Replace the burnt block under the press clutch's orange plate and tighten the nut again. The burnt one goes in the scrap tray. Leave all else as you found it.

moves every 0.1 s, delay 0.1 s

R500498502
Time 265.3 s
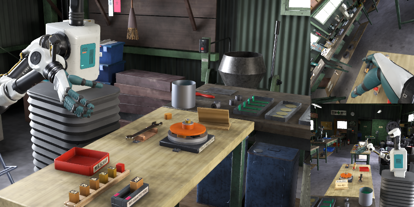C516 R453580558594535499487534407096t515488623i521606624m504606625r487607622l472604602e355599621

R500496502
R500491502e500495501
R500484502e503491502
R500476502e506486503
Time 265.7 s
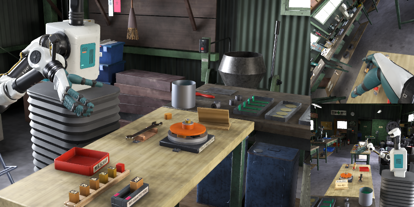C516 R453579558594535500487534407096t515488623i521606624m504606625r487607622l472604602e355599621

R500472502499500500500e508483503
R500468501e510481502
R500469501e509480502
R501472501e507481503
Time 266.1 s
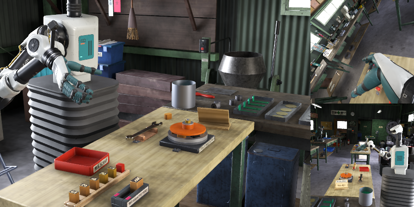C516 R453568558594535499487533407096t515488623i521606624m504606625r487607622l472604602e358593622

R501473501e506480503
R501474501e505479503
R500474502e504478503
R501476502e502478503
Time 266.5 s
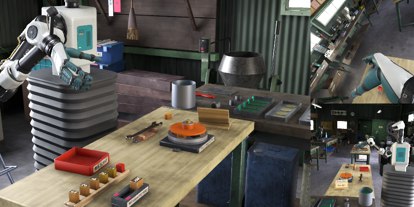C516 R453558558594535499487533407096t515488623i521606624m504606625r487607622l472604602e362586623

R500474502e503477503
R501476501e502477503
R500475501e502476502
R501476501e501477502
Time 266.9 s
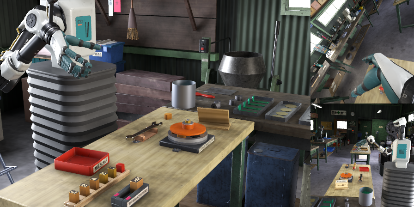C516 R453549558594535499487533407096t515488623i521606624m504606625r487607622l472604602e364578624

R501475502e501476502
R501475502e501475502
R501474501e500474501
R500476501e499475502
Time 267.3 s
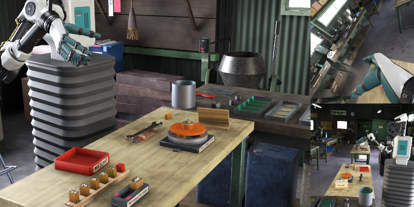C516 R453540558594535499487533407096t515488623i521606624m504606625r487607622l472604602e365569625

R500479501e497476502
R500485502e496480502
R501491502e497488502
hold
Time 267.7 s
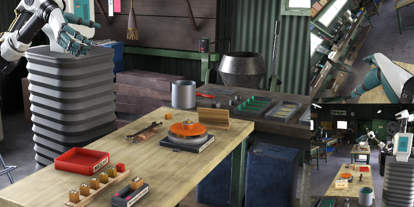C516 R453534558594535499487533407096t515488623i521606624m504606625r487607622l472604602e365561625

hold
R500498501
hold
hold
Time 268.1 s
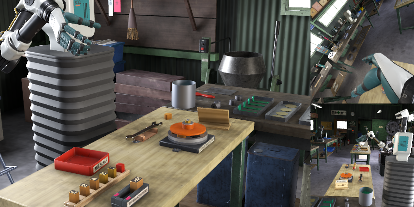C516 R453534558594535499487533407096t515488623i521606624m504606625r487607622l472604602e365560626

B500501501
B499505508
B497513520
B496521535
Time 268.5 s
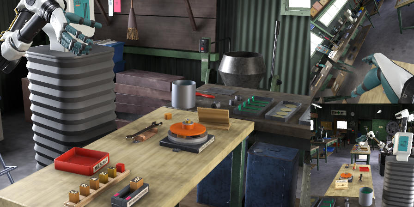C516 R455534559594535501488533406096t515488623i521606624m504606625r487607622l472604602e366560626

B494529547
B492535557
B490541566
R499497502500500500500 B489545574
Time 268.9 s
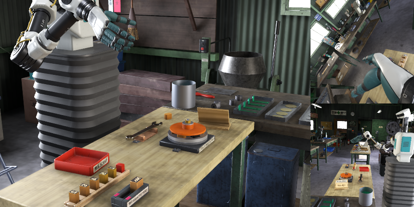C516 R486534579593535514501533406096t515488623i521606624m504606625r487607622l472604602e385561632

B488548579
B488549580
B488549579
B488548578
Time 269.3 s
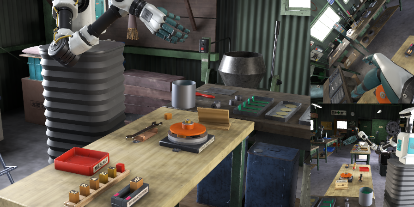C516 R525534619587535534522533408096t515488623i521606624m504606625r487607622l472604602e414560647

B489545573
B490540566
B492535557
B494528546
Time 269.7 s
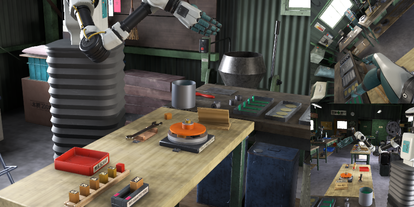C516 R553533662579535551540533415096t515488623i521606624m504606625r487607622l472604602e440560667

B496521534
B497512520
hold
hold
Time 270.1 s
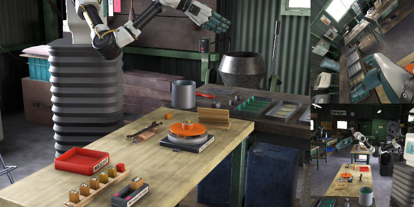C516 R562534682574535557547533419096t515488623i521606624m504606625r487607622l472604602e450560680

hold
hold
hold
R500497505
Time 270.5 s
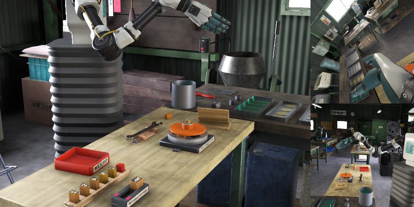C516 R562534680574535557547533419096t515488623i521606624m504606625r487607622l472604602e451560680

Rm500497500
R499499500i498500500m500480498r500487501l500497502
Ri496500500m501453483r500460494l502476507
Ri495500500m502445459r502439468l506444494
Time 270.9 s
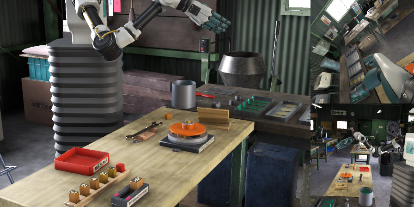C516 R562534681574535557548533419096t515488623i520606624m504592624r487598622l472602604e451560680

Rm502462454r503450451l507440465
Ri498500500m501485468r502476457l504463454
Rr501495479l501492467
Rm500499496l500501486
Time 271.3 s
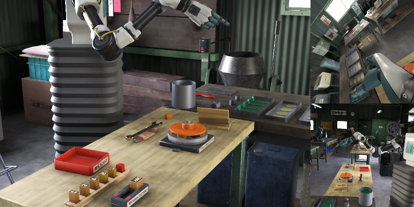C516 R562534681574535557547533419072t515488623i516605624m506544576r490540573l478538568e451560680

Rt500502501i500498501r500501494l501501494
R497503499498499501500t500512501i500489501r500501495
R494510495496497504500i500489501l500500499
R489520490492495507500t500513501i500487497
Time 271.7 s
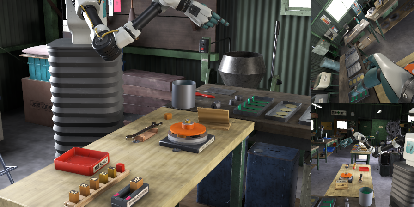C516 R561535680573536558548533418062t515493624i516597625m506543574r490540567l479539559e450560680

R485528485489492509500i500487488
R482535482486491511500t500503498i500493493
R481537481485490512500t500506493i499496492
R481538482485490513500t500507490
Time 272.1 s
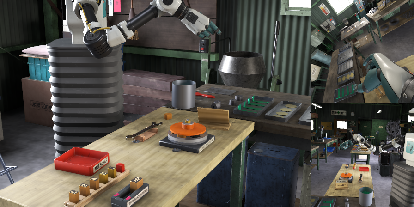C516 R556547674562553558552527419044t515504624i516584617m506543574r490540566l478539560e442556674

R481539482485490513500t500503493
R481540482485490512500t499503493i500500499
R482540482484490511500t500502500i501497499r500500499
R482540482484490511500t500499500i501500499r500500499
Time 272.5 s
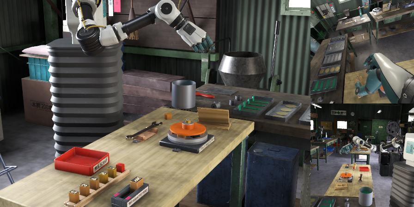C516 R548563667545572553559520422037t515511614i515582613m506543574r490540566l478539560e436553671

R482540483484491511500t500500499r500500501
R483541484483491511500t500501496i500501500r500500501
R483541485483490510500
R483541485483490509500
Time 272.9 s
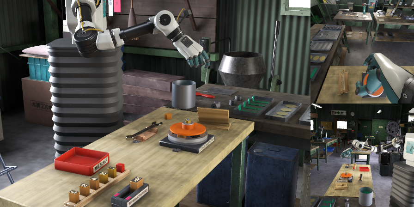C516 R541579659528587540566513426036t515512612i516582612m506543574r490540566l478539560e433555671

R483542485483490509500
R483542485483490509500
R484542486483490509500
R484541486482491509500
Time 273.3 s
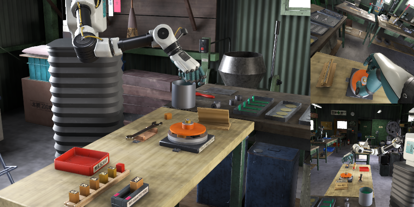C516 R534596652513596523575505434035t515512611i515581612m506543574r490540566l478539560e431561674

R484540487483491508500
R486534488486492507500
R489526491489494505500
R494514495493497503500
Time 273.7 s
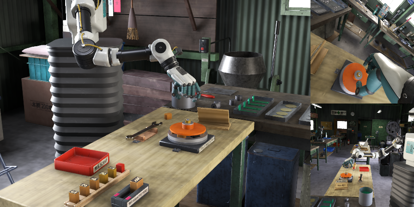C516 R528611646502600504582501442035t515512611i515581612m506543574r490540566l478539560e429568679

R497505499
hold
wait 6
R500497502
hold
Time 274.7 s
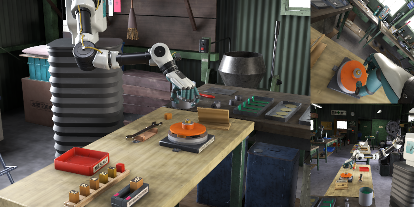C516 R527613645500600500582500443035t515512611i515581612m506543574r490540566l478539560e429570681

hold
R499497501
hold
hold
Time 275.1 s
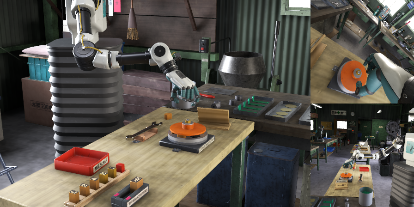C516 R527613645500600500582500443035t515512611i515581612m506543574r490540566l478539560e429570681

B500499500
R500499501 B500493499
R500499501 B501486498
B501484498
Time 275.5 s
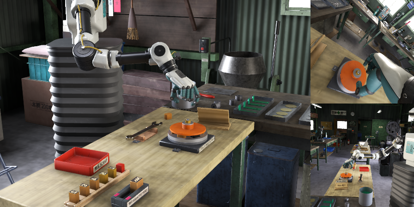C516 R527613645500600499582500443035t515512611i515581612m506543574r490540566l478539560e429570680

B501489499
hold
hold
hold
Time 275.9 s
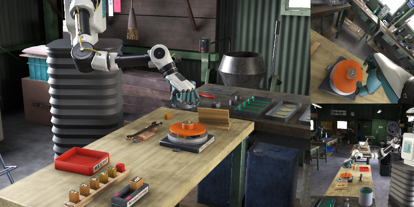C516 R527614638500600500582500443035t515512611i515581612m506543574r490540566l478539560e429570675

hold
hold
hold
hold
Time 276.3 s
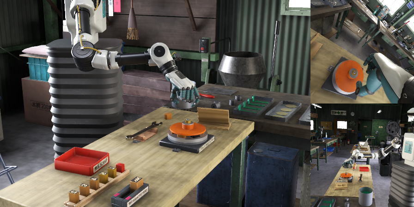C516 R527613640500600499582500443035t515512611i515581612m506543574r490540566l478539560e429570676

hold
hold
hold
hold
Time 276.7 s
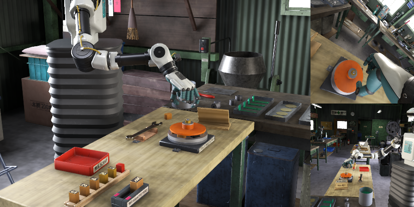C516 R527613640500600500582500443035t515512611i515581612m506543574r490540566l478539560e429570676

R500505499t501508495i501491495
R501512496t501512495i501488495
R502521493t501510496
R502525492t501503498i501494499
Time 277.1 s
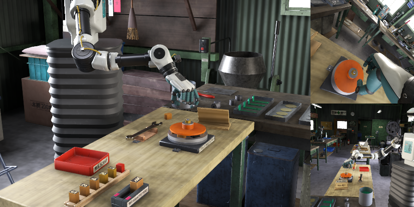C516 R527615639500600500582500443025t516519608i516574608m506543574r490540566l478539560e429571677

R501524494
R500518497500501500500t501500500
R500509500t500501500
Rt500503500
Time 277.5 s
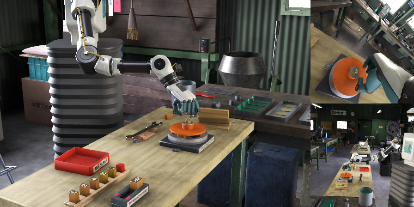C516 R528624636500600500582500443018t517522606i517568607m506543574r490540566l478539560e432575680

Rt499501500i500498500r500500499
Rt500504499i501494498m500500498r500500498l501500498
Rt500501500i500499500m500501500r500500499l501500500
Rt501501501i500502501m500500501r500500501
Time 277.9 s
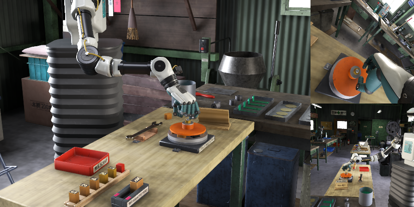C516 R528625636500600500582500442014t517525606i518566607m506543574r490540566l479539559e433575681

Rt500500501r500500501l500500501
hold
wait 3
R500499502
R502500503
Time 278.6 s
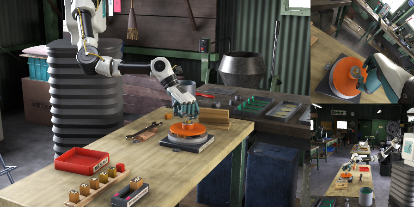C516 R528625636500600500582500442014t517526607i518567608m506543574r490540566l479539560e433575681

R503501504
R504501505
R504501504
R503502504
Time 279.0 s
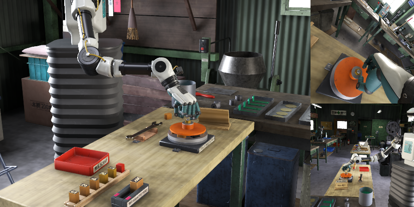C516 R529626637500600500582500442014t517526607i518567608m506543574r490540566l479539560e434576682

R502504503
R500505503500499500500
R500505502
R500504501
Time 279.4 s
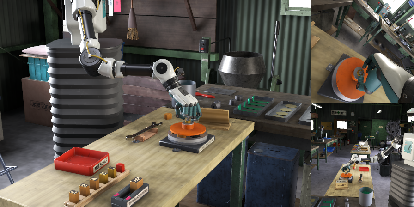C516 R530628638500600500582500442014t517526607i518567608m506543574r490540566l479539560e435577684

R500505501
R500504501
R499505501
R499498501
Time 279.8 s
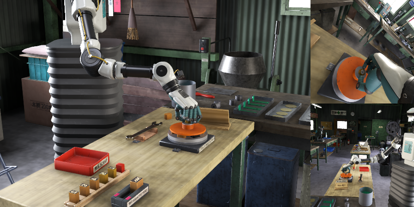C516 R530630638500600500582500443014t517526607i518567608m506543574r490540566l479539560e436578685

hold
Ri499500500
hold
hold
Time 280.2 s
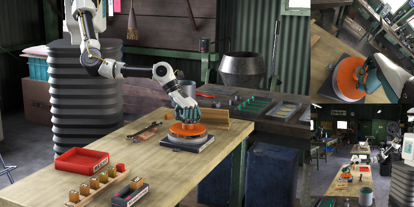C516 R530630638500600500582500443014t517526607i517567608m506543574r490540566l479539560e436578685

hold
R504497510
R509497516
R512497508
R510497492
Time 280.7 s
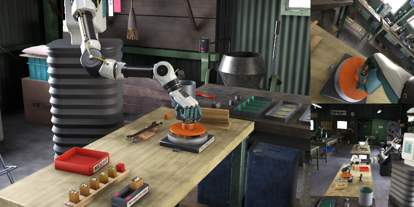C516 R531630641500600500582500443014t517526607i517567607m506543574r490540566l479539560e437579686

R501498482
R492498481
R483498485
R479498491t494504497
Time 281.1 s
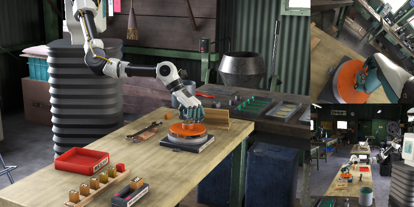C516 R533630638500600501582500443017t522523608i517567607m506543574r490540566l479539560e440578686

R480499502t493505497
R487499516
R497498523t500500501
R507496523
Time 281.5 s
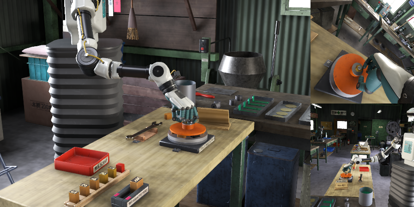C516 R526630637500600500582500443013t516527606i517567607m506543574r490540566l479539560e431577682

R518498518
R526498514t501499500i501494499
R522499500i502491497
R514498486i500497499
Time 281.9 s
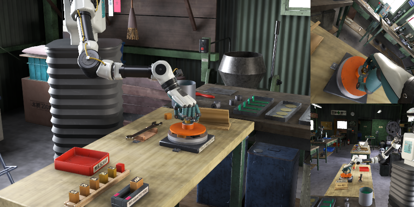C516 R530630642500600500582500443015t517526607i517569608m506543574r490540566l479539560e435579686

R501499479i500501500
R490499479
R481498485
R476499492t494503498
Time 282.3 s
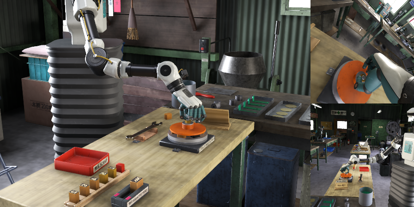C516 R533629638500600501582500443017t524523608i517567608m506543574r490540566l479539560e440578686

R479498503499500500500
R486499516t496503498
R498498523t499501500
R507497522
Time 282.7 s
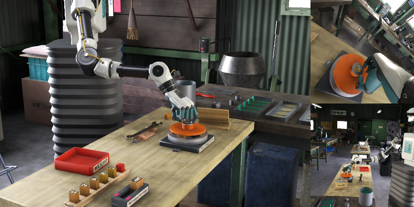C516 R526630637500600500582500443014t517526606i517568608m506543574r490540566l479539560e431577682

R518498517
R522499510i501492498
R519499497i501492498
R512498485i500497499
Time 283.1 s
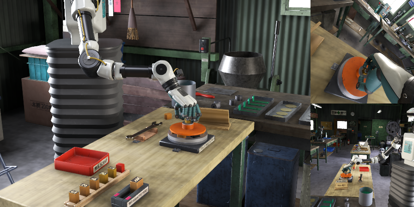C516 R530630643500600500582500443014t517527606i517569608m506543574r490540566l479539560e435579686

R502498480i500501500
R491498480
R482498486
R476499492
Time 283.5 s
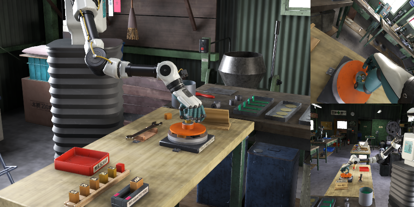C516 R533629638500600501582500443016t523524607i517567607m506543574r490540566l479539560e440578686

R478499501t490504498
R486499514
R498498523t499500500
R507497523t501499500
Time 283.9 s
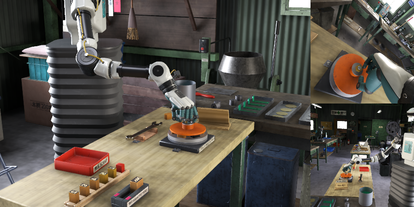C516 R526630637500600500582500443013t516527606i517568608m506543574r490540566l479539560e431577682

R518498517
R522499510i501493498
R519499497i501492498
R512498485i500497499
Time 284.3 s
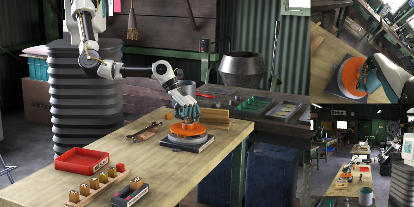C516 R531629643500600500582500443015t517526606i517569608m506543574r490540566l479539560e435579686

R501498480i500500501
R491498480i500501500
R482498486i500501500
R477499491t494503499
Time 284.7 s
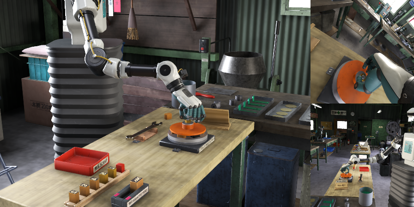C516 R533629638501600501582500443016t523524607i517567608m506543574r490540566l479539560e440578686

R482499494
R492499499t496503499
Rt499500500
hold
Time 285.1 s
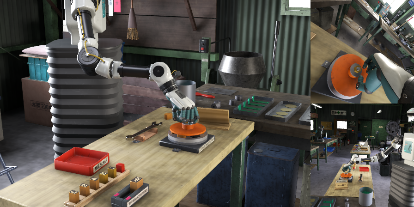C516 R527630634500600500582500443014t517527606i517567608m506543574r490540566l479539560e433576682

R500497503
R497498506
R494498513
R496498520
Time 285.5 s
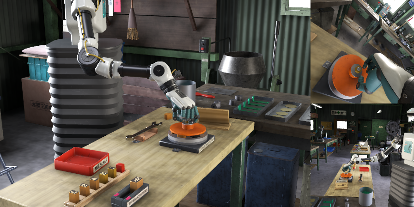C516 R527629636500600500582500443014t517526606i517567608m506543574r490540566l479539560e433576682

R503498522
R512499519
R520500515i501493498
R520499504i501491498
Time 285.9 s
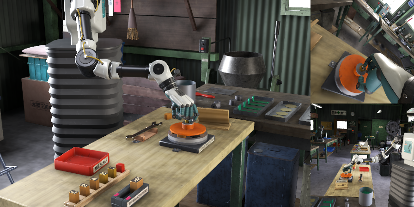C516 R527629641501600500582499442018t517526606i516574609m506543574r490540566l479539560e432578684

R516498490i501495499
R507498481i500499500
R496499478i500501500
R487498484
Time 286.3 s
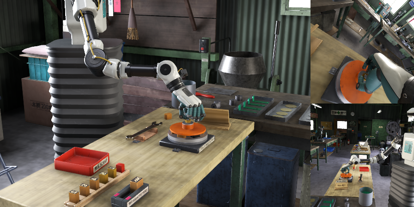C516 R534629640500600500582500443014t517526607i518566607m506543574r490540566l479539560e440578687

R479498489i500501500
R477499497t494504498
R482498509t494504498
R492498520t498501499
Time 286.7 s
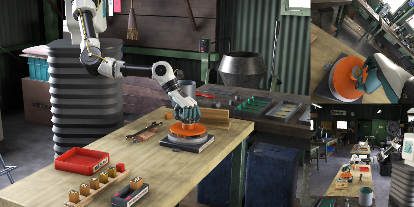C516 R528629636500600500582500443015t518526607i517567607m506543574r490540566l479539560e434576683

R503497524t499500500
R513498520
R521499516t501499501
R520499504i501492498
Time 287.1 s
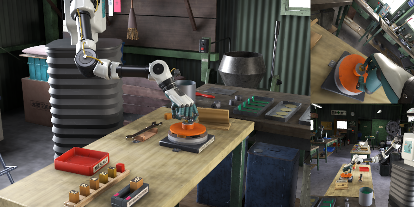C516 R527629641501600500582499442017t516527606i516574609m506543574r490540566l479539560e431578684

R516498490
R507498481i500499500
R496499478i500501500
R486498484
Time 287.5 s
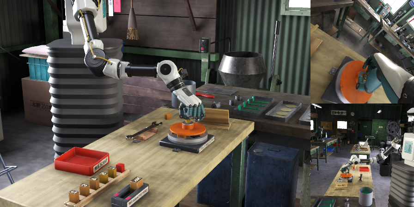C516 R534629640500600500582500443014t517526607i517567607m506543574r490540566l479539560e440578687

R479499489t495503498
R477499498t493504497
R483498510t494504497
R492498521t499501500
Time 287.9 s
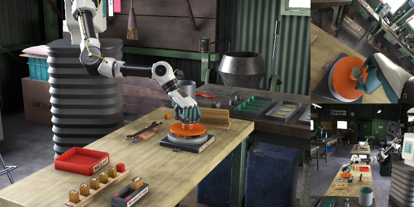C516 R528629635500600500582500443015t517526606i517568608m506543574r490540566l479539560e434576683

R503497524
R512498519t501499501
R521499514i501494498
R520499503i502491498
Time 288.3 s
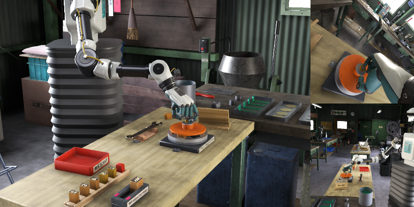C516 R528629641501600500582499442017t516527606i516574609m506543574r490540566l479539560e431578684

R516498490i501495499
R506498482i500499500
R496499479i499501500
R487498484t500501500
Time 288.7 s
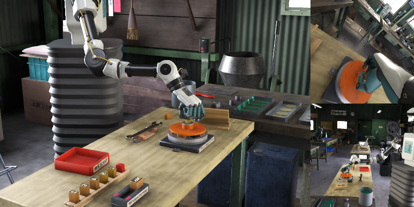C516 R534629640500600500582500443014t517525607i518566607m506543574r490540566l479539560e440578687

R479499489t496503499
R477499497
R482498509t493504497
R492498520t498501499
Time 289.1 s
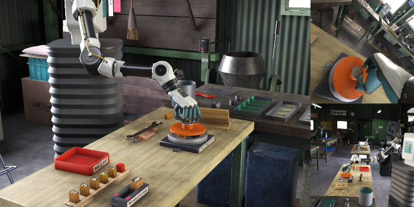C516 R528629636500600500582500443014t518526607i517567607m506543574r490540566l479539560e434576683

R502497524t500499500
R513498520t501499501
R521499515
R520500503i502491498
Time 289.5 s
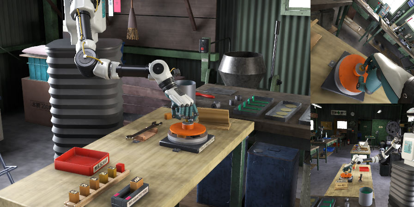C516 R527629641501600500582499442018t516526606i516574609m506543574r490540566l479539560e431578684

R516498490i501495499
R507498482i500499500
R497498479i499501500
R486498483
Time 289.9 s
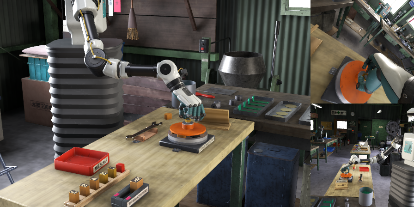C516 R534629640500600500582500443014t517526607i518566607m506543574r490540566l479539560e440578687

R479499489i500501500
R476499497t494504498
R482498510t494504497
R491498520t498501499
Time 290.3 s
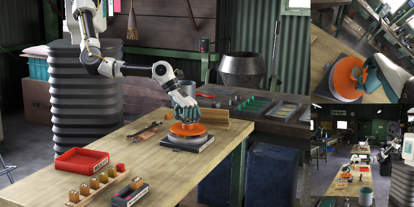C516 R528629636500600500582500443015t518526607i517567608m506543574r490540566l479539560e434576683

R503498524t499500500
R513498520t501499501
R522499515
R521499503i502491497
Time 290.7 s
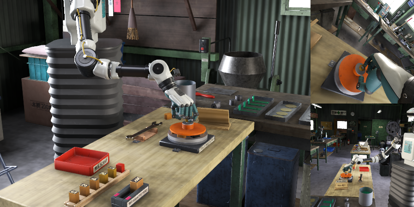C516 R527629641501600500582499442017t516527606i516575609m506543574r490540566l479539560e431578684

R516498490
R507498482i500499500
R496499479i499501501
R487498484
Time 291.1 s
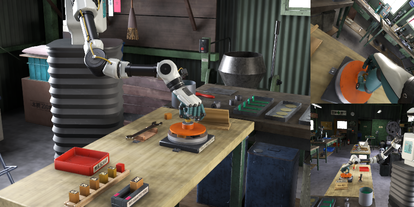C516 R534629640500600500582500443014t518526607i518566607m506543574r490540566l479539560e440578687

R478499489
R477499498t493504498
R482498510t493504497
R492498520t498501499
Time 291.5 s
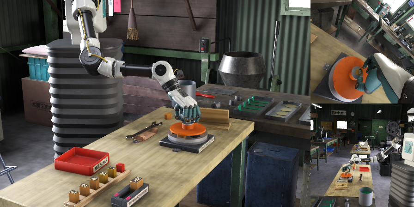C516 R528629636500600500582500443015t518526607i517567608m506543574r490540566l479539560e434576683

R502497523t500499500
R513498519
R521498515
R520499504t501500500i502491497
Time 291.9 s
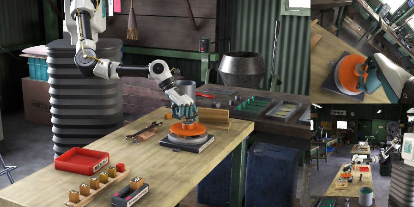C516 R527628641501600500582499442018t516526606i516574610m506543574r490540566l479539560e431578684

R516498490i501495498
R507499481i500499500
R497499479
R487498484i499501500
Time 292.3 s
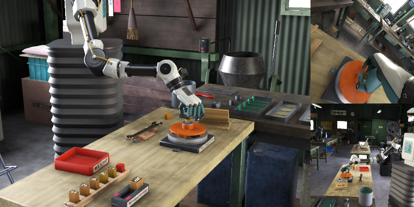C516 R534629640500600500582500443014t518526606i518566607m506543574r490540566l479539560e440578687

R479498489t495502500i500501500
R478499493t494503499
Rt492504498
Rt498502499
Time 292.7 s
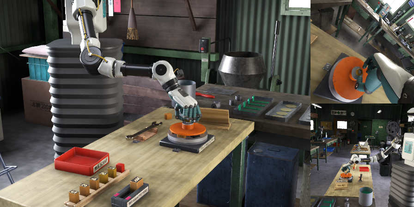C516 R528629635500600500582500443015t518525607i517567607m506543574r490540566l479539560e434576683

R500497503t499500500
Rt501499500
R500498503
R502498505500501500500
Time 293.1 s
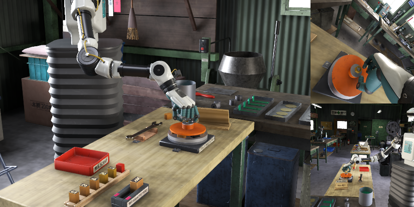C516 R527629635500600500582500443014t517527606i517567608m506543574r490540566l479539560e433576682

R504498508500502500500
R506498511500502500500
R506498511
R505498508500501500500
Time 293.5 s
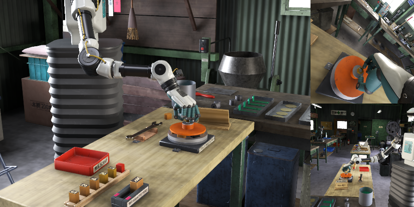C516 R528629638500600500581500441014t517526606i517567608m506543574r490540566l479539560e434577684

hold
hold
hold
hold
Rt500504500i500495500
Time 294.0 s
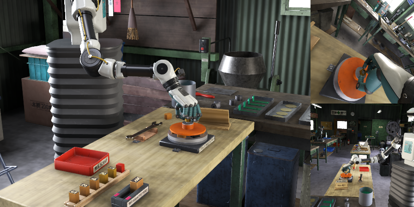C516 R530629639500600500580500441014t517526606i517567608m506543574r490540566l479539560e435578685

hold
Rt501504500i501495500
Ri501495500
Rt500502500i500501500
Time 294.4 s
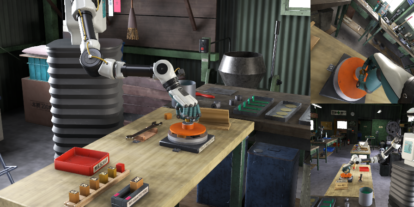C516 R530629639500600500580500441008t517530606i518563608m506543574r490540566l479539560e435578685

Rt500499500i500499499
Rt500500499i500496498m500500499r500500499l500500499
Rt500504498i501493497m500500497r500500497l500500497
Rt500506497i501492496l501500497
Rm500500497r500500497
Rt501506498i502491497m500500497r500500497l501501497
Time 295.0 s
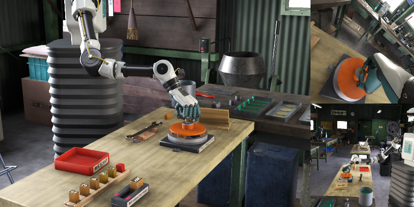C516 R530629639500600500580500441007t518531605i518562607m506543572r490540564l479539557e435578685

Rm500500497
Rm500500497r500500497l500500498
Ri501491496m500500497r500500497l500500498
hold
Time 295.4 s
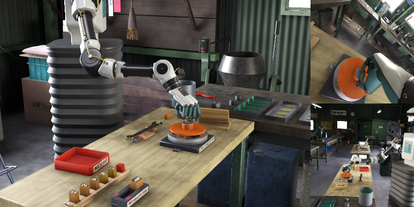C516 R530628639500600500580500441006t518532606i519562608m506543568r490540561l479540554e435578685

R499499502500499500500m500500497r500501498l500501498
R499498502500492500500
R499498502500485500500
R499497502500480500500m500501498r500501499l500501499
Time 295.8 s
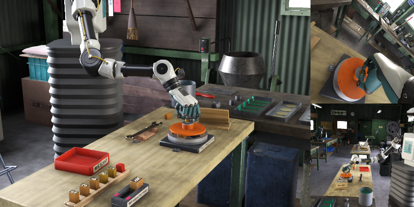C516 R530628639500600500582500443006t518532606i518562608m506543565r490541558l479540552e435578684

R499497502500478500500
R499496502500478500500
R499496502500478500500m500501499r499501499
R499496502500478500500
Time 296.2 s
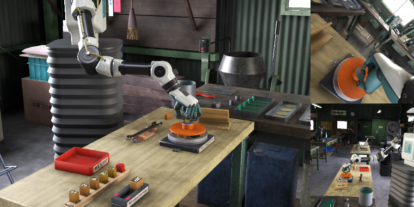C516 R530628639500600500594500466007t518532606i518562609m506544563r490541557l478541551e434574680

R499497501500478500500
R499497501499477500500
R499497501500479499500
R499497502500486499500
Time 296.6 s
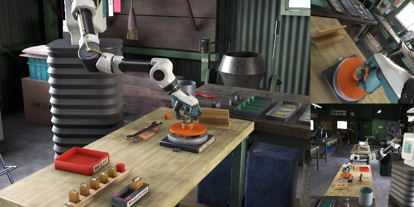C516 R530628639499600500600501494007t518532606i518562609m506545562r490542556l478542551e436571677

hold
hold
hold
R499495501
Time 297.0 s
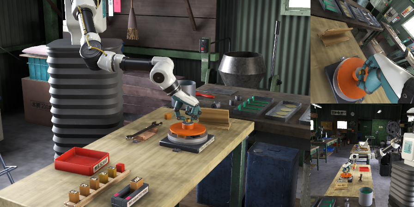C516 R530628639500600500600500506007t518532606i518562609m506545562r490542556l478542551e437569676

R499494501
hold
hold
hold
R499498502
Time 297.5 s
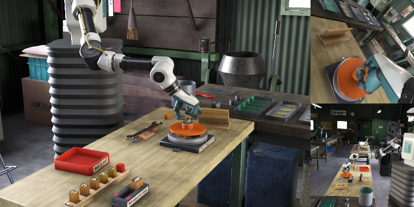C516 R530628639500600500600500506007t518532606i518562609m506545562r490542556l478542551e437569676

hold
hold
hold
R499498501
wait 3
Rt499505498i502491495r500501499
Rt500503499i501496498r500501500
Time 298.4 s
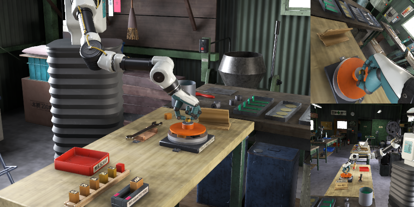C516 R530628639500600500600500506007t518532606i518562609m506545562r490542556l478542551e438569676

Rt500499500i500501500r500499500
Rt500497500i499502500r500499500
Rt500495501i499504500
Rt499494500i499506499m500499503r500499502l500499501
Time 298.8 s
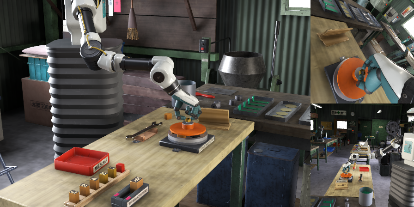C516 R530628639500600500600500506009t518530606i518563609m506545562r490542556l478542551e438569676

Rt499497500m500498507r500499503l500499503
Ri500502499m500498508r500499507l500499503
Rt500501500m500499507l501499505
R500497502500503500500i500499500m500501505r500500504
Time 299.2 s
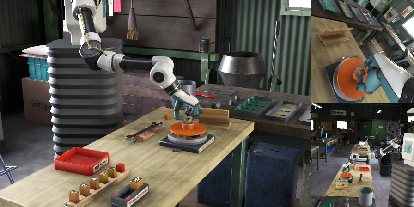C516 R530628639500600500600500506015t517525606i517569608m506543569r490540560l478540554e437569676

R499496502500509500500m500501503r500500502l500500503
R499496502500514500500r500500502l500500502
R498498501499518500500m500500501r500500502
R500498501500519500500
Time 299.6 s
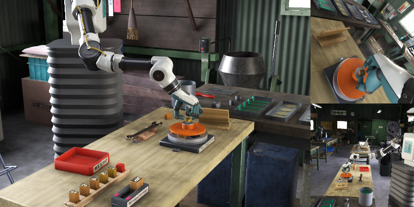C516 R530627639500600500600500497015t517526606i517568608m506544573r490540565l478540558e436570677

R499499501500520500500l501500501
R500499501500519500500
R499500501499519500500
R499499501500519500500
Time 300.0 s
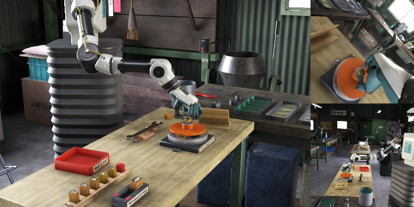C516 R530627639500600500596500472014t517526606i517568608m506543574r490540566l479540559e434573679

R499499501500520500500
R499499500500518500500
R500499501499516500500
R500498501499512500500
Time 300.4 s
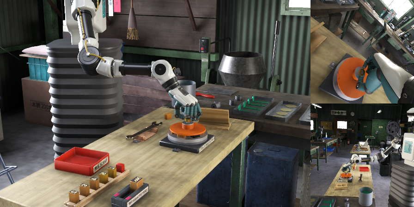C516 R530628639500600500586500449014t517526606i517568608m506543574r490540566l479540559e434576683

hold
hold
R499499501
hold
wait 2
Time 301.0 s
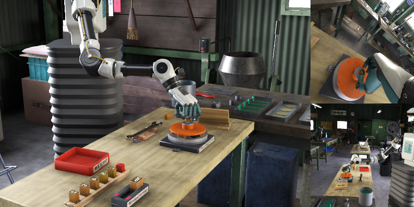C516 R530628639500600500580500441014t517526606i517568608m506543574r490540566l479540559e435578685

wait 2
R494500494
R489501489
R486501496
R490498510
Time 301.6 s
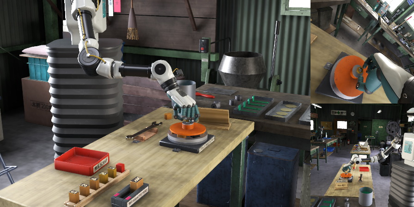C516 R527629636500600499580500441014t517526606i517568608m506543574r490540566l479540559e434577683

R498498520
R508497521
R518498516
R522499509i502492497
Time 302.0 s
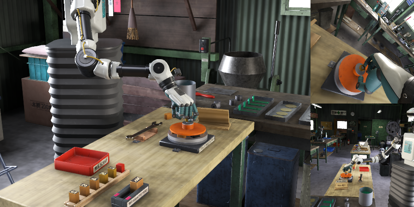C516 R527628641500600499580500440018t517526606i516575610m506544574r490540566l479540559e431578684

R518499496i502492497
R512498485i501497499
R501498479i500500501
R492498480
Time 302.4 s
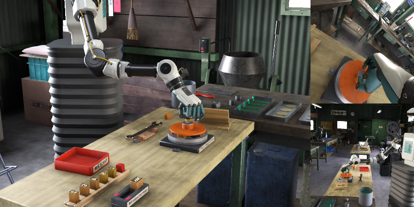C516 R534628639500600500580500441015t518525607i518566607m506544574r490540566l479540559e439579687

R482498486t497503499i499501500
R476499493t494503498
R478499503t490505498
R486499516t497502499
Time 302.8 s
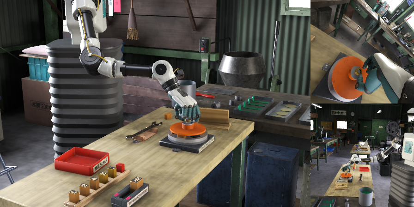C516 R528628635500600499580500440015t518526606i517567607m506544574r490540566l479540559e435577683

R498497523t499500500
R508497522t501499500
R518498516
R522499509i501493498
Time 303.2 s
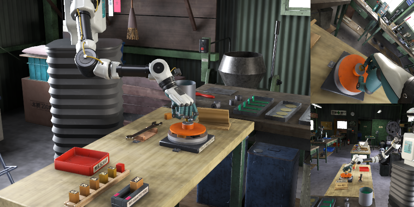C516 R527628641500600499580499440018t517527606i516574609m506544574r490540566l479540559e430578683

R518499496i501492498
R512498485i500498499
R500499479i500500501
R491498480i500501500
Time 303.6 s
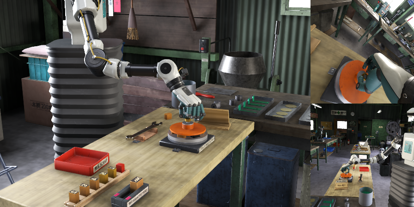C516 R534628639500600500580500441015t518525606i517567607m506544574r490540566l479540559e439579687

R481498486
R477499491t494503499
R484499496t493505498
R493499501t498502499
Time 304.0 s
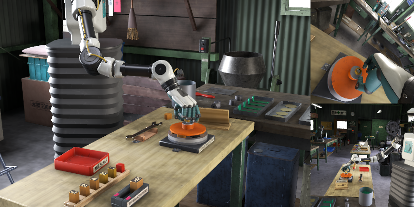C516 R527628635500600499580500440015t518526606i517567607m506544574r490540566l479540559e435576683

Rt499500500
R500497503500500500500t501499500
hold
hold
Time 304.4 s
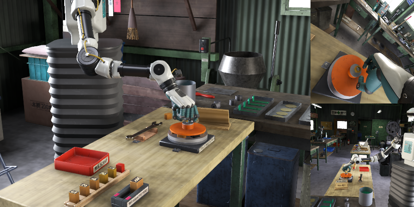C516 R527628635500600500580500441014t517527606i517567607m506544574r490540566l479540559e433576682

R500499502500506500500
R501499504500512500500
R502499506500517500500
R503498507500519500500
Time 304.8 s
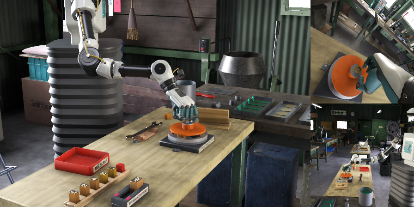C516 R527628636500600500575500433014t517526606i517567607m506544574r490540566l479540559e434577683

R503498506500520500500
R503499506500520500500
R502499505500520500500
R502499506500520500500
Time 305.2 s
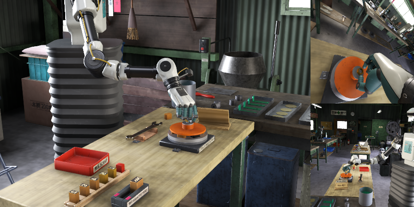C516 R528628638500600500555500417014t517526606i517567607m506544574r490540566l479540559e439580689

R502498505500518500500
R502498505500516500500
hold
hold
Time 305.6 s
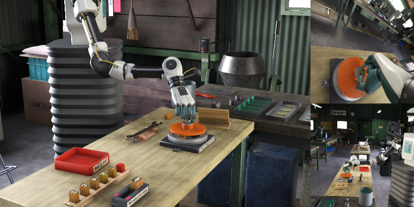C516 R529628639501600500535500406014t517526606i517567607m506544574r490540566l479540559e445582694

hold
R499499501500500500500
hold
Rt500504500i500496500
hold
Rt500504500i500496500
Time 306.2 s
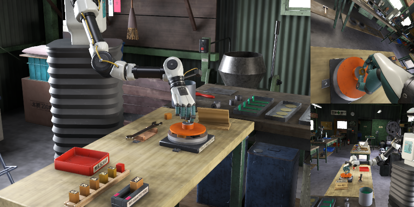C516 R529629639500600500534500406013t517527606i517567607m506544574r490540566l479540559e446582695

Ri500495500
Rt500502500
Rt500499500i500499500
Rt500501499i500498498m500500499r500500499
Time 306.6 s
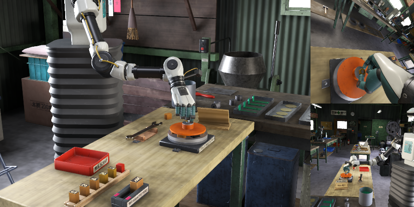C516 R529629639500600500534500406007t517531606i518562608m506543574r490540566l479540559e446582695

Rt501504498i501495497m500500497r500500497l500500497
Rt501506497i501493496
Rm500500497r500500497
Rt500507498i501492497m500500497r500500497l501500498
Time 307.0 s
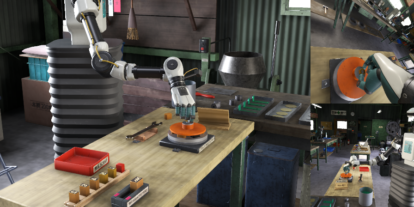C516 R529629639500600500534500406007t518531605i518562607m506544571r490540563l479540557e446582695

Rm500500497l501501498
Rt500506498m500500497r500500497l500501498
R500498502m500500497l500500498
Rm500500497r500501497l500500498
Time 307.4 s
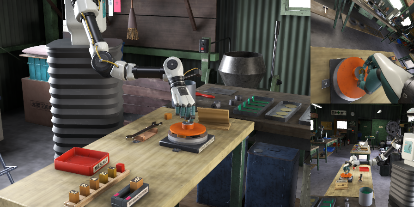C516 R529629639500600500534500406006t518532606i518562608m506544567r490540560l479541554e446582695

R500498502500499500500
R500498502500493500500m500501497r500501498l500501498
R500497501500485500500
R499496501500480500500
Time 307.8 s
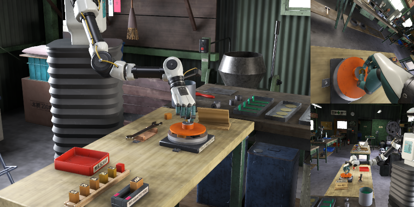C516 R529629639500600500538500408007t517532606i518562608m506544564r490541557l479541552e445582695

R499496501500478500500i502491496r499501499l500501499
R500496501499478500500
R500497501500478500500
R500497501500478500500r500502499
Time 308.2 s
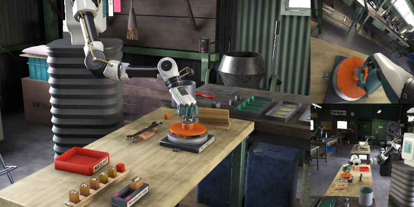C516 R529628639500600500562500422007t517532606i518562608m506545563r490542556l478542551e440581690

R500497501500478500500
R500497501500478499500
R500498501500480499500
R500498501500487499500
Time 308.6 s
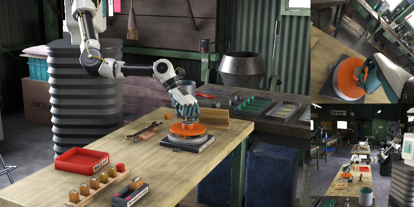C516 R530628639500600500582500442007t517532606i518562608m506545563r490543556l478542551e435578685

R499498501500494500500
hold
hold
hold
R500493502
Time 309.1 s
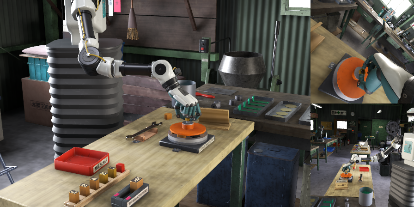C516 R530628639500600500586500450007t517532606i518562608m506545563r490543556l478542551e434576682

R499486503
R498479510
R495476520
R491479537
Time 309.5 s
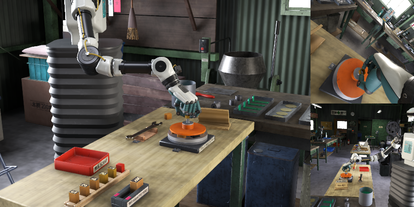C516 R529624640500600500586500449007t517532606i518562608m506545563r490543556l478542551e433575681

R487485550
R486492558
R486496561
R486501561
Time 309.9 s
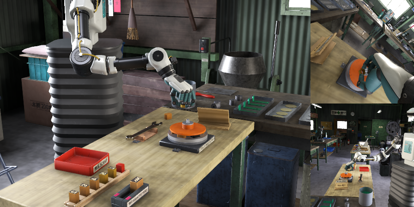C516 R525618656500600500586500449007t517532606i518562608m506545563r490543556l478542551e425577682

R486507559
R488519553
R490532546
R492545535
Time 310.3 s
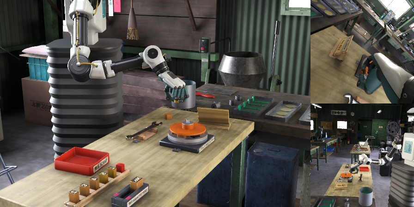C516 R520621677500600500586500449007t517532606i518562608m506545563r490543556l478542551e420588696

R494553524
R496553515
R498549511
R499537508
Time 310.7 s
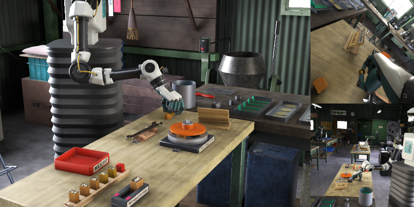C516 R518640687500600500586500449007t517532606i518562608m506545563r490543556l478542551e417595713

R499525505
R500511502
Rt502506497
hold
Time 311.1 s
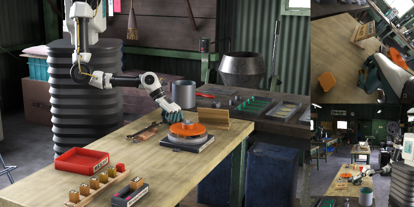C516 R517651689500600501586500449007t517532606i518562608m506545563r490543556l478542551e418597718

hold
hold
R500499501499500500500
R501499500
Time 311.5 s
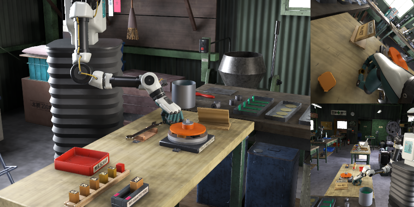C516 R517651689500600501586500449007t519531606i519562608m506545563r490543556l478542551e418597718

hold
hold
hold
Rt500505498i501494497
Rt500502499i500498499
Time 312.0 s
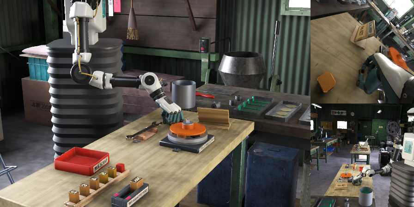C516 R517651689500600500586500449007t519531606i519562608m506545563r490543556l478542551e418597718

Rt500499500i500501500
Rt500496500i500503500
Rt500495501i500504500
hold
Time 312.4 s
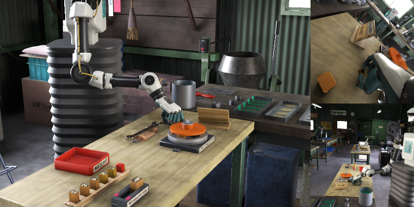C516 R517651689500600500586500449009t519530606i518563608m506545563r490543556l478542551e418597718

Rt500499500m500500502r500499501l500499501
hold
R500497501i499501500
R500489501
R500481501t499500500m500499502r500499502l501500501
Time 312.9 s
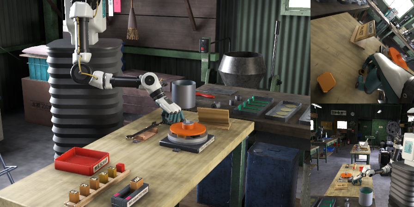C516 R517651689500600500586500449014t519527607i518566608m506545565r490542557l478541552e418597718

R501476501m500499505r500499504
R500477501t499500500m500499507l501498505
R500484501m500500506r500499506l500499504
Rt499500500m500500504r500499505
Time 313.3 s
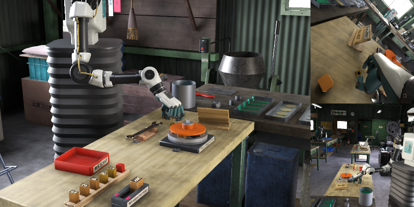C516 R518644689500600500586500449013t518527607i517567608m506543570r490541560l479541553e417596716

Rr500499504l500500502
Rm500500501r500500502
Rm500500501l500500502
Rt500500501i500501502m500500501
Rt501494509i499509511m499501512
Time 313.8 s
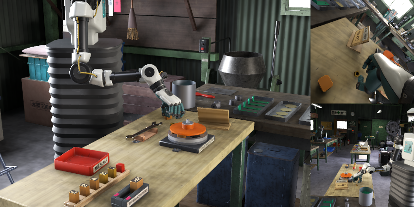C516 R517642689500600500586500449013t517527607i517567608m506543574r490540566l478540558e417596716

Rt500480517i501523517m498515535
Rt499469515i503532512m499537546
Rt500470507i506527504m501557536l501499501
Rt498480500i506514500m502547516
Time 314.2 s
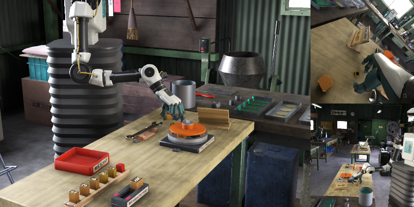C516 R517642689500600500586500449065t517502624i519596625m504567618r490540566l478540559e417596716

Ri504505499m501528502
hold
hold
hold
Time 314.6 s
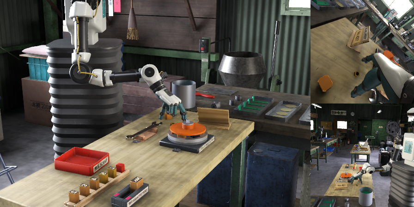C516 R517642689500600500586500449096t515488623i523602625m506606625r490540566l479539559e417596716

R501490498499500501500t500511501i500490500m500487500
R502480496498500502500
R504464492495500503500t499514500i500491499m500487500
R504455489493501504500t499512500i500492499m500488500
R507451479492501505500t500503500i500499500m500498500
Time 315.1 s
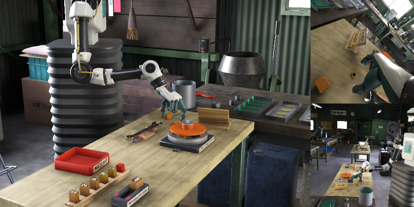C516 R518636687498600497586500449077t515500624i523592626m506593625r490540566l479539559e419596714

R509455470492501505500t500508500i500495500m500495500r500500499l500500499
R512466458491501506500t500502500i500499500m500499500r500500501l501500500
R514479451491501506500t500508500i500496500m500496500r500500499l500500499
R515490447492501505500t500502500i500497500r500500501l500500501
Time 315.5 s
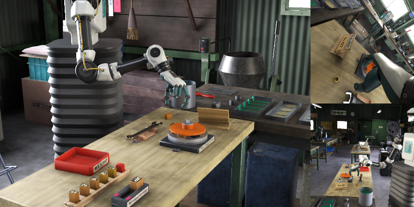C516 R521620676492599487585500448063t515509624i523587625m506586625r490540565l479539559e427592705

R515496445492501505500t500505500i500497500m500497500r500500499l500501500
R515501445492501505500t500499500i501500500m501500500r500500501l500500501
R515504447491501505500i500499500m501500500
R513510454492500504500
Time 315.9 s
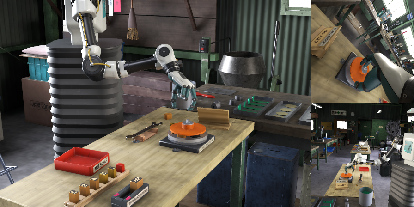C516 R526618655484596477585501447056t515512624i524584625m506583625r490540566l479539559e436586696

R510515465493500503500i500499500
R505519480495500502500
R502520493
R500519500
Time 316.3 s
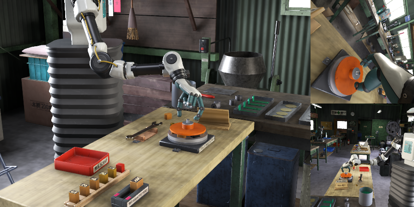C516 R530623640480593469584501446058t515511624i524583625m507584625r490540566l479539560e444583695

R499515502
R499509502
hold
hold
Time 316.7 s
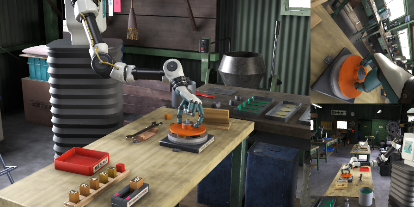C516 R530630640480593468584500446058t515511624i524583625m507584625r490540566l479539560e445584698

hold
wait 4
Rt500512500i500488500m500488500
R499498501
Rt500511500i500488500m500488500
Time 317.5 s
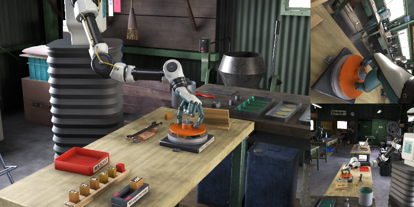C516 R530630640480593468584500446053t515513624i524581626m507581625r490540566l479539560e445584698

Rt500506500i500488500m500488500
Rt501513497i499493499m499493498r500500498l500500499
Rt503531490i498487496m499487494r500500497l501500497
Rt505544482i497481493m499482491
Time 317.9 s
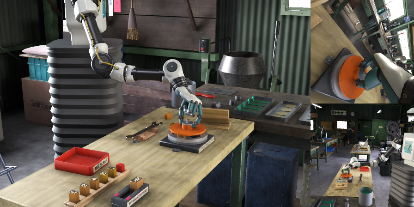C516 R531630640480593468584500447036t515519625i524570626m507571626r490540566l479539560e445584698

Rt503536487i498485495m499485494r500500497l501501497
Rt502529491i499487496m499487495r500500497l501500497
Rt502528491r500500497l500500498
Rm500486495r500500497l500500498
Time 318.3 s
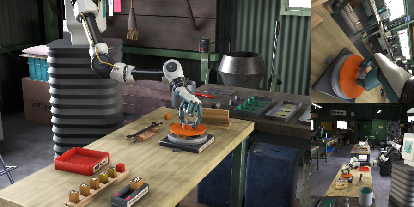C516 R530630640480593468584500446035t515522624i524571625m506572625r490540562l479540556e445584698

hold
Rr500501497l500501498
R499497501
R499490501
R499482501r499501498l500501498
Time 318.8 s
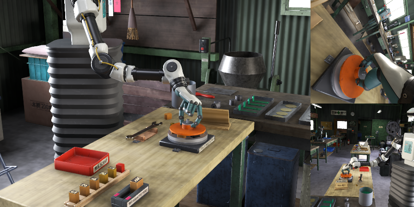C516 R530630640480593468584500446035t516522624i524571625m506572625r491541558l479540553e445584698

R500473501t501530490i498485496m499485494
R500467501t500534487i497483495m499483493
R497468500t503532486i497483495m500486494r500502499
R493473496t502515493i499488497m500490498
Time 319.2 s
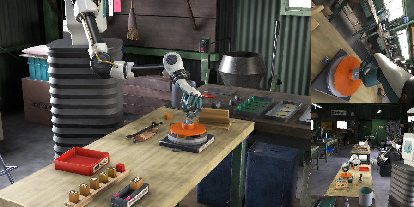C516 R530621640480593468584500446000t516550615i522558621m505557619r490542556l478541551e444583695

R482480486500501500500t499478510i502509504m501509506r500500502l500500502
R482490486t498480509i501507503m501510506r500497510l501498509
Rt498482507i501505502m500507504r500498506l500498505
Ri500500501l501498504
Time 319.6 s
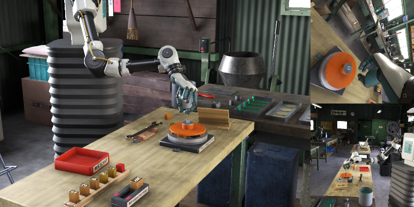C516 R525616636480593468584500446014t515534623i524564625m506564625r490540562l479540556e439580689

Rt500498501r500500502l500500502
R502499503t500490500i500508500m500509500
R505504506t500480500i500519500m500519500
R509511509r500500502
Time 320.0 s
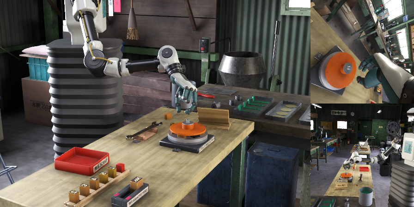C516 R526616636480593468584500446027t515526624i524567625m506568625r490540565l478539559e439580688

R512519512500499500500
R512523512
R508522508
R504519504
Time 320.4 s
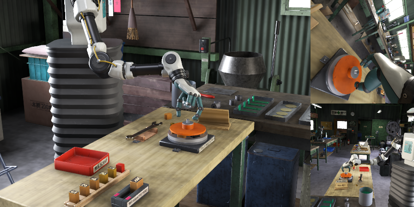C516 R530623640480593468584500446056t515511624i524582625m506582625r490540566l478539559e443583694

R500516501
R499512501
R499507501
hold
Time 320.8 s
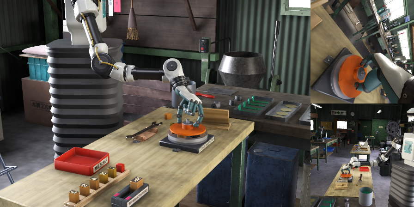C516 R530629640480593468584500446056t515511624i524582625m506582625r490540566l478539559e445584697

hold
hold
Rt500507500i500495500m500495500
hold
Ri500495500
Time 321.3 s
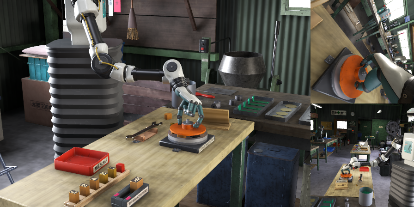C516 R530630640480593468584500446050t515514624i524579625m506579625r490540566l478539559e445584698

Rt500504500i500495500m500496500
Rt500503500i500495500m500496500
Rt500503500i500495500m500496500
Rt500503500i500495500m500496500
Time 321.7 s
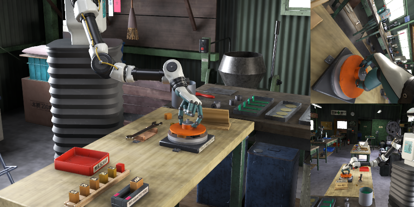C516 R530630640480593468584500446039t515519624i524573626m506574625r490540566l478539559e445584698

Rt500504500i500499500m500501500
Rt501511499i499494499m500495499r500500499
Rt502527493i498486497m500487496r500500497l501500498
Rt504536487i498481494m500482493
Rt503529490i499484495m500486495r500500497l501500497
Rt502531490i498482495m500484495r500500497
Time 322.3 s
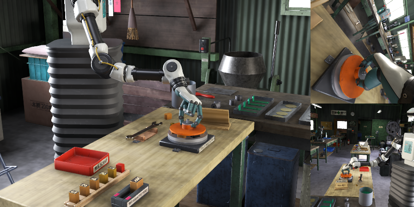C516 R530630640480593468584500446034t515522624i524571625m506572625r490540564l479539557e445584698

Rr500500497l500500498
Rt503534488i497481495m499482494r500500497l500500498
Rt502531490i498483496m499484495r500500497l500501498
Rl500501498
Rr500501498l500501498
R499496501
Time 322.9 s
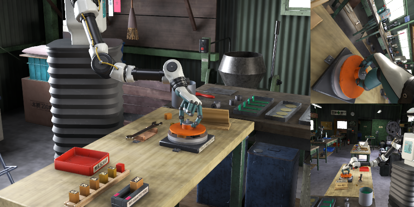C516 R530630640480593468584500446034t515522624i524570626m506572625r490540559l479540553e445584698

R499493501
R499490501t503533489i498482495m500484494r500501498l500501499
R499488501t503537486i497480494m500481493
R500487501t503541483i497478492m499479491l500501499
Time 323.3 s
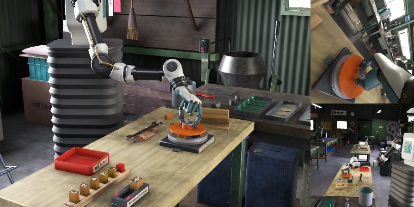C516 R530629640480593469584501446034t516522624i524571626m506572625r490541557l478541552e444584697

Rt503543481i497476492m499478491r499502499
hold
R500490502
Ri496477492
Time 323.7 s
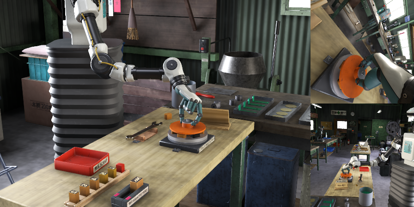C516 R530628640480593468584500446034t516522624i525570626m507572625r490543556l478542551e444584697

hold
R499492502
R499485502
R499478502
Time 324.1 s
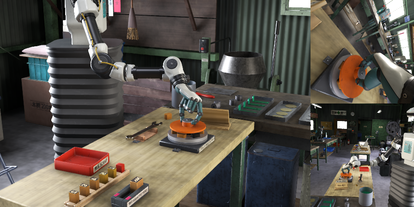C516 R530627640480593468584500446034t516522624i525570626m507572625r490543556l478542551e444584697

R500472502
R499470501
R496469499
R490472494
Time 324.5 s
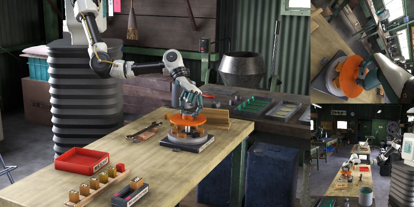C516 R530619640480593468584500446034t516522624i525570626m507572625r490543556l478542551e444583695

R478482484500501500500
R466491475500502500500
R456498467500503500500
R452501464500503500500
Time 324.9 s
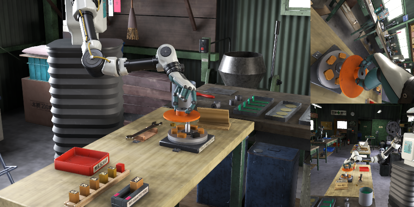C516 R522614633479593469584500445034t516522624i525570626m507572625r490543556l478542551e436579686

R451505463500503500500
R452509463499503500500
R455514465499503500500
R459522469500503500500
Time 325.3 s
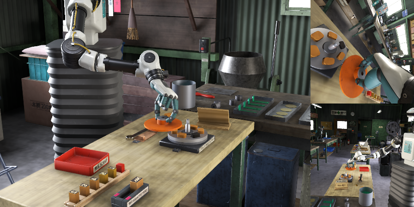C516 R504619618479593469582500442034t516522624i524570626m507572625r490543556l478542551e418566671

R467533475500503501500
R475540482
R485540490499502500500
R492533495
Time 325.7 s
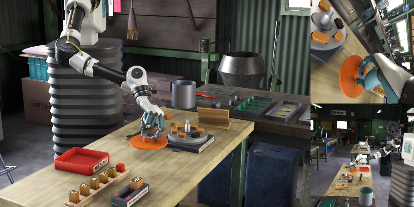C516 R492633609477593471580501440034t516522624i524570626m507572625r490543556l478542551e413564670

R497523499
R499513501
R500504502
hold
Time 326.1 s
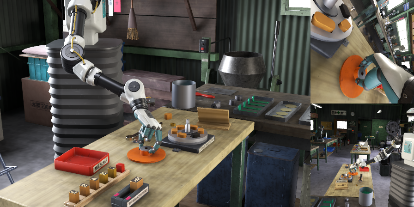C516 R491643608477593470579500439034t516522624i524570626m507572625r490543556l478542551e416572677

R500494502500500500500
R500494502
hold
hold
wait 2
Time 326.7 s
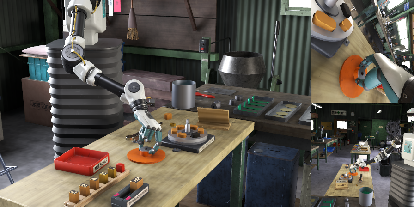C516 R491643608477593471579500439034t516522624i524570626m507572625r490543556l478542551e417572677

R500494502
hold
R500494502
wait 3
R500496502
R500497502
R500499502
R500499502
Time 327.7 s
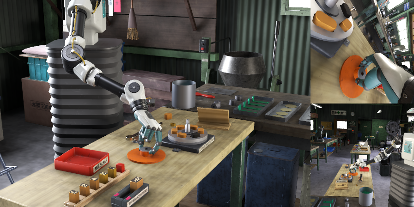C516 R491643608477593470579500439034t516522624i524570626m507572625r490543556l478542551e417573677

R500495502
hold
hold
hold
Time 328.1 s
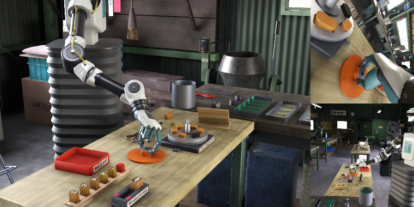C516 R491643608477593471579500439034t516522624i524570626m507572625r490543556l478542551e417573677

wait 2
R500498501t502537485i497481494m499481492
Rt500516496i499492498m499492497
Rt500499500i500501500m500501500
Rt500498500i500503500m500503500
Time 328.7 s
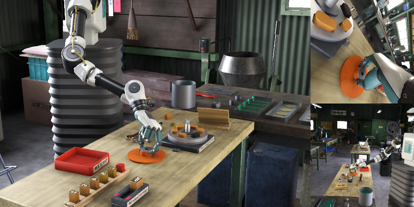C516 R491643608477593470579500439035t515521624i524571626m506572625r490543556l478542551e417573678

Rt500496500i500505500m500504500
Rt500491500i500509500m500509500r500498504l501498502
Rt500493500i500505500m500506500r500499504l500499503
Rt500497500i499502500m500501500r500498507l501498505
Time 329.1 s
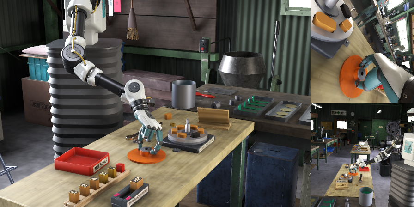C516 R491643608477593470579500439049t515515625i524578626m507579626r490542558l478541552e417573677

Rt500501500l500499504
R500493502t500502500r500500503
R500487502r500500502l500500502
R500482501r500500502
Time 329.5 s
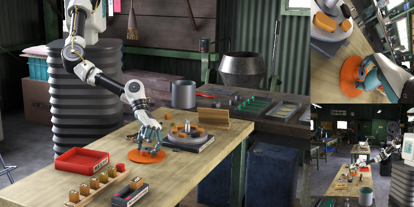C516 R491642608477593470579500439050t515514624i524579626m507579626r490541563l478540557e417573677

R499483501l501500502
R499488501r500500502
R500493501
R500497501
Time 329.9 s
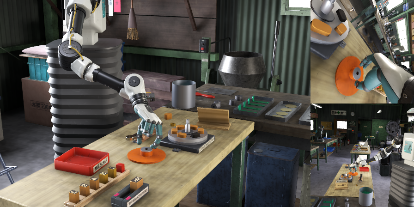C516 R491638608477593470579500439049t515514624i524579626m507579626r490541566l479539559e414569674

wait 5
R500499501
hold
hold
R500498501
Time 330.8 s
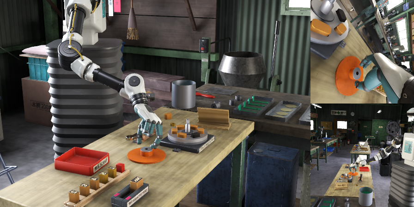C516 R491638608477593470579500439049t515514624i524579626m507579626r490541566l479540559e414569674

hold
Ri500501500
Rt500496501i499506501m499491496
Rt499487501i496516501m498474482
Rt500479499i495521499m499467463
Rt500479498i494519497m501477458
Rt500486498i495511497m501491473
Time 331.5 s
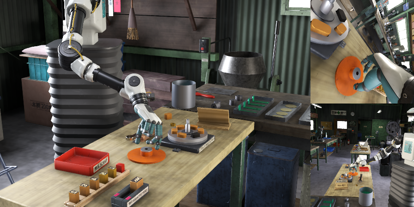C516 R491638608477593470579500439056t515502625i520594627m505552606r490541566l479540559e414569674

Rm501500487
Rm500500494
Rt500499500
hold
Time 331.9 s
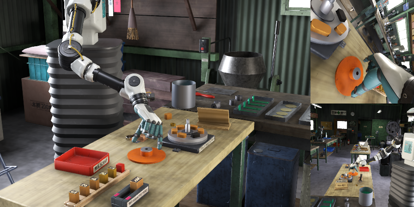C516 R491638608477593470579500439071t515488623i515605624m506544576r490541566l479540559e414569674

hold
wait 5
R506496504500495500500t500512502i500484502
R513493508500490500500t500514502i500482502
R520490511499484500500t500514501i500485501
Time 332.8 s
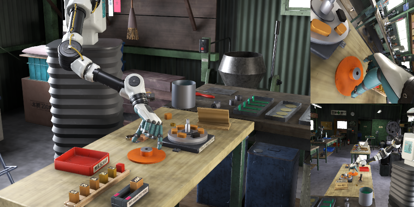C516 R491637608477593470580500440068t515490623i515601625m506544575r490541566l479539559e414569674

R524488513499481500500i500489500
R526487514499480500500i500489500
R526487514499479500500t500503498i500489500
R526488514500479500500t500508500i500495500
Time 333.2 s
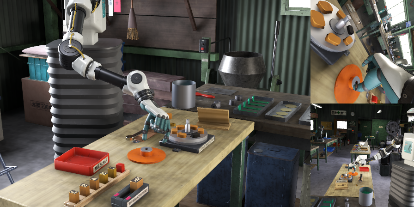C516 R500634612485592465591500459043t515504625i515581626m506544575r490541566l479540559e415568673

R526489514500479500500t500511500i500496500
R527489514500479500500t500511500
R527491514499479500500t500501499i500495499
R527491514499479500500t501514498i502483496m500500498r500500498l500500499
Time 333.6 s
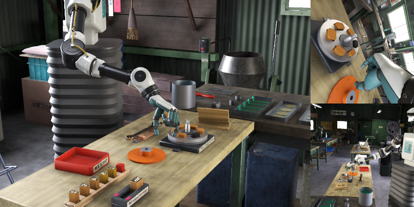C516 R510630617494592462599500485030t515515625i515575626m506543574r490541566l479540559e419567672

R527492515499479500500t500503500i500497500m501500500r500499500l500499500
R527493514500479500500t501514498i501490498m500500498r500500498l500500499
R526494514500479500500t499497501i498510502m500500501r500500501l500500501
R526494514499479500500
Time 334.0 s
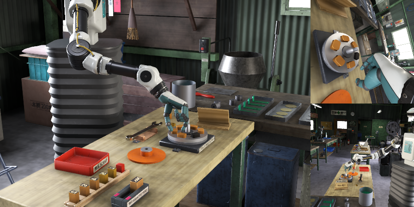C516 R521628622505592461599500512017t516523624i516566624m506543573r490540565l478539559e425568673

R527494514499478500500
R527497514499479500500i500503500
R526500513499480500500t500499500
R517508510499486500500
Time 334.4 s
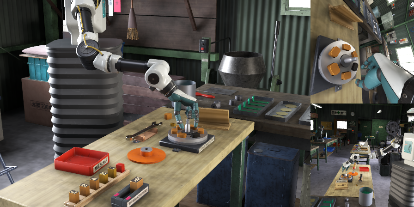C516 R531627626516592463592500539024t515520625i515574626m506543574r490540566l478539560e436568675

R509513506500492500500
R501511503
hold
R498499501
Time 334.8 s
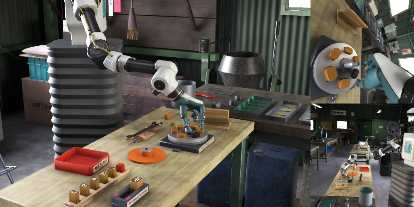C516 R537631629520592465586500551025t515519625i515574625m506543574r490540566l478539560e445569679

hold
hold
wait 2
R499502502
R498506502
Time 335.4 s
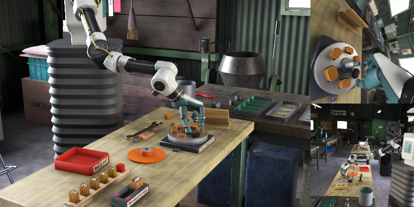C516 R536631629520591465586500551025t515519625i515574625m506543574r490540566l478539560e445569679

R498508502
R498507501
R499504501
hold
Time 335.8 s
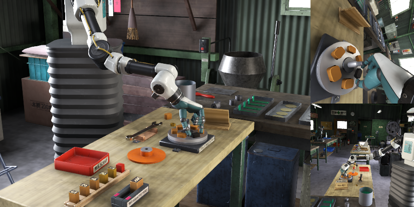C516 R536635629520591465586500551025t515519625i515574625m506543574r490540566l478539560e446569680

hold
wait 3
R498498502
hold
hold
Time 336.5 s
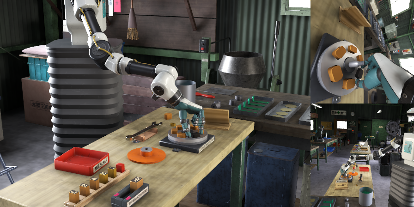C516 R536635629520591465586500551025t515519625i515574625m506543574r490540566l478539560e446569680

hold
Rt500506500i500495500
hold
Rt500506500i500495500
Rt500505500i500495500
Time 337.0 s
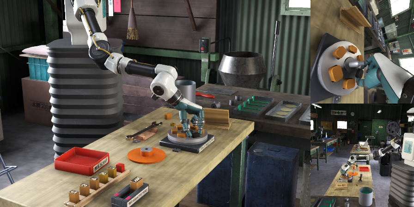C516 R536635629520591465586500551018t515524625i515571626m506543574r490540566l478539560e446569680

Rt500503499i500496499
Rt501508498i501491498m500500498r500500498l501500498
Rt501513496i501486496m500500497r500500497
Rt502514496i502486496m500500497l501501497
R499497502t501515496i502485496m500500497r500500497
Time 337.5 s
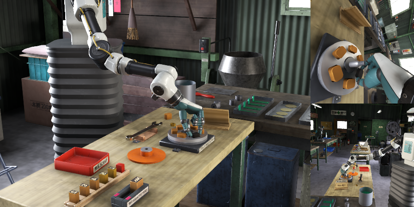C516 R536635629520591465586500550016t515526624i515569625m506543572r490540564l479539558e446569680

Rm500500497r500500497l501500498
Rm500500497r500500497l500500498
Rm500500497r500500497l500500498
hold
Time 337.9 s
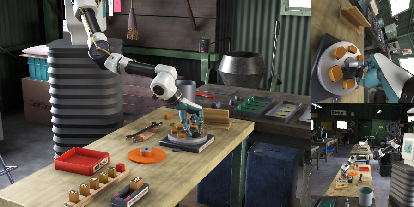C516 R536635629520591465586500551015t515526624i515568625m506544568r490540560l479540555e446569680

Rm500500497r500501497l500501498
R499493502
R499486502m500500497r500501498l500501498
R499478501499501501500
R498473501498502503500m500501498r500501499l500501498
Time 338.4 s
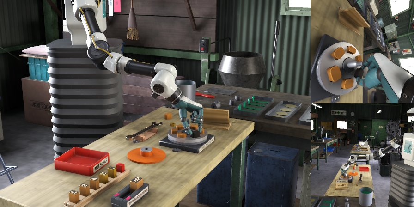C516 R536633629520591465586500550015t515526624i515568625m506544564r490541557l478541552e445569679

R493475499496506505500
R484482495495511507500
R475489491494516506500m500501500r499501499
R469493489493519505500
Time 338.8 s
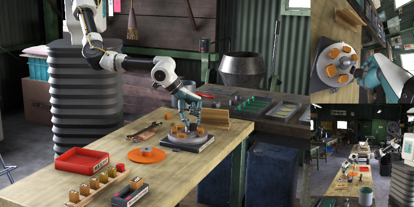C516 R532625627510591459590509542016t515526624i515568625m506545563r490542557l478542551e440569677

R466494488493520503500
R466494487493520503500
R467495487493520503500
R467495487493520503500
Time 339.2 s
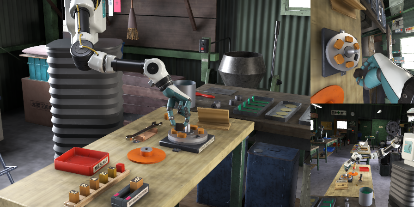C516 R519623622495587451597515517016t515526624i515568625m506545563r489543556l478542550e428568674

R467496487493520503500
R467495487493520503500
R467496487494521503500
R467495486494521502500
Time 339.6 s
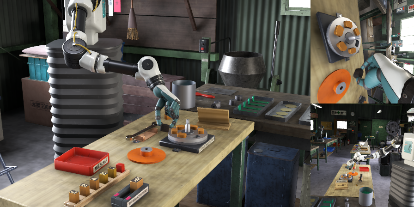C516 R506622616478582447598519490016t515526624i515568625m506545563r489543556l478542550e420566672

R466496485494520502500
R465497485494520501500
R465497485494521501500
R464498485495521500500
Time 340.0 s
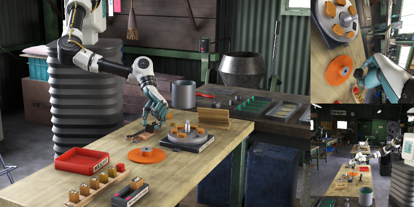C516 R493621610463577449591519463016t515526624i515568625m506545563r489543556l478542550e415563669

R464499484495521499500
R464500484495521498500
R464500484495521498500
R464500484496520497500
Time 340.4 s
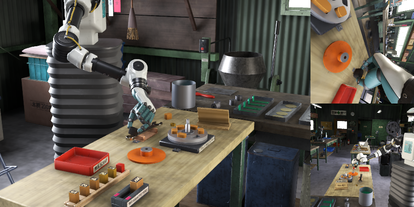C516 R479622604451575456578515439016t515526624i515568625m506545563r489543556l478542550e411559667

R464501485496520496500
R465501485497520496500
R465501485497521496500
R465501484496521496500
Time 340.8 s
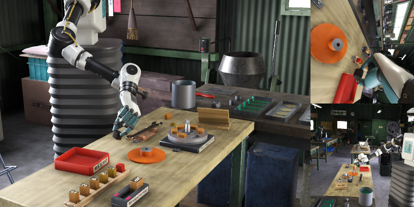C516 R466623598445576466560508420016t515526624i515568625m506545563r489543556l478542550e408554665

R464502485496521495500
R464501485496520495500
R464500484496520495500
R464501485496520495500
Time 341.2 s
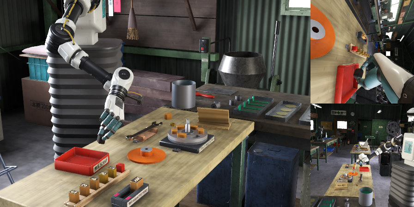C516 R452624592442578478537501407016t515526624i515568625m506545563r489543556l478542550e407551664

R467505486498520494500
R473510489500519492500
R481516492502516490500
R487522495503514489500
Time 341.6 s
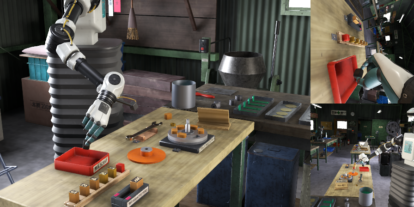C516 R441628587445583491512497401016t515526624i515568625m506545563r489543556l478542550e407551664

R493524498503510491500
R497523501
R500519502
R500516502
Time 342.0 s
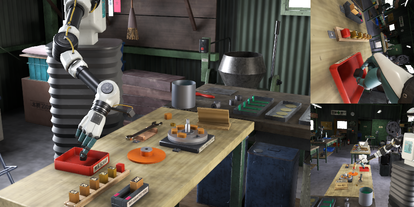C516 R438637586453588500500500400016t515526624i515568625m506545563r489543556l478542550e411559668

R500511502
R500505502
hold
hold
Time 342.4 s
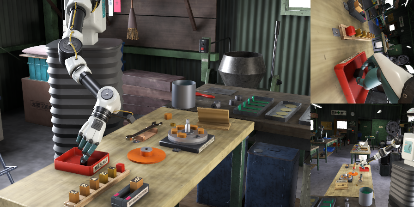C516 R438642586453588500501500400016t515526624i515568625m506545563r489543556l478542550e415565671

hold
hold
hold
R501497502
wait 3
Rt500507499i501493499
Rt501500500i500499500
Rt500498500i500502500
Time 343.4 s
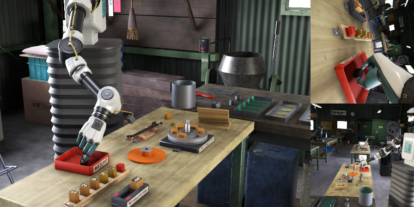C516 R439642586453588500501500400016t515526624i515569625m506545563r489543556l478542550e416565671

Rt500496500i500504500
Rt500493500i500507500m500499503r500499502l500499501
Rm500499506r501497503l501498505
R500497502t500496500i500503500r500498506l500498504
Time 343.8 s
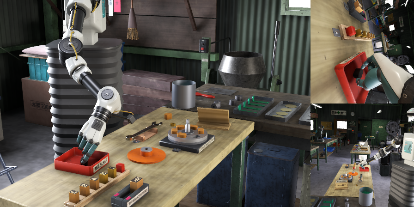C516 R439642586453588500501500400023t515521624i515573625m506545563r490543556l478542551e416565671

Rm500500506r500499504l501498506
R500491502m500500505
R500482502m500499505r500500502l501500504
R504476509500497501500r500500502
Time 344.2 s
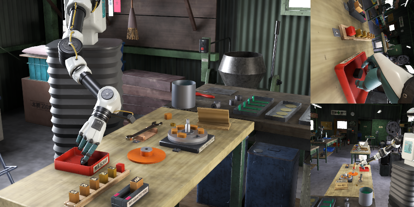C516 R439642586453588500501500400028t515517624i515576625m506544571r490540562l478539557e415565671

R512478522500491503500r500500502
R520485535501485504500r500500502l500500501
R524490543502482506500r500500502
R526493546502480506500r500500502
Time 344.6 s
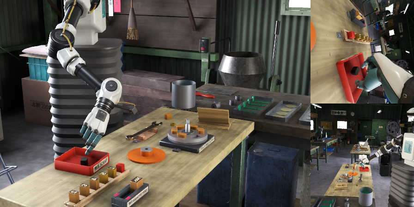C516 R442635592451587495511500401028t515517624i515576625m506543574r490540564l479539559e406555666

R526495546502480506500
R526496545501480506500
R525496545501480506500
R525496545502479506500
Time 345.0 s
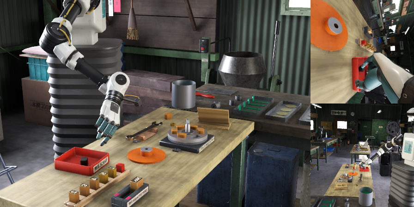C516 R451633608447583483535503407028t515517624i515576625m506543574r490540566l478539560e401550665

R525496544502480506500
R525495543502480507500
R525496544501480506500
R525496544501479506500
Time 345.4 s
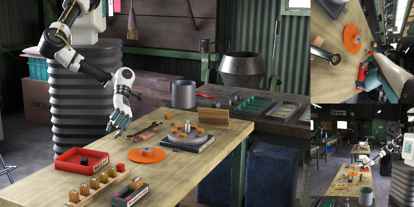C516 R460632624447579470558509419028t515517624i515576625m506543574r490540566l478539560e398557669

R526497545501479506500
R526497546502479505500
R525498546503480504500
R525498546503479502500
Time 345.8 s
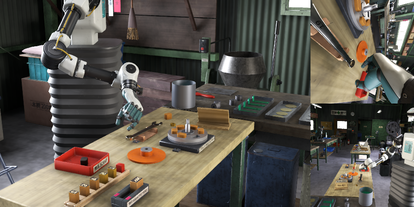C516 R470631640451576457577515438028t515517624i515576625m506543574r490540566l478539560e397570679

R526499547503479501500
R525500546504479500500
R525500546505479499500
R524501544505480498500
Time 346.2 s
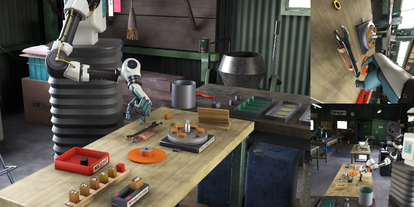C516 R479631657462577448590518461028t515517624i515576625m506543574r490540566l478539560e397582693

R524501543506480497500
R523502542506480496500
R522502541506480496500
R522502542506480496500
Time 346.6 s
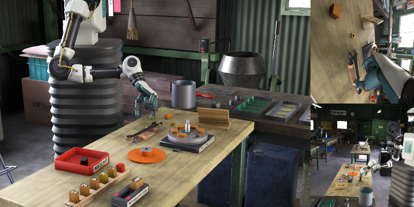C516 R489631673479581446598517487028t515517624i515576625m506543574r490540566l478539560e397589705

R523502541507480496500
R523502541507479496500
R523502541507480496500
R523502542506480496500
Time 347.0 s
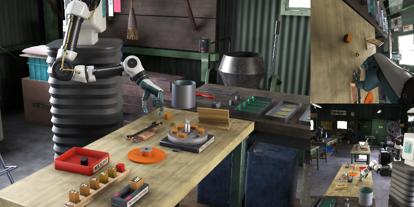C516 R498633688497586450598512514028t515517624i515576625m506543574r490540566l478539560e398593716

R523502541506480496500
R523502541506480496500
R523502540506480497500
R519504534506484497500
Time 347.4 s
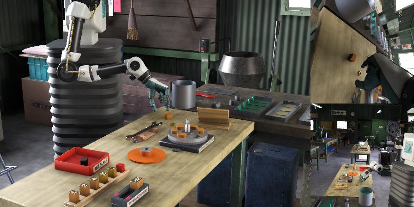C516 R507634704513590457591505540028t515517624i515576625m506543574r490540566l478539560e402596726

R514508524504489498500
R507509513503494499500
R503505506
hold
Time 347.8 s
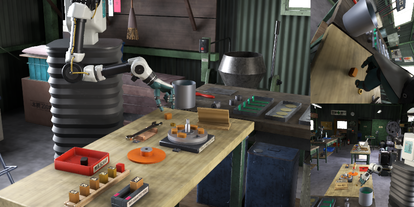C516 R513637714522591465584500555028t515517624i515576625m506543574r490540566l478539560e406598731

R500500501
hold
hold
hold
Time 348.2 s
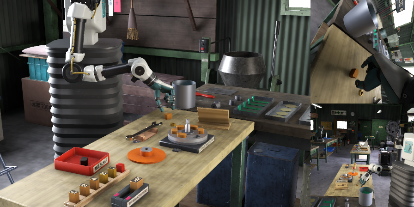C516 R513638715522591466583500555028t515517624i515576625m506543574r490540566l478539560e406598730

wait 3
R501500500
hold
R501500500
hold
hold
R500504501t500502500i500497500
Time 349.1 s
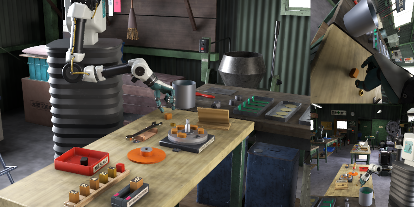C516 R513638714522591466583500555028t515517624i515576625m506543574r490540566l478539560e406598730

R500510501t501507499i501493499m500500499r500500499l501500499
R500514501t500503500i500497500m500501500r500500499l501500500
R500513501t500508499i500493499m500500499r500500498l500500499
R500508501t499499500i499502500m500500501r500500501l500500501
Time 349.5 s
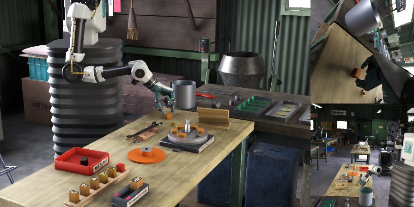C516 R513641714522591466583500555021t516522624i516571625m506543573r490540565l479539559e406598730

R500503501499499500500r500500501
Rt500496501
Rt500498501
Rl500500499
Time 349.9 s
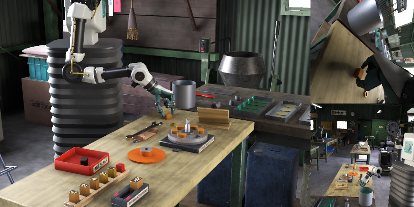C516 R513643714523591466583500556022t515521624i515573625m506543574r490540566l479539560e406598731

Rt500506500i500496500
hold
Rt500506499i500496500
Rt500505500i500496500
Rt500504499
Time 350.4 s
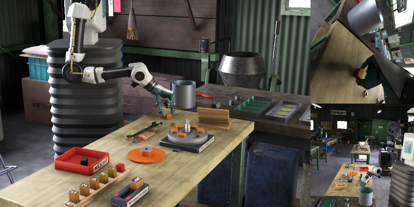C516 R513643714523591466583500556017t515525625i515571625m506543574r490540566l478539559e406598731

Rt501508498i501491498m500500497r500500498l501500498
Rt501514496i502486496r500500497
Rm500500497r500500497l501500497
Rt501514497i502486497m500500497r500500497
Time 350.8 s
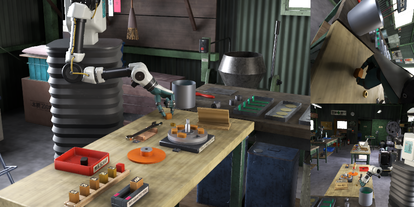C516 R513643714523591466583500556015t515526624i515569625m506543572r490540564l479539558e406598731

Rm500500497r500500497l501500498
Rm500500497r500500497l500500498
hold
Rm500500497r500501497l500500498
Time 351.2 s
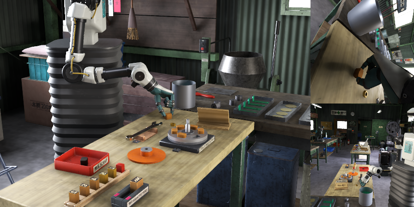C516 R513643714523591466583500556015t515526624i515569625m507543568r490540560l479539555e406598731

R500497500
R500489500m500500497r500501497l500501498
R501478499
R502463495500501500500
R504452490m500501498r500501499l500501499
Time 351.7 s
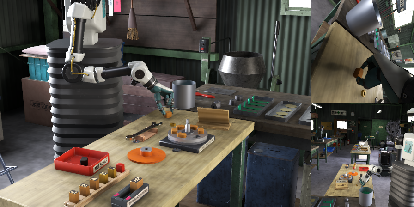C516 R513640714523591466583500556015t515526624i515569625m507543565r490541557l478540552e406598730

R505446483500501500500
R507446477
R510454465500501500500m500501500r499502499l500501499
R513466455
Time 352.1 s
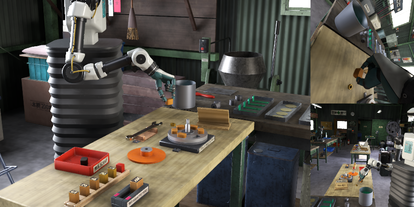C516 R514622708523591466584500555016t515526624i515569625m507544563r490542556l478541551e409596717

R515478447500501500500
R516486444500501500500
R516491443500501500500
R516493442500501500500
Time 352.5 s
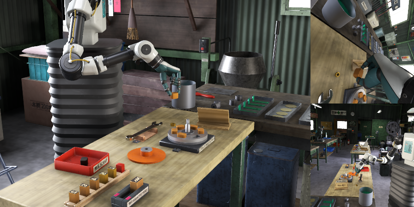C516 R519612690522591466584500554016t515526624i515569625m507545563r490543556l478542551e412581687

R516495442500501500500
R516497441
R515500442500501500500
R515502442499501499500
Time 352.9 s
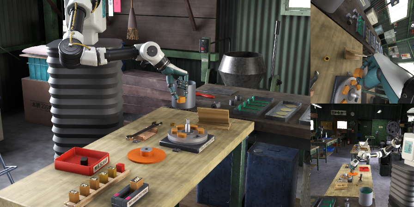C516 R525611667521592466585500553016t515526624i515569625m507545563r490543556l478542551e416565671

R515504443499502499500
R516506443
R515510444
R514516448500501500500
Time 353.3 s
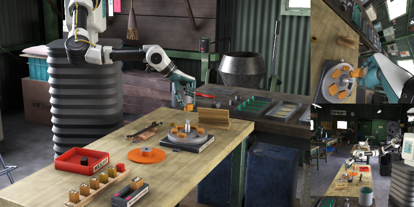C516 R531613645521591465586500551016t515526624i515569625m507545563r490543556l478542551e425563670

R510528463
R506538478
R502538493
R500527499
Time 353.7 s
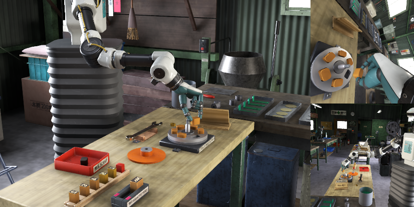C516 R536623629521592466586499551016t515526624i515569625m507545563r490543556l478542551e440566675

R499513502
hold
hold
hold
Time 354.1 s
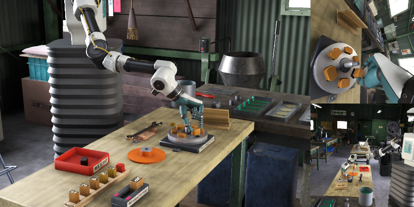C516 R536630629521591465586500551016t515526624i515569625m507545563r490543556l478542551e444568678

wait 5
R498497502
hold
hold
hold
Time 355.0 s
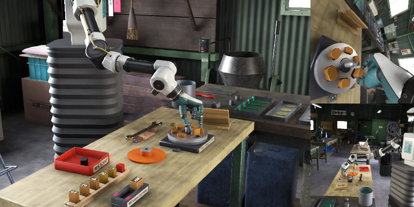C516 R536630629521591465586500551016t515526624i515569625m507545563r490543556l478542551e443569678

hold
R499500501500499500500
R499502501499498500500
R499503501499498499500
R499503501499498499500
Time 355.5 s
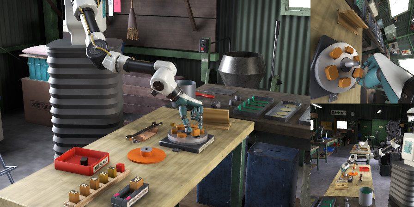C516 R536631629521591465585500552016t515526624i515569625m507545563r490543556l478542551e444568678

R498503501
R499503502
R499504502
R499504502
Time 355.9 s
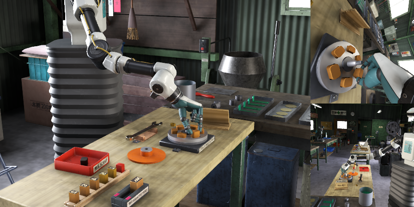C516 R536633629523591465585499553016t515526624i515569625m507545563r490543556l478542551e444569679

R499504501
R499502501
R499501501
R499499502
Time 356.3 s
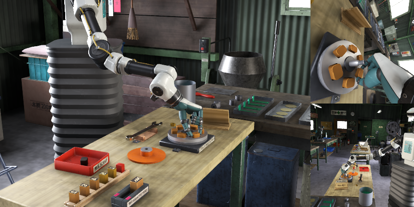C516 R536635628523591465585499553016t515526624i515569625m507545563r490543556l478542551e446569680

hold
hold
Rt501507498i501493498
Rt500499500i500499500
Rt500498500i500502500
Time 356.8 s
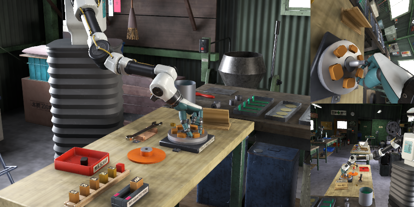C516 R536636629523591465585499553017t515526624i515569625m507545563r490543556l478542551e446569680

Rt500496500i500504500
Ri500504500
Rt500497500i500502500m500500501
Rt500498500m500499505r500499502l500499501
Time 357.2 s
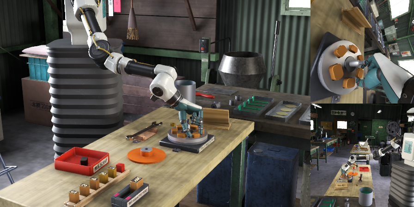C516 R536636629523591465585499553023t515522624i515573625m507545563r490543556l478542551e446569680

Rm500498507r500498506l501498505
R499495501m500498508r500498504l501497505
R499489501m500500506r500498506l501498505
R499485501r500499505l500500503
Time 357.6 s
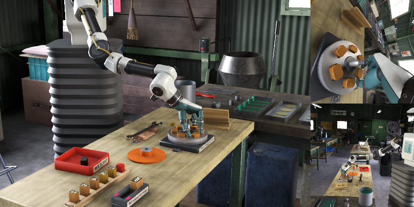C516 R536635629523591465585499553023t515520624i515573625m507543571r490541560l478539555e446569680

R499484502l500501503
R499487502m500500501l501500502
Rr500500501
Rr500500501
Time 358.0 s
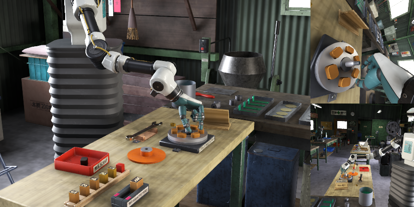C516 R536631629523591465585500553023t515520624i515573625m507544574r490540565l479539559e443568678

Rl500500501
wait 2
Rt500496501i500505501m499500505
Rt500487502i501513502m499504522
Rt500476501i503522501m498525543
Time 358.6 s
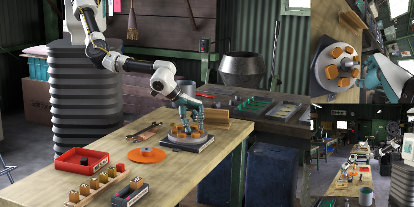C516 R536630629523591465585499553027t515518625i515577626m506543577r490540566l479539560e443568678

Rt500473498i506523498m499549544
Rt501481497i506519497m499557527
Ri505510498m502536507
Rm502518499
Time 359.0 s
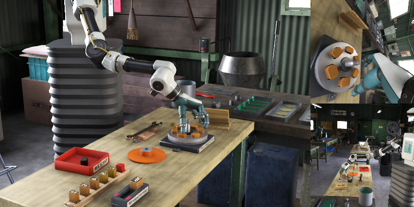C516 R536630629523591465585499553095t515490624i521604625m504596626r490540566l479539560e443568678

hold
R498497501500501500500t500505501i501495501m501494500
R495492500500505500500t500511501i501488500m500487500
R491487497500510500500t499515501i500490500m500487500
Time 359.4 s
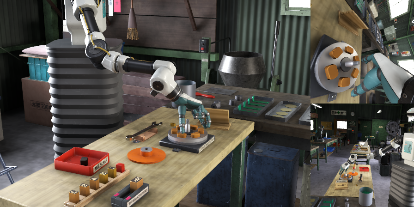C516 R536630629522591465585499552094t516491624i523600626m506601625r490540566l479539560e443568678

R483486494501515501500t499512500i500493499m500488500
R475489491501519501500t500511499i500491499m500495500
R470491488501521500500t500505500i500496500m500495500
R469493488500521500500t500504500i500495500m500496500
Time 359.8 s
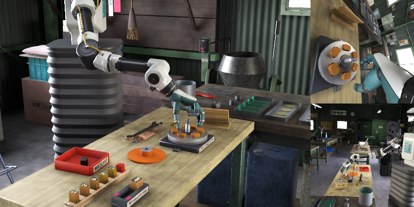C516 R529626625514591462594500534065t515508624i524587625m506588625r490540566l479539560e434568675

R470494488500521500500t500503500i500499500m500498500
R470496488501521500500t500508500i500496500m500498500r500500498l500500499
R470497487501521500500t500502500i500499500r501500500l501500500
R469498487501521500500t500499500i500498500r500500501
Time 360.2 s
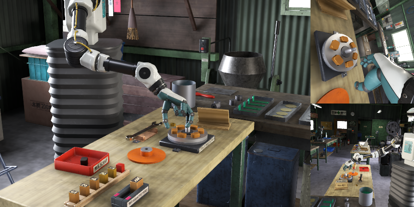C516 R517625620504592460600500508056t515513624i524584625m506585625r490540565l478539559e422565671

R470499487501521500500m500499500r500500501
R469500487501522500500
R469501487501522500500t500499500
R469502487500522500500
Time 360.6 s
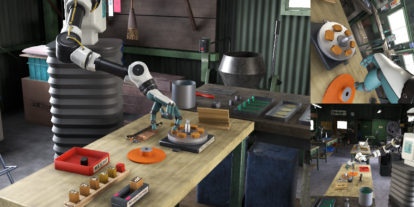C516 R505625615493592462598500481058t515511624i523583625m506584625r490540566l479539560e414559667

R471504487500521500500
R473506487500521500500
R477513489501521500500
R483519493501521500500
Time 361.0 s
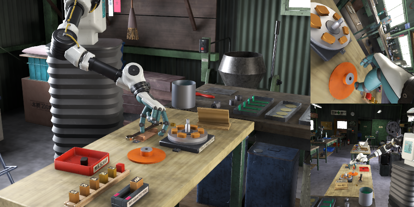C516 R494627609483592466589500455058t515511624i523583625m506583625r490540566l479539560e410556666

R490522497501516500500
R495520499500510500500
R498512500500505500500
R500505501
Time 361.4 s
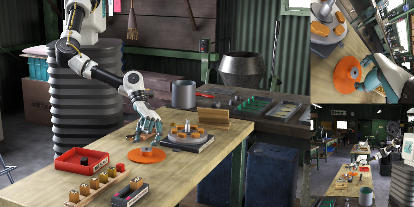C516 R490636608477593471579500439058t515511624i523583625m506583625r490540566l479539560e412565672

hold
hold
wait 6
R501498501
hold
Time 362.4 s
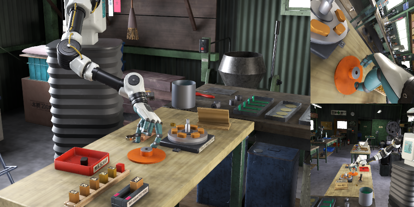C516 R490637608477593471579500438058t515511624i523583625m506583625r490540566l479539560e413567673

hold
hold
R500503501t500503500i500499500m500499500
R500507501t501508500i500496500m500497500r500500498l500500499
R501511501t500503500i500499500m500499500r500500499l499500500
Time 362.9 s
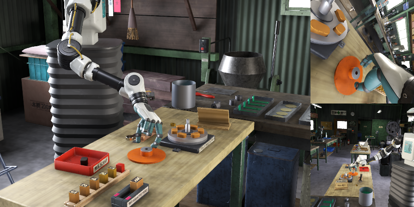C516 R490637608477593471579500438057t515511624i523583625m506583625r490540566l479539560e414568673

R501511501t500507500i500496500m500496500r500500499l500500499
R501512501t500498500i500499500m500498500r500500501l500500501
R501510501499499500500
R500506501
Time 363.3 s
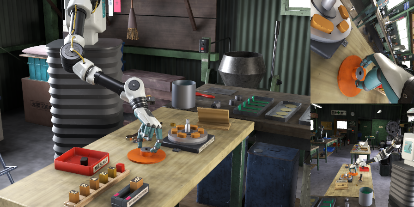C516 R491642608477593471579500438047t515517624i523579625m506580625r490540565l479539559e417572676

hold
hold
Rt500505500i500495500m500495500
hold
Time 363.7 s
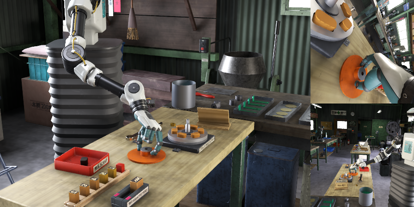C516 R491644608477593470579500439050t515514624i523580625m506579625r490540566l479539560e417573678

Ri500495500m500495500
Rt500504500i500495500m500495500
Rt500504500i500495500m500495500
Ri500495500m501500500
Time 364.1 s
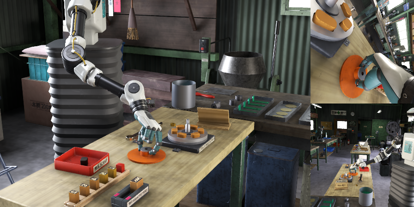C516 R491644608477593470579500439038t515520624i524573626m506573626r490540566l479539560e417573678

Rt500508499i500496499m500496499l500500499
Rt502525493i499488497m499488496r500500497l500500497
Rt504540485i498481494m499480492l501500497
Rt504542482i497479493m499479491r500500497
Rt504543482i497477493m499477491r500500497l501501497
hold
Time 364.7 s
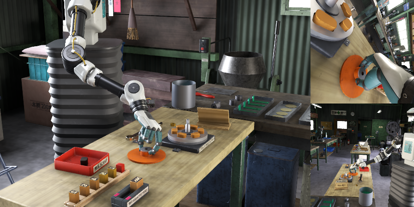C516 R491644608477593470579500439034t516523624i524571625m506572625r490540563l479539557e417573678

Rm500477491r500500497l500500498
Rr500500497l500500498
hold
Rr500501497l500501498
hold
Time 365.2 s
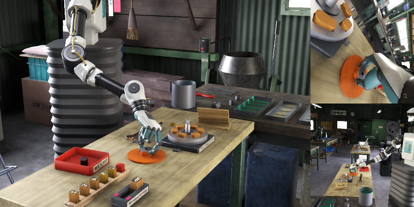C516 R491644608477593470579500439034t516522624i524571625m506572625r490540558l479540553e418573678

R500497501
R500496501t504543481r499501499l500501499
R500494501
R500490501
R501483501500501500500r500502499
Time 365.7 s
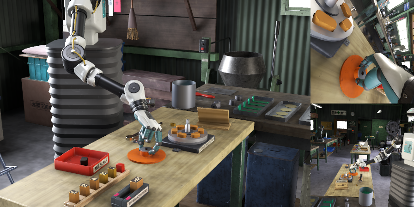C516 R491644608477593470579500439034t516523624i524571625m506572625r490542556l478542551e417573677

R503473503499503500500
R506463505499505500500
R508453508499508500500
R511445509500510500500
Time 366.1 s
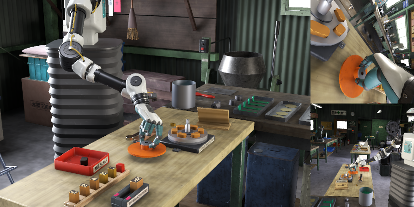C516 R492636608476593471576500435034t517523624i524571625m506572625r490543556l478542551e415569674

R516443514500511500500
R523448520500509500500
R532458527500506500500
R539470533500502500500
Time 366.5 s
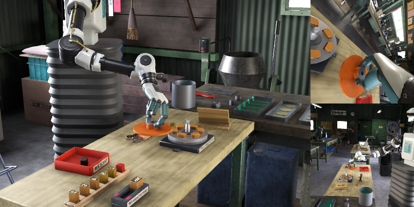C516 R498618614472593475568500426034t517523624i524571625m506572625r490543556l478542551e417562669

R543482537500497500500
R545489539500493500500
R544494538500489500500
R541498536500486500500t502542481
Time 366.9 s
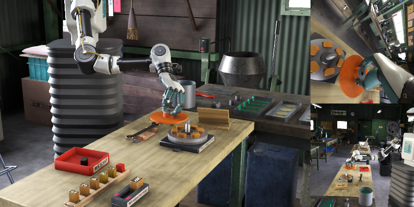C516 R514613627473593474571500429034t517523624i524571625m506572625r490543556l478542551e430574679

R536500533499485500500
R529500528499487500500
R522500521500490499500
R514501514500494499500
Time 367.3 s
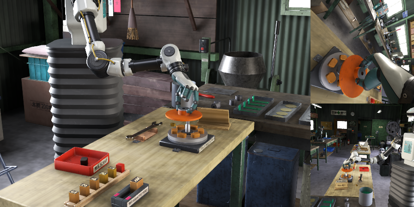C516 R527615638478592469582501442034t517523624i524571625m506572626r490543556l478542551e441581690

R507501508500496499500
R502499505
hold
hold
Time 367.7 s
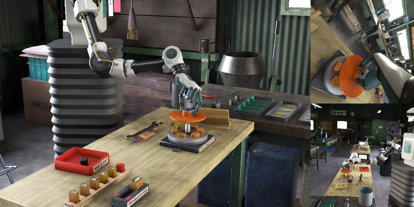C516 R530617640480593468585500447034t517523624i524571625m506572626r490543556l478542551e443582693

hold
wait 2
Rt501542481
hold
hold
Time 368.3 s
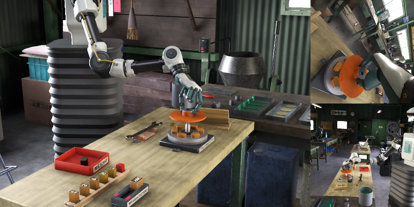C516 R530617640480593469585500447034t516523624i524571625m506572626r490543556l478542551e443582693

hold
hold
R498494501
hold
hold
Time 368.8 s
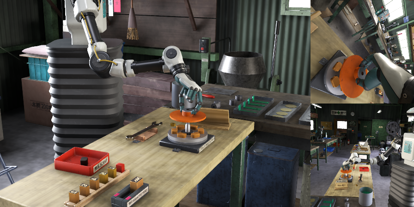C516 R530617640480593469584500447034t515523624i524571625m506572626r490543556l478542551e443582693

R499494502
hold
hold
R500495502
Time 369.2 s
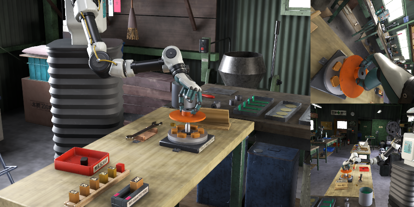C516 R530616640480593469584500446034t515523624i524571625m506572626r490543556l478542551e443582693

R500498502499500500500
R500500503
R500501503
R500500503
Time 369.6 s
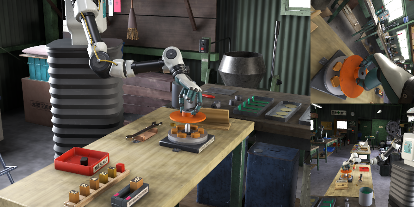C516 R530617640480593468584500447034t515523624i524571625m506572626r490543556l478542551e443582694

R500500502
R500500502
R500501501
R499501502
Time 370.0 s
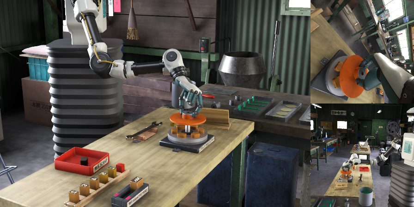C516 R530620640480593468584500446034t515523624i524571625m506572626r490543556l478542551e444583695

R499501502
R499501502
R499501502
R499500502
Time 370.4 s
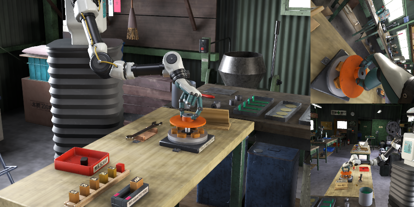C516 R530622640480593468584500446034t515523624i524571625m506572626r490543556l478542551e444583695

R499500502
R499501501
R499501501
R500501502
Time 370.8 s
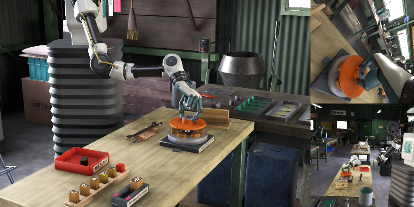C516 R530625640480593468584500446034t515523624i524571625m506572626r490543556l478542551e444584696

R500500502
R499500502
R499500502
R499501502
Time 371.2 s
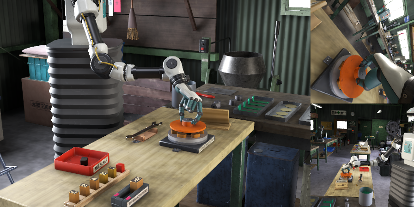C516 R530627640480593468584500446034t515523624i524571625m506572626r490543556l478542551e444584697

R499501502
R499501502
R499501502
R500500502
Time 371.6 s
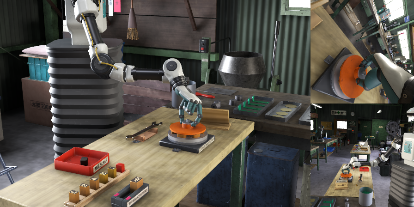C516 R530629640480593468584500447034t515523624i524571625m506572626r490543556l478542551e444584698

hold
hold
hold
R500495501t504542482m500476489
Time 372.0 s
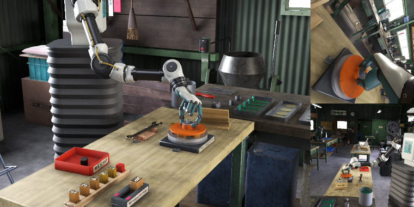C516 R530630640480593468584499446034t515523624i524571625m506572626r490543556l478542551e445585698

hold
hold
hold
R499499502t503539485i497480493m498479491
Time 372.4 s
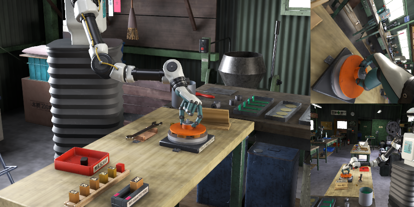C516 R531630640480593468584500446034t515522624i524570625m508572625r490543556l478542551e445584698

Rt501519496i498491498m499490497
Rt500499500i500501500m500501500
Rt500498500i500503500m500503500
Rt501497499i500505500m501504500
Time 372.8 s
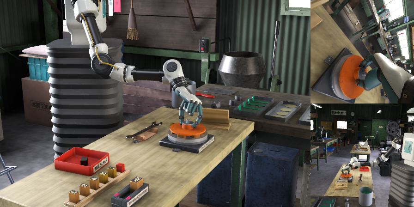C516 R531630640480593468584499447037t514520625i524572625m508573626r490543556l478542551e445584698

Rt501493499i500507500m500507500r500499502l500499502
Rt501495500i500505500m499505500r500498506l500499503
Rt500499500i500501500m498500500r500499504l501497504
Rr500497504l501499505
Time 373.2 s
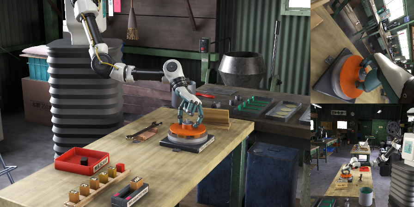C516 R531630640480593468585500447050t515514624i524578625m507580626r490541560l478541554e445584698

R499495501t500502500r500498504l500500503
R498490501t500502500l500500503
R499483501
R499477501r500500502
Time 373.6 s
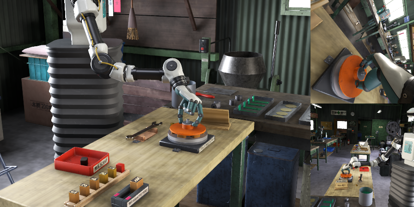C516 R530628640480593468584500447045t515517624i524577625m506577626r490539564l478539558e444584698

R499476501l501500501
R499479501r500501501
R499487501r500501501
hold
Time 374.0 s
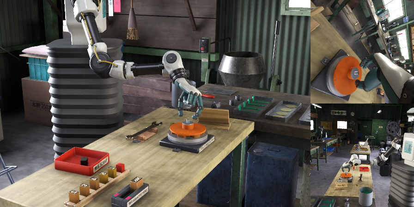C516 R530621640480593468584500447045t515517624i524577625m506577626r490540566l479539559e444583695

hold
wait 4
R500499501
hold
hold
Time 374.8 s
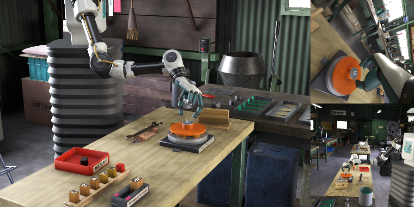C516 R530620640480593468584500446045t515517624i524577625m506577626r490540566l479539559e444583695

hold
Rm500499500
Rt500496501i499505501m499493497
Rt499486502i496516502m499478484
Rt500477500i495521500m499469464
Rt500476498i494522497m500477458
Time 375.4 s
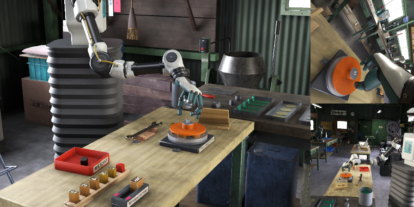C516 R530620640480593468584500446052t515508626i522589627m505560615r490540566l479539559e444583695

Ri494513496m501490468
Rm501497487
Ri498501499m501499494
Ri500503499m500500497
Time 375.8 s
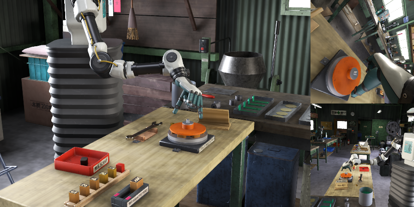C516 R530620640480593468584500447069t515488623i515602625m506543577r490540566l479539559e444583695

hold
hold
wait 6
Rt500502501i500499501
R498499505500500499500t500515501i500488501
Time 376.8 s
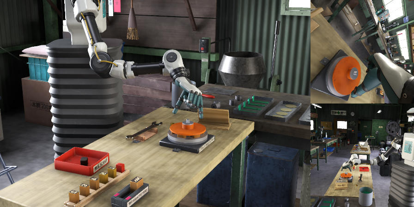C516 R530620640480593468584500447071t515488623i515604624m506543574r490540566l479539559e444583695

R497500511501500499500t500512501
R495502518503500498500t500511500i500487495
R493504524504500498500t500507495i500488487
R491506530505499497500t500510489i500488483
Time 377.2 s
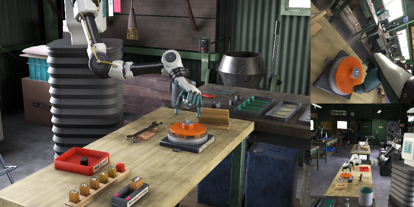C516 R530621643481593469584499446051t515501624i515590624m506543574r490540566l479539559e442584696

R490507534506499496500t501512483i501490488
R489508536507499496500t501510486i502490494
R489509537507499496500t501512492i501491499
R490511538507499496500t501510498i501495500
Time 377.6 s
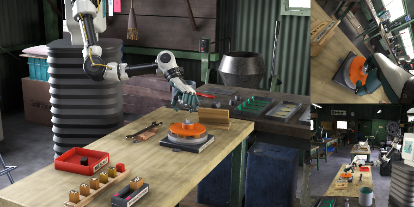C516 R526624655486596476585499447029t516515609i516575608m506543574r490540566l479539559e435587698

R490512537507500496500t500504499i500497500
R490513537507500496500
R490514536507499496500t500499500
R490515535507499496500t500502500
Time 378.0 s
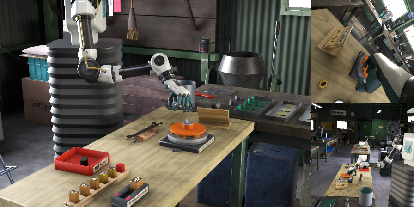C516 R523629669491598484585500448018t517523606i517569608m506543574r490540566l479539559e428591704

R490516535507499496500i500496499r500500499
R491516534507499496500t500502500i500499500r499500500
R492518531506499496500t501503499i501496499m500500499r500500499l500500499
R494519523506500497500t501501500i500501500m500501500r500500501l500500501
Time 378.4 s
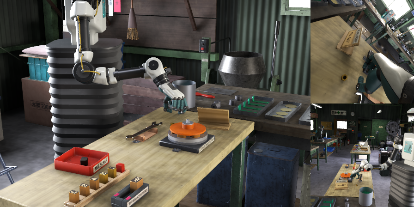C516 R519635682496600493586500449015t517525606i517567607m506543574r490540566l479539559e421595711

R496521515505500498500
R498518507m500500501l500500501
R499514503501500499500
R500506501
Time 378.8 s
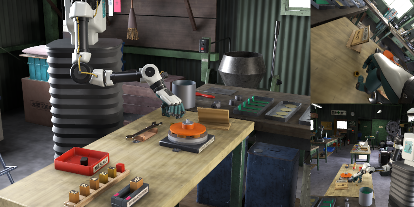C516 R517643689499600499586500449015t518526606i517567607m506544574r490540567l479539560e418596716

hold
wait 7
R501499501
hold
hold
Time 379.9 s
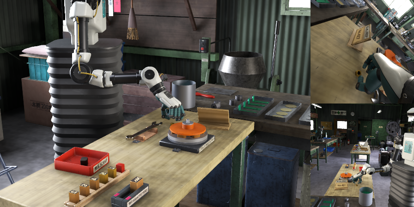C516 R517645689500600500586500449015t518526606i517568607m506543575r490540567l479539560e417596717

hold
R500505501
R500511501501502500500
R501515502
R501514502501503500500
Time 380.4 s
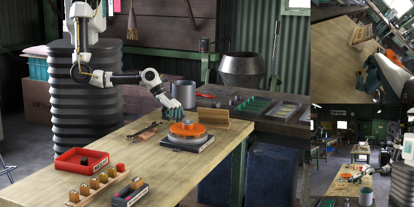C516 R517647689500600500586500448015t518526606i517568607m506543575r490540567l479539560e418597718

R501509502
hold
R500499501
hold
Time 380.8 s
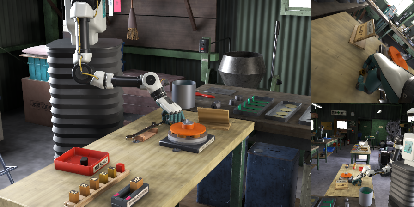C516 R518651690500600501584501446015t518526606i517568607m506543575r490540567l479539560e419597719

hold
Rt500505500i500496500
hold
Ri500496500
Rt500502500i501495500
hold
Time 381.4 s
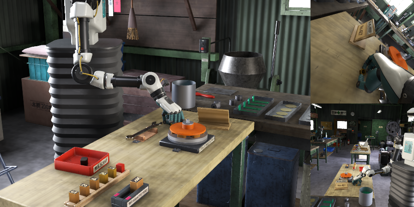C516 R518651690500600501584501446009t518530606i518564607m506543574r490540567l479539560e419597719

Rt500498500i500499500r500500499
Rt500501498i500498498m500500499r500500498l500500498
Rt500505497i500496497m500500497r500500497l501500497
Rt501506497i501495497r500500497
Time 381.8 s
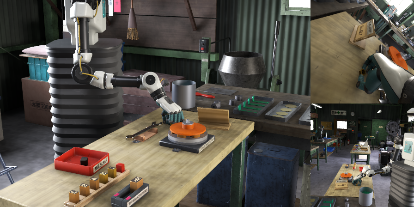C516 R518651690500600501584501446008t517529606i518562608m506543574r490540566l478539560e419597719

Rt501506498i501494498m500500497r500500497l501501497
Ri501493498m500500497r500500497
Rt500506498m500500497r500500497l500500498
Rm500500497r500500497l500500498
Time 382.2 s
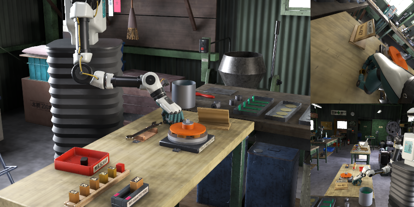C516 R518651690500600501584501446006t518531606i518562607m506543570r490540562l479540556e419597719

R500497500
R500489499m500500497r500501497l500501498
R501478498500499500500
R502462495500498499500m500500497l500501498
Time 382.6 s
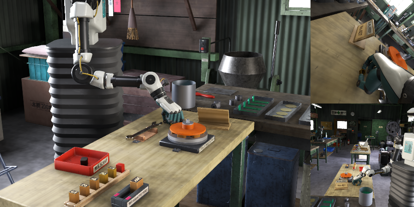C516 R518650689500600501584501446006t518531606i518562608m506543567r490540559l479540554e419597719

R503450491500497500500
R504443485499496500500m500501498r500501499l500501498
R505443479499495500500
R508452468500495500500
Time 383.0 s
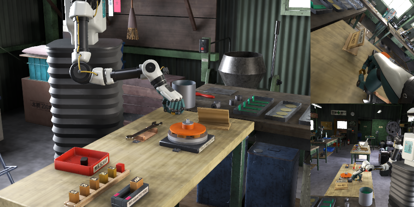C516 R519634686500600500586500449006t518531606i518562608m506544564r490541557l478541551e418594710

R510463457500495500500m500501499r499501499
R513478447500496501500
R513488442500496500500
R514496440500496500500
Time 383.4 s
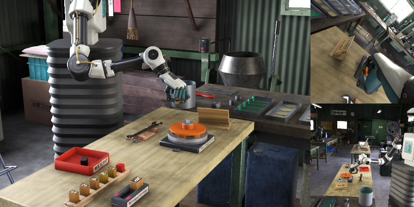C516 R522620671500600500589500455007t518531606i518562608m506545563r490542556l478542551e421583689

R514500441500496500500
R514503443499496500500
R512506449499496499500
R508512464
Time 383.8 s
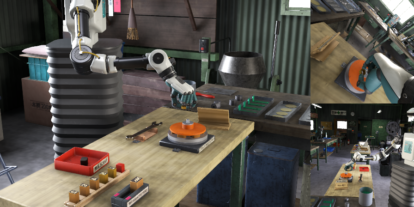C516 R528620649499600501591501459007t518531606i518562608m506545562r490542556l478542551e427574679

R504515482
R501512496
R499505501
hold
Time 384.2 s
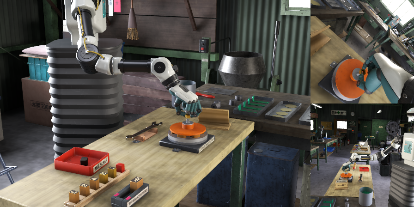C516 R530625638500600500592500462007t518531606i518562608m506545562r490542556l478542551e433573679

hold
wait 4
R500498501
hold
hold
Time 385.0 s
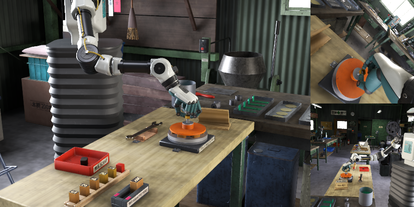C516 R530625639500600500592500462007t518531606i518562608m506545562r490542556l478542551e433574680

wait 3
R499498501
hold
Ri501492496r500501500
hold
hold
R499499501
R499501502
R499503502
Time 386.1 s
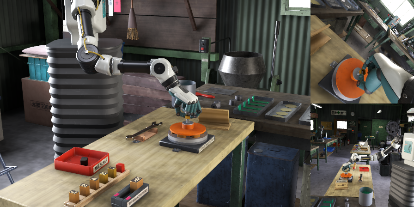C516 R530625639500600500592500462007t518531606i518562608m506545562r490543556l478542551e433574679

R500504502
R500504501
R500504501
R499503501
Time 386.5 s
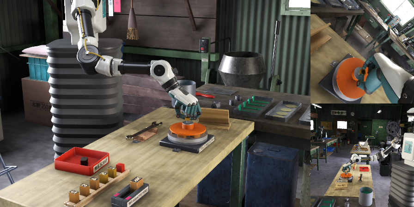C516 R530628639500600500592500461007t518531606i518562608m506545562r490543556l478542551e433574680

R499501501500499500500
hold
R499498501500500500500
hold
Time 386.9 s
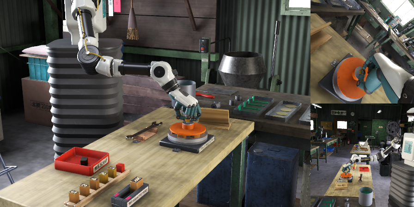C516 R530628639500600500593500462007t518532606i518562608m506545562r490543556l478542551e434575681

hold
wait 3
R499498501500507500500
R499498501500514500500
R499497501500519500500
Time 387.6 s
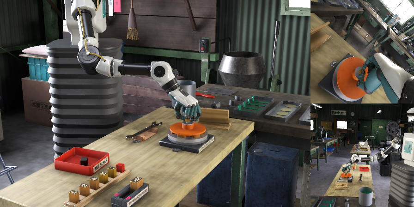C516 R530628639500600500590500457007t518531606i518562608m506545562r490543556l478542551e434575681

R499497501500519500500
R499498501500519500500
R499498501500519500500
R499498502499519500500
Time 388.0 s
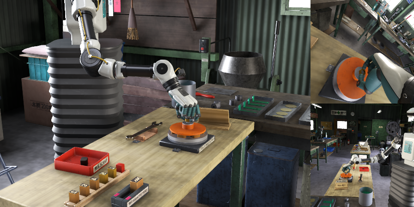C516 R530628639500600500577500437007t518531606i518562608m506545562r490543556l478542551e435578685

R499498501499519500500
R498498501500519500500
R498497501500518500500
R499497501500512500500
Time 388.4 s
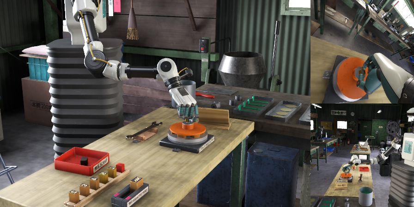C516 R530629639500600500559500419007t518531606i518562608m506545562r490543556l478542551e439581689

hold
R499497501500501500500
hold
hold
Rt500503499i501496498
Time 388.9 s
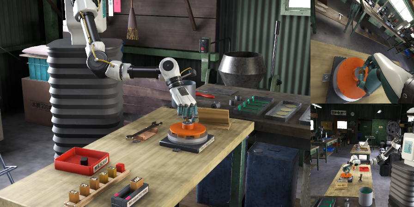C516 R530628639500600500553500415007t518531607i518562608m506545562r490543556l478542551e441581691

Rt501500500i500499500
Rt500498500i500502500
R499498501t499496500i499504500
Rt499495501i499505500
Rt500497500m500500501r500500501l500500501
Rm500499505r500497503l500498504
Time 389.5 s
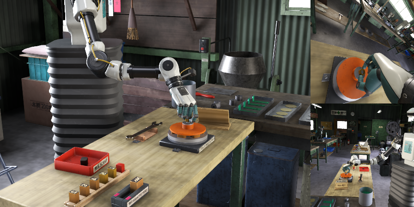C516 R529628639500600500553500415014t518527607i517566608m506545562r490543556l478542551e441581691

Rt500500499i500501499m500498507r500498506l501497504
R503498504m500498508r500500504l501499503
R510499508m500500506r500500503l501500502
R508499512m500500504r500500502l500500502
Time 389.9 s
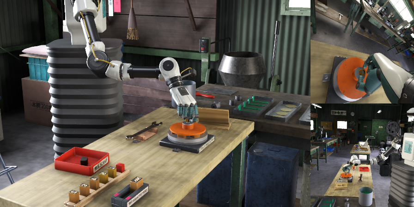C516 R530628639500600500553500415014t518526606i517568607m506543571r490541561l478540555e441581691

R497499513r500500502
R485498508m500500502r500500502l500500502
R479498499r500500502
R479499488i500498500r500500502l501500502
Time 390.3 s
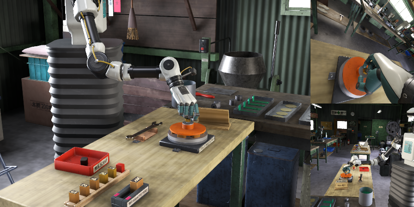C516 R530628643501600500553499415016t518526606i518571609m506543574r490541564l478540557e441583693

R483500481i499494498
R496499481i500492498r500499501
R510497484r500499501l500500501
R519498493i500499500
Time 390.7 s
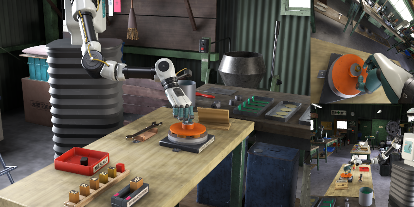C516 R526629636500600500553500415014t518526606i517567607m506543574r490540566l479539559e437581689

R522499503i500501500
R518499513
R514498520
R506498523t509502499
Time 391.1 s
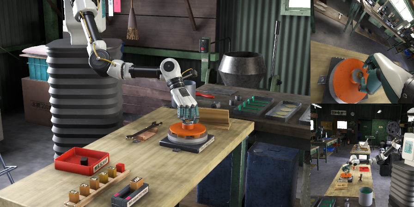C516 R531629637500600500553500415016t511525608i517567607m506543574r490540566l478539559e444580691

R494498519t506503498
R482500510t501501499
R478498499t499500500
R479498489
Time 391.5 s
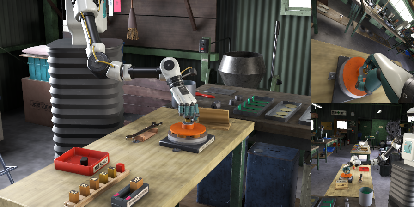C516 R530629643501600500553499415014t519527606i518569608m506543574r490540566l478539559e441583693

R482499480
R494499480i499493498
R509497484i500496499
R519498493i500499500
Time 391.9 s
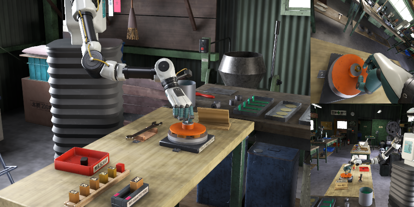C516 R525629636500600500553500415014t518526606i517567607m506543574r490540566l478539559e436581689

R523499503
R518499512i500501500
R514498520
R506499523t509502499
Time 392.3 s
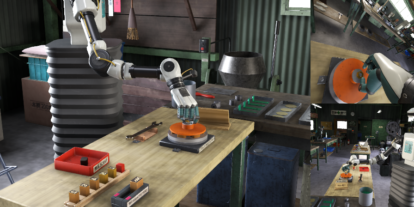C516 R530629637499600500553500415016t510525607i517567607m506543574r490540566l478539559e444580691

R494498519t507502498
R482500510t502501499
R478498499t499500500
R480498489
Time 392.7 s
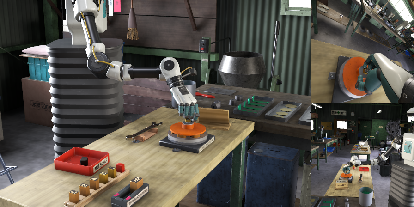C516 R530629643501600500553499415015t519527606i518570608m506543574r490540566l478539559e441583693

R483499480i499496499
R495499481i499493498
R509498484i500496499
R519498494i500499500
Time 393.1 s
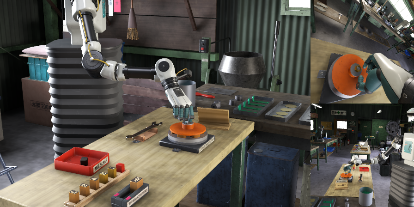C516 R526629636500600500553500415014t517526606i517567607m506543574r490540566l478539559e437581689

R522498503
R518498512
R513498520i500501500
R506499523t509502499
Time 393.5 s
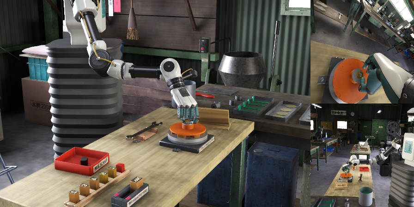C516 R530629637499600500553500415016t510525607i517567608m506543574r490540566l478539559e444580691

R494499519t507502498
R483500510t502501499
R478498499t499500500
R480498489i500499500
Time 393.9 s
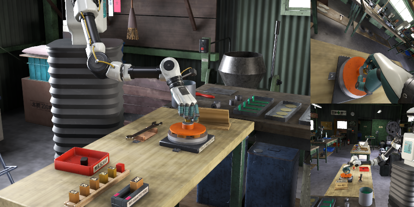C516 R530629643501600500553499415015t519527606i518570608m506543574r490540566l478539559e441583693

R483499480i499495499
R495499481i499493498
R509497484
R519498493i500499499
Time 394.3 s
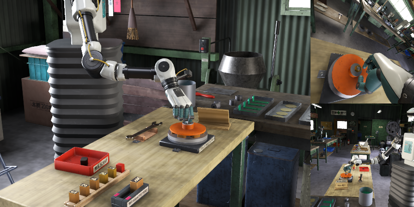C516 R526629636500600500553500415014t517526606i517567608m506543574r490540566l478539559e437581689

R522498503i500501500
R518499513
R513498520
R506499523t509502499
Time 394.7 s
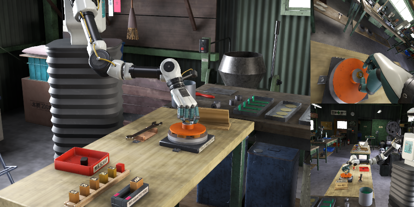C516 R530629637499600500553500415016t510525607i517568607m506543574r490540566l478539559e444580691

R494499518t507502498
R482500510t502501499
R478497499t499500500
R480497489i500499500
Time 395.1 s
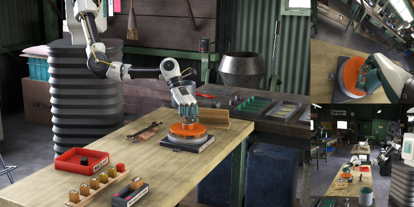C516 R530629643501600500553499415015t519527606i518570608m506543574r490540566l478539559e441583693

R483499480i499495499
R496499481i500492498
R509498484
R519498493i500499499
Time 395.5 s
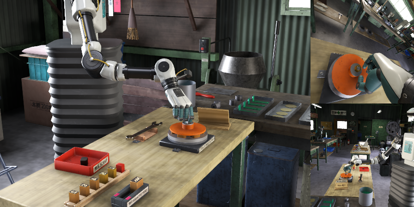C516 R526629636500600500553500415014t517527606i517567608m506543574r490540566l478539559e437581689

R522499503i500501500
R518498513
R513498520
R506499523t509501499
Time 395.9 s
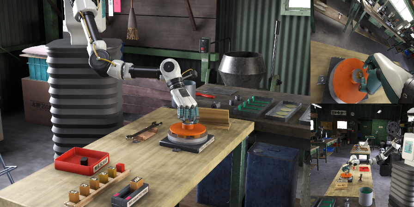C516 R530629637499600500553500415015t510525607i517567607m506543574r490540566l478539559e444580691

R494499519t507502498
R483500511t502501499
R478498499t499500500
R480498488
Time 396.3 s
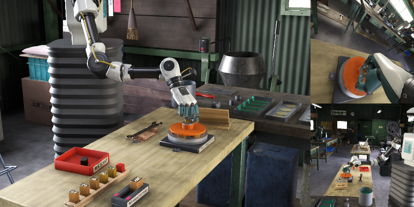C516 R530629643501600500553499415015t519527606i518570608m506543574r490540566l478539559e441583693

R482499479
R490499482i499493498
Ri500496499
Ri500499500
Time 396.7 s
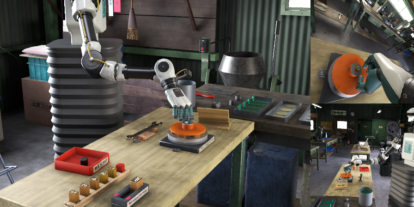C516 R525629636500600500553500415014t517526606i517567608m506543574r490540566l478539559e436581689

Ri500501500
Ri500501500
hold
hold
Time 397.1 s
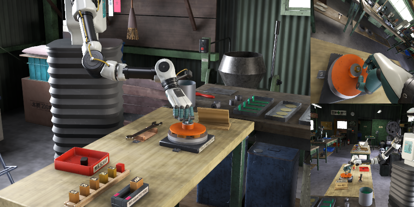C516 R525629637500600500553500415014t517526606i517568608m506543574r490540566l478539559e437581689

R507498496
R515498494
R521498498
R520499507
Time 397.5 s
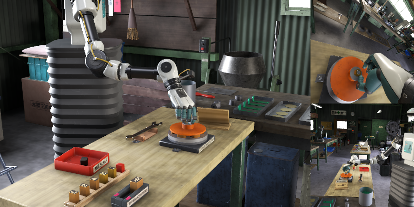C516 R528629635500600500553500415015t516526606i517568608m506543574r490540566l478539559e440580689

R516498517
R511499523t508501499
R502498523t510502499
R489499516t506502499
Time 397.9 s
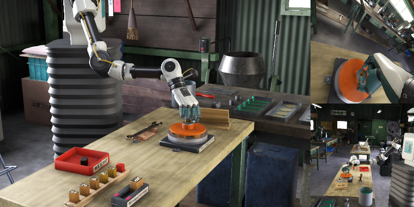C516 R532629640501600500553500415015t517526606i517568608m506543574r490540566l478539559e445581693

R479499505t501500500
R478498494t499500500
R481499483
R487500479i499494498
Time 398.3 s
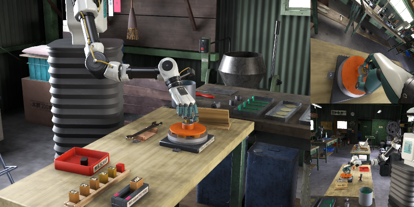C516 R528629641500600499554499416017t518527606i517573609m506543574r490540566l478539559e439583692

R503498483i500494498
R515497488i500498500
R522498498i500500501
R521499507
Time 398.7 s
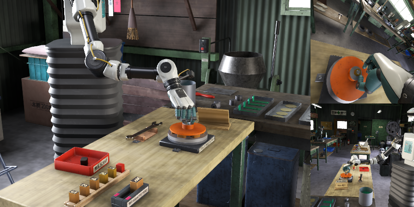C516 R528629635500600500553500415015t516526606i517567607m506543574r490540566l478539559e440580689

R516498517t503501500i500501500
R510499523t508501500
R501499524
R490499517t508502499
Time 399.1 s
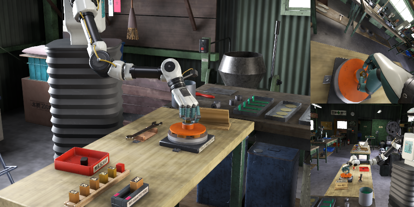C516 R532629640501600500553500415015t516526607i517568608m506543574r490540566l478539559e445581693

R480499505t501500500
R479498494t499500500
R481499483
R487499479t498500500i499494498
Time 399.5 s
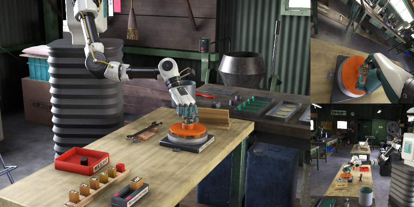C516 R528629641500600500554499416017t518527607i517573609m506543574r490540566l478539559e439583692

R502498482i500494498
R515497488i500498500
R522499498
R521499508i500501500
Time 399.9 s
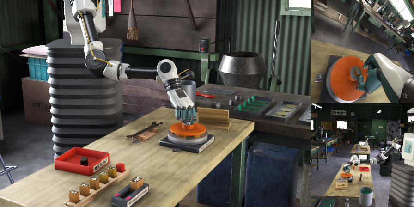C516 R528629635500600500553500415015t516526607i517567608m506543574r490540566l478539559e440580689

R515498517t504502499
R510498523
R501498522t510502498
R488500515t505502498
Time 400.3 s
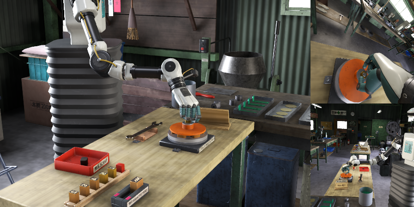C516 R533629640501600500553500415015t517526607i517568607m506543574r490540566l478539559e445581693

R479499504t501500500
R478498494t499500500
R481499484t498499501
R488499480i499493498
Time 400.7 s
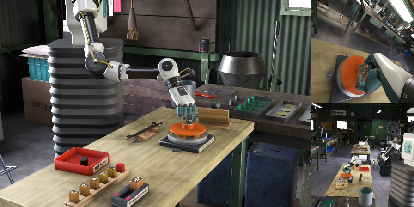C516 R528630641500600500553499415017t518527606i517573609m506543574r490540566l478539559e439583692

R504498483i500494499
R515497488i500498500
R522498499i500501500
R521498507i500501500
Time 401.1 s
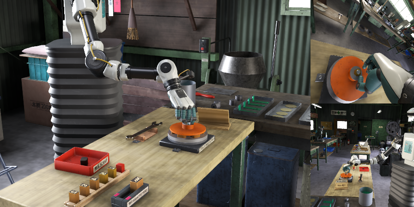C516 R528630635500600500553500415015t516525607i517566608m506543574r490540566l478539559e440580690

R516498516t503502499
R510499522t508502499
R500499522t510503498
R488500516
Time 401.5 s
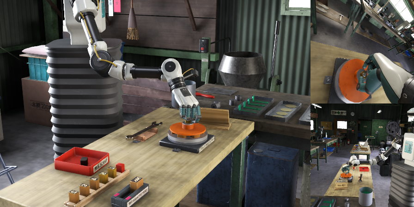C516 R532629640501600500553500415015t517526607i517567608m506543574r490540566l478539559e445581693

R479499505t500501500
R479497494t499500500
R481498483
R488499479t499499500i499494498
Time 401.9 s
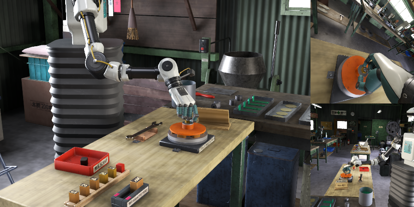C516 R528630641500600500553499415016t518527606i517573609m506543574r490540566l478539559e439583692

R503498483i500494498
R515498488i500498499
R521499499i500500501
R520499507i500501500
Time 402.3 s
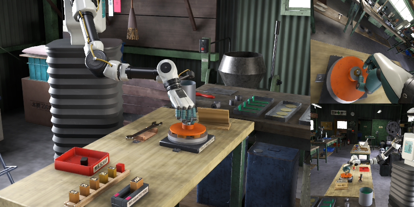C516 R528630635500600500553500415015t516525606i517567607m506543574r490540566l478539559e440580690

R516498517
R510498523t508501500
R501498523t510502499
R490499516t507502499
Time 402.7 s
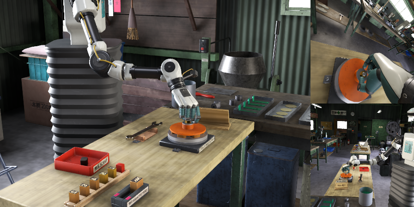C516 R532629640501600500553500415015t516525607i517568607m506543574r490540566l478539559e445581693

R480499505t501501500
R479498494t499500500
R481499484i500497500
R486500480i500493499
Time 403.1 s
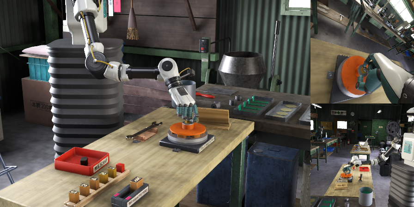C516 R528629641501600500554499416017t518527606i518574609m506543574r490540566l478539559e439583692

R495498487i500494499
R500498494i500498499
Ri499500500
Ri500501500
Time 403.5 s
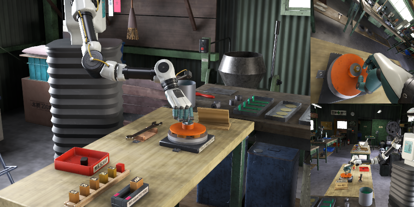C516 R525630636500600500553500415013t517527606i517566607m506543574r490540566l478539559e437581689

R500498501
hold
R498497501t500498500i500502500
R497493503495499498500
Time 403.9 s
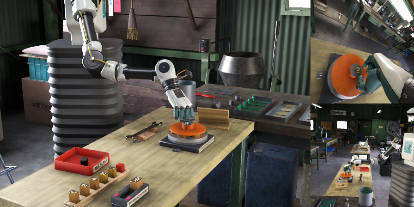C516 R525630636500600500553500415014t517527606i517567608m506543574r490540566l478539559e437581689

R494489506490498496500
R488486511486496494500
R480485515485494494500
R469486522485491495500
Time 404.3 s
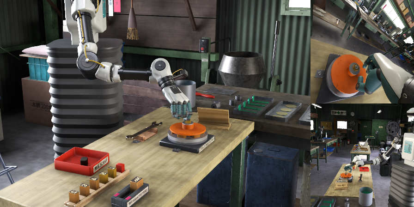C516 R523626638506599487555486418016t517525606i517569608m506543574r490540566l478539559e431582689

R459490527486489496500
R453494532489488497500
R451499533493488499500
R452505532499487501500
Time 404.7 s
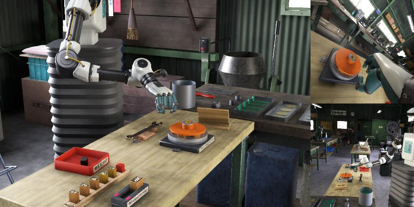C516 R508623647514595472565470430016t517525606i517569608m506543575r490540566l478539559e408579685

R456512529503487504500
R465520523509488506500
R475526516513490507500
R485530509516491508500
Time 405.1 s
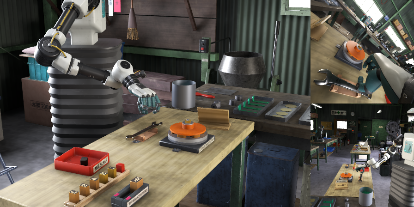C516 R492628657513597479576477440016t517525606i517569608m506543575r490540566l478539559e391565677

R491530505515492508500
R496527503512494506500
R498521502508497504500
R499511502
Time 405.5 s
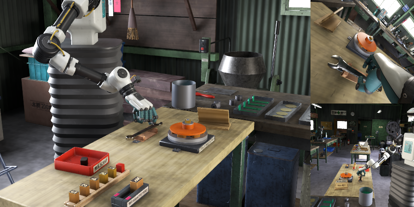C516 R489640660506600498583494445016t517525606i517569608m506543575r490540566l478539559e391562675

R500504501
R501499501
hold
hold
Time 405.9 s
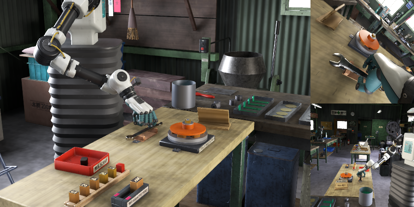C516 R488642660505600500583496445016t517525606i517569608m506543575r490540566l478539559e391564677

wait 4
R502499501
hold
hold
hold
R501504500500499500500
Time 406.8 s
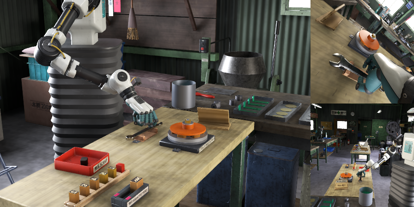C516 R489642660505600499583496445016t517525606i517569608m506543575r490540566l478539559e391565677

R501510501500498500500
R501513501500498500500
R501512502500498500500
R501507501
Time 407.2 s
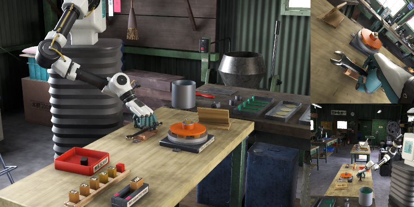C516 R489646660505600500584496446016t517525606i517569608m506543575r490540566l478539559e391568680

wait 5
R501498501
hold
hold
hold
Rt500505500i500495500
hold
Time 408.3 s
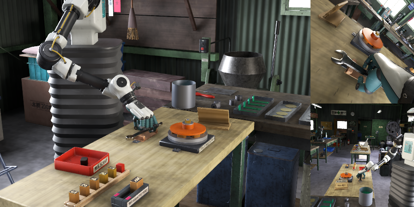C516 R489647660505600500585496447016t517525606i517569608m506543575r490540566l478539559e391570682

Ri500495500
Rt500502500i501495500
Ri500499500
Rt500498500i500499500
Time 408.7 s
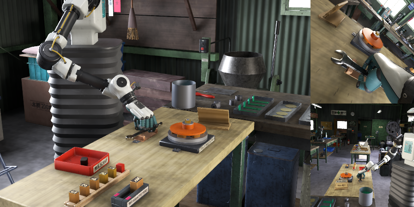C516 R489647660505600500585496447009t517530607i518563608m506543574r490540566l478539559e391570682

Rt500501499i500497498m500500499r500500499l500500499
Rt500505497i501493496m500500497r500500497l500500497
Rt501508496i502491495l501500497
Rt501507497m500500497r500500497
Rt501508497i502491497m500500497r500500497l501501498
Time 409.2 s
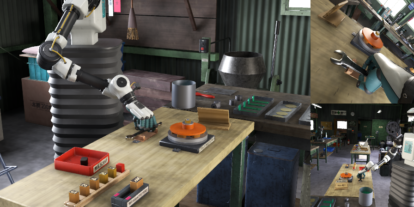C516 R489647660505600500585496447007t518530605i518561607m506543572r490540563l479539557e391570682

Ri501491497m500500497l501501498
Rm500500497r500500497l500500498
Rm500500497r500500497l500500498
hold
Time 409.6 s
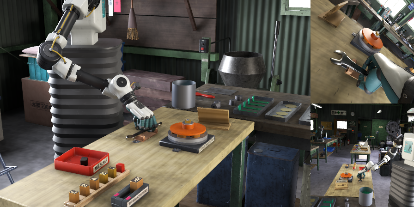C516 R489647660505600500585496447006t518531606i518562608m506543568r490540560l479540554e391570682

R500498501m500500497r500501498l500501498
R500494501
R501490501
R501490501i502490495m500501498r500501499l500501499
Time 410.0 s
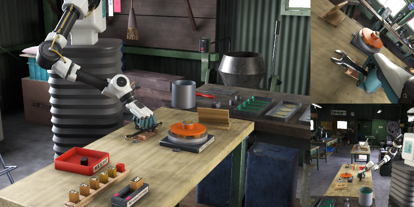C516 R489646660505600500585496447006t518531606i518562608m506544565r490541558l478541552e391569681

hold
R500497501
Rm500501499r499501499
hold
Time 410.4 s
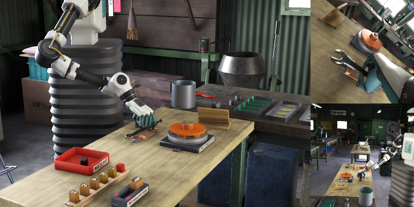C516 R489645660505600500585496447007t518531606i518562608m506545563r490541557l478542551e391567679

R502494500500503500500
R502488499500508500500
R503482498500513500500
R503480497500517501500
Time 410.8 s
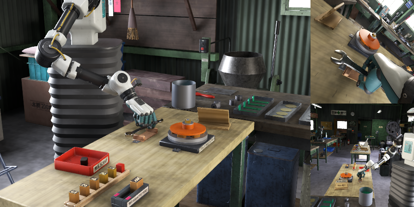C516 R489642659505600500581496442007t518531606i518562608m506545562r490542556l478542551e391567679

R503479496499520501500
R504478496499521500500
R503478497500521500500
R504479496500521500500
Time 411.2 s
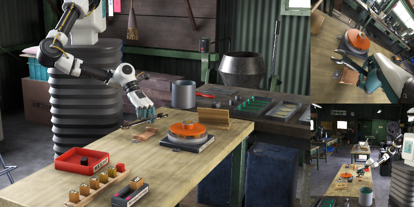C516 R490635658504600498564496423007t518531606i518562608m506545562r490542556l478542551e393566677

R504479494500521501500
R505479493500521501500
R509478486499521501500
R514478476499520501500
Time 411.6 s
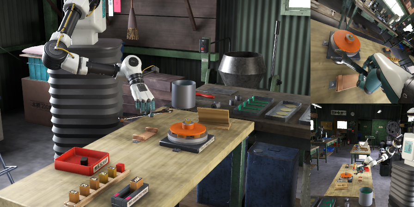C516 R491628655503600498541496409007t518531606i518562608m506545562r490542556l478542551e398569678

R520481464499516501500
R524484453500510501500
R526490448500502500500
R526494448499493500500
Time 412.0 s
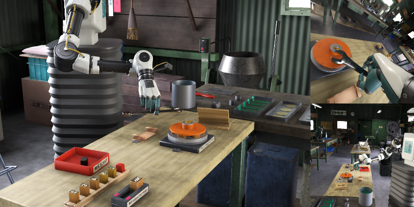C516 R499622641502600497524497403007t518531606i518562608m506545562r490542556l478542551e409570676

R524498452499486500500
R521500459499481500500
R518502465499479500500
R516502468499478499500
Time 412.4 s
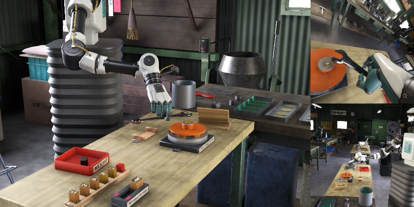C516 R507622623502600497540497408007t518531606i518562608m506545562r490542556l478542551e418568673

R514503473499478499500
R510503479499478499500
R507504487499478500500
R503504493499478500500
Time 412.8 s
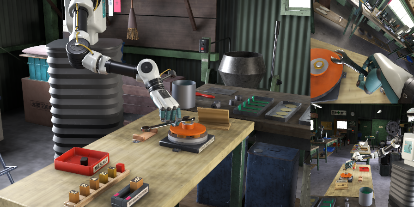C516 R512624613503600498563497423007t518531606i518562608m506545562r490542556l478542551e424566672

R502507498499481499500
R500512500499486499500
R500512501500492500500
R500506502500497500500
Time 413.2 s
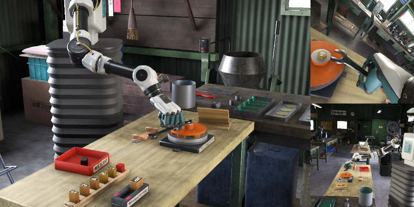C516 R513629612503600498579496439007t518531606i518562608m506545562r490542556l478542551e425565671

hold
R499498502
hold
hold
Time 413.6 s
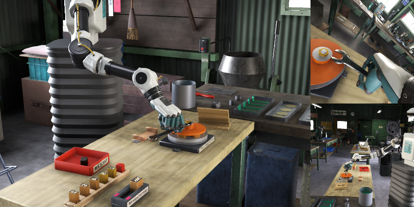C516 R513630612503600498580496440007t518531606i518562608m506545562r490542556l478542551e426566672

hold
hold
hold
hold
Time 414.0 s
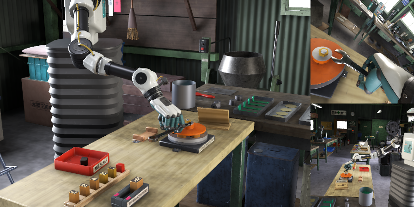C516 R513630612503600498580496440007t518531606i518562608m506545562r490542556l478542551e426566672

hold
hold
hold
hold
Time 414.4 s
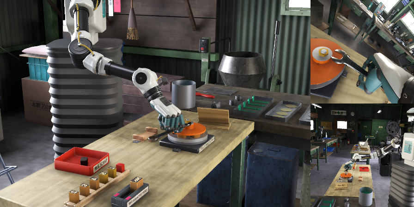C516 R513630612503600498580496440007t518531606i518562608m506545562r490542556l478542551e426566672

R498496502
hold
Rt499507497i502490494r500501499
hold
hold
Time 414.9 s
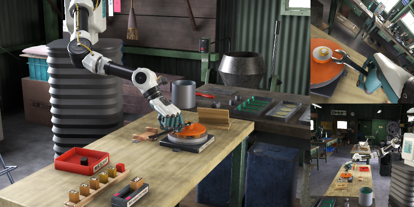C516 R513630612503600498580496440007t518531606i518562608m506545562r490542556l478542551e426566672

R500497502
R501498504500499500500
R501498506
R502499507
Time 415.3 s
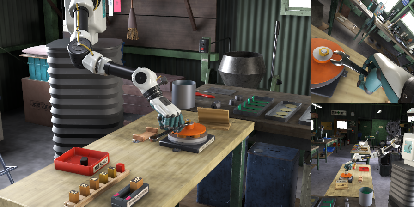C516 R513630612503600498580496440007t517531607i518561608m506545562r490543556l478542551e426566672

R502498507
R502498508
R502497507
R501498507
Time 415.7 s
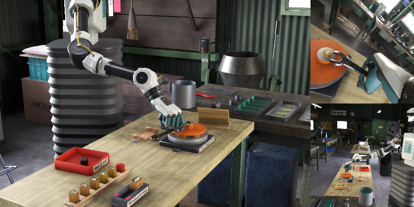C516 R514630614504600498580496441007t517531607i518561608m506545562r490543556l478542551e425567672

R502498507
R502498508
R502498507
R501497507
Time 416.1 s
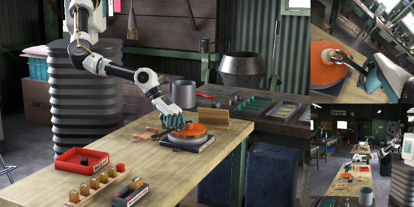C516 R515630616504600498580496440007t517531607i518562608m506545562r490543556l478542551e425568673

R501498507
R501498507
R501498507500499500500
R502497507
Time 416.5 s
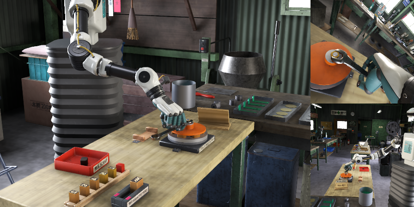C516 R516631618503600498580496440007t517531607i518562608m506545562r490543556l478542551e425568674

R501497506
hold
hold
hold
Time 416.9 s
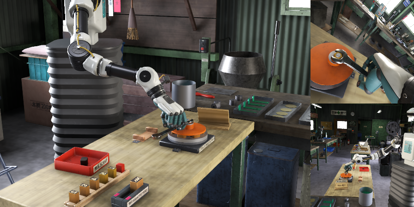C516 R516630620503600498581496441007t517531607i518562608m506545562r490543556l478542551e425569674

hold
R498497503499503500500
R496497505499505500500
R494498506500507500500
R494498506500507499500
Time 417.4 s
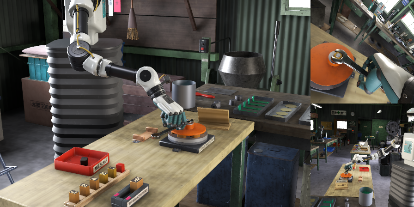C516 R516630620503600497579496438007t517531607i518562608m506545562r490543556l478542551e424569674

R494498506500507499500t501507496i502491496
R495498506500507500500
R495497506500507500500
R495497506500507500500
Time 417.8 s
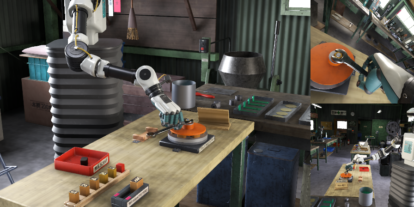C516 R514631622504600497573495431007t518531606i519562608m506545562r490543556l478542551e421570675

R495497507500507500500
R495497507500507500500
R495498507499507500500
R495498507499507500500
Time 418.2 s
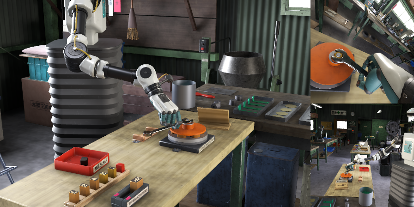C516 R512630624503600497566496425007t518532606i519562608m506545562r490543556l478542551e420570675

R496498507500507500500
R496497507500507500500
R496498507500507500500
R496498508500507500500
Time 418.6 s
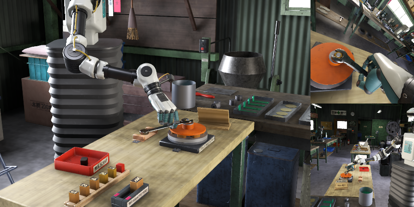C516 R511630625503600497558495419007t518532606i519562608m506545562r490543556l478542551e419572676

R496498508500507500500
R496497508500507500500
R496498508500507500500
R497498508500507500500
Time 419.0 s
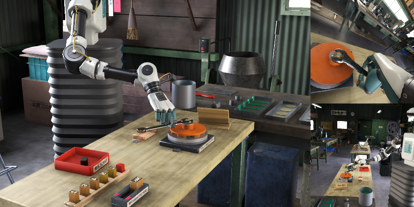C516 R509630627503600496550495414007t518532606i519562608m506545562r490543556l478542551e419573678

R497498508500507500500
R497497508500507500500
R497498508500508500500
R497498509500507500500
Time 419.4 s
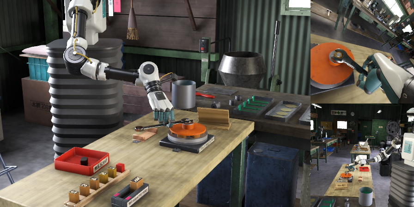C516 R508630629503600496542495409007t518532606i519563608m506545562r490543556l478542551e419575679

R497498509500507501500
R497498509500507501500
R497498509500507500500
R497498510500507500500
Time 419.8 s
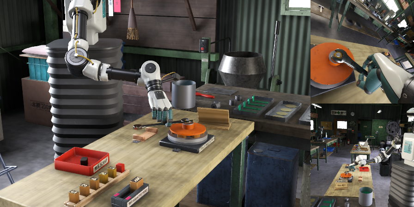C516 R507630631502600496533496406007t518532606i519563608m506545562r490543556l478542551e420577682

R498498510500507500500t500506498i501489494
R498498510500507500500
R498498510500507500500
R498498510500507500500
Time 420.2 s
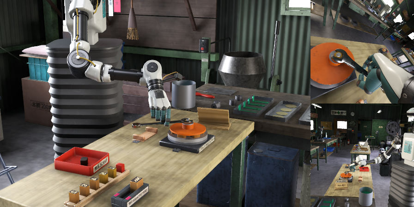C516 R507630634501600496524496403007t518532606i518563608m506545562r490543556l478542551e422579684

R498498510500507500500
R498499510500507500500
R498498510500507500500
R498498510500508500500t500505498
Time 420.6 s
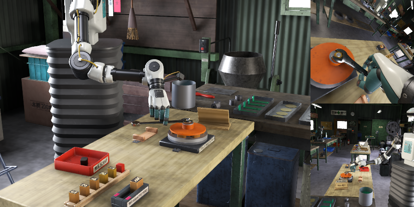C516 R506630636501600496515496401007t518533606i518563608m506545562r490543556l478542551e424581687

R499498511500507500500
R499499511500507500500
R499499511500507500500
R499499511500507500500t500504498
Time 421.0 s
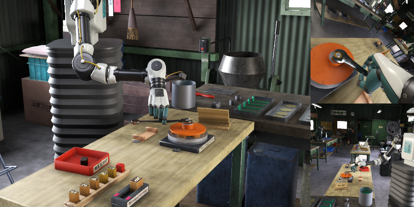C516 R506630638501600496505496400007t518533606i518564608m506545562r490543556l478542551e426583689

R500498511500507500500
R500499512500507500500
R500499512500508500500
R499497501500499500500
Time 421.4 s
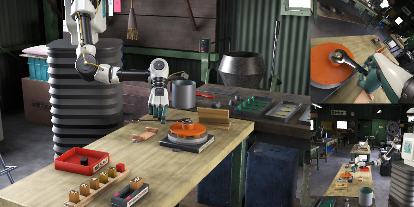C516 R506630640501600496496496400007t518533606i517564608m506545562r490543556l478542551e429585692

hold
hold
Ri502489494
hold
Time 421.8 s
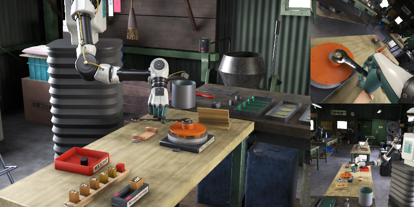C516 R506630640501600496496496400007t518532606i518562608m506545562r490543556l478542551e429585692

hold
R500497500
R500497500500499500500
hold
R499498500
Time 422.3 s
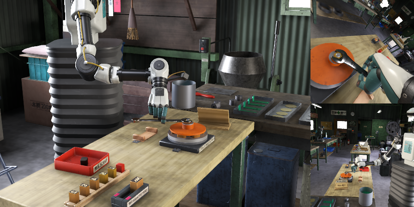C516 R506630640501600496497496400007t518531606i518562608m506545562r490543556l478542551e429584692

hold
hold
hold
hold
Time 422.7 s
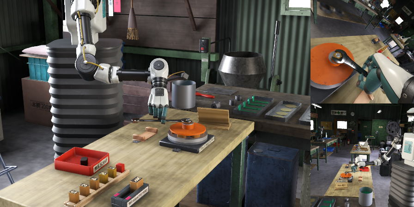C516 R506630640501600496497496400008t518531607i518562608m506545562r490543556l478542551e429584691

hold
R499496500499499500500
R497495500
R496494499t499507497
R494495500500499500500
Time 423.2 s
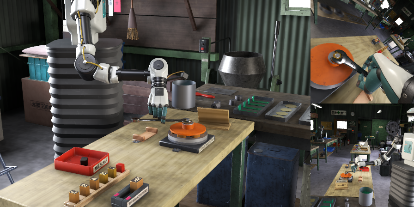C516 R506630639501600495498495400008t518531607i518561608m506545562r490543556l478542551e428584691

R494495500
R494496500
R494496500
R494497500
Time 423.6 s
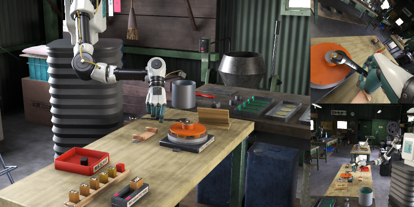C516 R504629639501600495499495400008t518531607i518561608m506545562r490543556l478542551e426583689

R494496500
R495496500
hold
hold
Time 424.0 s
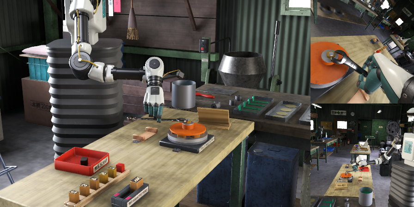C516 R502628638501600495499495400008t517531607i518561608m506545562r490543556l478542551e423582687

R500498501
hold
hold
R496494500t501505497i501496499m500500501
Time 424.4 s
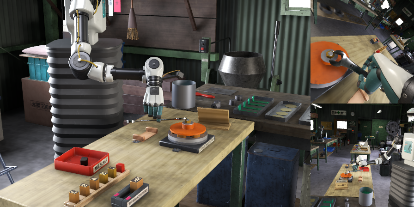C516 R501629638501600495499495400007t517530608i518559606m506545562r490543556l478542551e423582687

R492491499t500502497i500499500m500499502r500500502l501499501
R490489499m500499504r500499503l501499502
R490489500
R491489507501500500500m500499503r500499503l500499502
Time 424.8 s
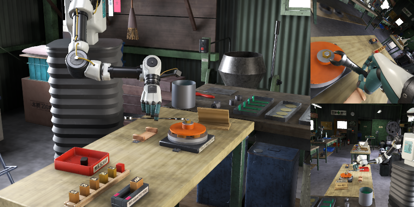C516 R499626638501600495499495400007t517531607i518560607m506544565r490542558l479541553e420580685

R492489515502498501500t500504498i501496499m500500502l500499502
R491492527503492501500m500500502
R489496534504484502500
R488502534504480502500
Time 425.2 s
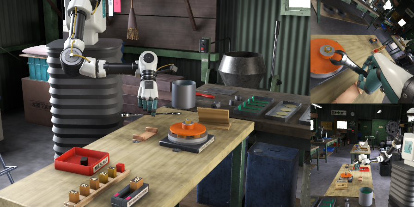C516 R495624644500600498505498400007t517531607i518561607m506544568r490541560l478540555e415577681

R490505529504478502500
R493510522503478502500
R496512516503478502500
R498515511502478501500
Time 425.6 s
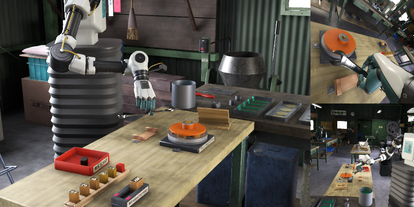C516 R492627654497600502532503405007t517531607i519561607m506544568r490541560l478540555e404572678

R499516508502478501500
R499517506501478501500
R499517506502478502500
R499517506502479502500
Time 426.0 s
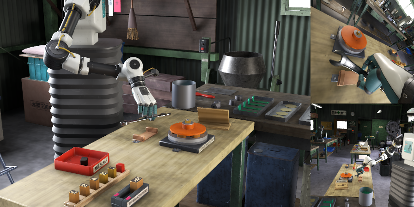C516 R491633657495600503558505418007t517531607i519561607m506544568r490541560l478540555e399568677

R499518506502479502500
R499518506501478501500
R499518506501479501500
R500517505501484501500
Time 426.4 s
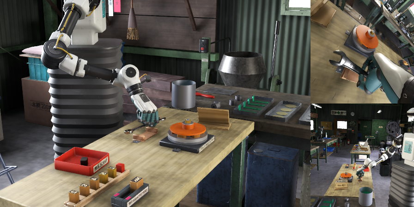C516 R490641659491600503578509438007t517531607i519561607m506544568r490541560l478540555e397568677

R500516504501491501500
R501510503500496500500
R500504502
hold
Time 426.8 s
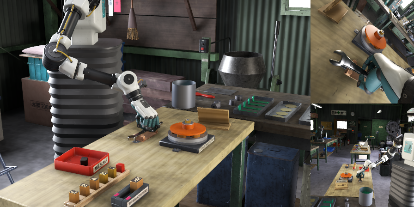C516 R490646660490600502585509448006t517531607i519561608m506544568r490541560l478540555e397571680

hold
hold
R501498501500500500500
hold
Rt501503498i500496499
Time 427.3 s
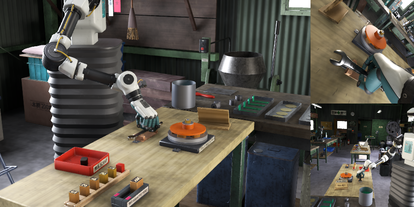C516 R490646660491600502585509448006t517531606i518561608m506544568r490541560l478540555e397571680

hold
hold
hold
hold
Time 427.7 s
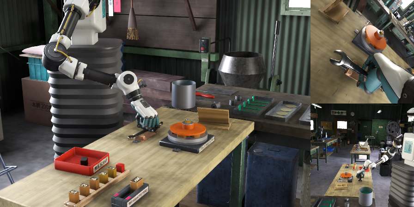C516 R490646660491600502585509448007t517531607i518561608m506544568r490541560l478540555e397571680

R501498501
Rt501502498i501497499
Rt500501500i500499500
Rt500499500i500501500
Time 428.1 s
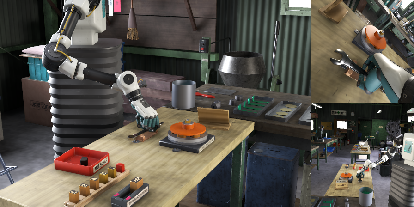C516 R490646660491600502585509448007t518531607i518562608m506544568r490541560l478540555e397571680

R500499501t499496501i499503500
R500499501t499494501i499506499
Rt499494499i499506499m500500503r500500502l500500502
Rt500498499m500500504r500499503l501499503
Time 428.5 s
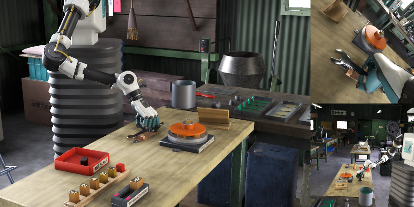C516 R490646660491600502585509448014t517526608i517566608m506544568r490541561l478540555e397571680

Ri500501500m500500504r500498503
R501498501m500500503r500499503l501499502
R500493500l500500502
R500486500500501500500
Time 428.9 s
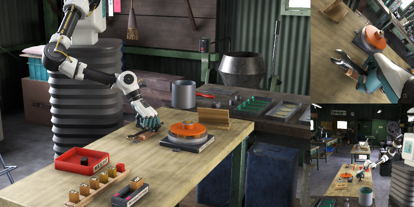C516 R490646660491600502585509448016t517525606i517569608m506544573r490540564l479539558e397571680

R500476500r500500501
R500469500
R500468500
R500471500
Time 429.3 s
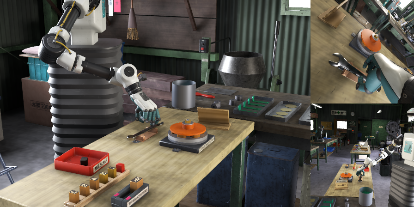C516 R490637659491600502584509447016t517526606i517569608m506544574r490540566l478539559e396562673

R501477501
R502484502
R502492503e528456482
Re518475491
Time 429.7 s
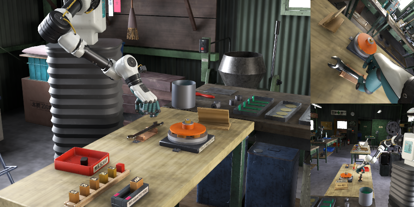C516 R490630659491600502585509447016t517526606i517569608m506544574r490540566l478539559e404539660

hold
hold
hold
hold
R501493501497500504500t499496500i499503500e497507502
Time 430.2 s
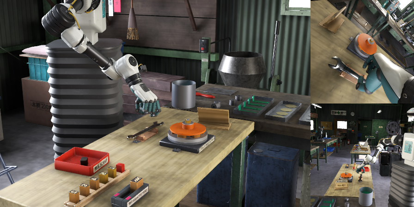C516 R490629660491600503584509447016t517526606i517569608m506544574r490540566l478539559e408532657

R502487501494500508500t498487505i498514507e488527509
R503481502491500512500t497485510i498514509
R502479503489499514500t498489508i499511507
R502477504488499516500i500505503
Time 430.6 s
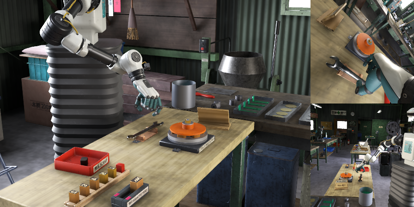C516 R490625659481598495583514446036t515513614i515582616m506544574r490540566l478539559e405541660

R502478504488499516500t499497502
R503480504490500514500t500498501i500501501
R502485503492500511500t501499501
R501490502495500507500
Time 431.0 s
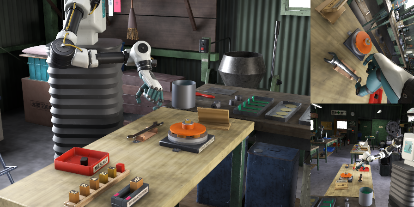C516 R490617660464591482581521445041t514508617i515585618m506544574r490540566l478539559e407567673

hold
R500498500
hold
hold
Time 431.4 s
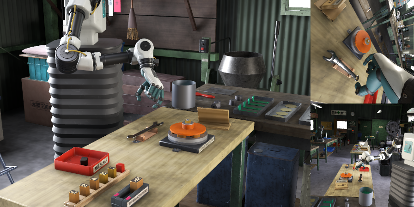C516 R490616660460589479580523444041t515509617i515585618m506544574r490540566l478539559e410573678

hold
hold
R502500502
hold
hold
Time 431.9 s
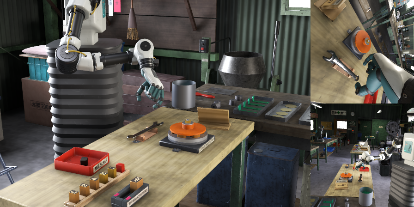C516 R490616660460589479580523444041t515509617i515585618m506544574r490540566l478539559e410573678

hold
hold
hold
hold
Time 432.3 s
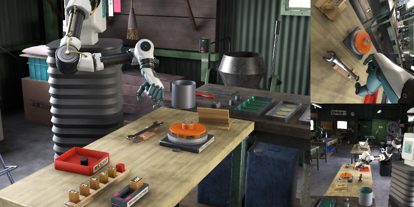C516 R490616660460589479580523444041t515509617i515585618m506544574r490540566l478539559e410574679

hold
hold
hold
hold
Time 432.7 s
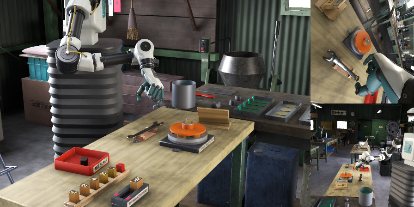C516 R490616660460589479580523444041t515509617i515585618m506544574r490540566l478539559e410574679

done
